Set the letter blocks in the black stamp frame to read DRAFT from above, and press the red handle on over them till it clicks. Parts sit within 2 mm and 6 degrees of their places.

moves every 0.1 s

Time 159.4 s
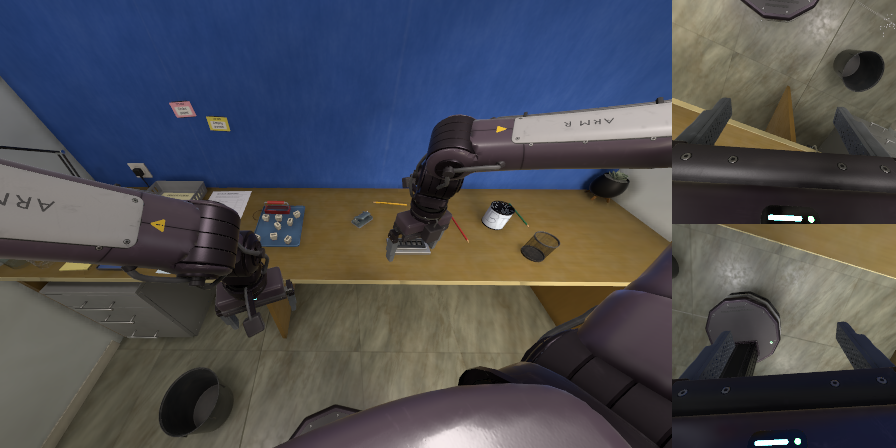C544 R545610339500600500594500534110e601515297 L460618302500600500406500466110e424493260

R499499498 L499499499
B501500498
R500499499 B503502492
L500500499 B505503484
B508504476
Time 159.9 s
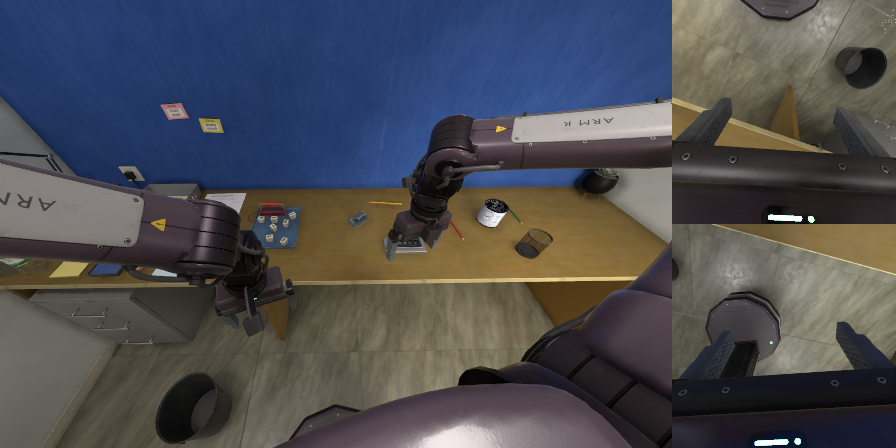C544 R545610339500600500594500534110e600515298 L460618302500600500406500466110e424494260

B511506468
B513507460
B515508454
B518509448
B520510442
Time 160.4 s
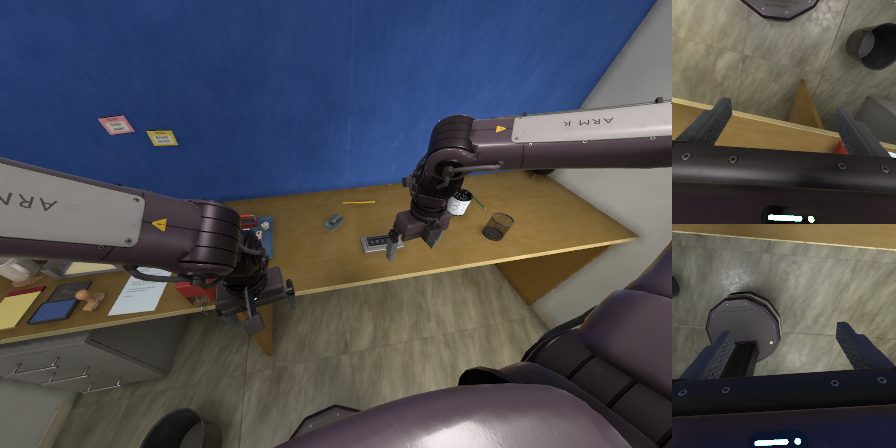C544 R545610340500600500594500534110e600515298 L460618302500600500406500466110e424494258

B522511436
B523512431
B525512427
B526513425
B527513422
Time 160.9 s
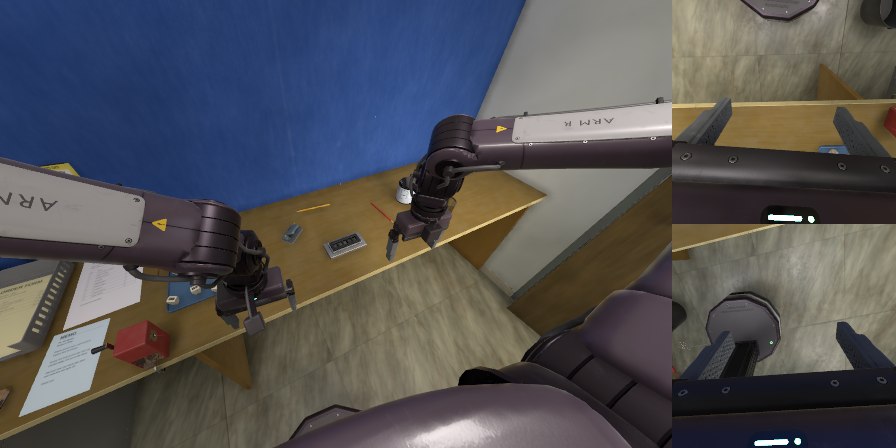C544 R545610339500600500594500534110e600515299 L460618302500600500406500466110e424494257

B527513420
B527513420
B527513420
B527513420
B527513421
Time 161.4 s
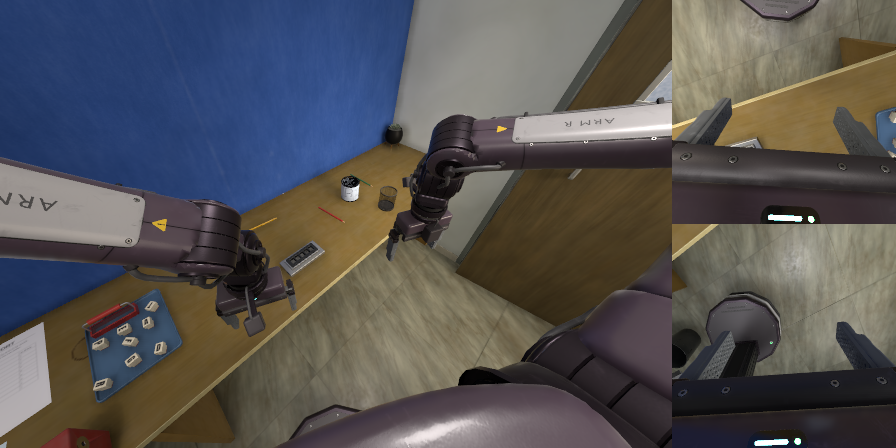C544 R545610339500600500594500534110e600515298 L460618302500600500406500466110e424494257

B526513424
B525513427
B524512431
B522511436
B520510441
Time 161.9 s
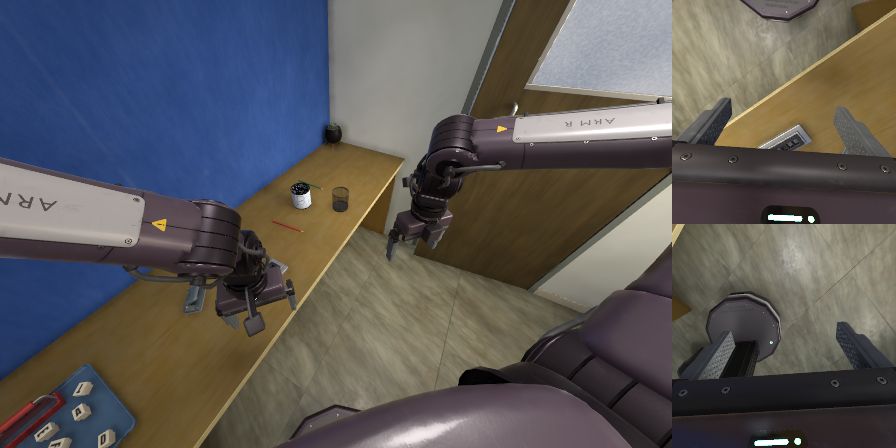C544 R545610339500600500594500534110e600515298 L460618302500600500406500466110e425494258

B518509446
B516508452
B514507459
R499499498 B511506466
B508505474
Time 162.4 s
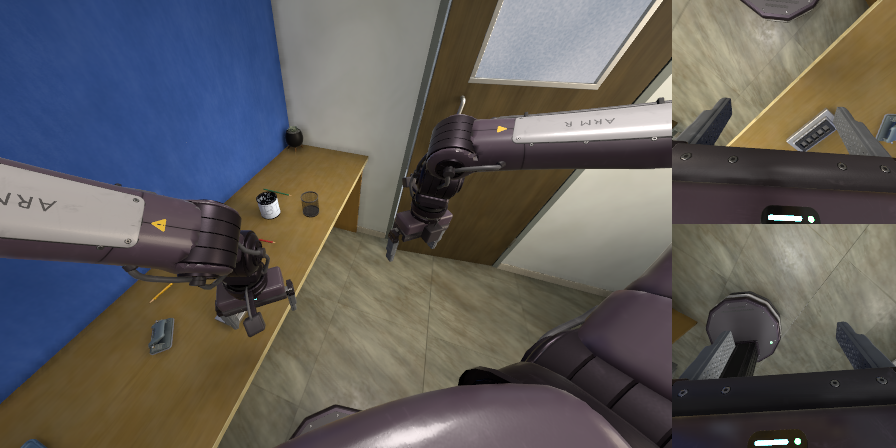C544 R545610339500600500594500534110e601515297 L460618301500600500406500466110e424493259

B506504482
B504502490
hold
hold
hold
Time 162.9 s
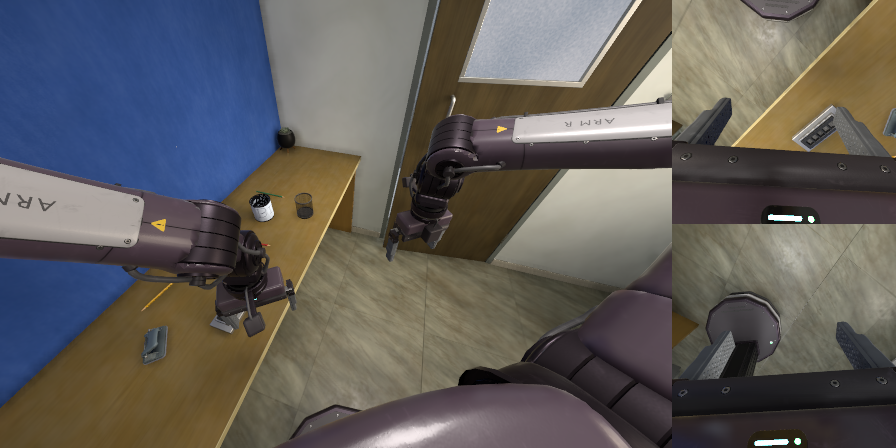C544 R545610339500600500594500534110e601515296 L460618302500600500406500466110e424493260

hold
hold
hold
hold
L501499499500498499500
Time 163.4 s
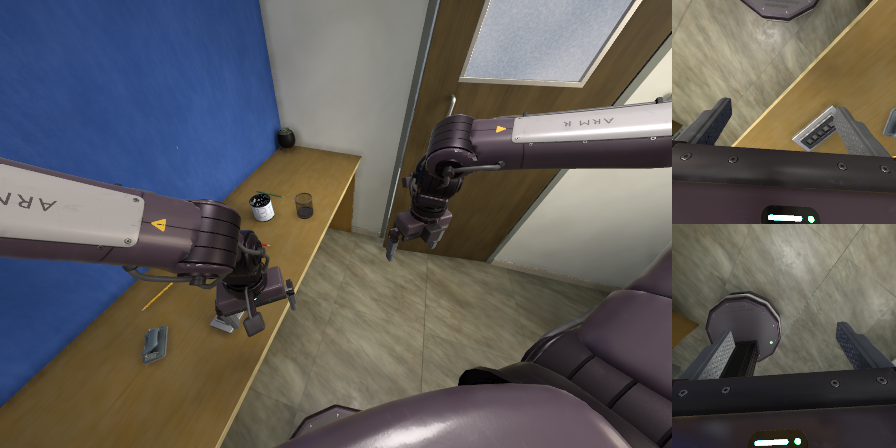C544 R545610339500600500594500534110e601515297 L460618302500600500406500466110e424494261

L502499498500495498500
L503499498500492496500
L504500499500489495500e484509502
L505499500500486494500e480511503
L506499500499483493500e478512502
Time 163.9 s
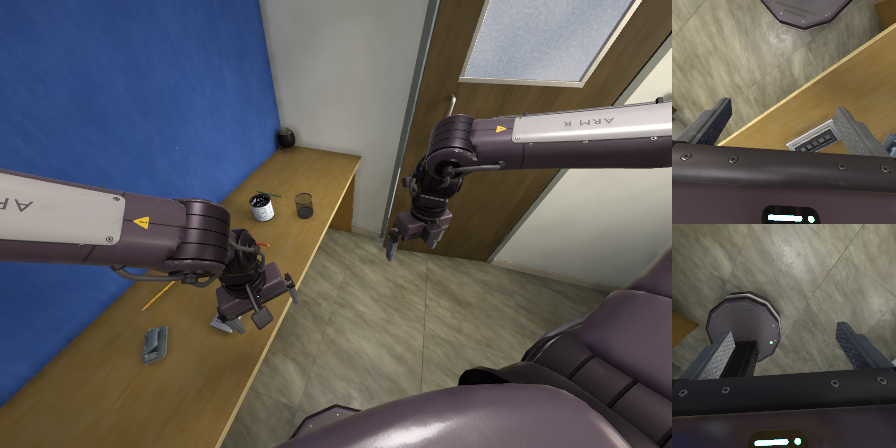C544 R545610339500600500594500534110e601515297 L463618302509600500416508447110e417497261

L506499500498480492500e475515501
L505498501498477491500e472518499
L504497501497474490500e470520497
L502498501495472490500e468523496
L499498503494469490500
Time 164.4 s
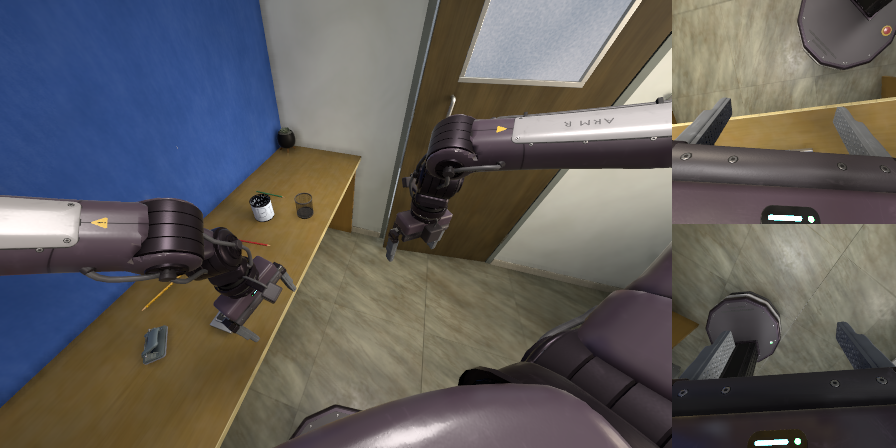C544 R545610339500600500594500534110e601515297 L465618303524597502448515416110e401506259

L496498504493466489500e466528490
L493499503492464488500e464533486
L488501503490462488500e466534482
L484502503488460488500e469534478
L479503503487458488500e472534474
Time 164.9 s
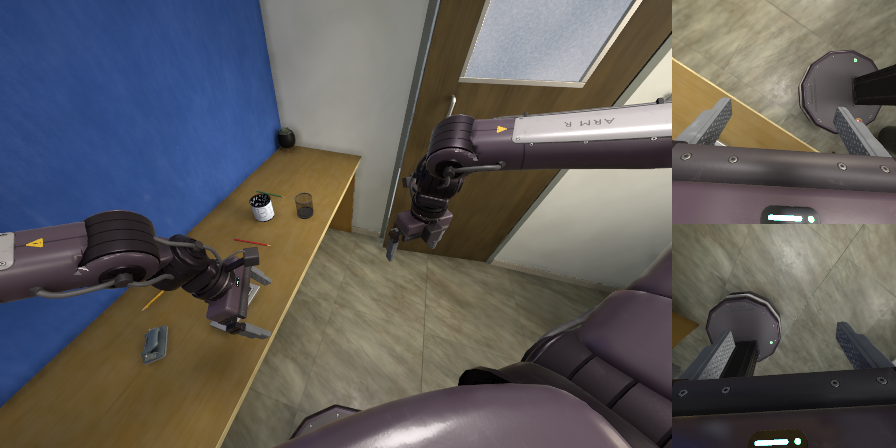C544 R545610339500600500594500534110e601515296 L459618306543590510527498404110e383523249

L474506501486457489500e473535469
L469509498484456489500e477535466
L465511494483454489500e481533462
L459514491482453490500e485531458
L456517486481453490500e490527456
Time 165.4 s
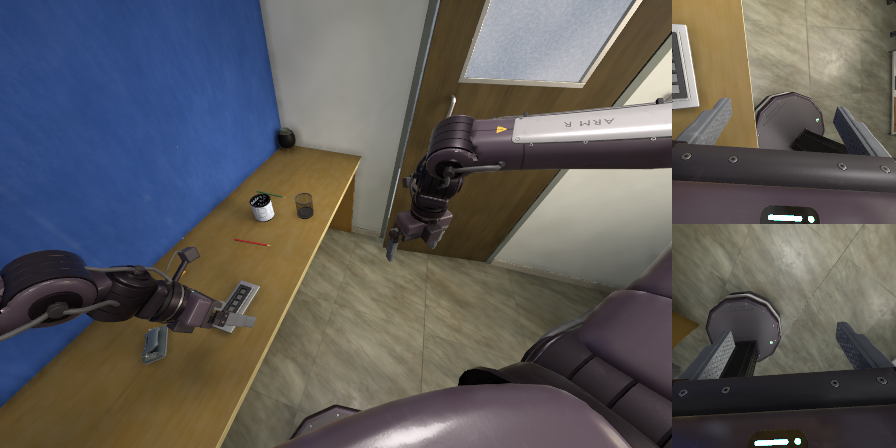C544 R545610339500600500594500534110e601515297 L440624304547585523586462465110e371542228

L454519481480453490500e493523454
L452519476480453491500e499518454
L451521470480454493500
L451520464481454494500
L451519458481454494500
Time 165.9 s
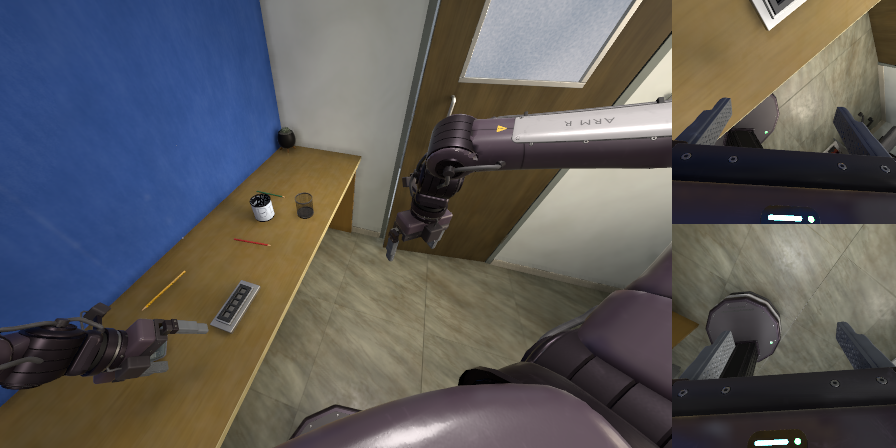C544 R545610339500600500594500534110e601515297 L413635287537588529567453558110e371551200

L453518454482456496500
Re498499502 L455516450482457497500e514496460
L458513447483459498500e516490463
L462510446484462500500e517488468
L465506447486463501500e519490471
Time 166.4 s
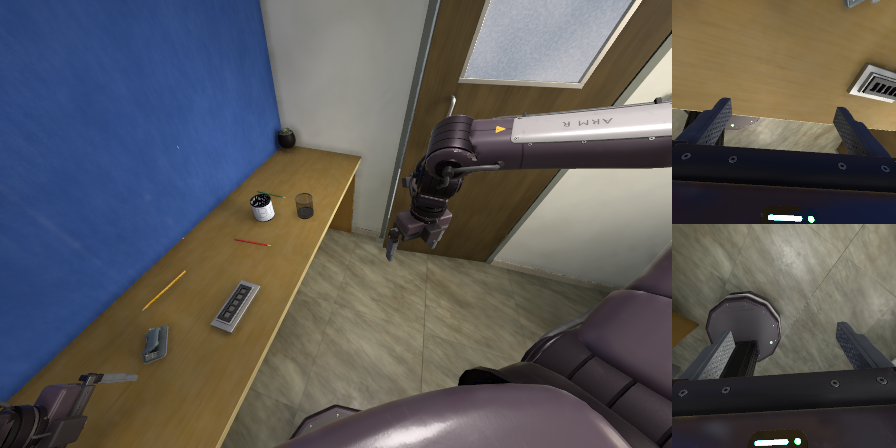C544 R545610340500600500594500534110e601515297 L389643259520596522498478598110e381549177

L469504446487465502500e519488474
L473500449488469503500e517485479
L476498451489472503500e516485483
L480497454490474503500e516487484
L483495460492477503500e515488486
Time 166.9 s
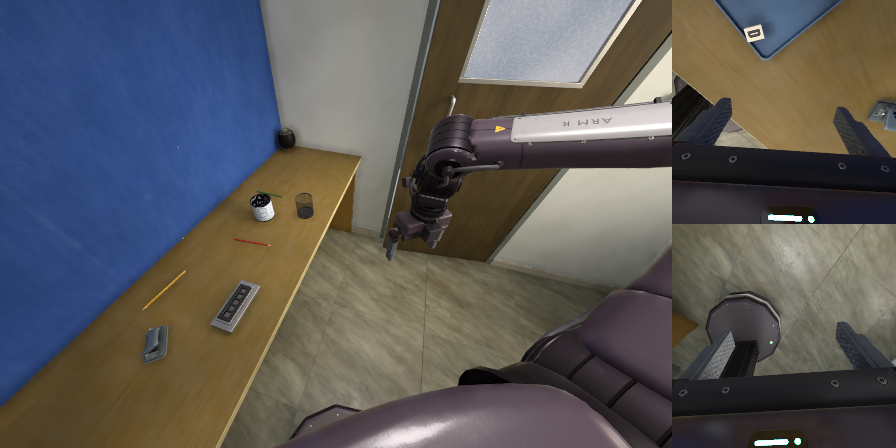C544 R545610340500600500594500534110e601515298 L375643232506599509445496583110e391541164

L487494465493481503500e512489491
L490494470494485503500e510490493
L493495477495488503500e507492495
L495496483497492502500
L497498489498495501500
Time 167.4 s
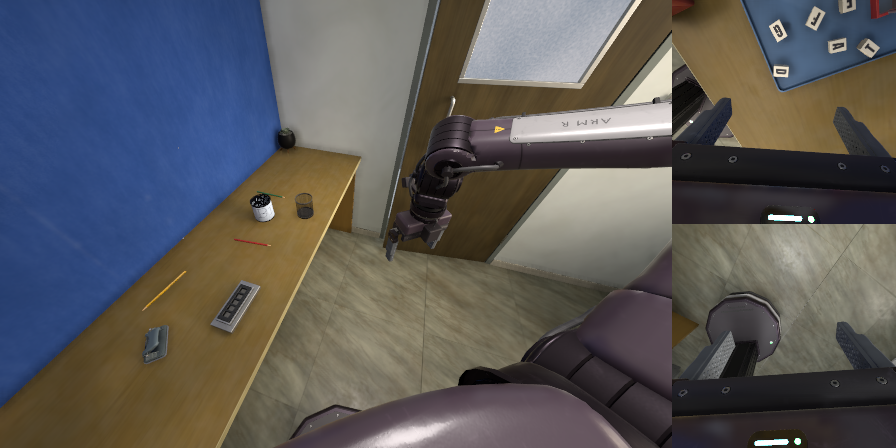C544 R545610340500600500594500534110e601515298 L370641219501600501426500568110e397536160

hold
L500499499
hold
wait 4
L502499499
hold
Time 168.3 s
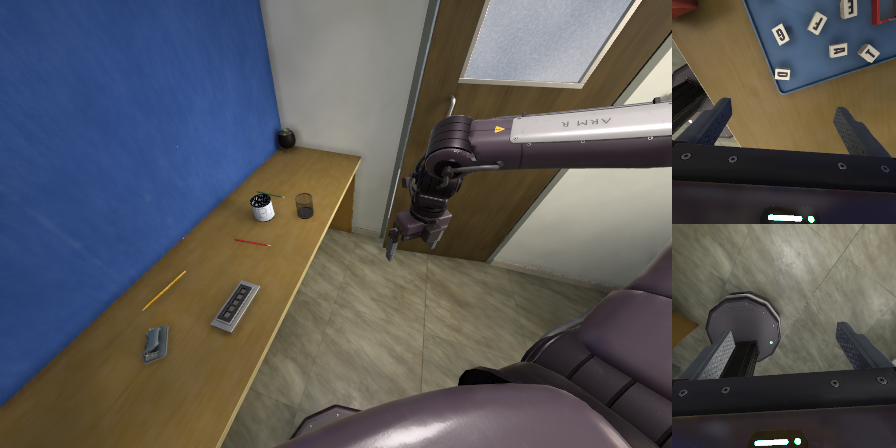C544 R545610340500600500594500534110e601515298 L370641218501600500426500567110e398536160

hold
L501504499500500501493
L501510499500500501477
L502518499500500500500
L501525499500500500460
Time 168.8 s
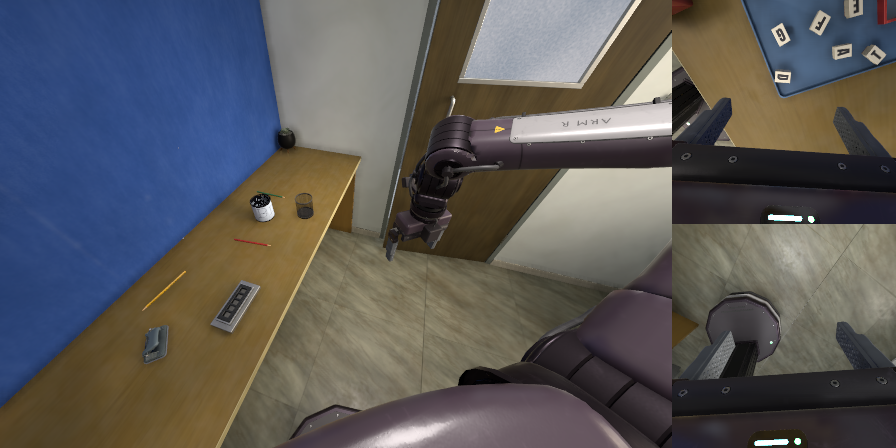C544 R545610340500600500594500534110e601515298 L370647218500600500426500567106e396536161

L501532498500500500460
L502536498500499500460
L502533499500499500464e486510512
L501528499500500500472e488511511
L501520499
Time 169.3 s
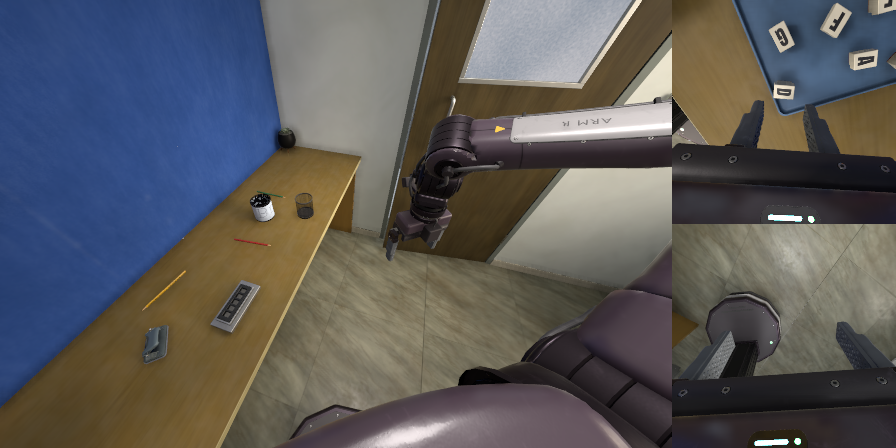C544 R545610340500600500594500534110e601515298 L371665218501600499425501566042e388541168

L501512498
L501505499
hold
hold
L501506499
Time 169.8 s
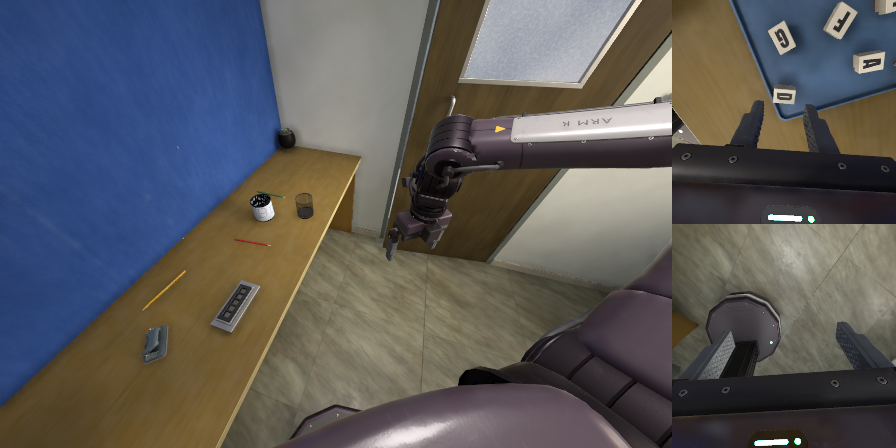C544 R545610340500600500594500534110e601515298 L371667218500600500425501566042e386542170

L501513499
L500517499
L500518499
L501516500
L501512500501500501493
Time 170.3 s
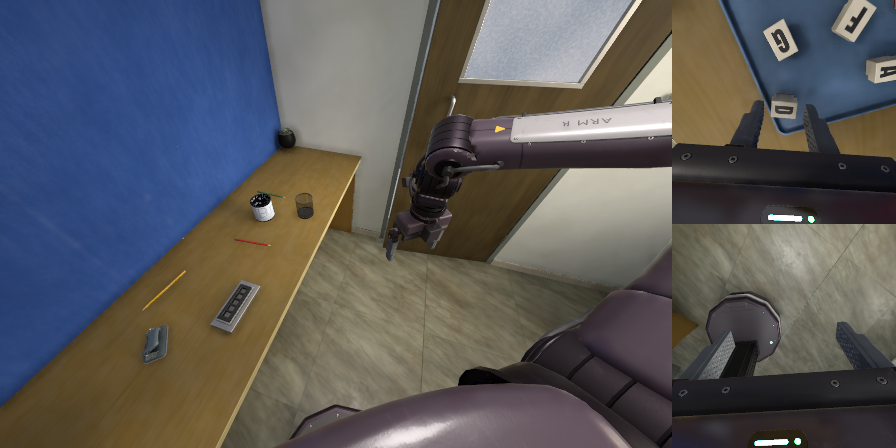C544 R545610340500600500594500534110e601515297 L371677218500600500425501567042e382545175

L501507499
L501503499
hold
hold
L501499499500499500465
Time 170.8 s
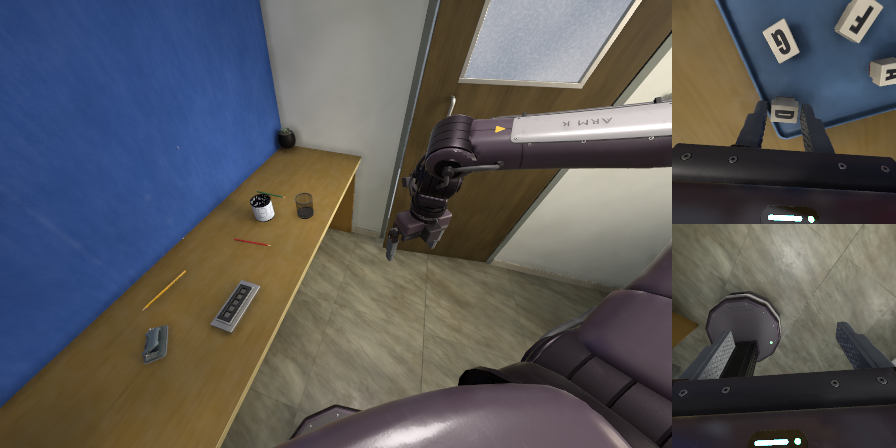C544 R545610340500600500594500534110e601515298 L371678217500600500425500566029e381546177

hold
hold
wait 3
L500492500
L501484500
L502474502e512494483
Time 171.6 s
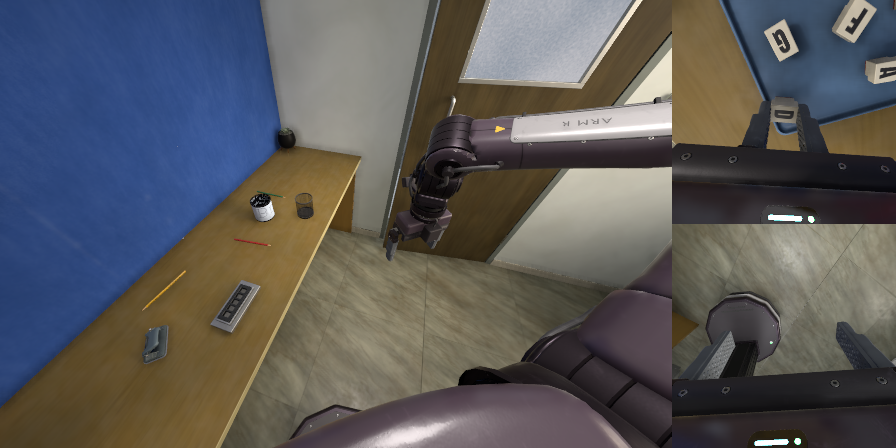C544 R545610340500600500594500534110e601515297 L371675217500600500425500566027e383544174

L504466506
L509468521500498500500
L515477536499496500500
L517488546499495500500
L518496549500495499500
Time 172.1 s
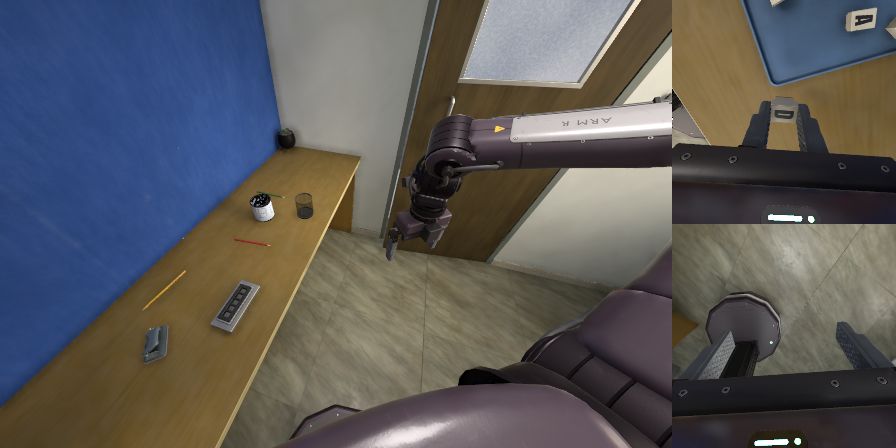C544 R545610340500600500594500534110e601515298 L376661232500600500421500562027e382545175

L519499550500495500500
L520499549500494500500
L520499548500494500500
L520499549501495500500
L520499550501495500500
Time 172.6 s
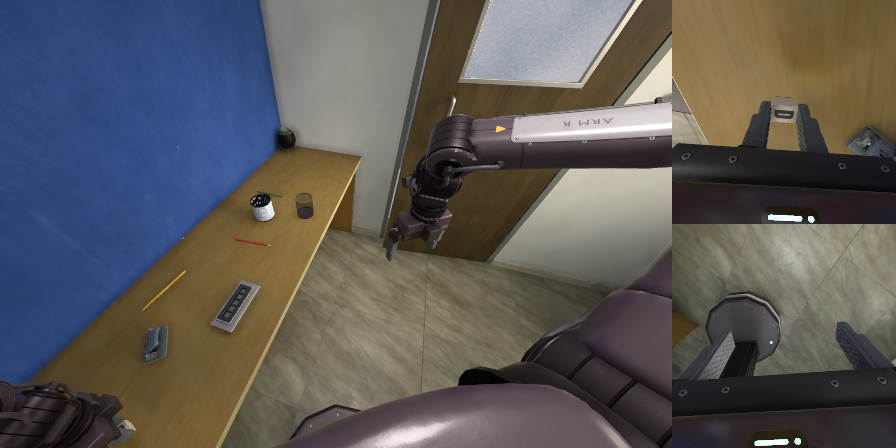C544 R545610340500600500594500534110e601515297 L386661260500600500415500553027e372554198

L520500549500495500500
L519499549500495500500e497510555
L519499549500494500500
L519499549500494500500
L520500548500495500500
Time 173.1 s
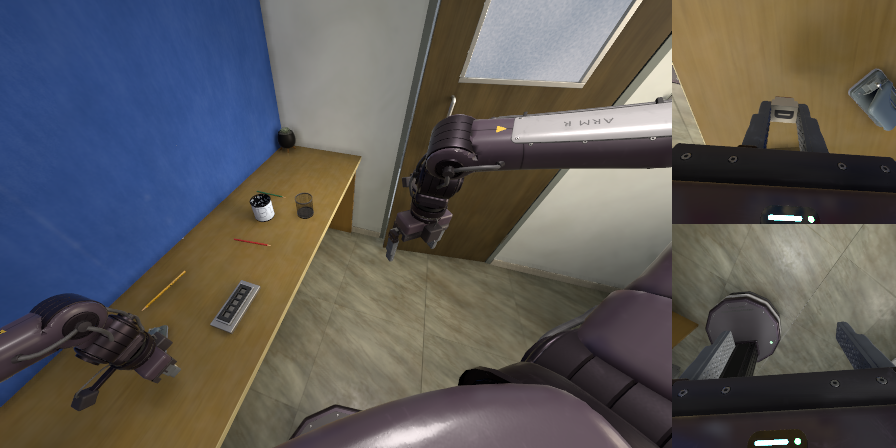C544 R545610339500600500594500534110e601515297 L397661288500600499410501544027e371560226

L519499548501495501500
L519499548501495500500
L519499549501495500500
L519500548500495500500e525504548
L517503542500495500500
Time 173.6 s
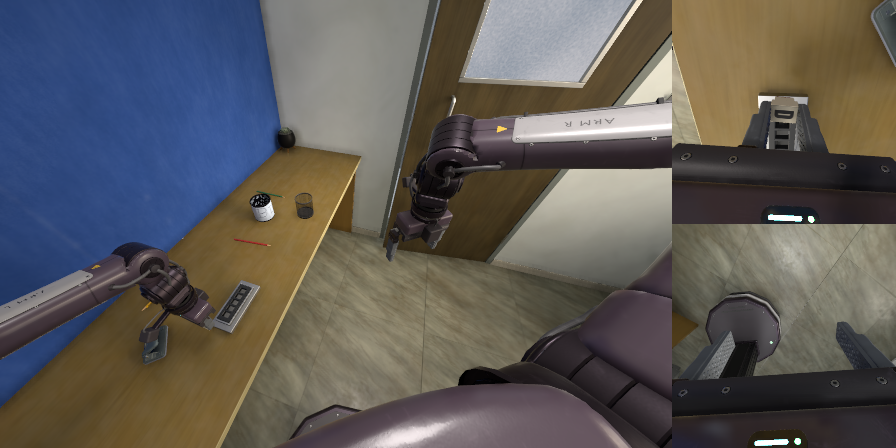C544 R545610339500600500594500534110e601515297 L407662315500600499406501535027e381564252

L513506535501496501500
L508510521501498500500
L504511509501499500500
L500507501
L499502499
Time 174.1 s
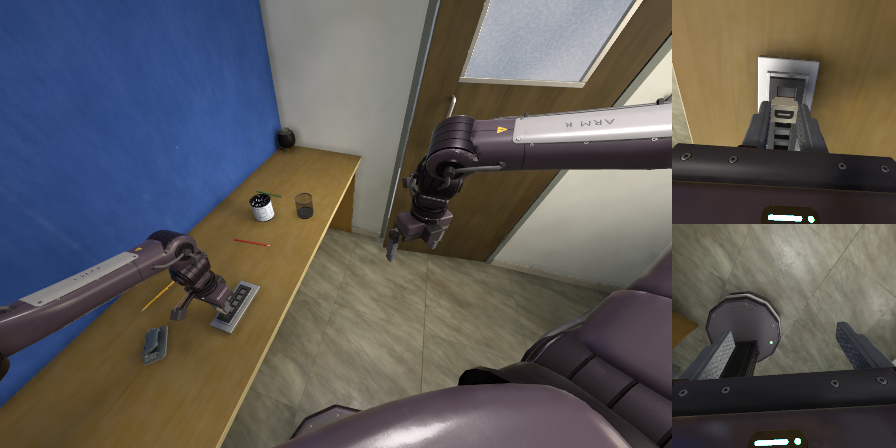C544 R545611339500600500594500534110e601515296 L411666326500600500405500531027e388568262

hold
hold
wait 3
L499499498
hold
hold
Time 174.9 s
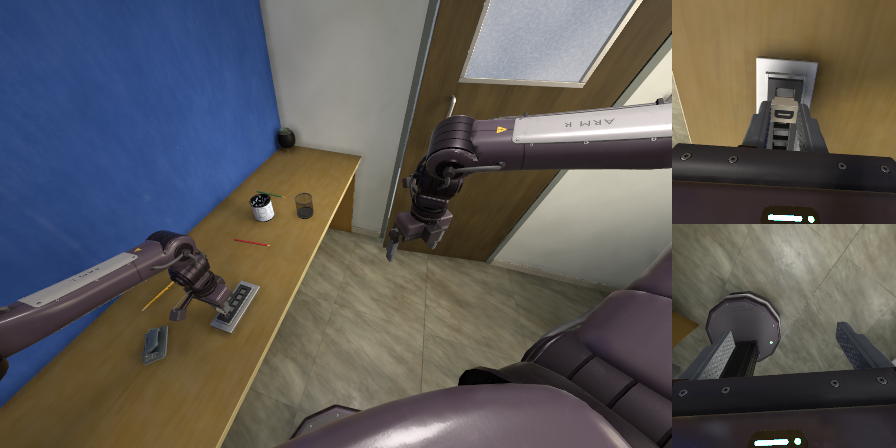C544 R545611339500600500594500534110e601515296 L410667326500600500405500531027e388568262

hold
L499505498
L499510498
L499510498500499500500
L499509498
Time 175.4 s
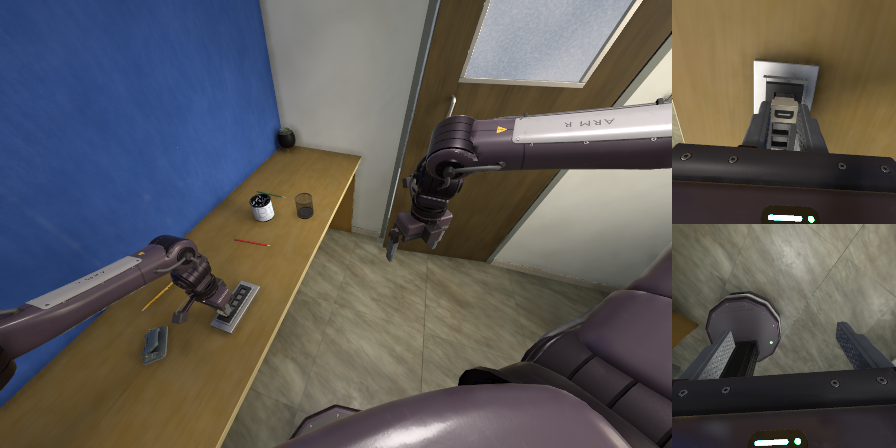C544 R545611339500600500594500534110e601515296 L410670326500600500405500530027e389569262

L500509498
L501508499
L500507499
L500507499
L500504499
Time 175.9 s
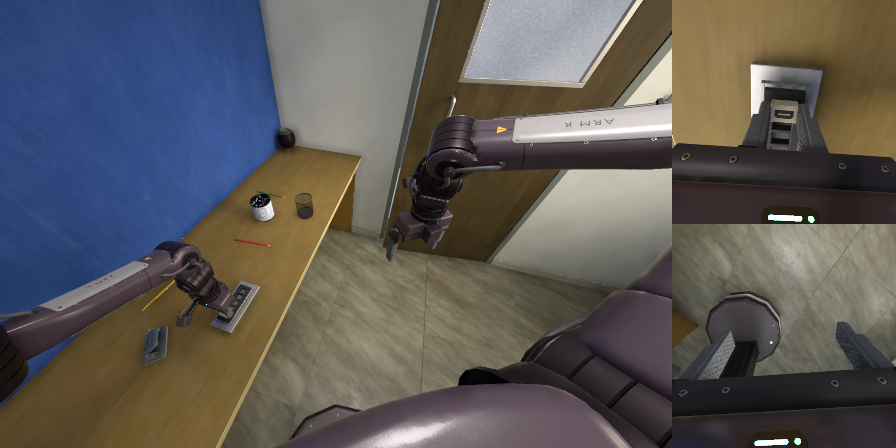C544 R545611339500600500594500534110e601515296 L410675326500600500405500530027e390572263

hold
hold
L500499498500500500513
hold
hold
hold
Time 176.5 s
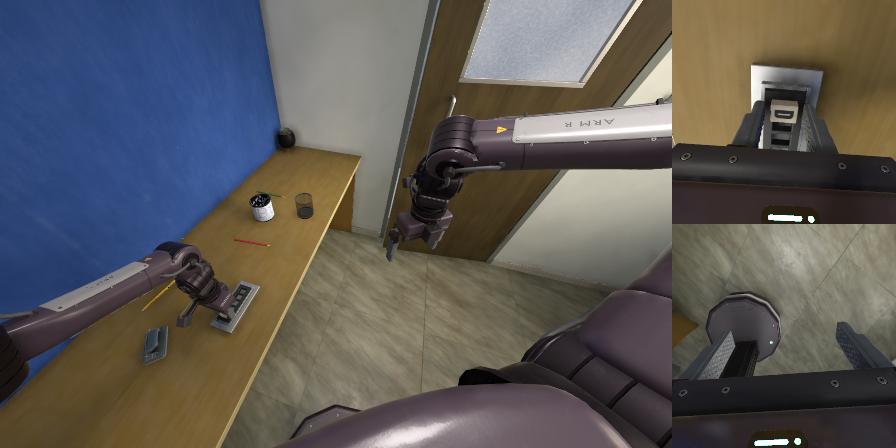C544 R545611339500600500594500534110e601515296 L410675326500600500405500530040e390572263

hold
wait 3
L499492499
L499484498500501500500
L497477491500503500500
L494473482500507500500e484483487
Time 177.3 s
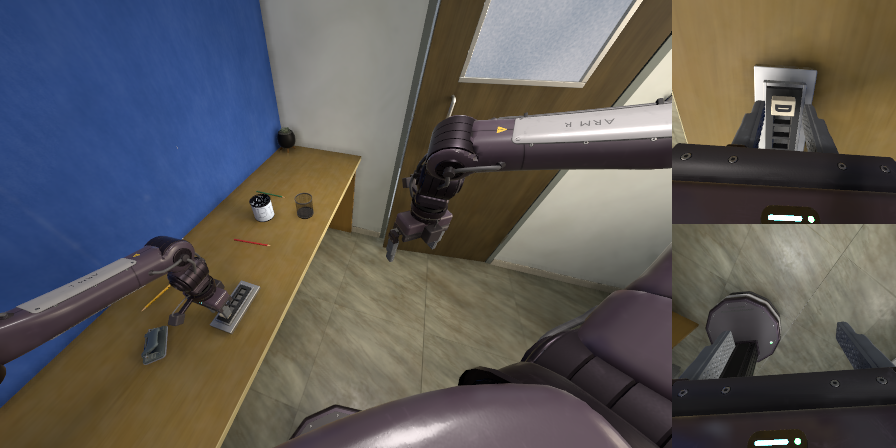C544 R545611339500600500594500534110e601515296 L409667323500600500406500533040e387569260

L488479470500512500500
L485490459500516500500
L483497455500518499500
L483499454500519499500
L483500455500518500500
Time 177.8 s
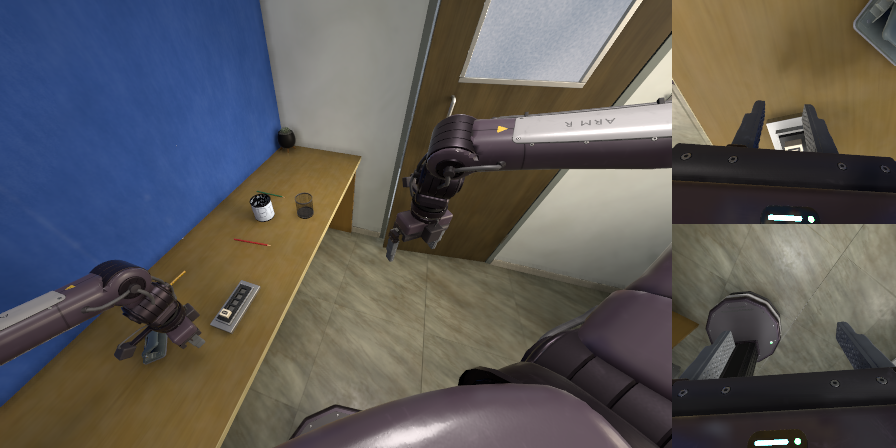C544 R545610339500600500594500534110e601515297 L401663301500600501421500562040e375562242

L483500455499518500500
L484500455499518500500
L484499455500518500500
L483499455500518500500
L483500455500518500500
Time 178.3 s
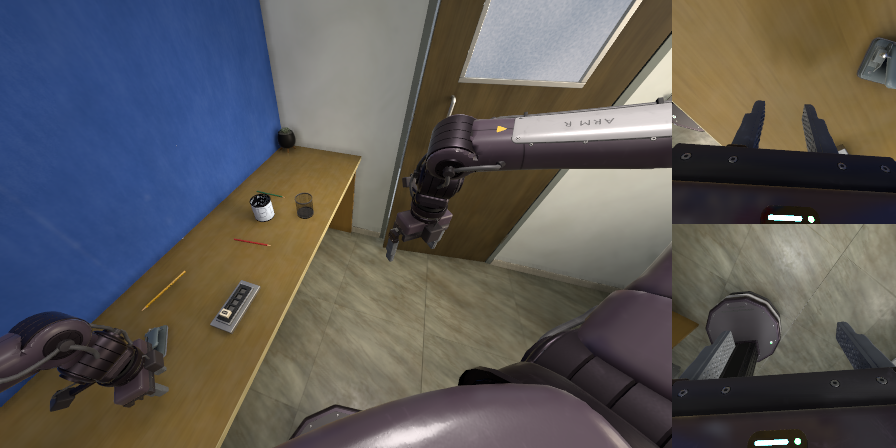C544 R545610339500600500594500534110e601515297 L392663277500600500447500585040e370558218

L484500455500518500500
L484500455500519500500
L484500455500519500500
L484499455500518500500
L484499455500518500500
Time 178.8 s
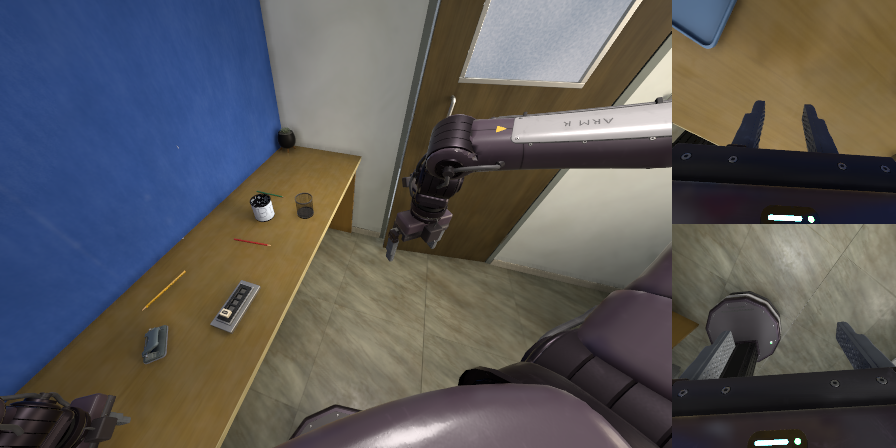C544 R545610340500600500594500534110e601515297 L383663252500600500480500598040e373553193

L484500455500518500500
L484500456500518500500e517491463
L484499455500519500500e519492465
L484499456500519500500e520489469
L483500455500518500500e519487474
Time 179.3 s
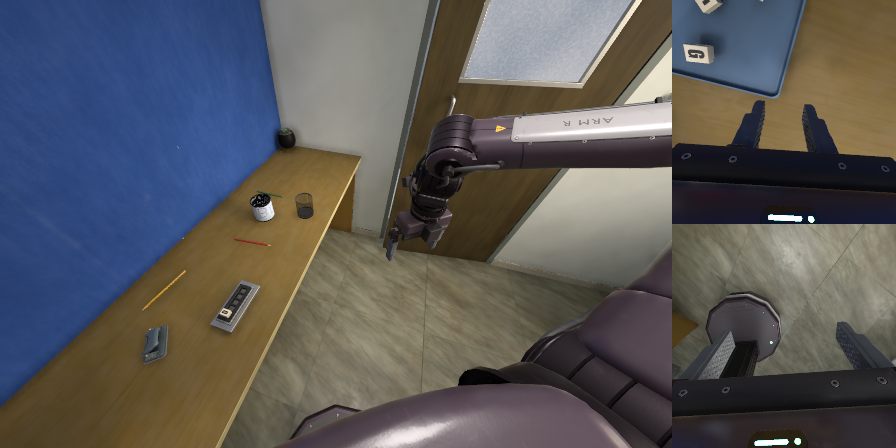C544 R545610340500600500594500534110e601515297 L373663227500600500516500599040e384546173

L483499455500518501500
L484499456500519501503
L485500455500519500500
L484499455500518500500
L484499456500518500500e512489491
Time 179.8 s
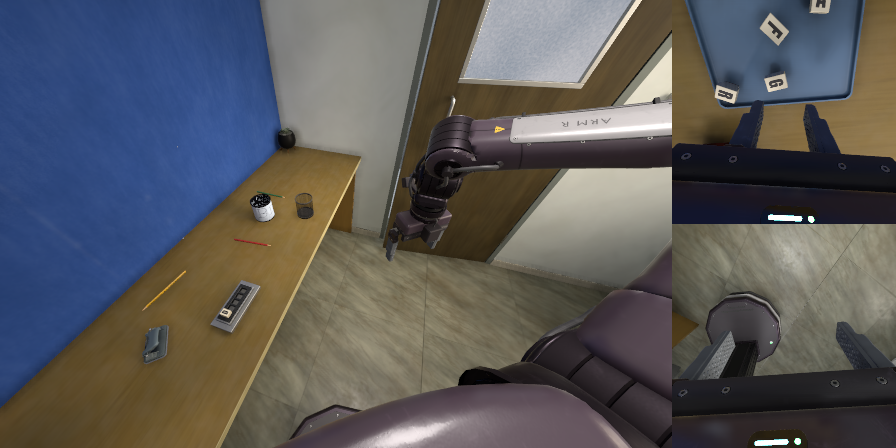C544 R545610340500600500594500534110e601515298 L364663202500600500549500587043e393538163

L484501457500518500500e510493492
L486505461500516500500e504494498
L489510468500513500500e498499502
L494513481500508500500e495502504
L497512492500503501500e493506505
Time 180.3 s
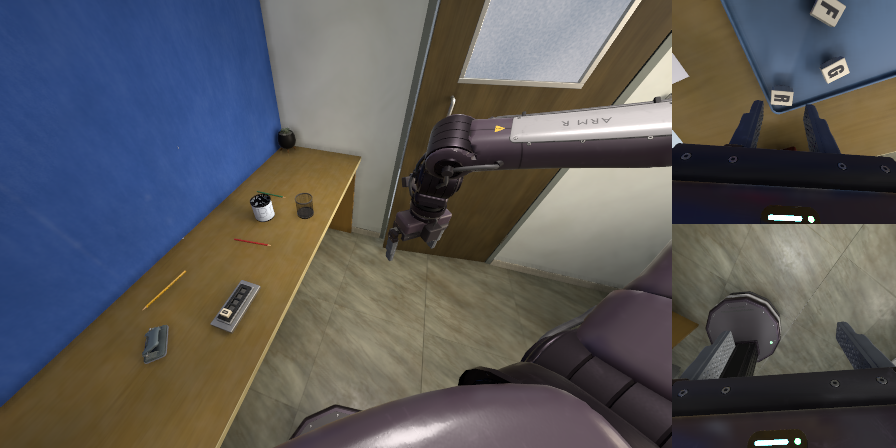C544 R545610340500600500594500534110e601515298 L358668186501600500568500573043e395536163

L500508497
hold
L501499499500500500500
hold
hold
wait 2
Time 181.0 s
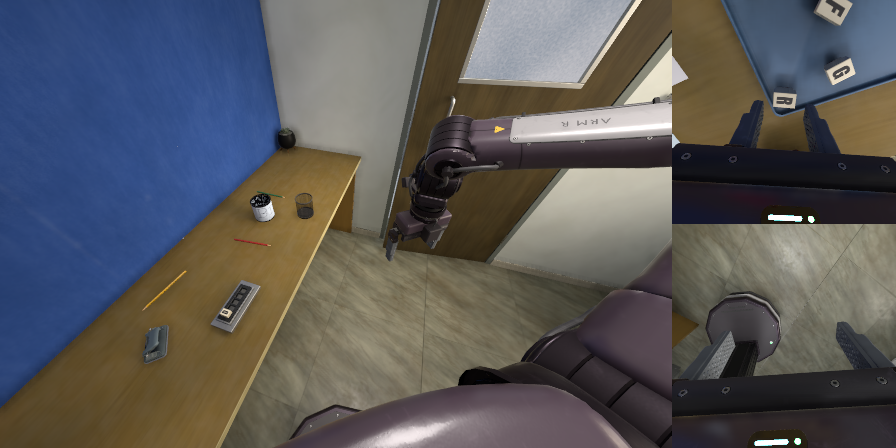C544 R545610340500600500594500534110e601515298 L358670186500600500568500573043e394538163

L502499500
hold
hold
L501500500
hold
hold
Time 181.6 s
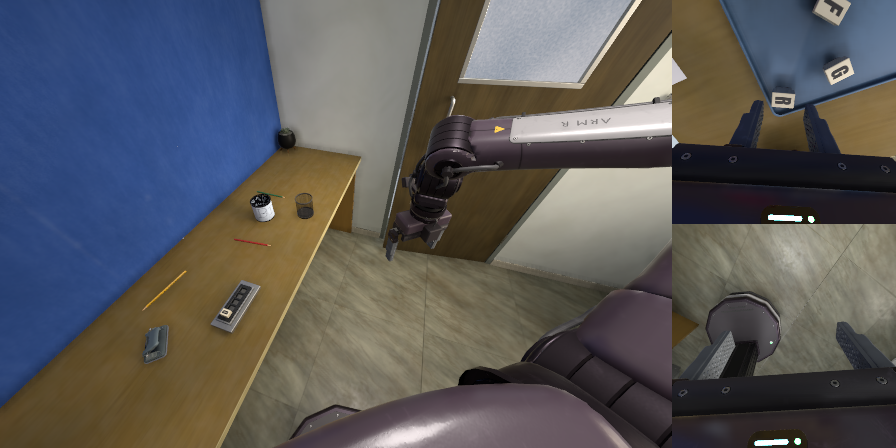C544 R545610340500600500594500534110e601515298 L358670186500600500568500573043e394538163

L501504499
L501509499
L500512499
L501513499
L501513500
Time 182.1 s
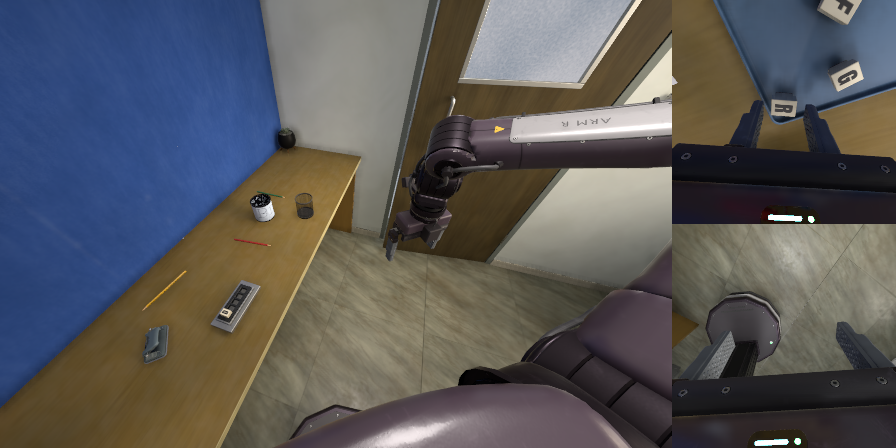C544 R545610340500600500594500534110e601515298 L358676186500600500568500573043e391540165

L501510499500500500492
L501506500
L501502500
hold
hold
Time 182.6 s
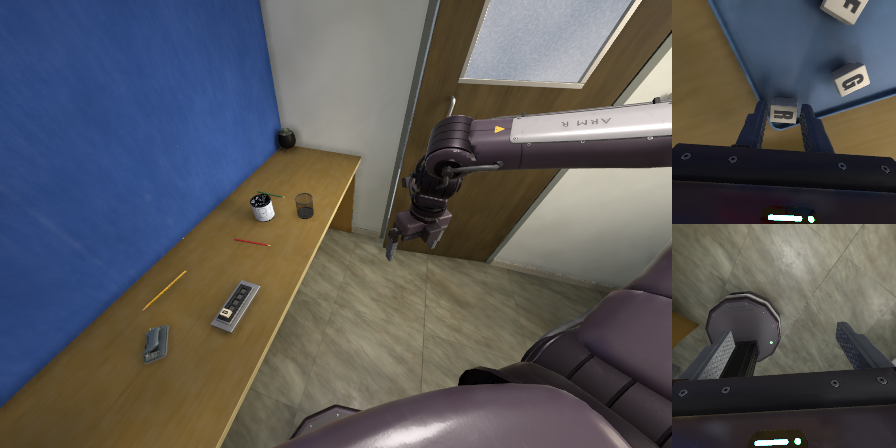C544 R545610340500600500594500534110e601515298 L358678186500600500568500573035e389542167

L501499499500500501465
hold
L501500499500500500500
hold
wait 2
L501493500
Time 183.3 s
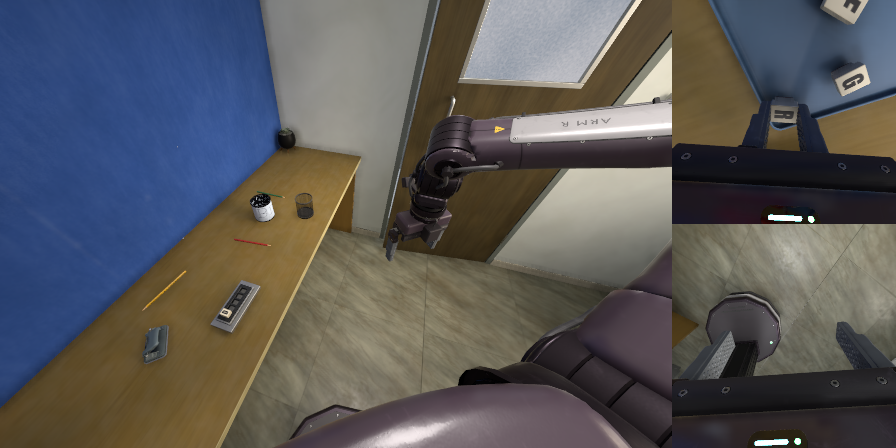C544 R545610340500600500594500534110e601515298 L358678186500600500568500573027e389542167

L501484500
L502473501500499500500e515487487
L504466506500497500500e518486485
L509468521500492500500
L515476535500486500500
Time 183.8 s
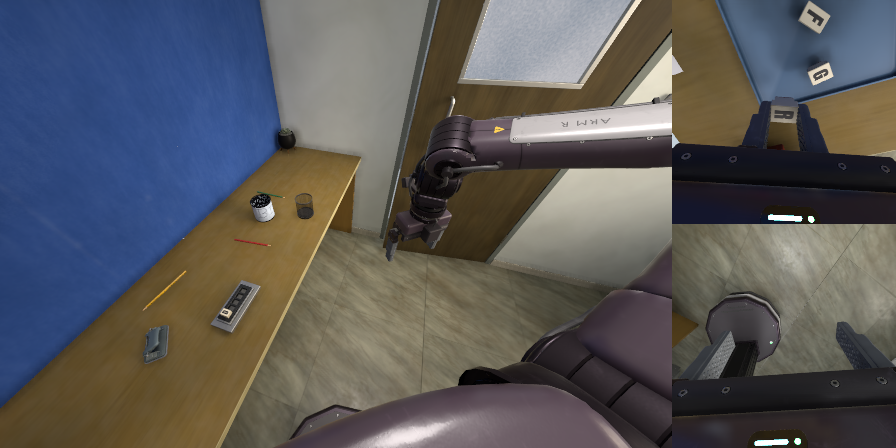C544 R545611340500600500594500534110e601515298 L361663193500600500561500579027e396536162

L517488544500483500500
L518497547500482500500
L519500547500482499500e485516511
L518499546501482499500e485518512
L519499546500481500500
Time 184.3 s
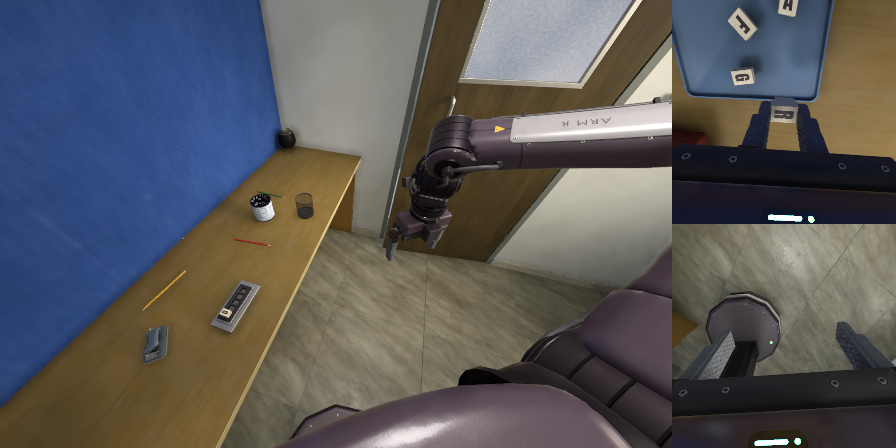C544 R545610340500600500594500534110e601515298 L370661218500600500530500595027e391541165

L520499546500481500500
L519500546500482500500
L518500547500482500500
L518499547500481500500
L519499546500481500500
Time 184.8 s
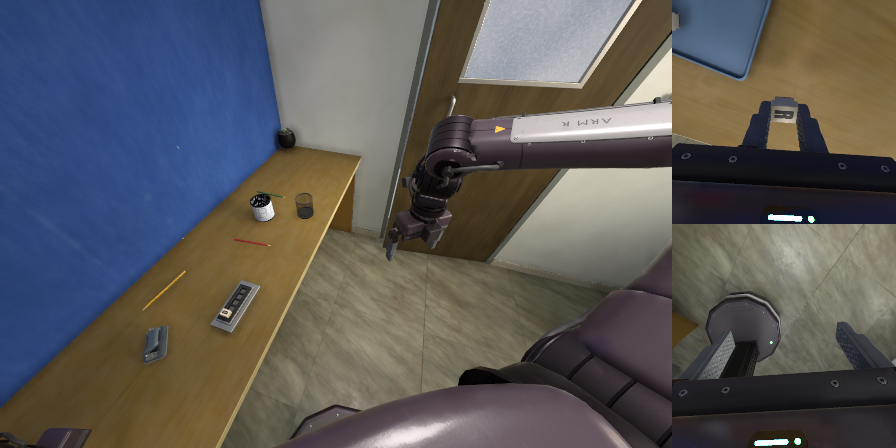C544 R545610340500600500594500534110e601515297 L380661245500600500495500600027e378549181

L519499545500481500500
L519499545500481500500
L519499546500481500500
L518499547501481500500
L518499546501482500500e495507550
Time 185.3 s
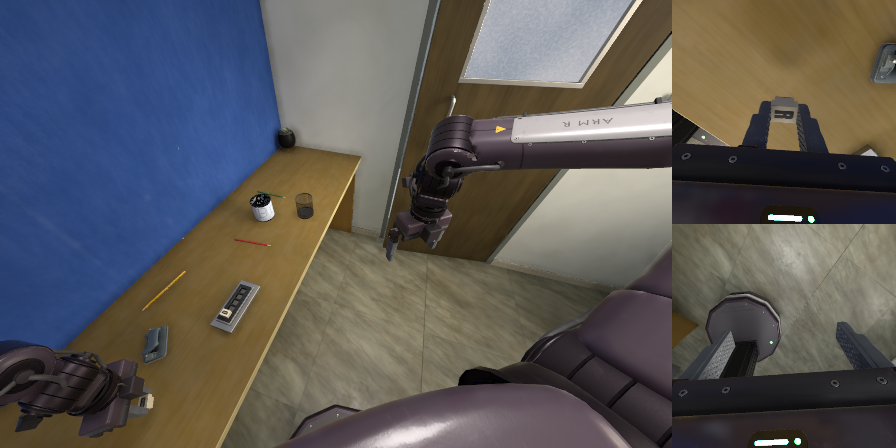C544 R545610340500600500594500534110e601515297 L390661271501600500459500591027e371556206

L519499546500482500500
L518499546500481501500
L519500545500481500500
L519499545500481500500
L518499546500481500500
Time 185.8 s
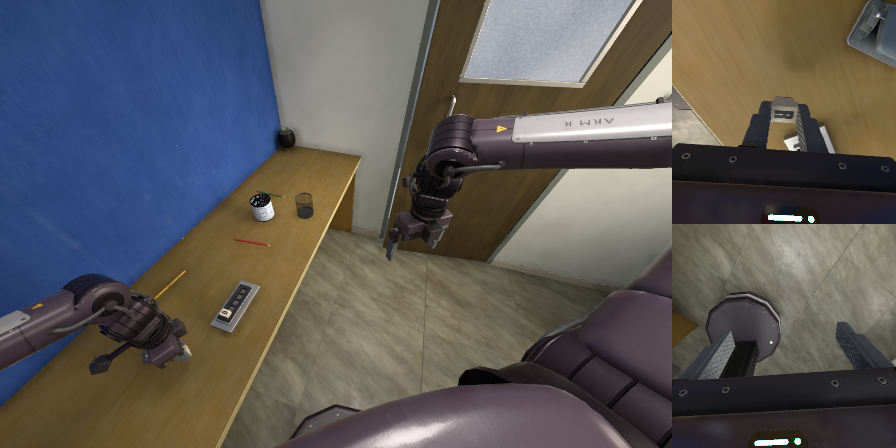C544 R545610339500600500594500534110e601515297 L400661297500600499430501571027e372560233

L518499546501482500500
L519499546501482500500
L519499545500481500500
L518500544500482500500
L516503540501484501500
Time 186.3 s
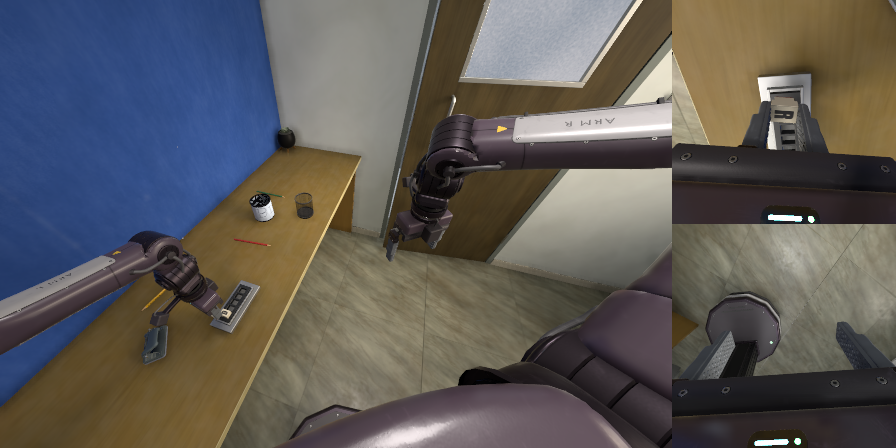C544 R545610339500600500594500534110e601515296 L410662323500600499409501542027e383565257

L513507533501487501500
L508510521501492500500e520506521
L503511509501496500500e513505513
L500506502e506502506
hold
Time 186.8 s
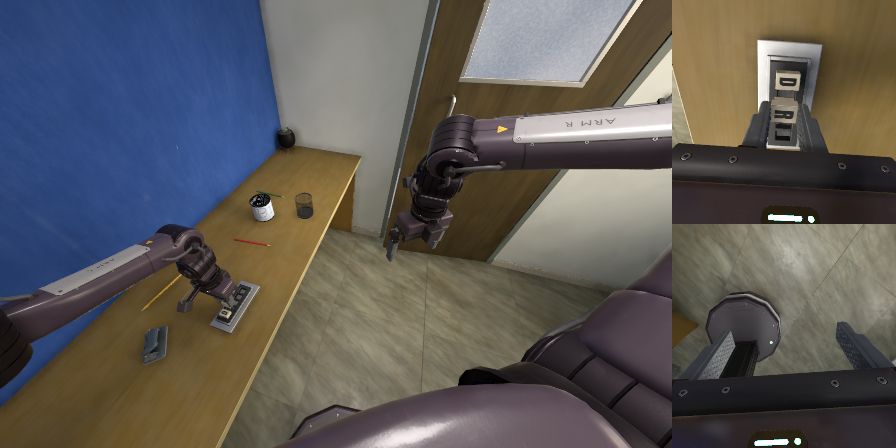C544 R545610339500600500594500534110e601515296 L413666331500600500405500532027e392567266

hold
hold
L500500499
hold
L499500498
hold
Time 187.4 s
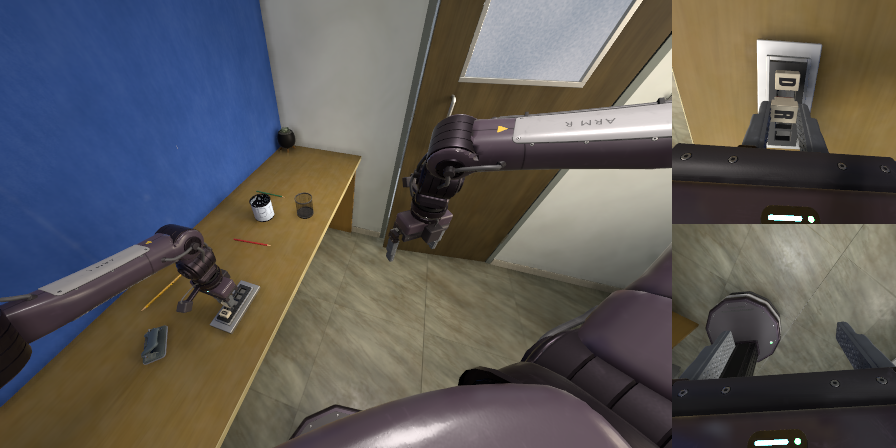C544 R545610339500600500594500534110e601515296 L412666331500600500405500532027e392567266

hold
hold
L499505498500499500500
L498510498500498500500
L498510498
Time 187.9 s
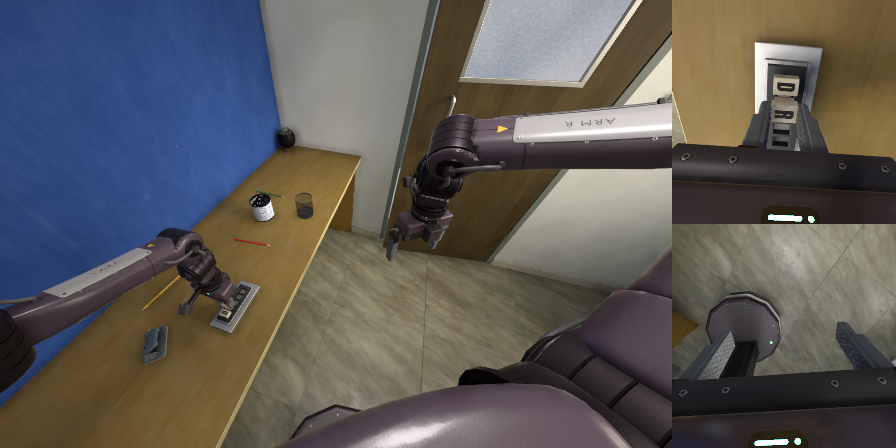C544 R545610339500600500594500534110e601515296 L412669331500600500405500530027e392569266

L499508499
L500508499
L500508499
L500508499
L500507498
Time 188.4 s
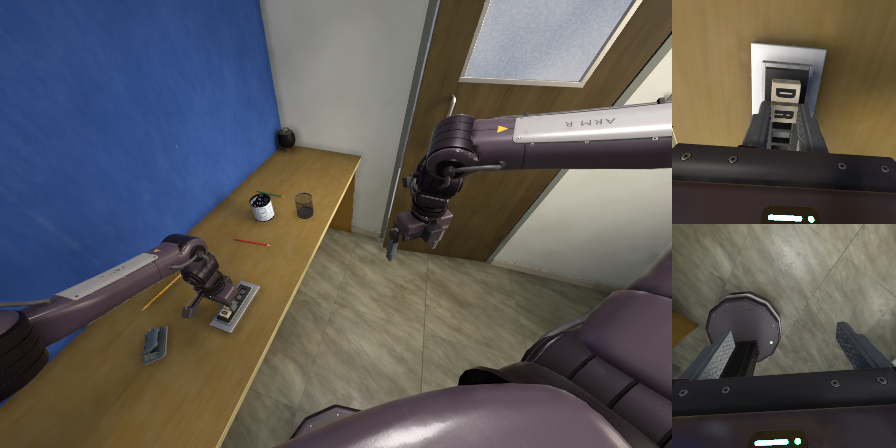C544 R545610339500600500594500534110e601515296 L412674331500600500405500530027e394571267

L500504498
hold
hold
L499500499500500500513
hold
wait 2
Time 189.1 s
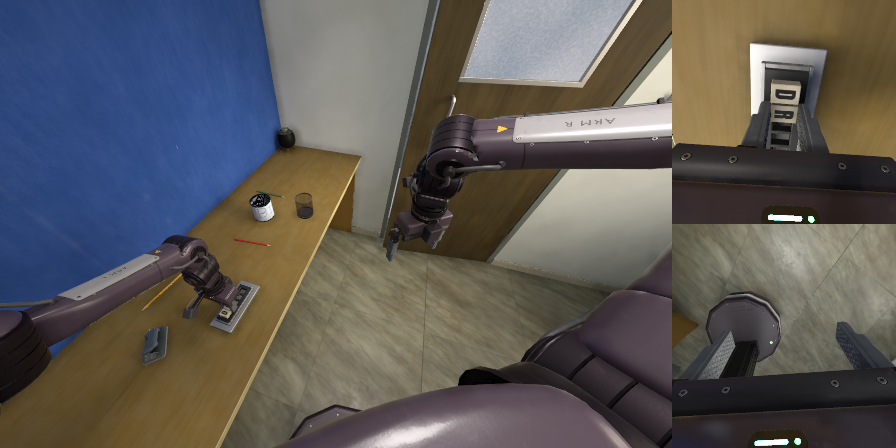C544 R545610339500600500594500534110e601515296 L412675331500600500405499530035e394572267

hold
hold
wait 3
L500498498
hold
hold
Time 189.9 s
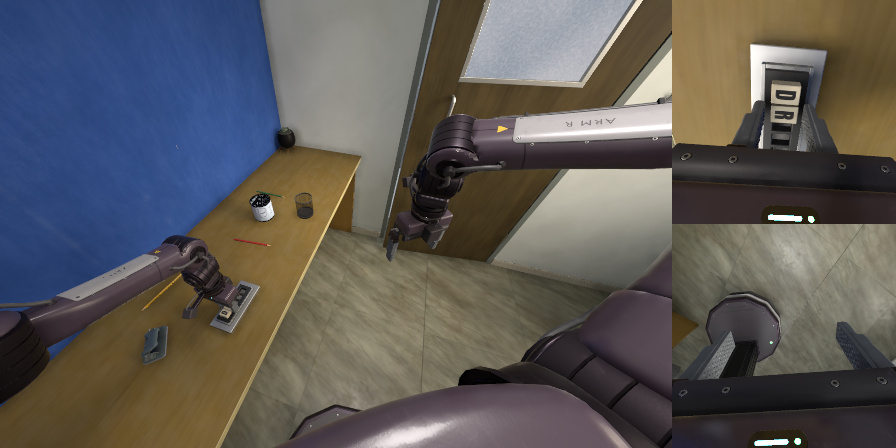C544 R545610339500600500594500534110e601515296 L412675331500600500405499530040e394572267

hold
L500492499
L499485498
L495477492
L491473484
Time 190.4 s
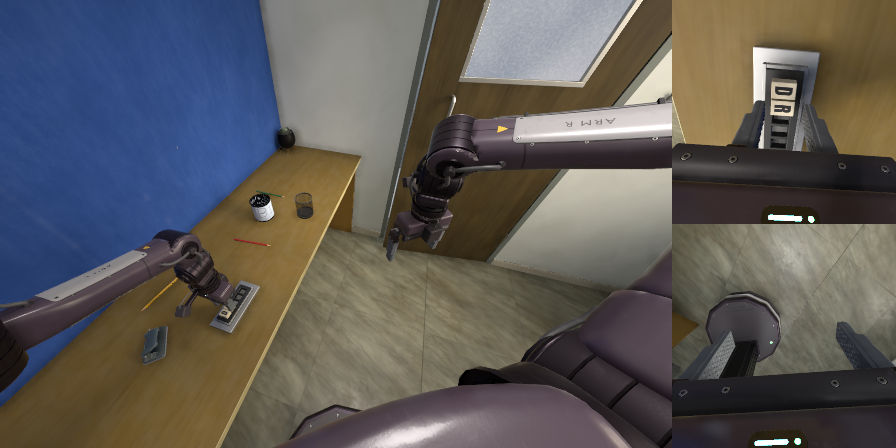C544 R545610339500600500594500534110e601515296 L410667328499600501405499530040e391569264

L482479472499501499500
L476489462499502499500
L473496456500502500500
L472499455e477492460
L472500455500501500500e481491461
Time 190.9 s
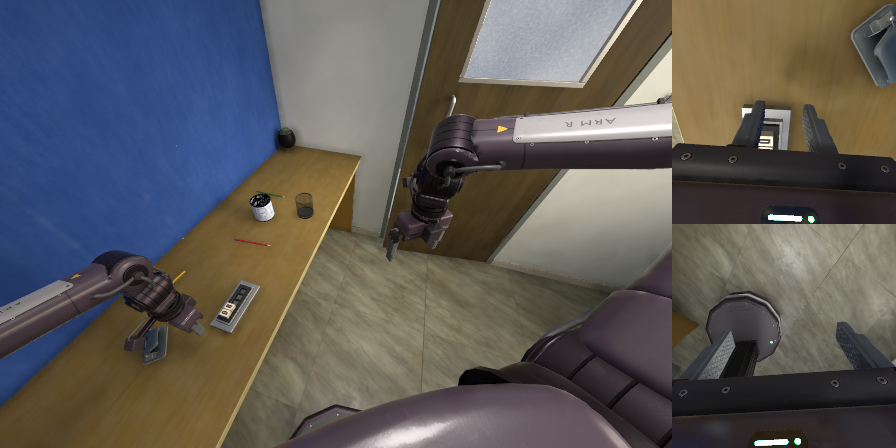C544 R545610339500600500594500534110e602515296 L397663307500600500406499533040e377564245

L473500456500502499500
L473500455499502500500
L473499456500502500500
L473499456
L472500456500501500500
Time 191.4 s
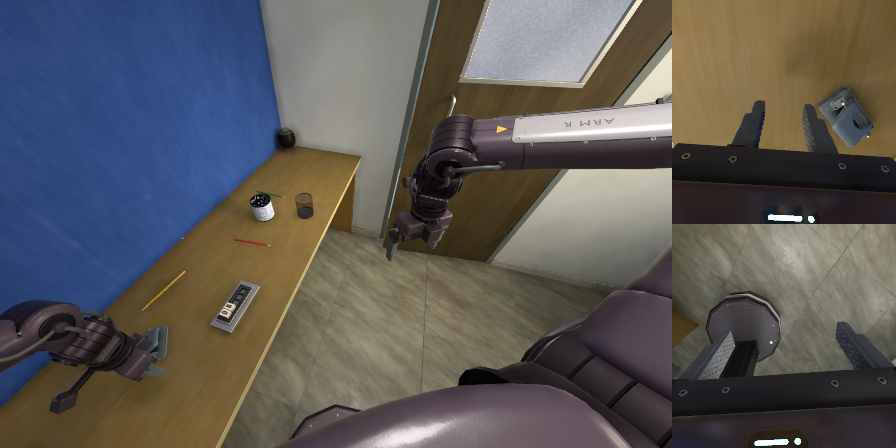C544 R545610339500600500594500534110e601515297 L382663283500600501407500536040e370559220

L473500456499502500500
L473500456
L473499456500501500500
L473499455500502500500
L473500455
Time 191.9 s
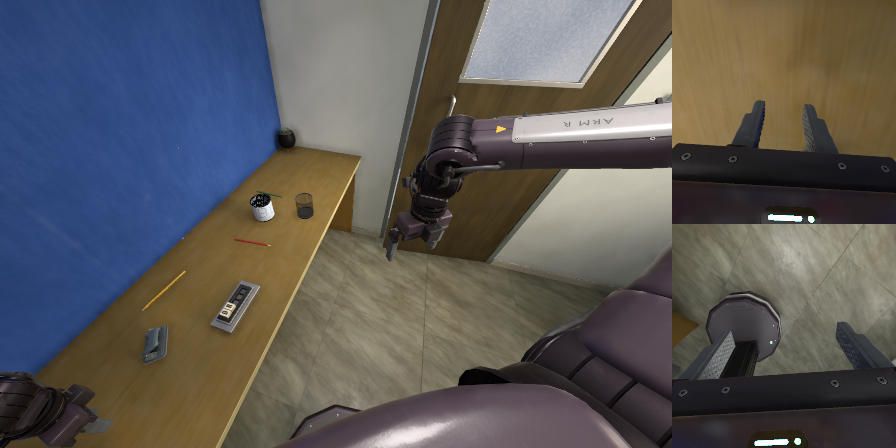C544 R545610339500600500594500534110e601515297 L366663258500600500408500539040e372554198

L473500457500501500503
L473499456500502500500
L473499456
L473499456500501501500e509495477
L474500458500502500503
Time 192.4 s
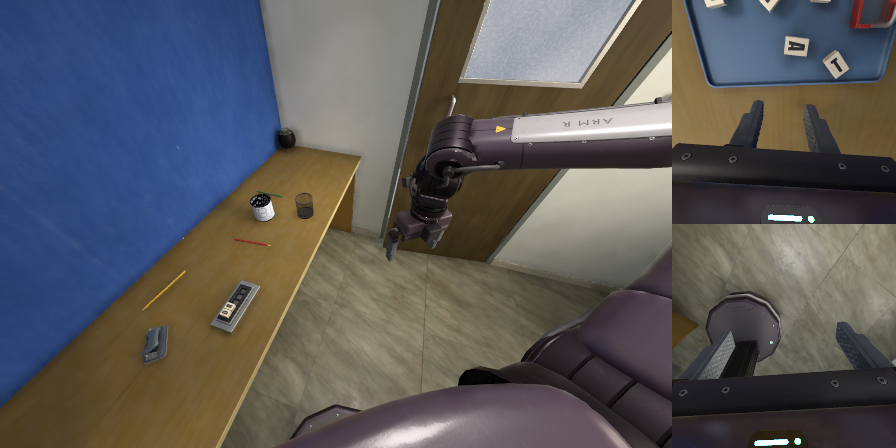C544 R545610340500600500594500534110e601515297 L351663234500600500409500542043e378549183

L478505464
L483510470
L490513482500500501500
L496512493
L499507498
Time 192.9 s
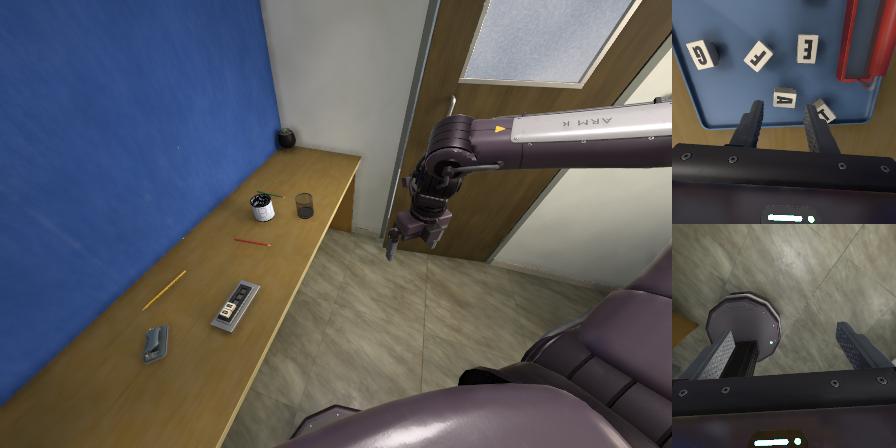C544 R545610340500600500594500534110e601515298 L344669223500600500410500543043e379548181

hold
hold
hold
hold
hold
L502499501
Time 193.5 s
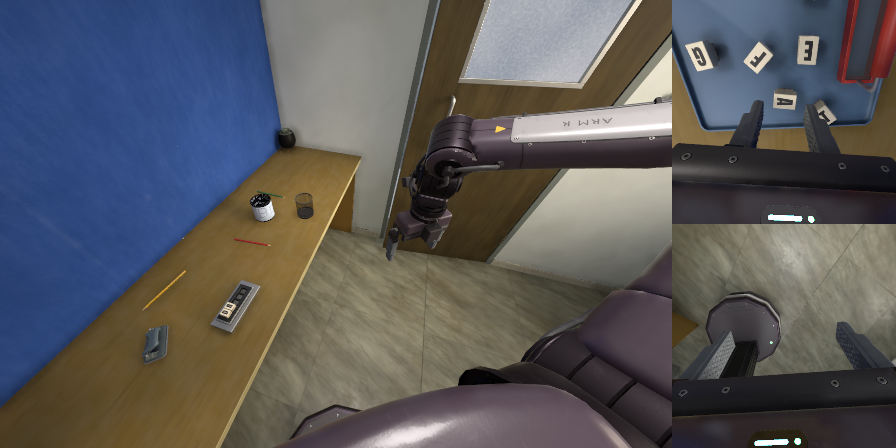C544 R545610340500600500594500534110e601515297 L344669223500600500410500543043e379548181

hold
L502499500
hold
hold
L500504500
L500509500500501500500
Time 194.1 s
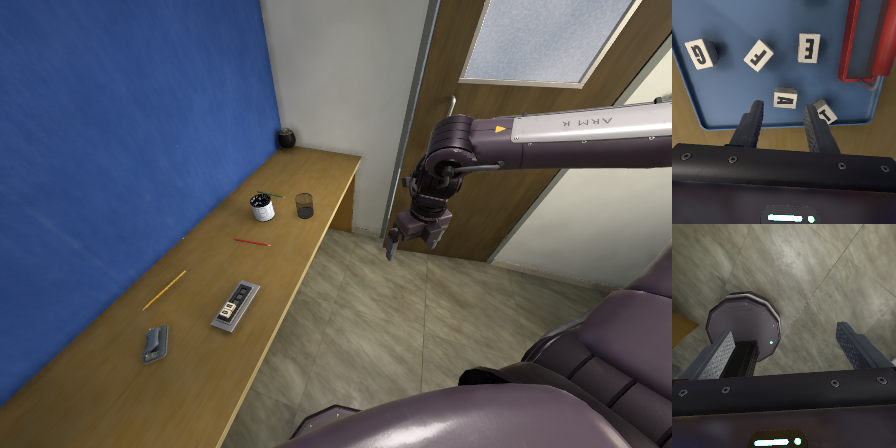C544 R545610340500600500594500534110e601515297 L344670224500600500410500543043e378548182

L500512500
L500513500
L501513499
L501510499500500500492
L501506499
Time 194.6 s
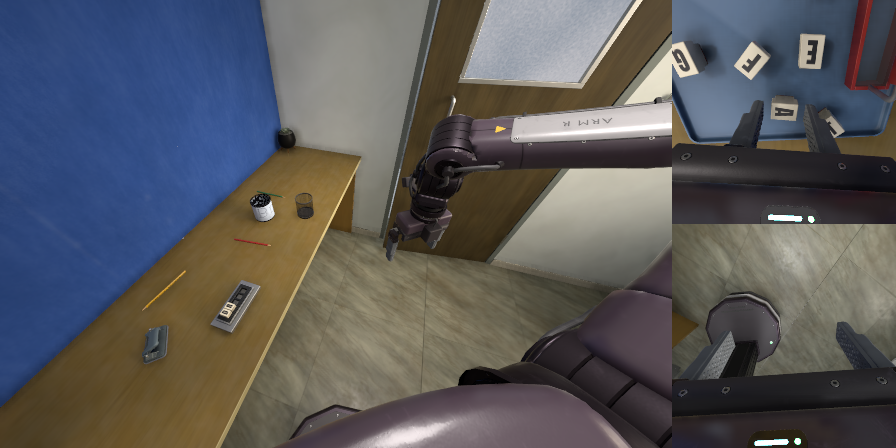C544 R545610340500600500594500534110e601515297 L344677224500600500410501543043e376551186

hold
L501500500
hold
L501499499500500500465
hold
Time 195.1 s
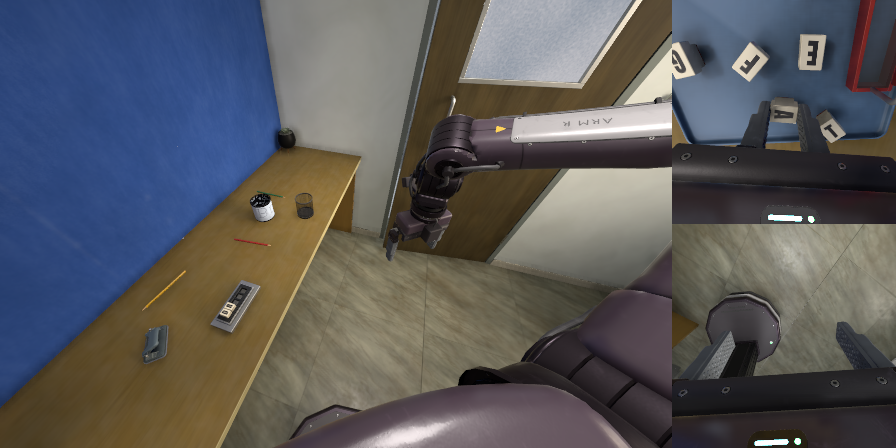C544 R545610340500600500594500534110e601515297 L344678224500600500410501543028e376551187

hold
hold
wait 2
L501492500
L502483500
L503472502
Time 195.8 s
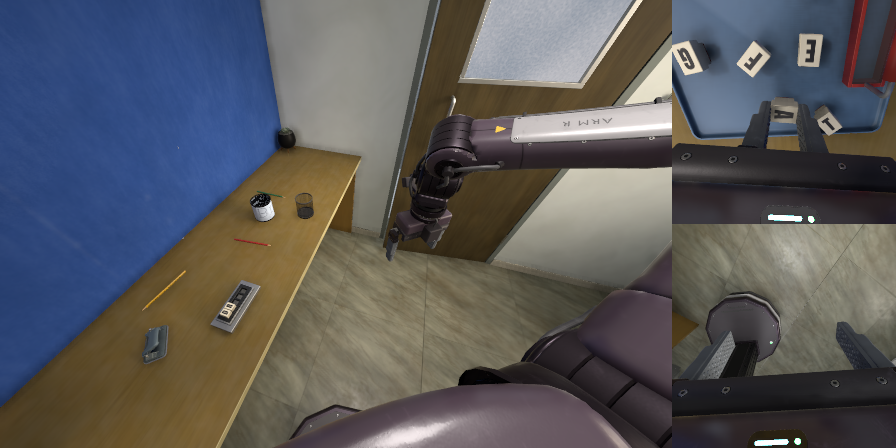C544 R545610340500600500594500534110e601515297 L345673224500600500410501543027e377550185

L506464507
L515468521500499500500
L523478534500498500500
L528489543
L530496546500499500500
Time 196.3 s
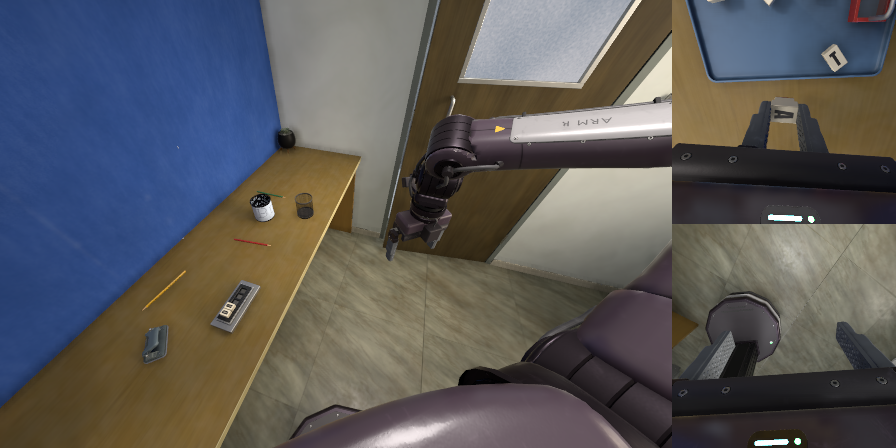C544 R545610340500600500594500534110e601515298 L355661241500600500409500542027e378548183

L530499546500498500500
L530499546
L530499545500499500500
L531499545500498500500
L530500545
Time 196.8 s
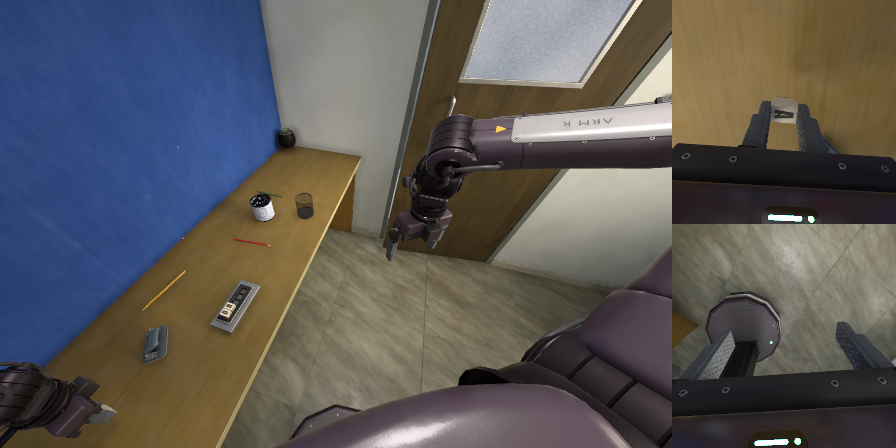C544 R545610340500600500594500534110e601515297 L371661266500600500408500539027e372555200

L530499546500499500500e494509545
L530499545500499500500
L529498546501498500500
L530500544
L531500545500499500500
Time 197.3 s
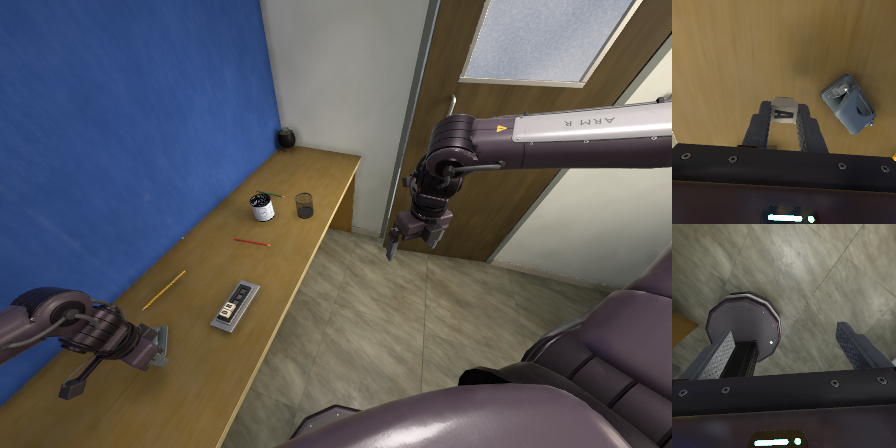C544 R545610339500600500594500534110e601515297 L387661292500600500407500536027e371560224

L531499545500498500500
L530499545
L529499545500499500500e520505550
L530499545500499500500e524505549
L530499545501498501500e528504548
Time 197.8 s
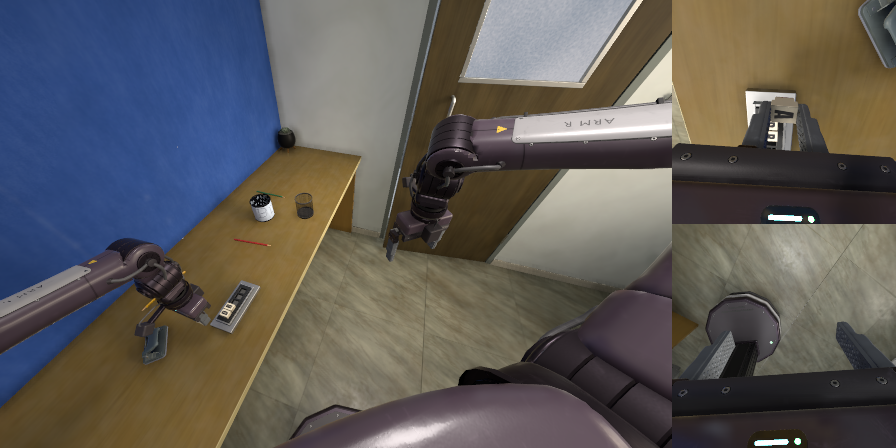C544 R545610339500600500594500534110e601515296 L403661318500600499406501533027e380564251

L529500544e531505544
L525502540501499500500
L521507531
L513510520501499500500
L506512509
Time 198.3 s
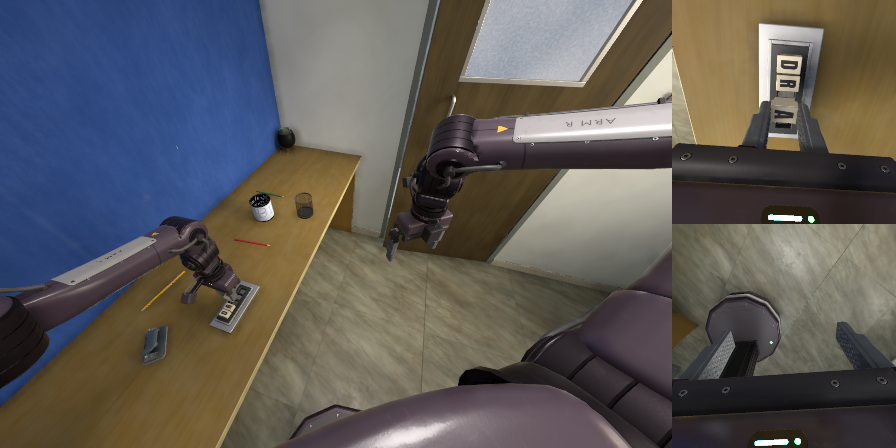C544 R545610339500600500594500534110e601515296 L414665335500600500405500531027e395567269

L501507502
hold
hold
L500500498
hold
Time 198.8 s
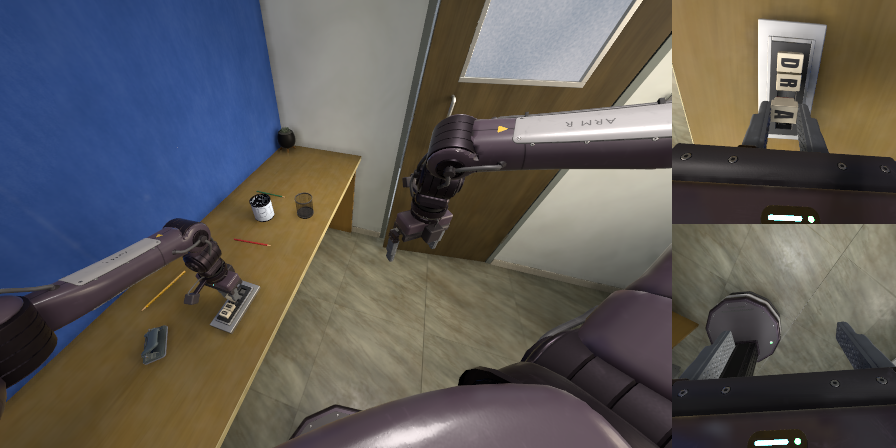C544 R545610339500600500594500534110e601515296 L414666336500600500405500531027e396568270

hold
L499499498
hold
L499500498
hold
hold
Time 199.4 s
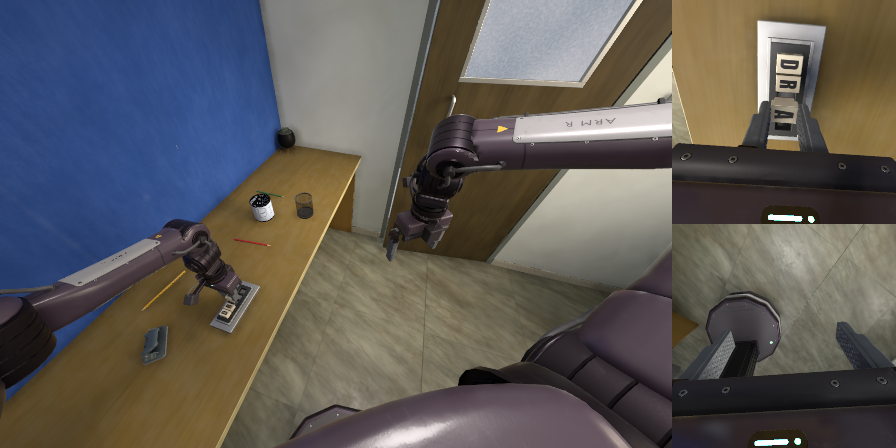C544 R545610339500600500594500534110e601515296 L414667336500600500405500531027e396568270

hold
L499504499
L498509500500499500500
L498510500
L499509500
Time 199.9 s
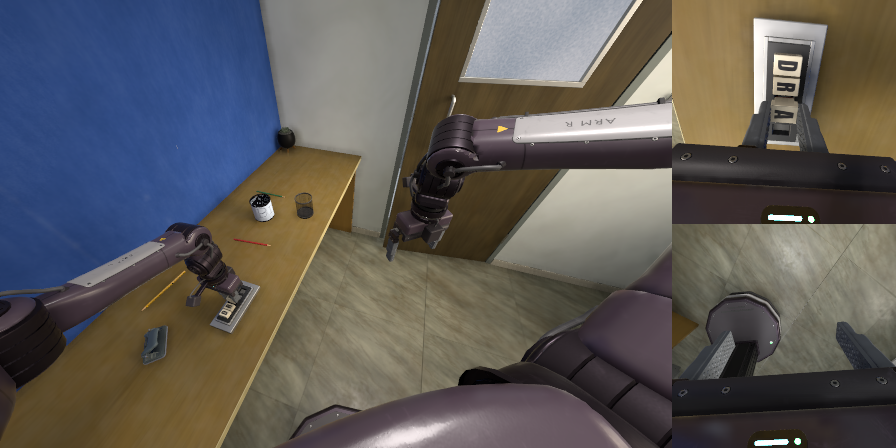C544 R545610339500600500594500534110e601515296 L413670336500600500405500530027e397570270

L500508499
L500508498
L500508498
L499509499
L499504499
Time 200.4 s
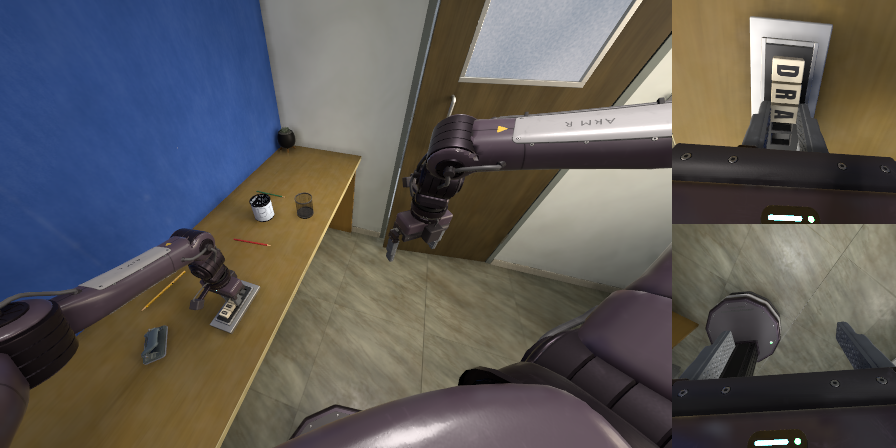C544 R545610339500600500594500534110e601515296 L413675336500600500405500531027e399573271

hold
hold
L500500499500500500513
hold
hold
hold
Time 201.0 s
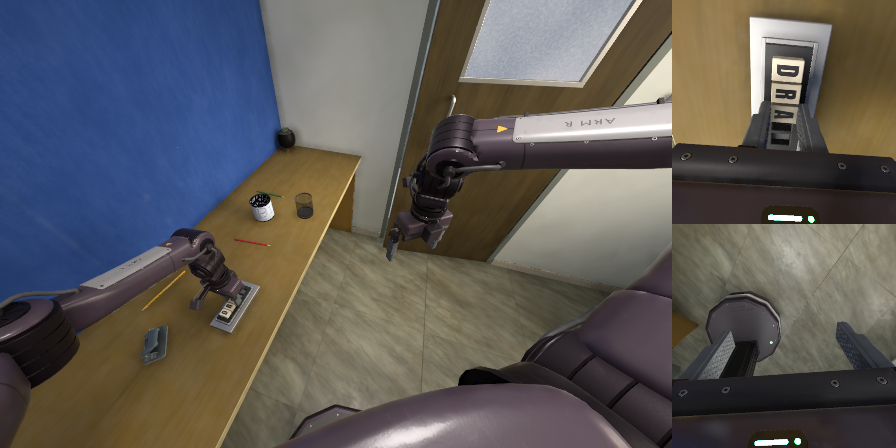C544 R545610339500600500594500534110e601515296 L413675336500600500405500531028e399573271

hold
hold
hold
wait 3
L499498498
hold
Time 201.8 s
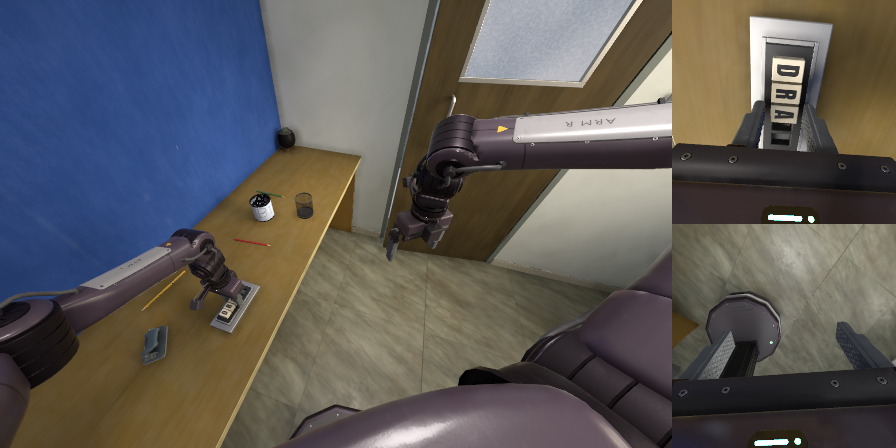C544 R545610339500600500594500534110e601515296 L413675336500600500405500531040e399573271

hold
hold
L500493498
L499484497500501500500
L496475491500504500500
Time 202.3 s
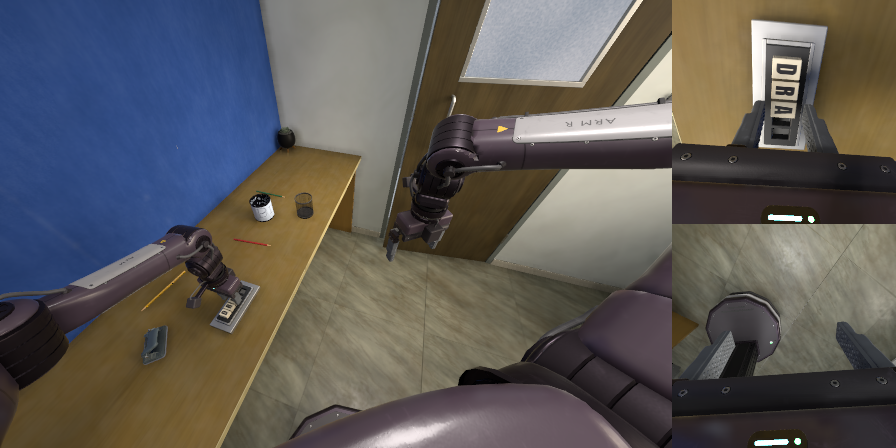C544 R545610339500600500594500534110e601515296 L413670335500600500405500532040e397571270

L491472483500508500500
L483480469500516500500e472483476
L478490458500522499500
L475496452499524499500
L474499452499525500500
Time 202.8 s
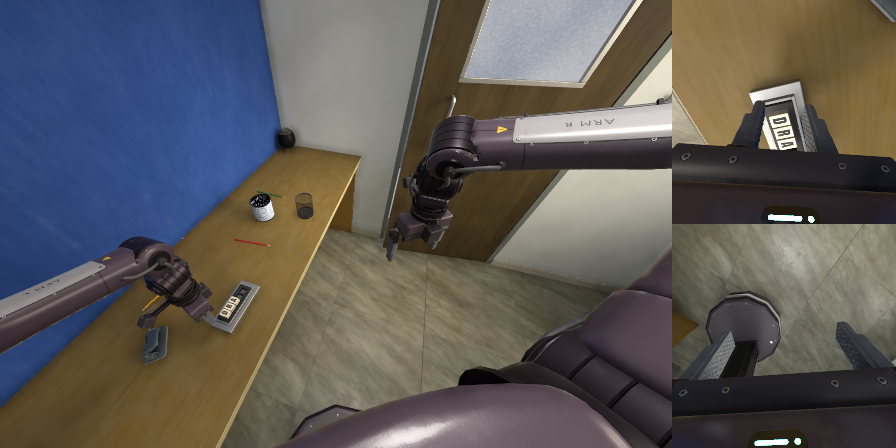C544 R545610339500600500594500534110e601515296 L403663316500600500423500564040e382563254

L474500452500526500500
L475500452500525500500
L475499452500525500500
L475499452500525500500
L475500453500525500500
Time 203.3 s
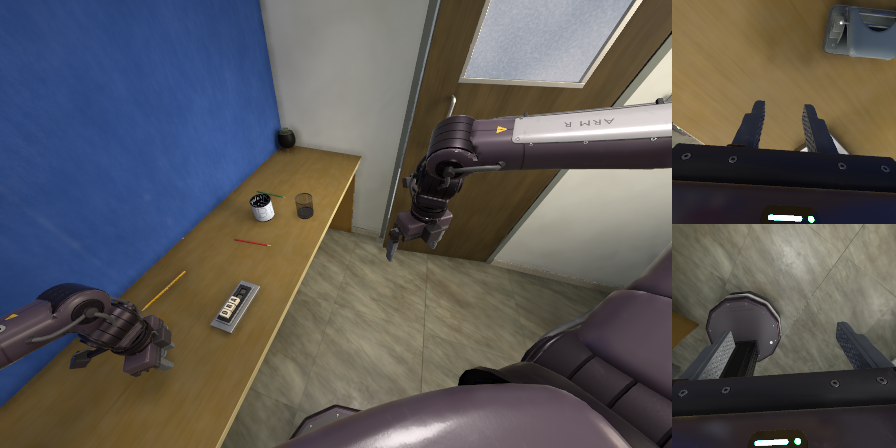C544 R545610339500600500594500534110e601515297 L389663289500600500462500592040e371559229

L475500453499525500500
L476500453499525500500
L476500452500526500500
L475499453500526500500
L475499452500525500500
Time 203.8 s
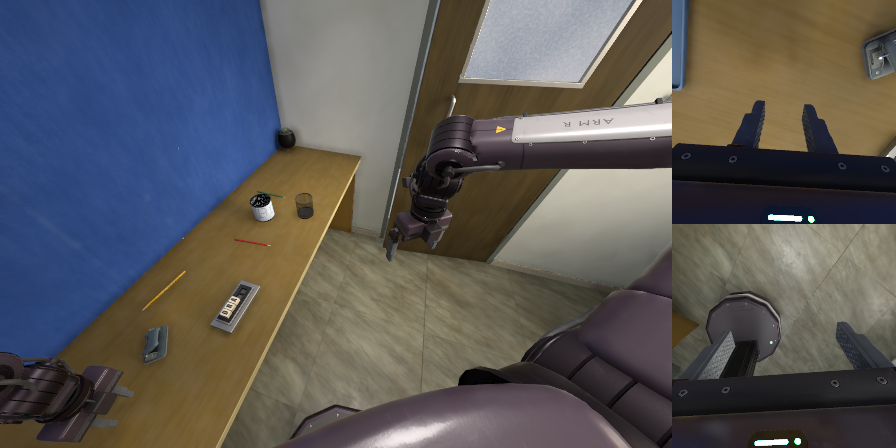C544 R545610339500600500594500534110e601515297 L375663263500600500510500599040e371554203

L476500452500525500500
L475500453500525500500
L475499454500525500500e514495465
Re498501501 L475499453500526500500e515497466
L476499452500526500500e515495470
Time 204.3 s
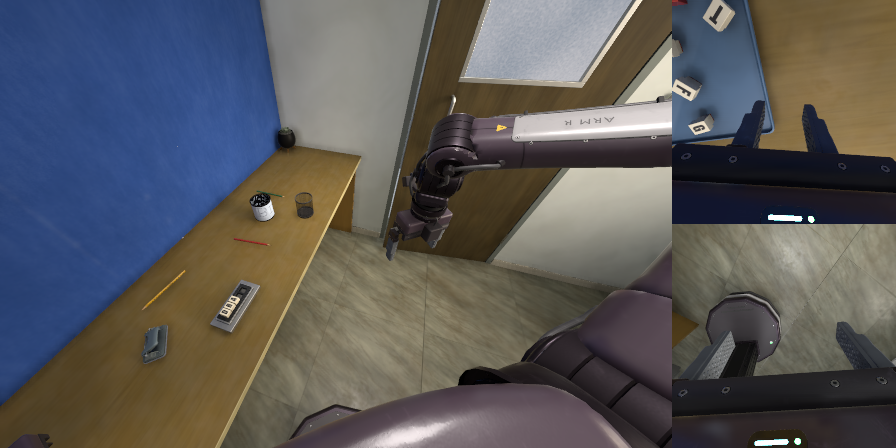C544 R545610340500600500594500534110e601515297 L361662237500600500556500583040e379550181

L476499453500525500503e514494475
L476500452500525500500
L476501454500525501500
L479505460500522501500
L484509468500518500500
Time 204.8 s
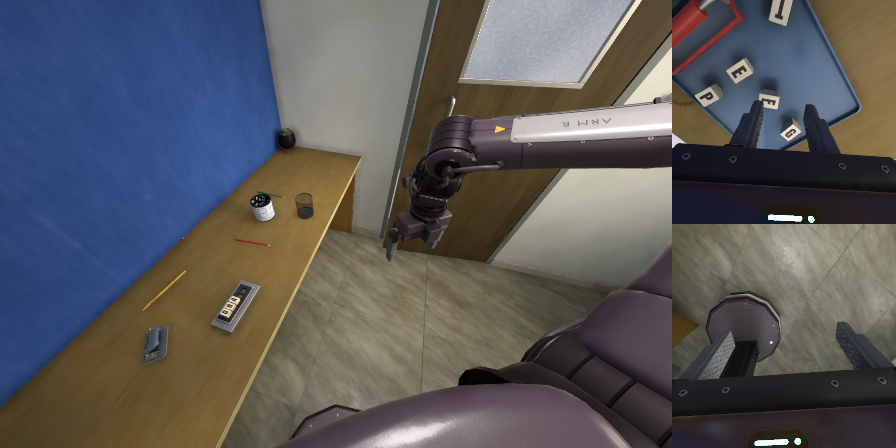C544 R545610340500600500594500534110e601515298 L348665213500600500586500551043e385547171

L490512480500511500500
L496513492500505500500
L500508497
L501501499
hold
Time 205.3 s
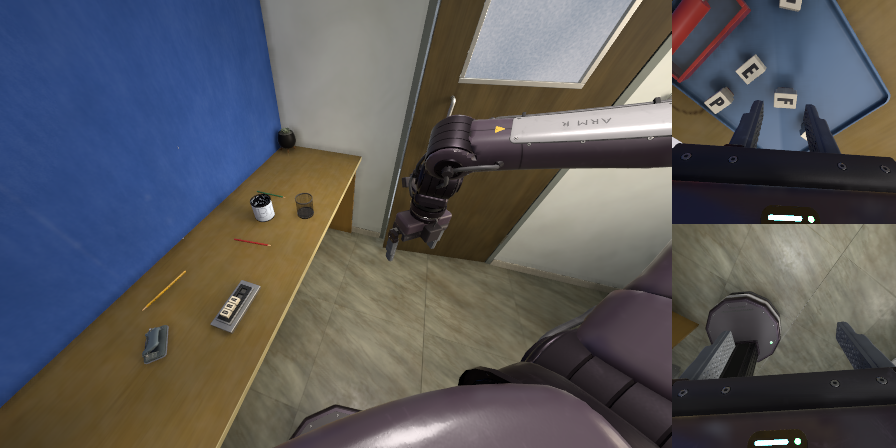C544 R545610340500600500594500534110e601515297 L346669209501600500590500544043e384547172

hold
hold
hold
L502500501
hold
L502499501
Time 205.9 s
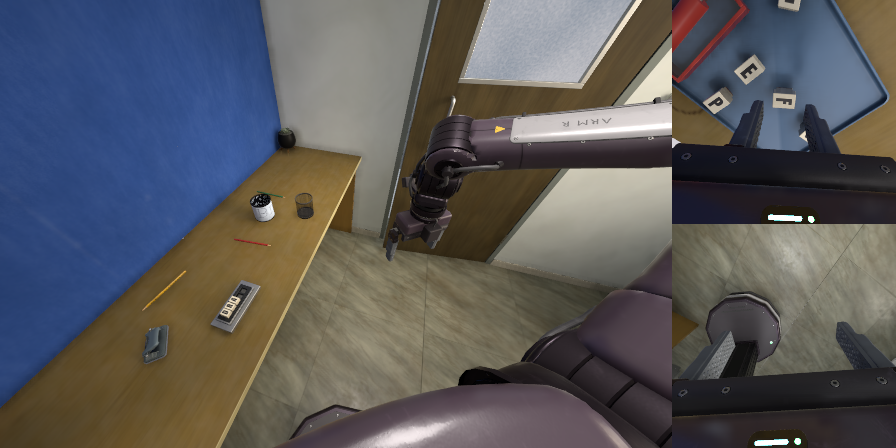C544 R545610340500600500594500534110e601515298 L346669210500600500590500544043e384547173

hold
hold
L501499499
L501502499
L501506498
L501510497500499501500
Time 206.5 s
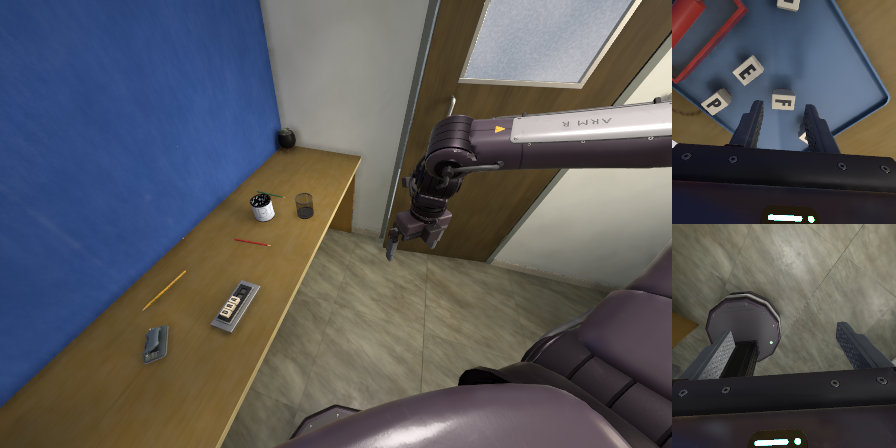C544 R545610340500600500594500534110e601515298 L347671210500600500590500544043e383547173

L501513498
L502513499e495507507
L501512499
L500509500500500500492
L502504499
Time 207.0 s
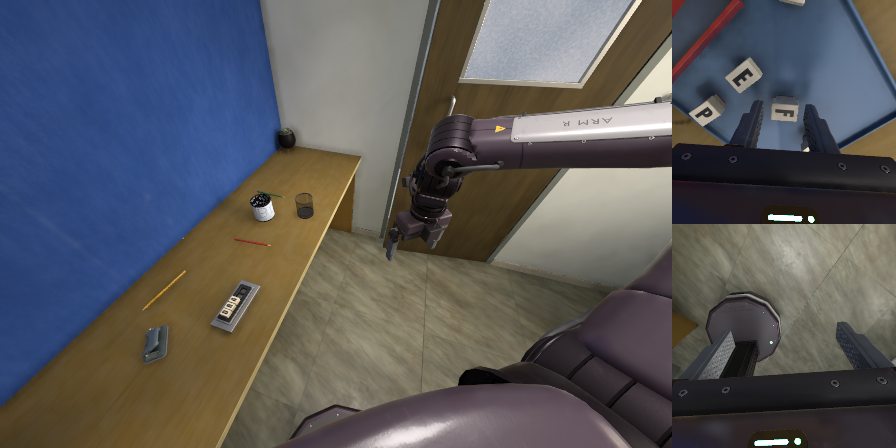C544 R545610340500600500594500534110e601515298 L347678209500600500589500545043e381549177

L501501500
hold
L501499499
L501499499500500500464
hold
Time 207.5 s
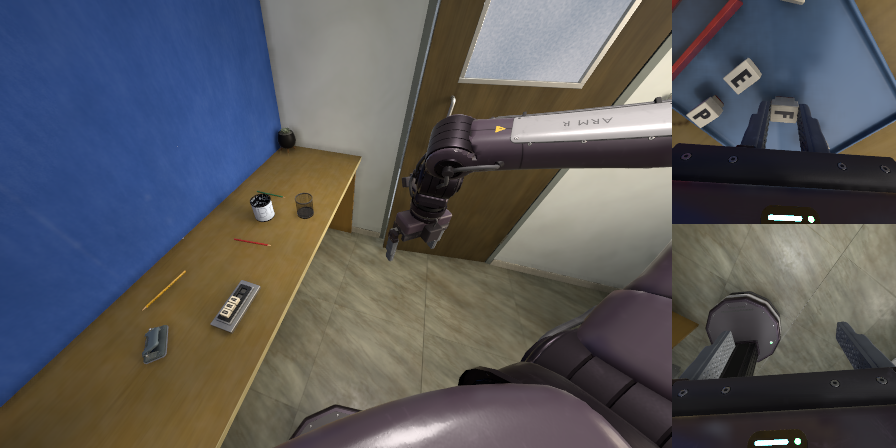C544 R545610340500600500594500534110e601515298 L347678209500600500589500545028e381549178

hold
hold
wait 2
L501492499
L501484500
L502474501500499500500
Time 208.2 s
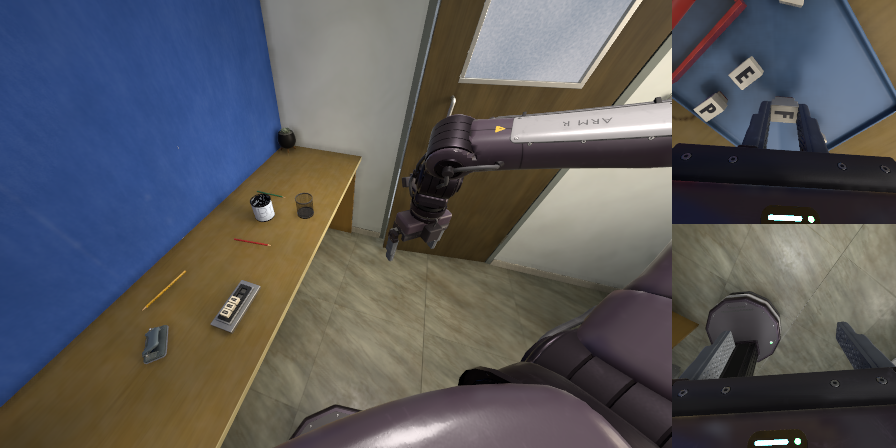C544 R545610340500600500594500534110e601515297 L347674209500600500589500545027e382548175

L505467506500496500500
L512468519500490500500
L519475533500483500500e502504497
L523486542500479500500e495509506
L524496546500477500500e488511516
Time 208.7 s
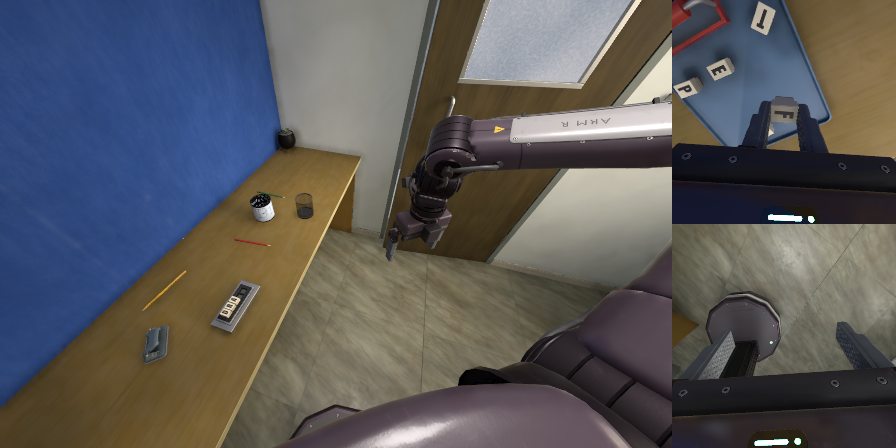C544 R545611340500600500594500534110e601515298 L355661225500600500573500569027e385548171

L525500546500476500500
L525499546500476500500
L526499545500476500500
L526499546501476500500
L526499546501476500500
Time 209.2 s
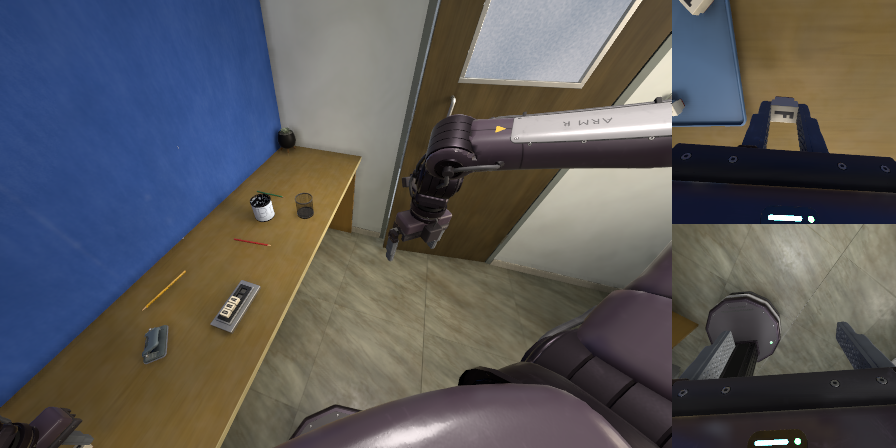C544 R545610340500600500594500534110e601515297 L368661251500600500535500594027e376552187

L526499545500476500500
L526499546500476500500
L525499546500476500500
L525499545500476500500
L525499545501476500500e498503549
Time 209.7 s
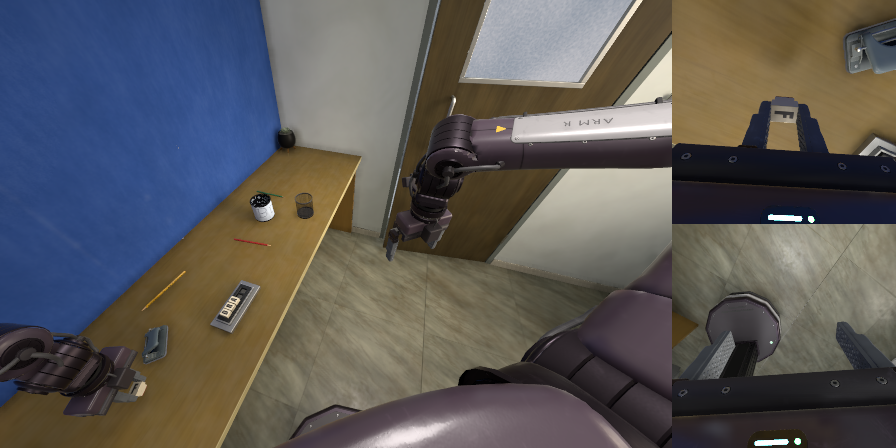C544 R545610339500600500594500534110e601515297 L382661277500600500489500599027e370555211

L526499545501476500500
L525499546500476500500
L525499545500476500500
L525499545500476500500
L525499545500476500500
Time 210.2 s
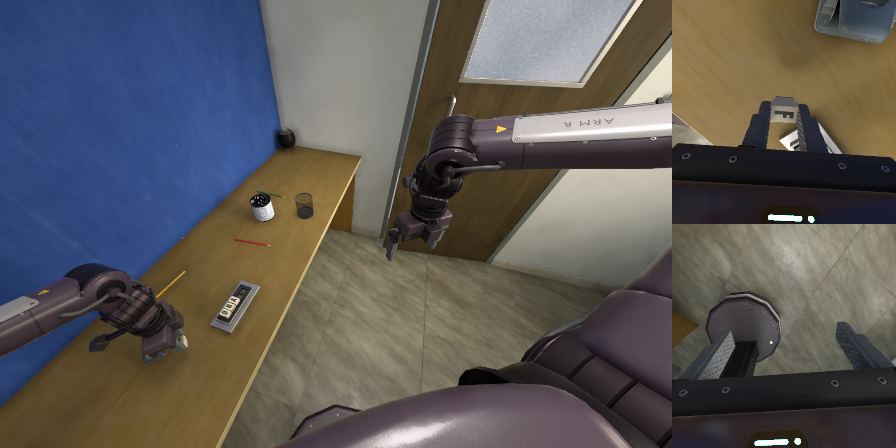C544 R545610339500600500594500534110e601515297 L396661303500600500446500584027e373559238

L525499546501476500500
L525499545501477500500
L525499545501476500500
L525499545500476500500e532506543
L524500544500477500500
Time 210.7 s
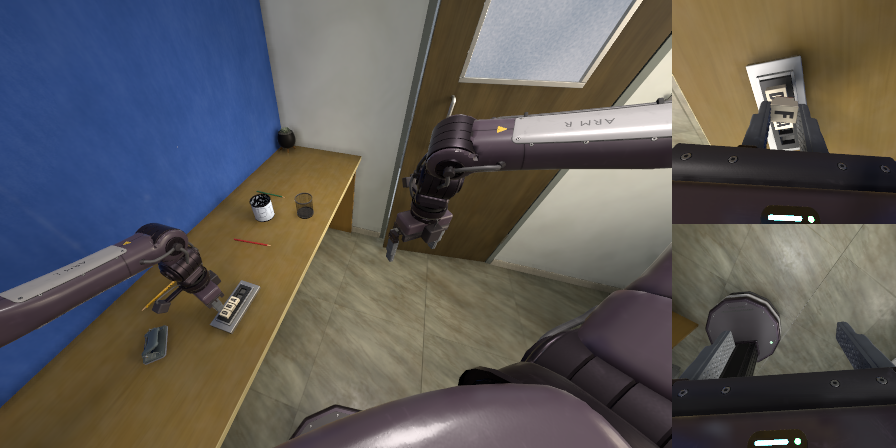C544 R545610339500600500594500534110e601515296 L409661329500600500414501551027e387563262

L521503539501480501500
L517508531501484501500
L510510519501490500500
L504511507501495500500
L500507501
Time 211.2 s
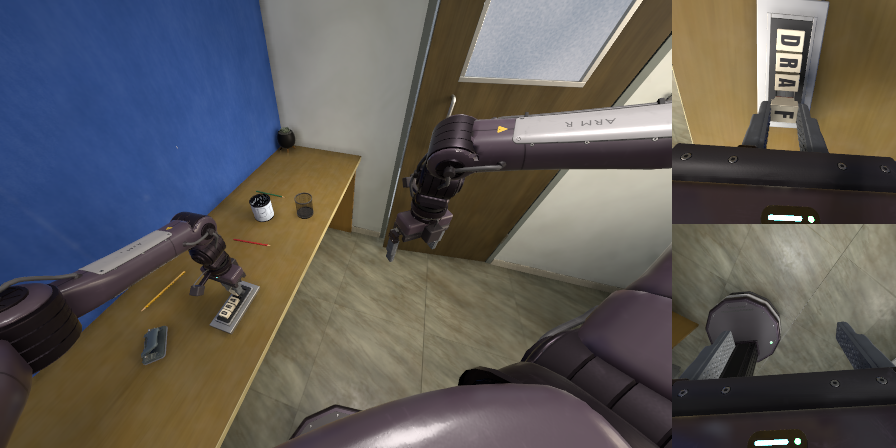C544 R545610339500600500594500534110e601515296 L415666341500600500405500531027e401568274

L500502499500500500500
hold
L500499498
L499500498
L498504498500499500500
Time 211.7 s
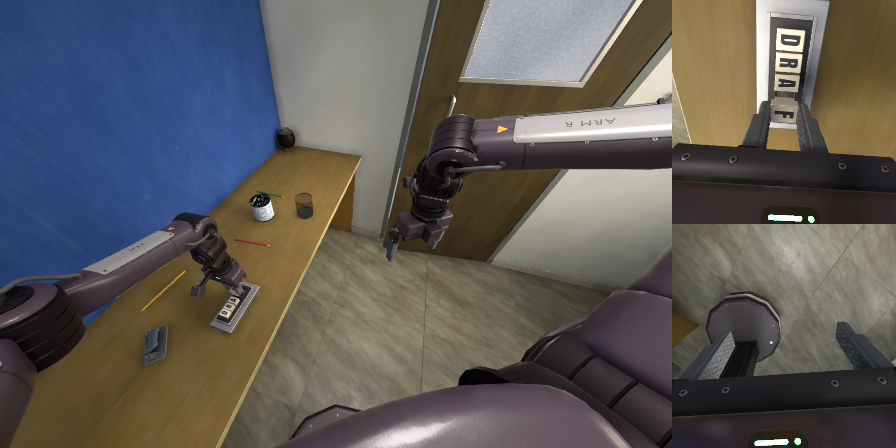C544 R545610339500600500594500534110e601515296 L415667341500600500405500531027e402569274

L498509498
L499511498
L499509499
L500508499
L500508498
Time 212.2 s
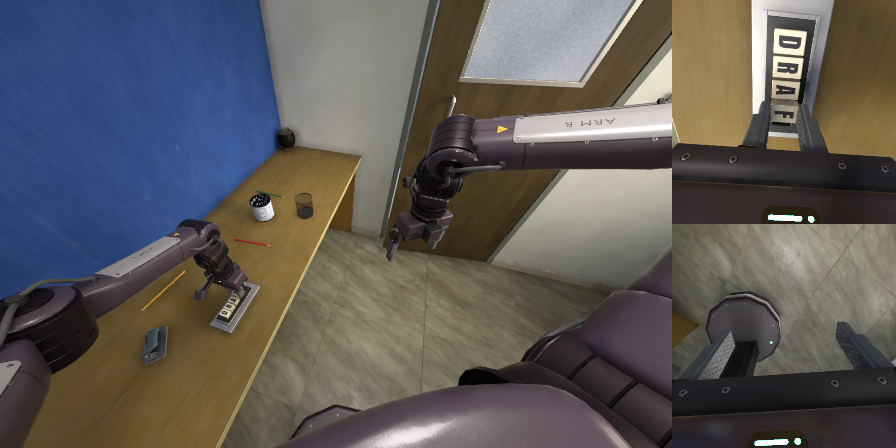C544 R545610339500600500594500534110e601515296 L415673342500600500405500530027e404571275

L500508498
L499507499
hold
L500500498
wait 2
L500500498500500500513
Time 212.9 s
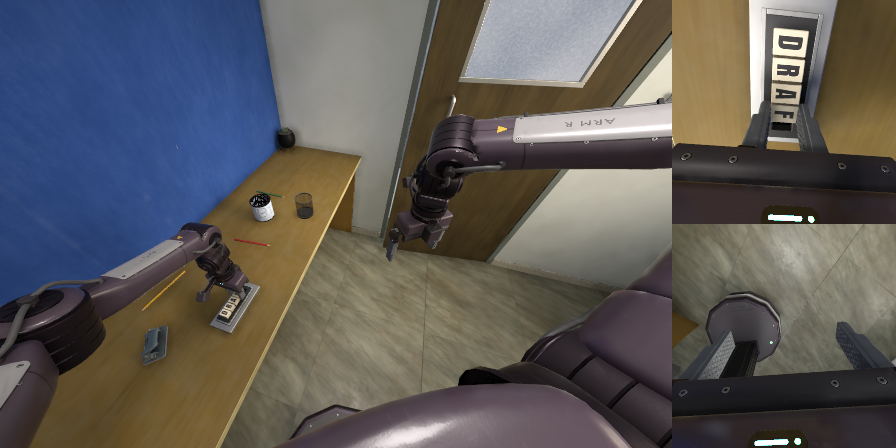C544 R545610339500600500594500534110e601515296 L415675342500600500405500530027e405573275

hold
hold
hold
hold
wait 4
L499499498
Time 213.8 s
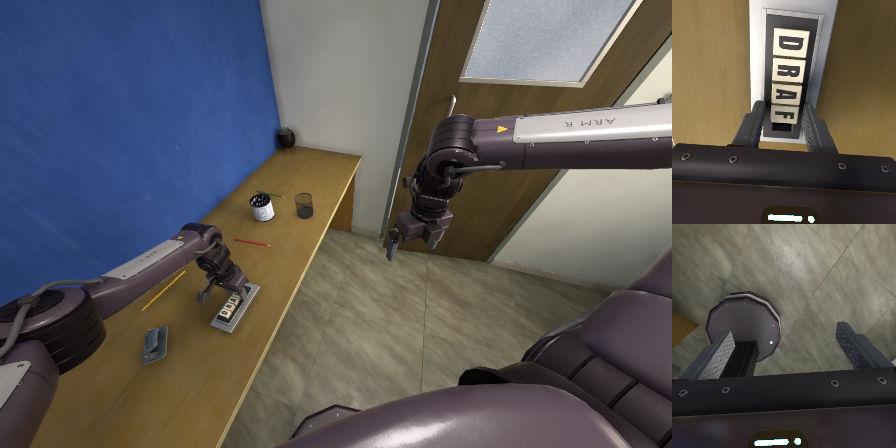C544 R545610339500600500594500534110e601515296 L415675342500600500405500530040e405573275

L498499497
hold
L499499497
hold
hold
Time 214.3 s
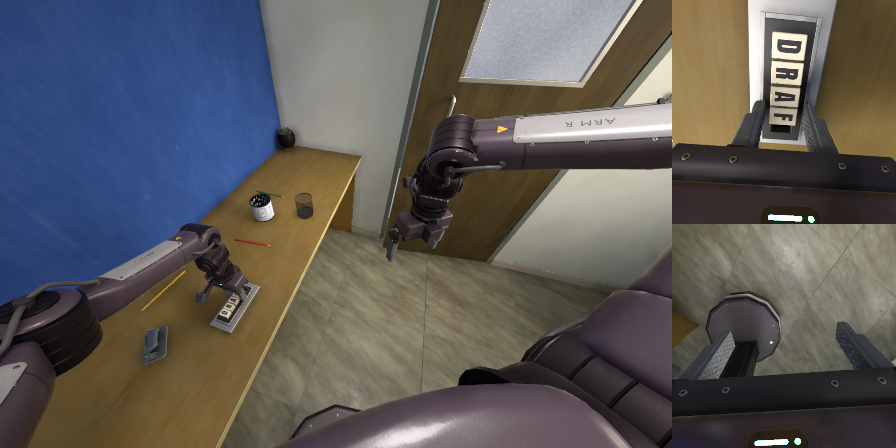C544 R545610339500600500594500534110e601515296 L415675341500600500405500530040e405573275

L500493498
L499484498
L497474496
L494468491500502499500
L484472478500505499500e472483482
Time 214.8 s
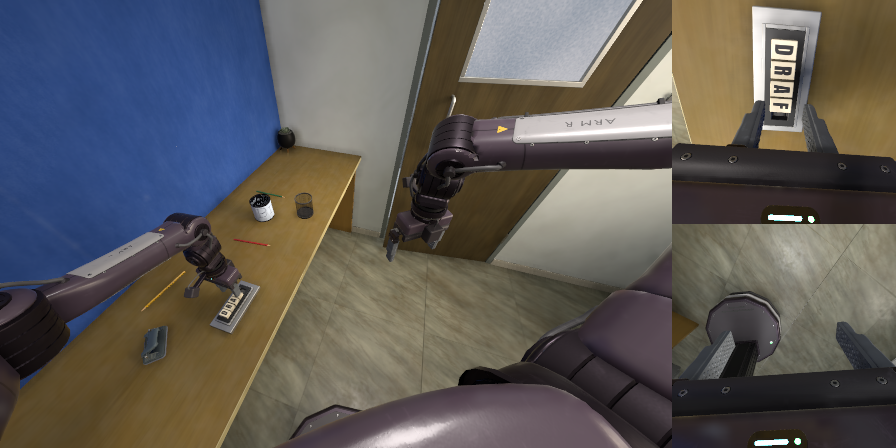C544 R545610339500600500594500534110e601515296 L412663338500600500405500533040e398568272

L475481466500508500500e466485473
L470491459500509500500e467491468
L468497457500510500500e470494465
L468500457500510500500e474495464
L469500457499510500500e478493464
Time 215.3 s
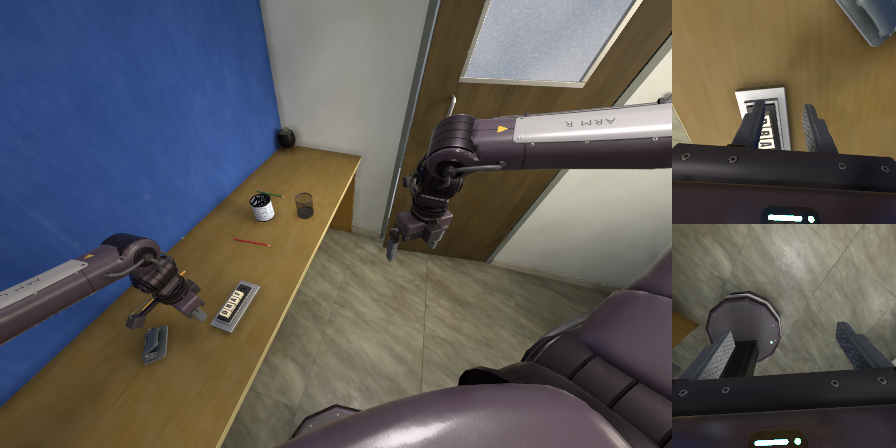C544 R545610339500600500594500534110e602515296 L396660316499600500413499549040e380562252

L469500457499510500500
L469499458500510499500
L468499457500510499500
L468500457500509500500
L469500458500509500500
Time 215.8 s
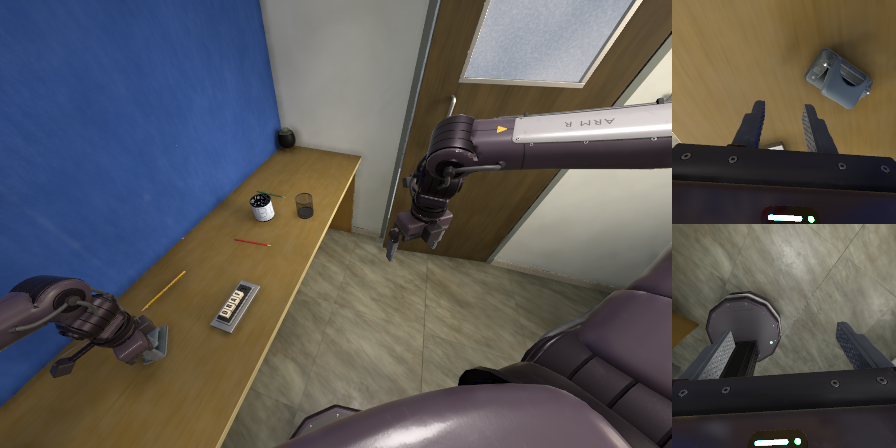C544 R545610339500600500594500534110e601515297 L379660293500600500424500565040e371558229

L469500458500510500500
L469499457500510500500
L469499457500510500500
L469500458500510500500
L469500458500510501500
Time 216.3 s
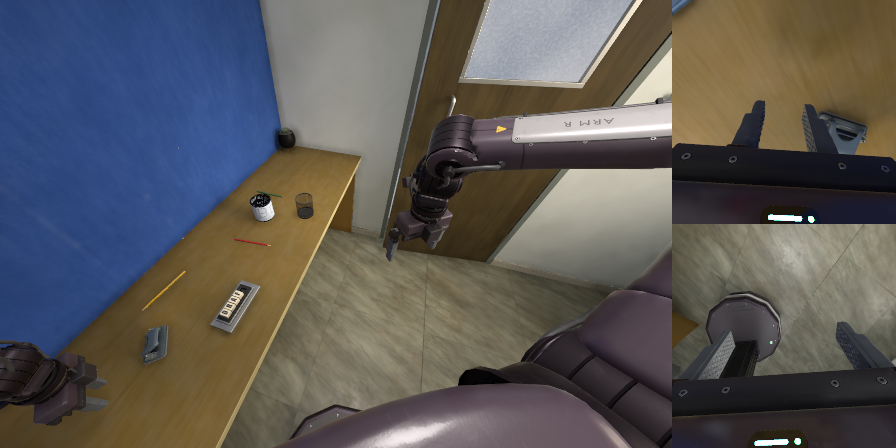C544 R545610339500600500594500534110e601515297 L361660269500600500438500578040e370555207

L469499458500510501500
L469499458499510500500
L469499458500510500500
L469499458500510500503
L469500458500509500500
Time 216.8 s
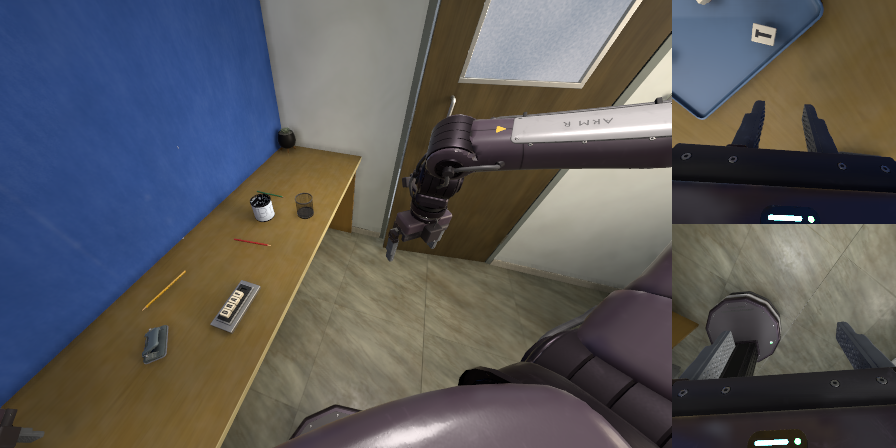C544 R545610340500600500594500534110e601515297 L343660246500600500454500589040e374552192

L471502460500509500500
L477510467500508501500
L483518476500506501500
L491519487
L498515495
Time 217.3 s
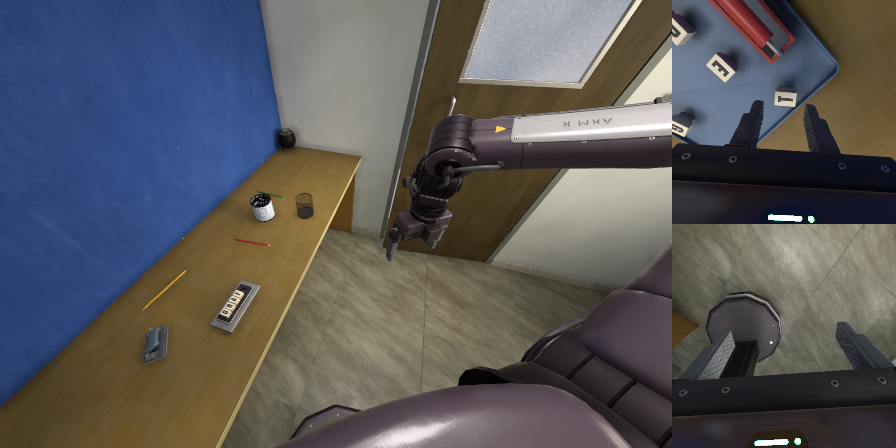C544 R545610340500600500594500534110e601515297 L334668233500600500464500593043e375552190

L501507499
L501501500
L501499499
hold
hold
hold
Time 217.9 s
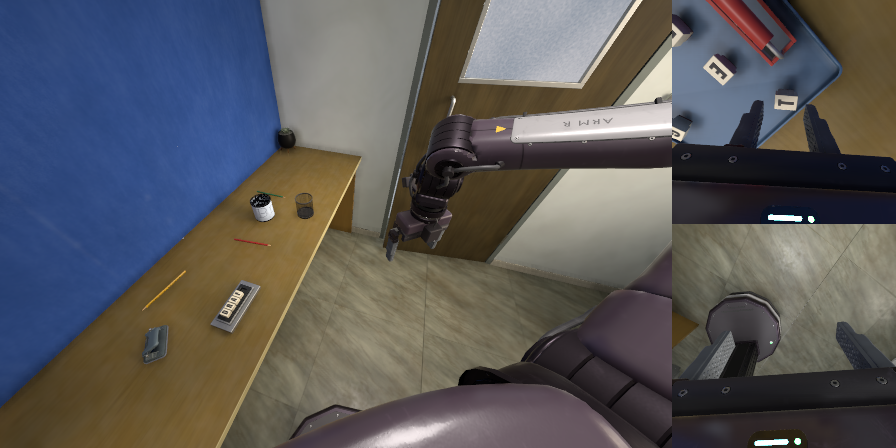C544 R545610340500600500594500534110e601515297 L333670232500600500464500593043e374552191

L502499501
hold
hold
hold
L502503501
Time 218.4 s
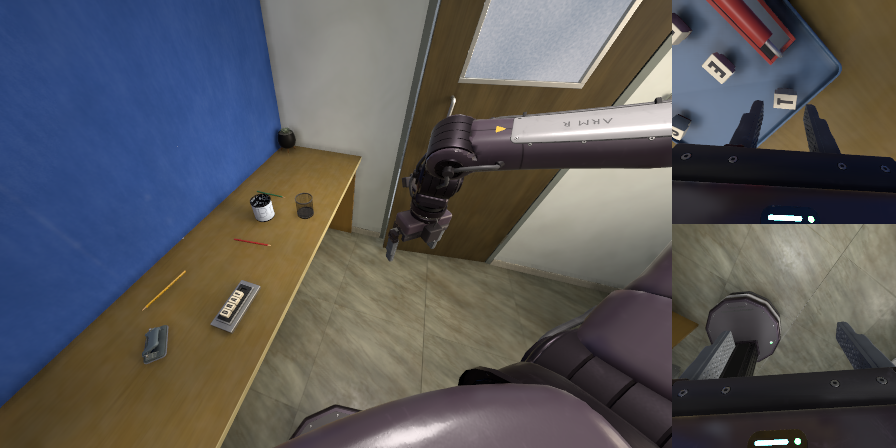C544 R545610340500600500594500534110e601515297 L334670233500600500464500593043e374552191

L502509501
L502512501
L501513501
L501512500
L502510499500501500492
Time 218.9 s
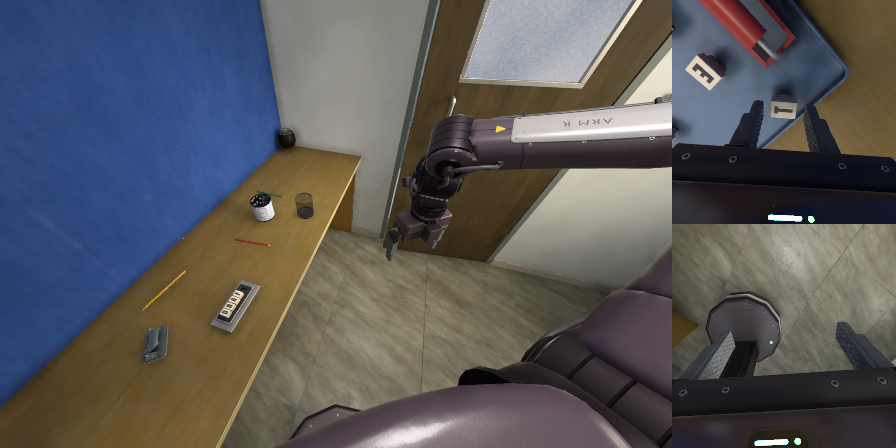C544 R545610340500600500594500534110e601515297 L334677233500600500464500593043e373554195

L501505499
L501502499500500500500
hold
hold
L501499500500500500465
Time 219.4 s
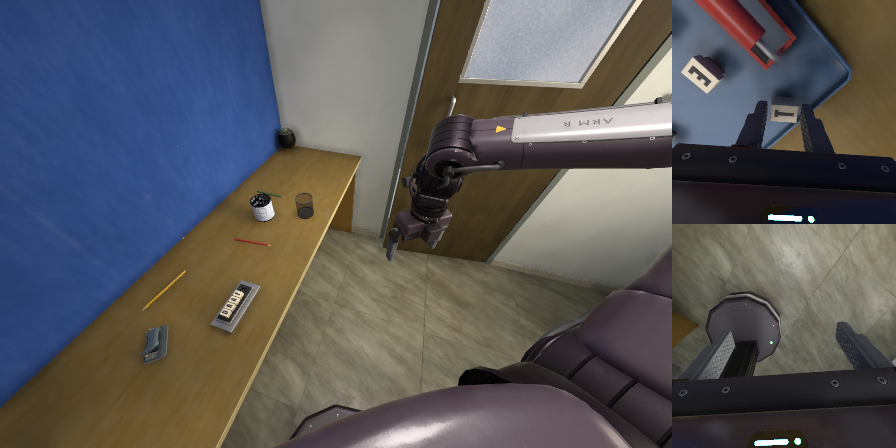C544 R545610340500600500594500534110e601515297 L334678233500600500464500593029e373555196

hold
hold
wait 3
L501492499
L501483499
L501472499
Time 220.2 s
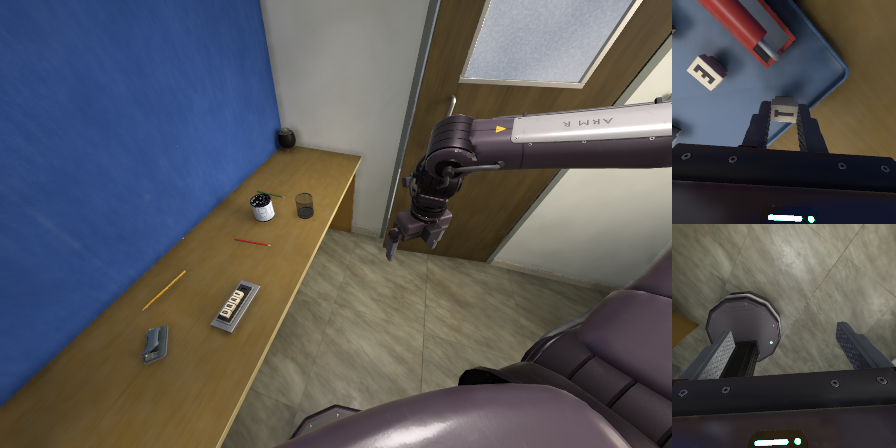C544 R545610340500600500594500534110e601515297 L334675233500600500464500593027e373554194

L502463501500501500500
L508458508500505500500
L515460517500510500500
L523473529500516500500
L530488539500522500500
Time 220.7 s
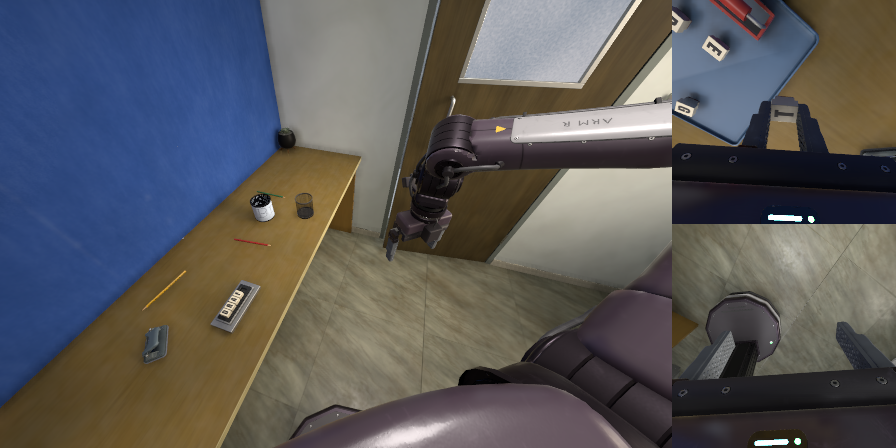C544 R545610340500600500594500534110e601515298 L340656241500600500479500598027e376550187

L533497543499524500500
L533499543499524500500
L533499542500524499500
L534499541501525499500
L533499541501524500500
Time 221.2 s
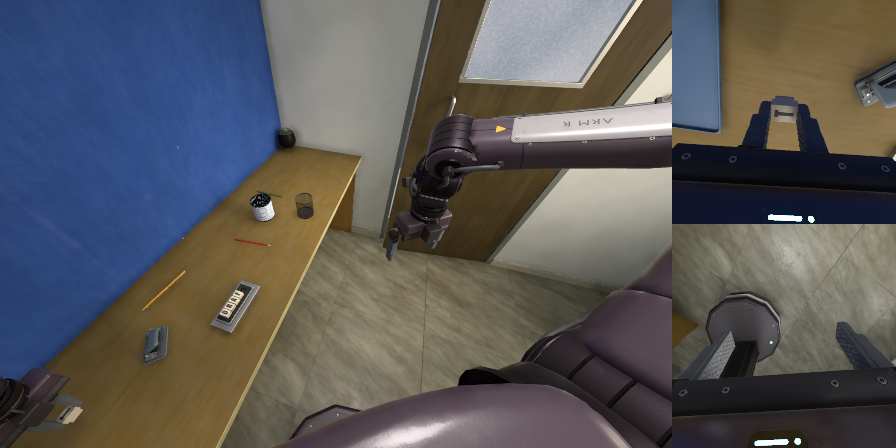C544 R545610340500600500594500534110e601515297 L357655265500600500526500597027e372554200

L533499542501524500500
L533499542500524500500e496505541
L533499542500524500500e499506544
L532499542500524500500e502507545
L533501540500524500500e505507546
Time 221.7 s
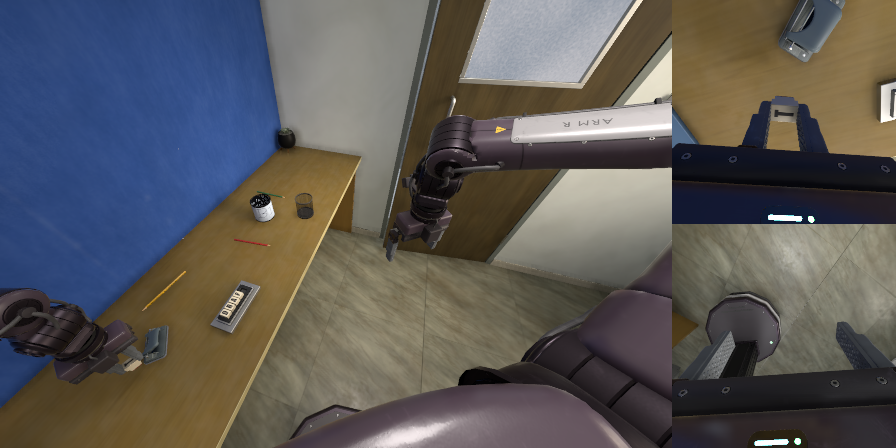C544 R545611339500600500594500534110e601515297 L375656289501600499567500574027e370558221

L532499542501524501500e507504544
L533498542501524500500
L533498541500524500500
L533499541500524500500
L532500541501524500500
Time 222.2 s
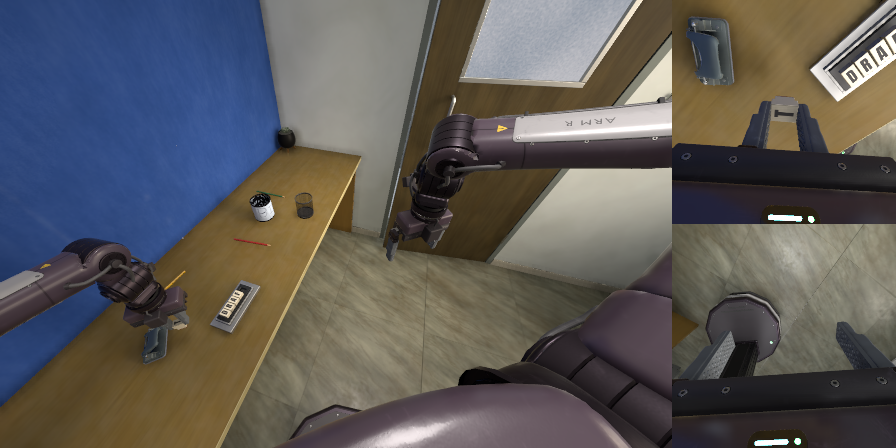C544 R545610339500600500594500534110e601515296 L393655313500600499593500536027e377560246

L531499541501524500500
L532499541500524500500
L533499541500524500500
L532501541501524500500
L530505539501523500500
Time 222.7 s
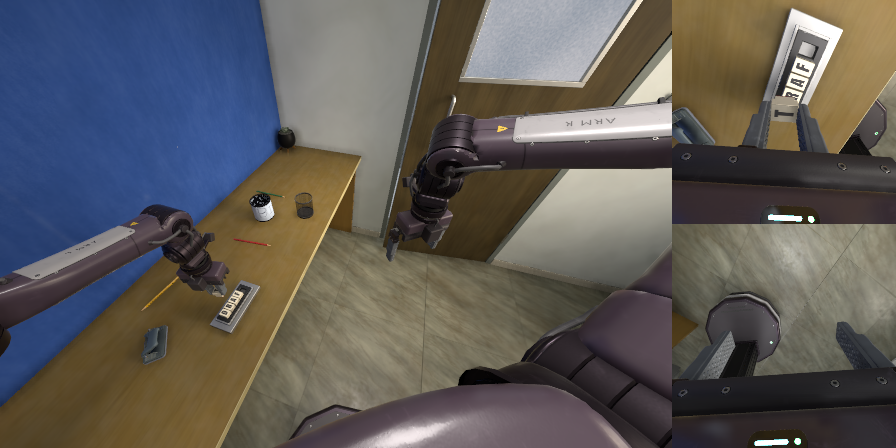C544 R545610339500600500594500534110e601515296 L410655336500600499599500489027e393560269

L524514530501518500500
L515523519501512500500
L507523509501506500500
L501517501
L499508498
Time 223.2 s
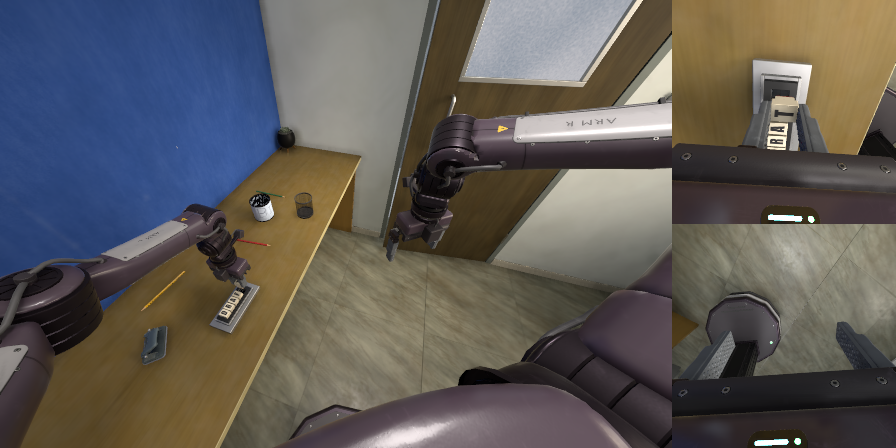C544 R545610339500600500594500534110e601515296 L418665347500600500595500469027e408566279

hold
hold
hold
hold
hold
L498500497
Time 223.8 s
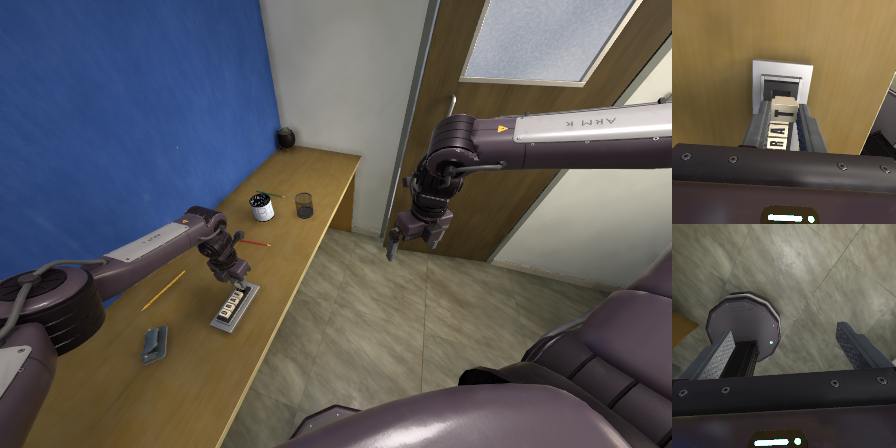C544 R545610339500600500594500534110e601515296 L418666347500600500595500470027e408566279

hold
L499499497
hold
hold
L498505498
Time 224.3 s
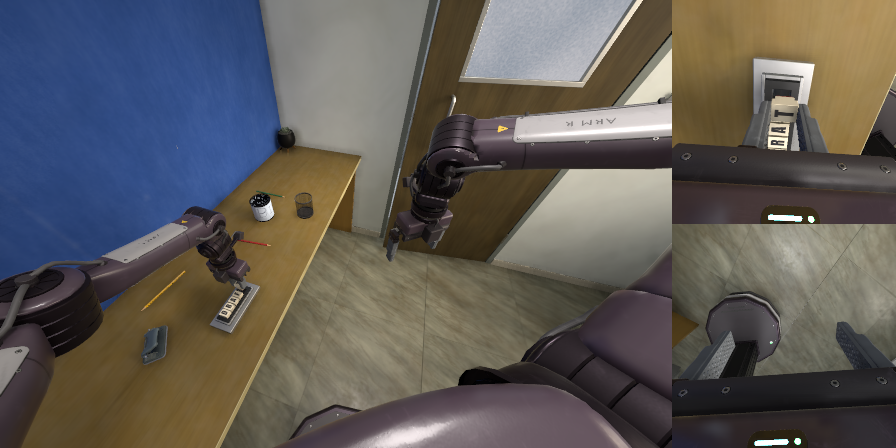C544 R545610339500600500594500534110e601515296 L417666346500600500595500470027e407566279

L497510498
L498511498
L499509498
L499508498
L500507499
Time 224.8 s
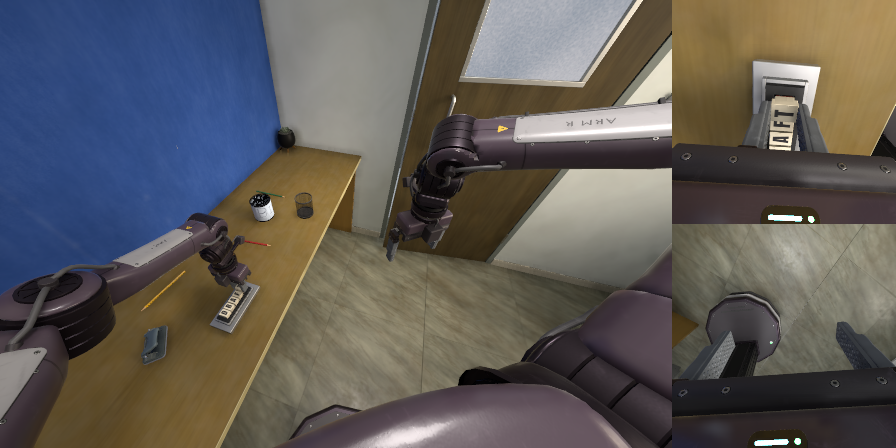C544 R545610339500600500594500534110e601515296 L417672346500600500595500470027e410569279

L499508498
L500507498
L500504498
hold
hold
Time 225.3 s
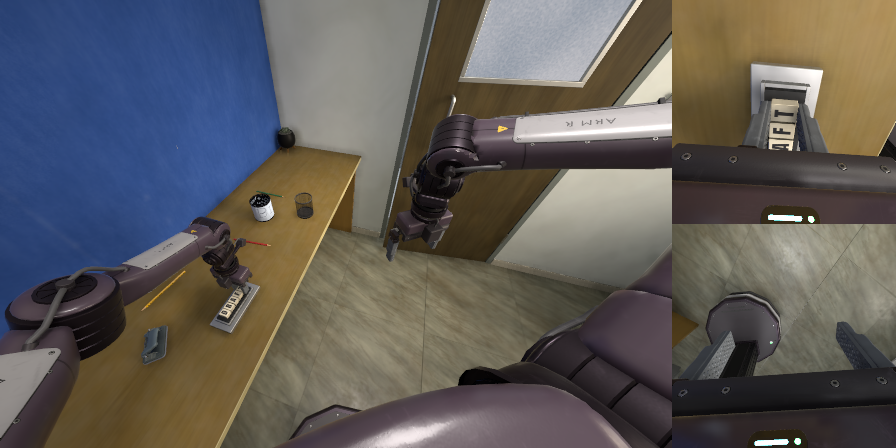C544 R545610339500600500594500534110e601515296 L416675347500600500595500470027e412571280

L499500498500500500513
hold
hold
hold
L500499498
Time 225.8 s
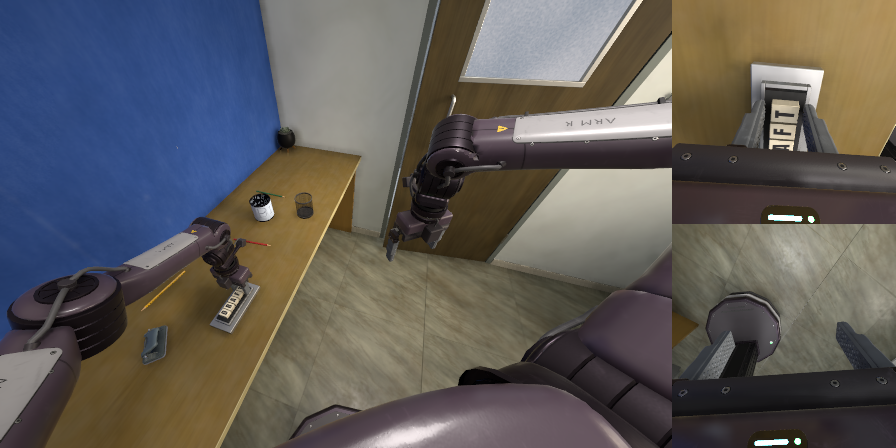C544 R545610339500600500594500534110e601515296 L416675346500600500595500470040e412571280

hold
hold
hold
hold
L499492498
L499483498
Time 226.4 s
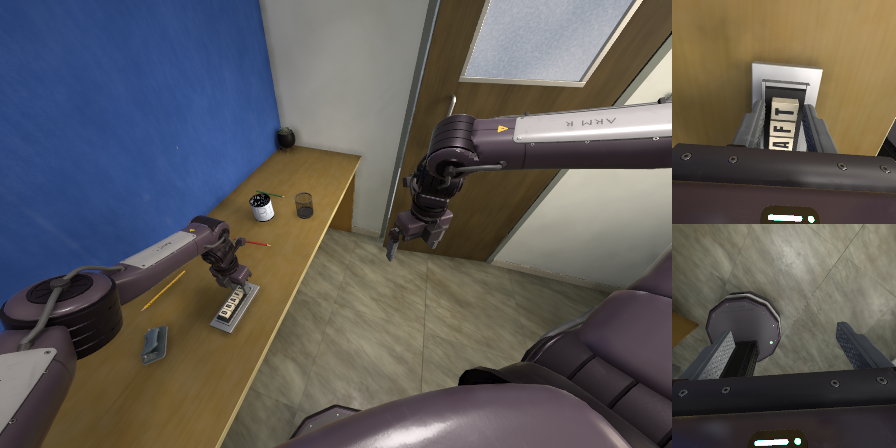C544 R545610339500600500594500534110e601515296 L416673346500600500595500470040e411570280

L498472496
L495466490
L485470478
L475479466
L469489459
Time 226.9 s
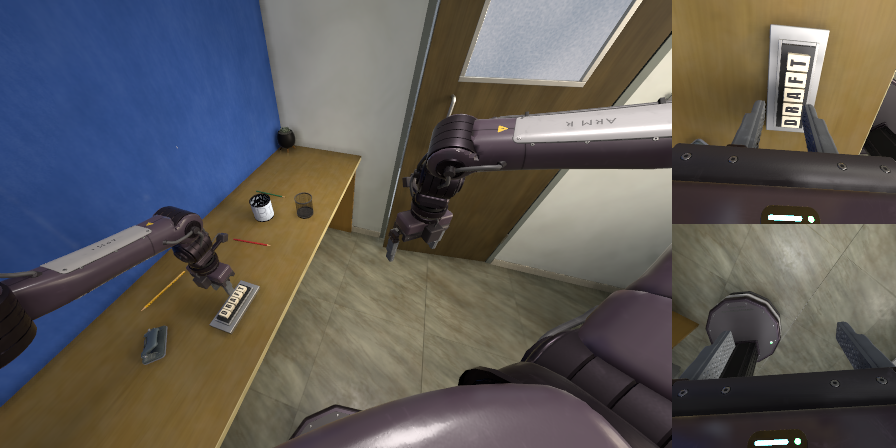C544 R545610339500600500594500534110e601515296 L409658336500600501595501470040e395561271

L467497456499501499500
L467500455
L468500456500501500500e473492463
L468500456
L468499456
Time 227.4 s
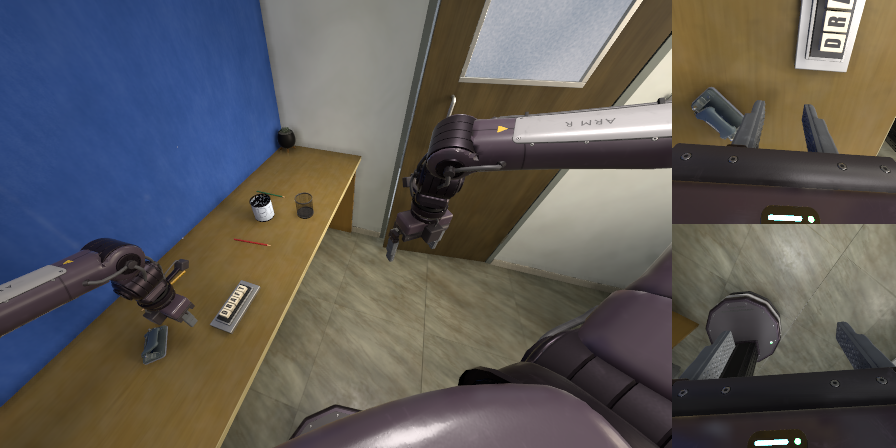C544 R545610339500600500594500534110e601515296 L391659312500600500595500468040e377557248

L467499457
L467499457
L467500456
L468500457
L468500457500501500500
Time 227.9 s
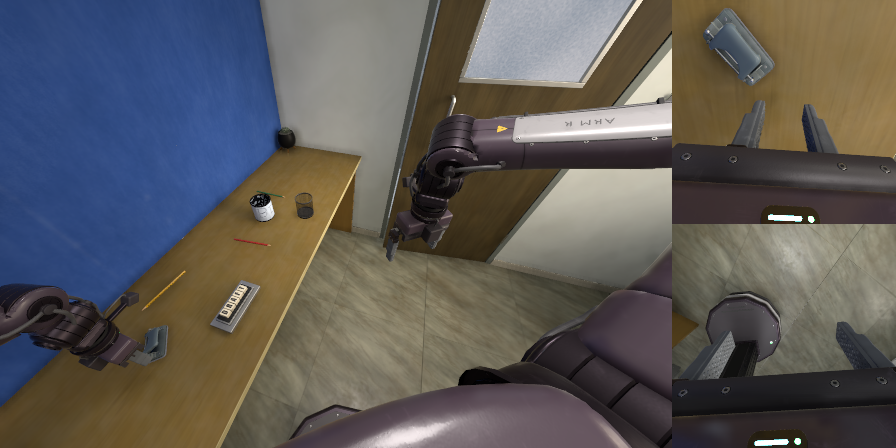C544 R545610339500600500594500534110e601515297 L373658288500600500595500468040e370555224

L468499456
L468499456
L468499457499500500497
L468500457
L468500458500500500500
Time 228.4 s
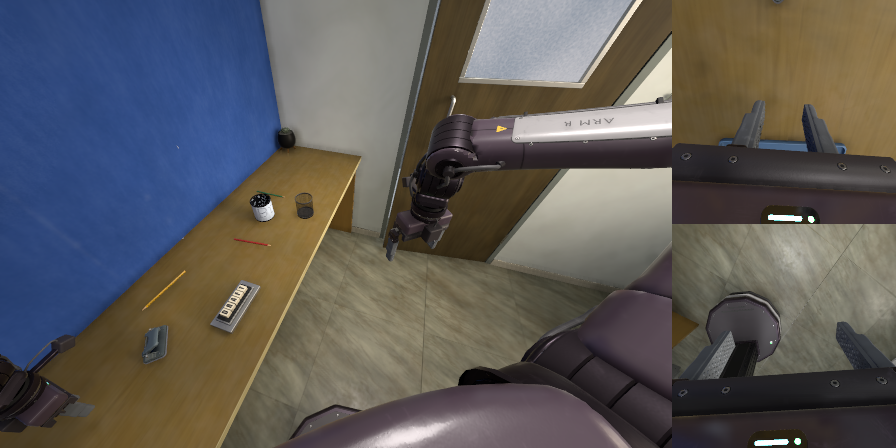C544 R545610339500600500594500534110e601515297 L354659264500600500594500467038e371553203

L468499457
L468499457500501500500
L468499457
L469499457
L469499457
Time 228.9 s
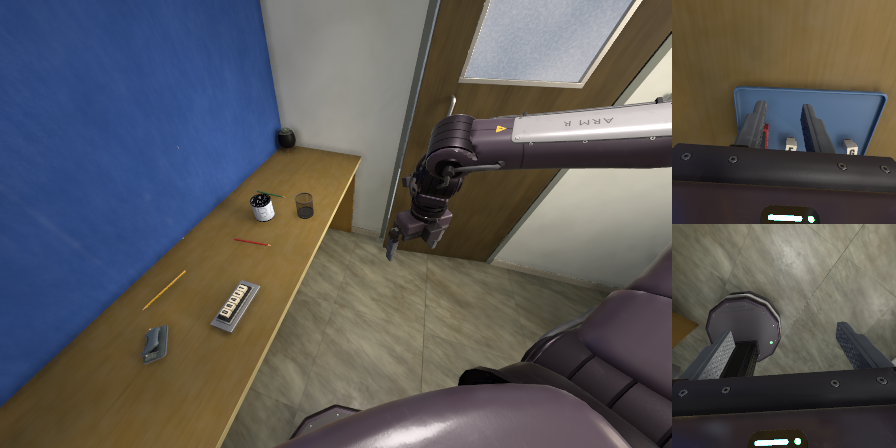C544 R545610340500600500594500534110e601515297 L336659240501600500594499466037e375552190

L468499457
L468499457
L469499458
L473500462500501501500
L477502468
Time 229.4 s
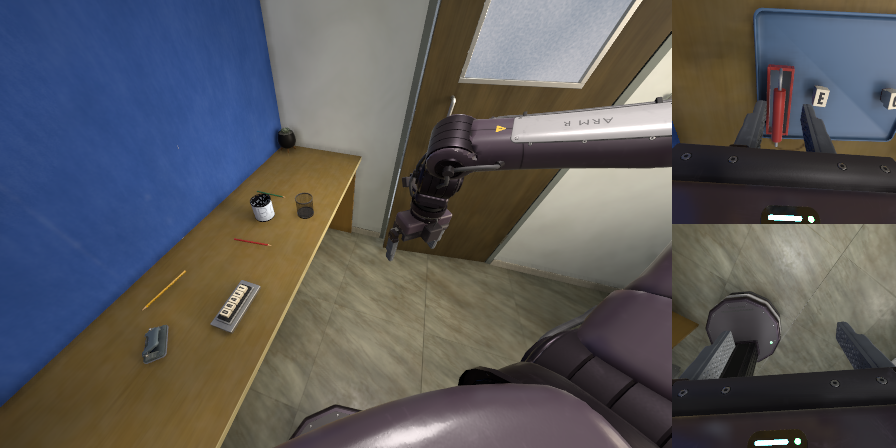C544 R545610340500600500594500534110e601515297 L320659218500600500594500466037e376551187

L484505478
L492507488
L498504495
hold
L501499499
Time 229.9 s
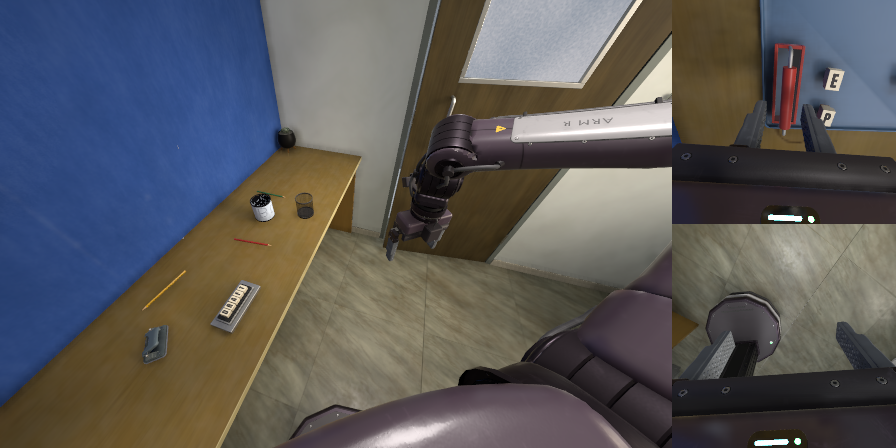C544 R545610340500600500594500534110e601515297 L316662213500600500594500465037e375552189

hold
L501500499
L503505498500499500500
L504510498500498500500
L503514498
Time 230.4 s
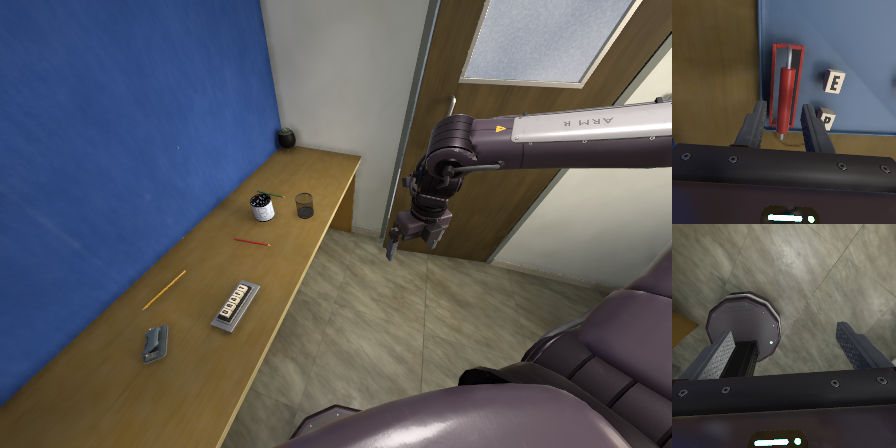C544 R545610340500600500594500534110e601515297 L317665212500600500594500467037e375552190

L502515499
L502514500
L501512500500500500486
L501508499
hold
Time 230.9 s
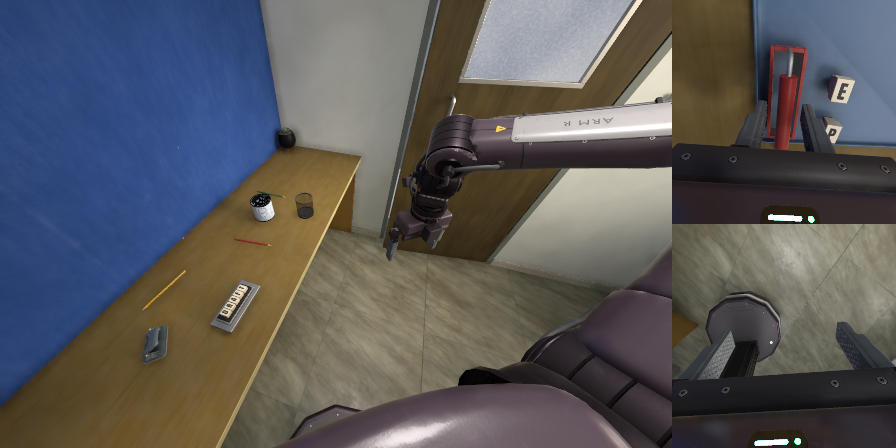C544 R545610340500600500594500534110e601515297 L317672212501600500594499467029e373554194

L501500499
hold
hold
L501498500500500500477
hold
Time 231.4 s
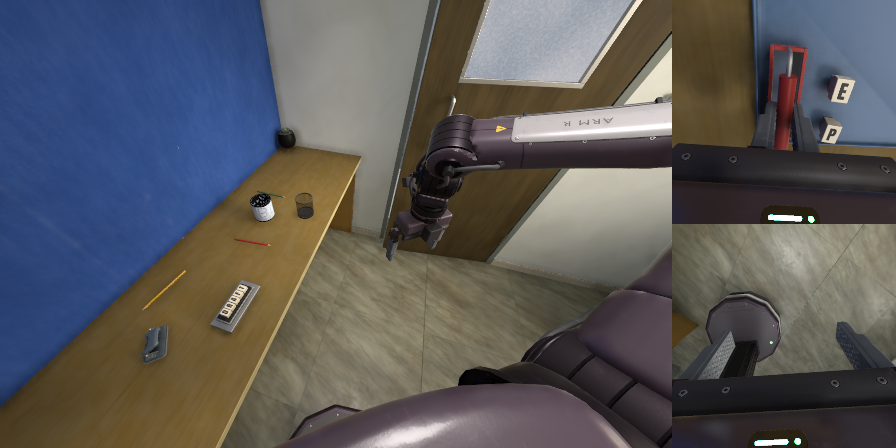C544 R545610340500600500594500534110e601515297 L317672212501600500594499467015e373554194

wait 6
L503499500
hold
hold
L501498500
hold
L501498500
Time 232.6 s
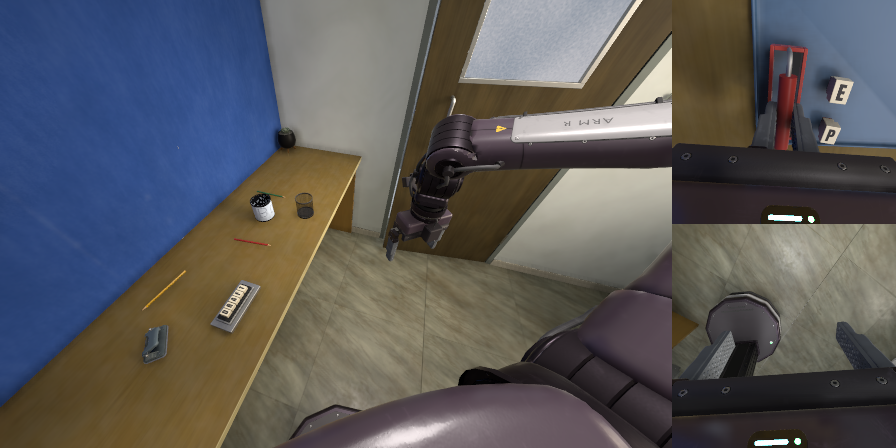C544 R545610340500600500594500534110e601515297 L317672213501600500594499467015e373554194

L501492500
L501484499
L502473499
L503464501
L511462511
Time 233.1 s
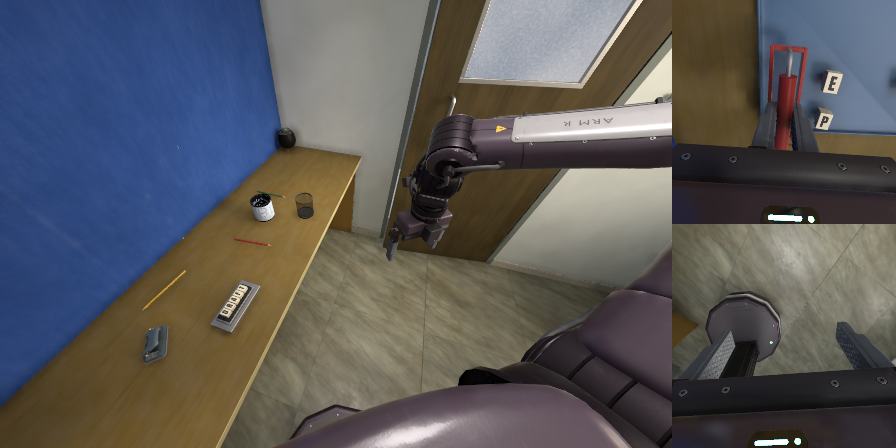C544 R545610340500600500594500534110e602515297 L317661213500600500594500467015e376551187

L520466522500500500500
L527479533
L532493539
L533499542
L534499541
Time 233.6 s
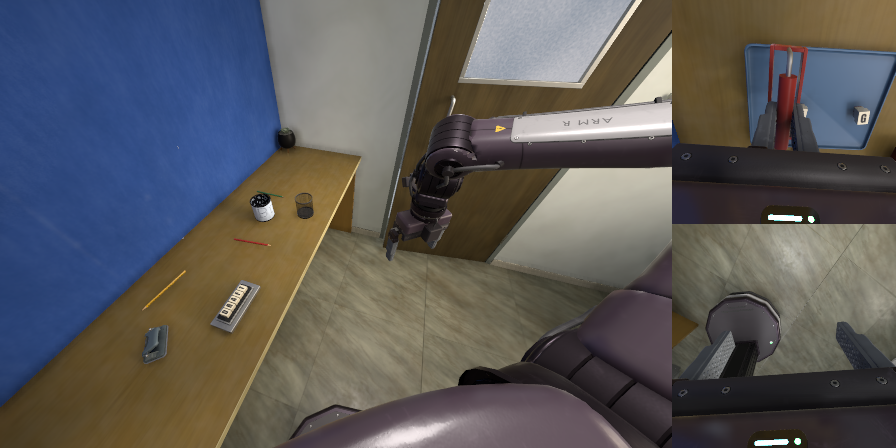C544 R545610340500600500594500534110e601515297 L331652231500600500594500467015e377549184

L535499540500499500500
L534499541
L534499541
L534499541
L534499541
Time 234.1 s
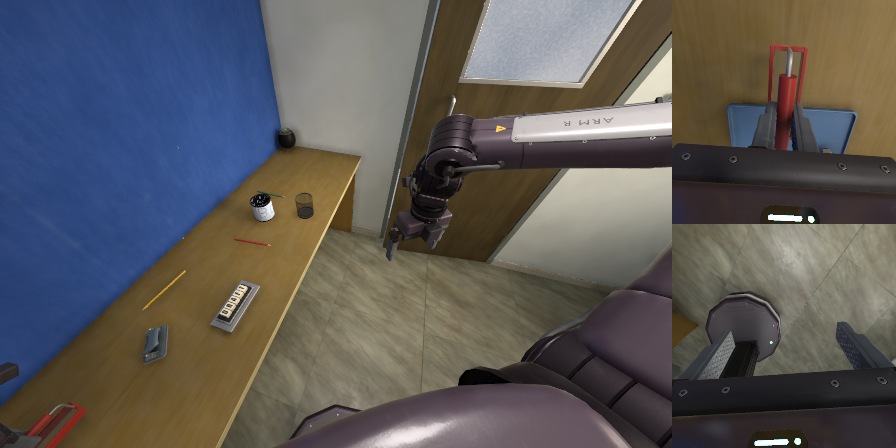C544 R545610340500600500594500534110e601515297 L350652255500600500595500468015e374551192

L534499541
L534499540
L534499541501499500500e493505536
L534499541e495502540
L533498541e498505540
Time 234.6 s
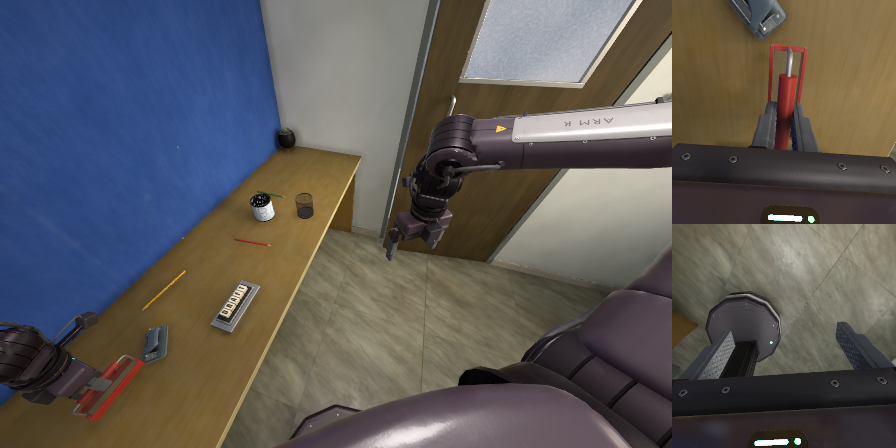C544 R545610340500600500594500534110e601515297 L368652278500600500595500469015e370554210

L533499539e500505542
L534499540e503506545
L533498541e506507546
L534499540
L534499541500499500500
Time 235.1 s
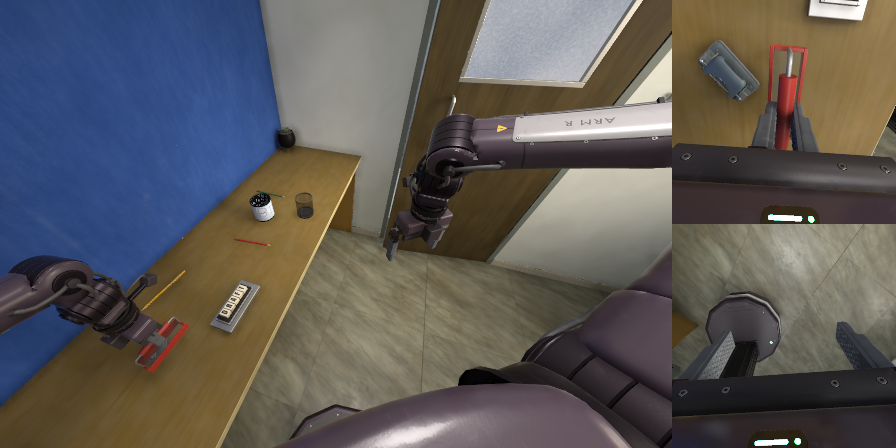C544 R545610339500600500594500534110e601515297 L386652301500600500595500469015e372557233

L533499540
L533499540
L534499541
L534499540501500500500e527496545
L532500538e530494543
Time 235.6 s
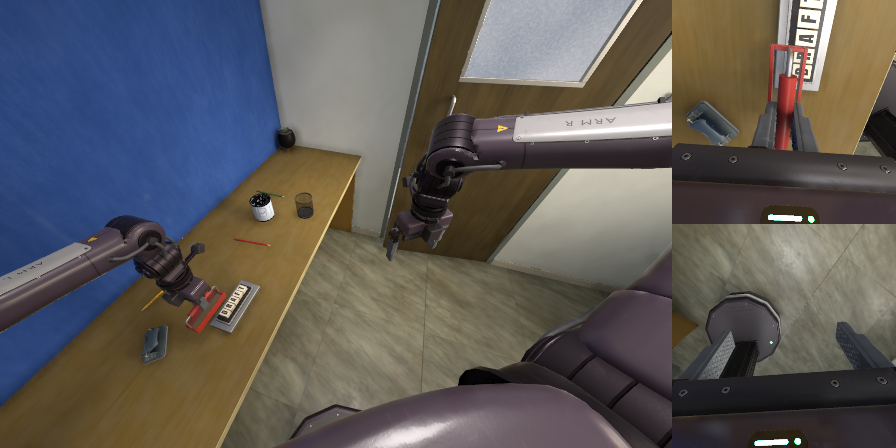C544 R545610339500600500594500534110e601515296 L404652324500600499595500470015e383559258

L527506534
L521513525
L512515514
L504513505
L500508500
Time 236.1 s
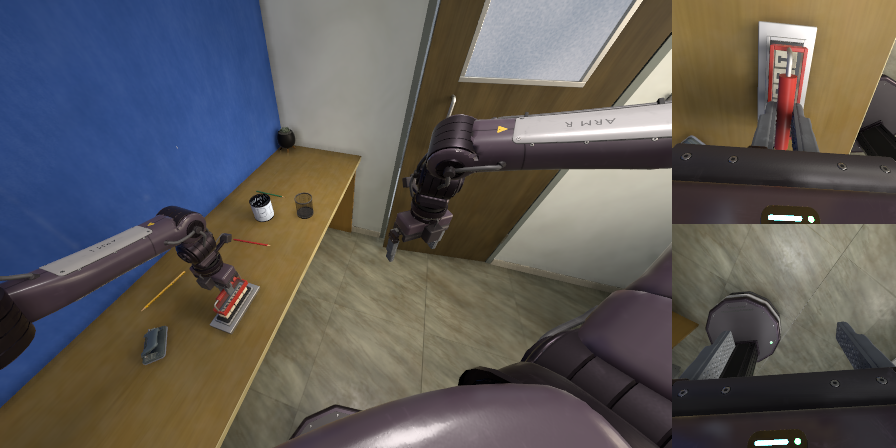C544 R545610339500600500594500534110e601515296 L414659336500600500595500470015e394562270

hold
hold
hold
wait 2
L499499498
L498499498
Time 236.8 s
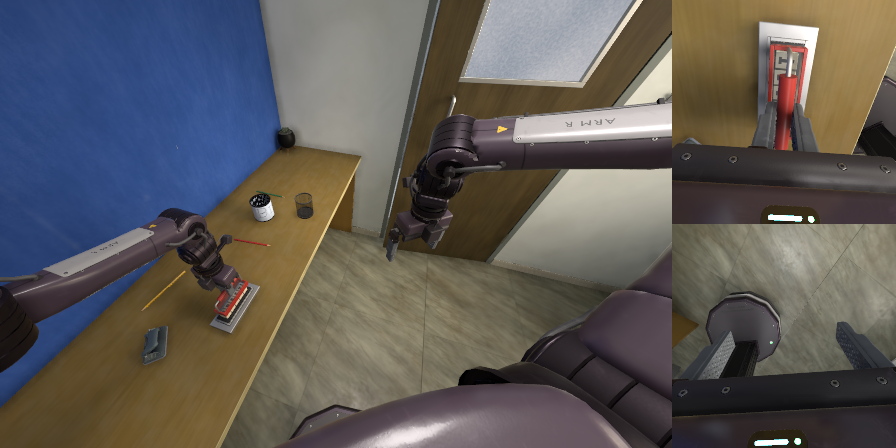C544 R545610339500600500594500534110e601515296 L414659336500600500595500470015e395563270

hold
L499499498500499500500
hold
hold
L500502499500501500500
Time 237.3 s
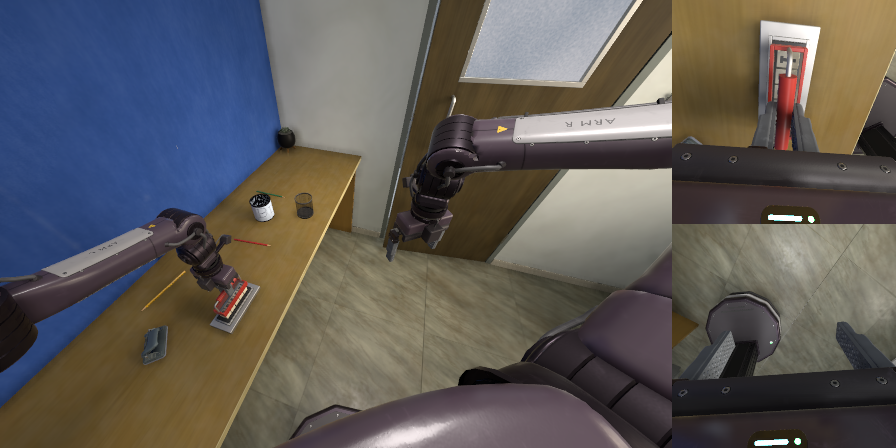C544 R545610339500600500594500534110e601515296 L413659336500600500596500471015e394563270

L500504499
L500505498500501500500
L500505498
L500506498
L500507498
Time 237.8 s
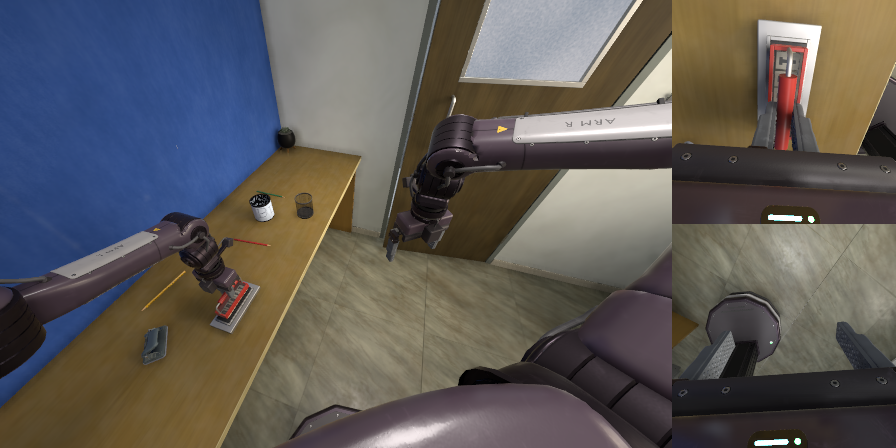C544 R545610339500600500594500534110e601515296 L413663336500600500595500469015e395564271

L500507499
L500506499
L500505499
L500506499
L500508499
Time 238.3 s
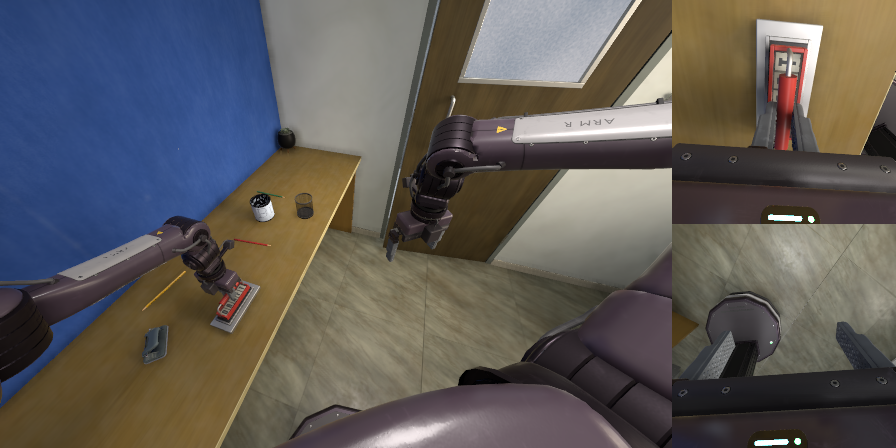C544 R545610339500600500594500534110e601515297 L413665337500600500595500469015e396566272

L500509499
L500511499
L500512499
L500512500
hold
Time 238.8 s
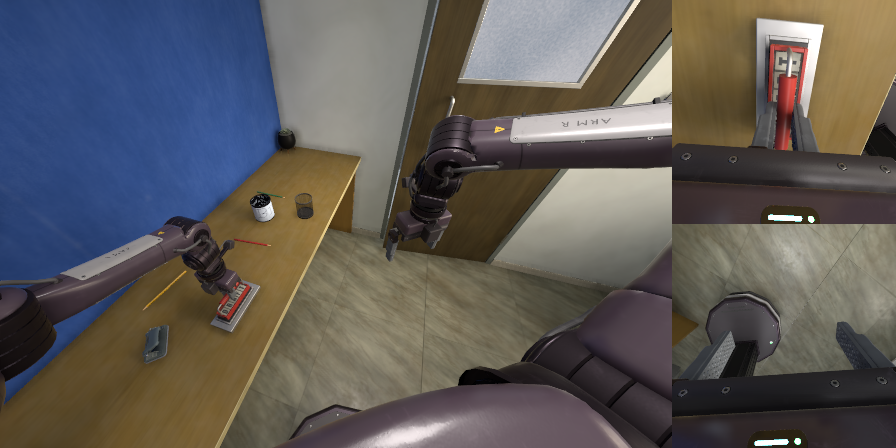C544 R545610340500600500594500534110e600515298 L413665338500600500595500469015e396566273

hold
L500507500
L500502500
L500499500
L501496500
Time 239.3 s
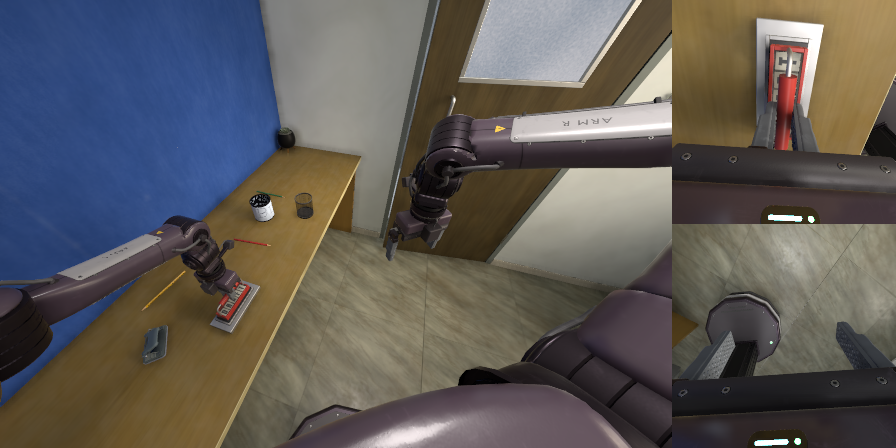C544 R545610340500600500594500534110e601515297 L413665336500600499595500469015e396565271

L501496500
hold
hold
hold
hold
hold
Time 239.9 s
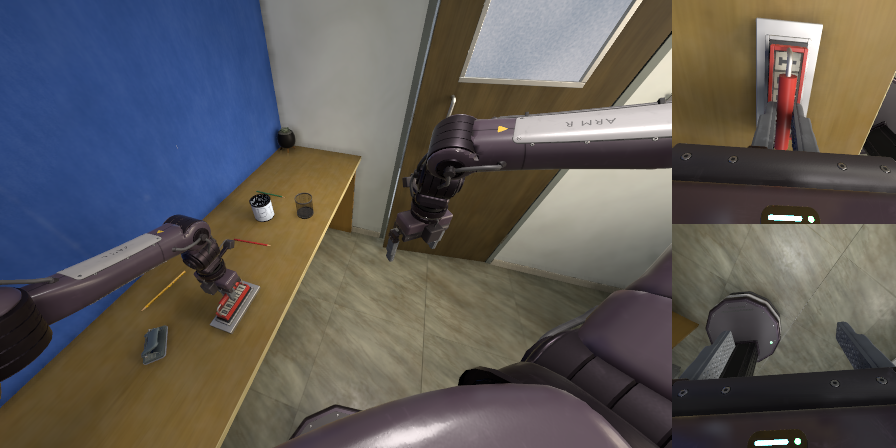C544 R545610339500600500594500534110e601515296 L414665336500600499595500469015e396565271

L500500500
L500503500501500500529
hold
hold
hold
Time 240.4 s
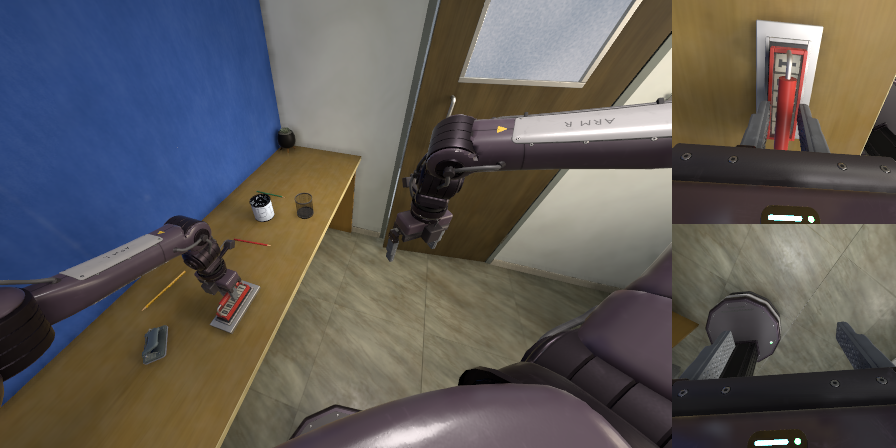C544 R545610339500600500594500534110e601515296 L413665337500600500595500469036e397566271

hold
hold
hold
L500494498
L500488498
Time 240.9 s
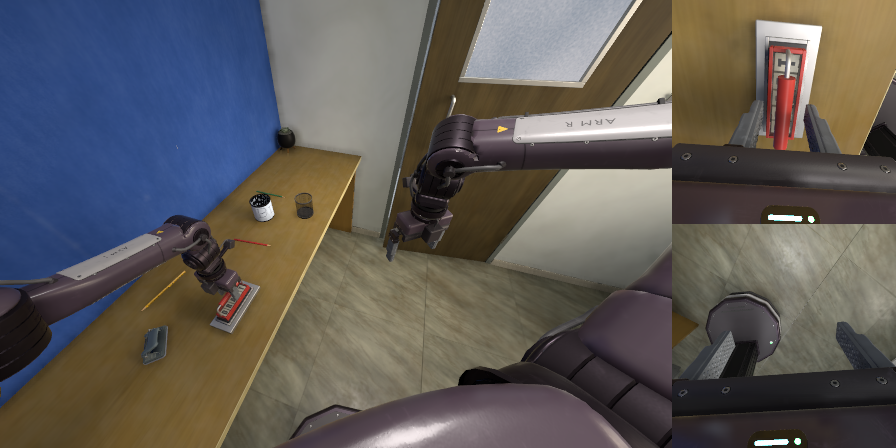C544 R545610339500600500594500534110e601515296 L414664336500600500595500469044e396565271

L499480499
L499473499
L500466498e496477500
L500461498e497468500
L500463498e499467503
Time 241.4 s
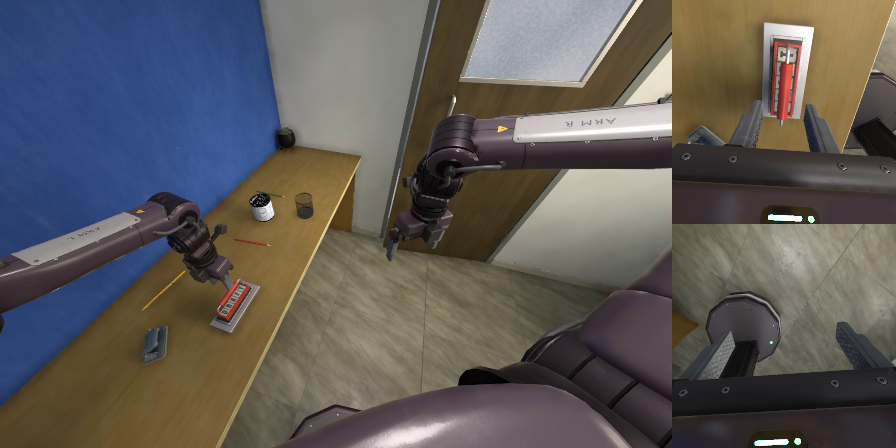C544 R545610339500600500594500534110e601515296 L414646336500600500595501469044e393554270

L500470499e501473502
L500479499e503480502
L499486498e502487501
L500492498e503493502
Le502500502
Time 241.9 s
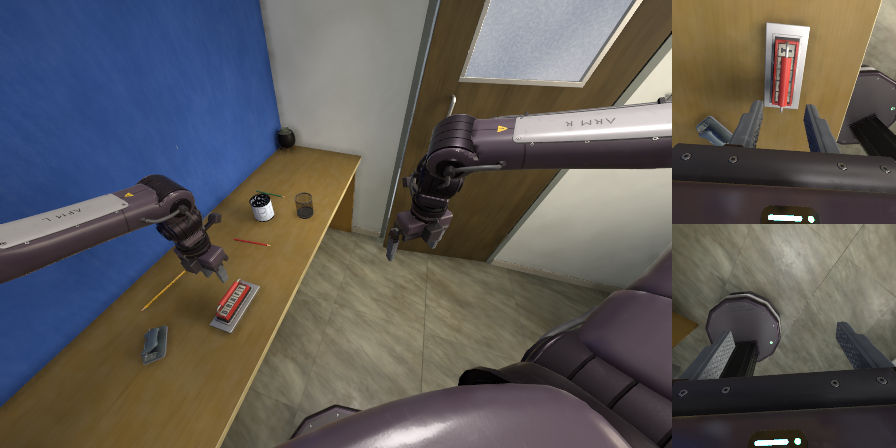C544 R545610339500600500594500534110e601515296 L414638336499600500595500469044e393543269

hold
L499500499
hold
hold
hold
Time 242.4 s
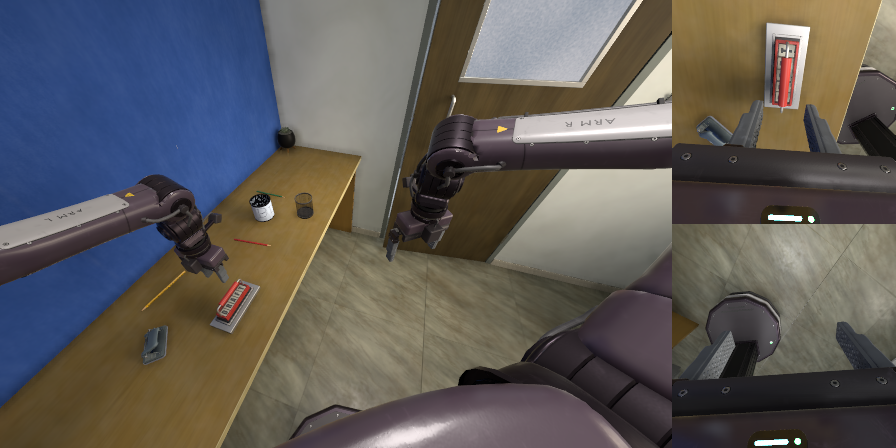C544 R545610339500600500594500534110e601515296 L413638336500600500595500469044e393544269

hold
hold
hold
hold
hold
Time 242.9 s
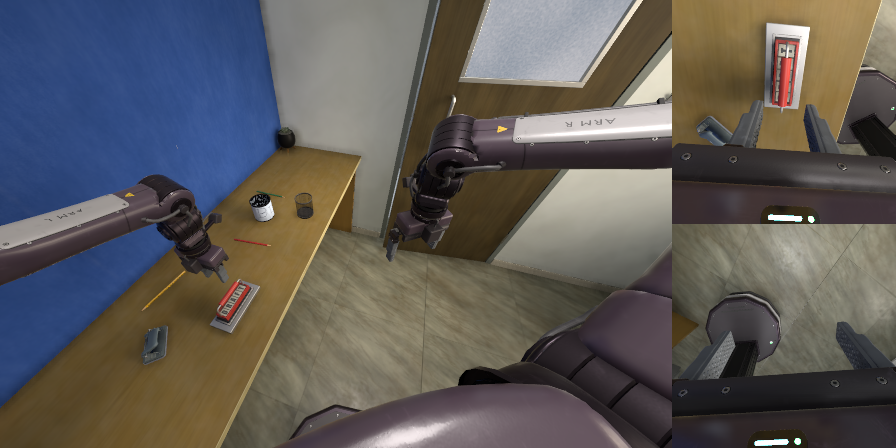C544 R545610339500600500594500534110e601515296 L413638336500600500595500469044e393544269

done
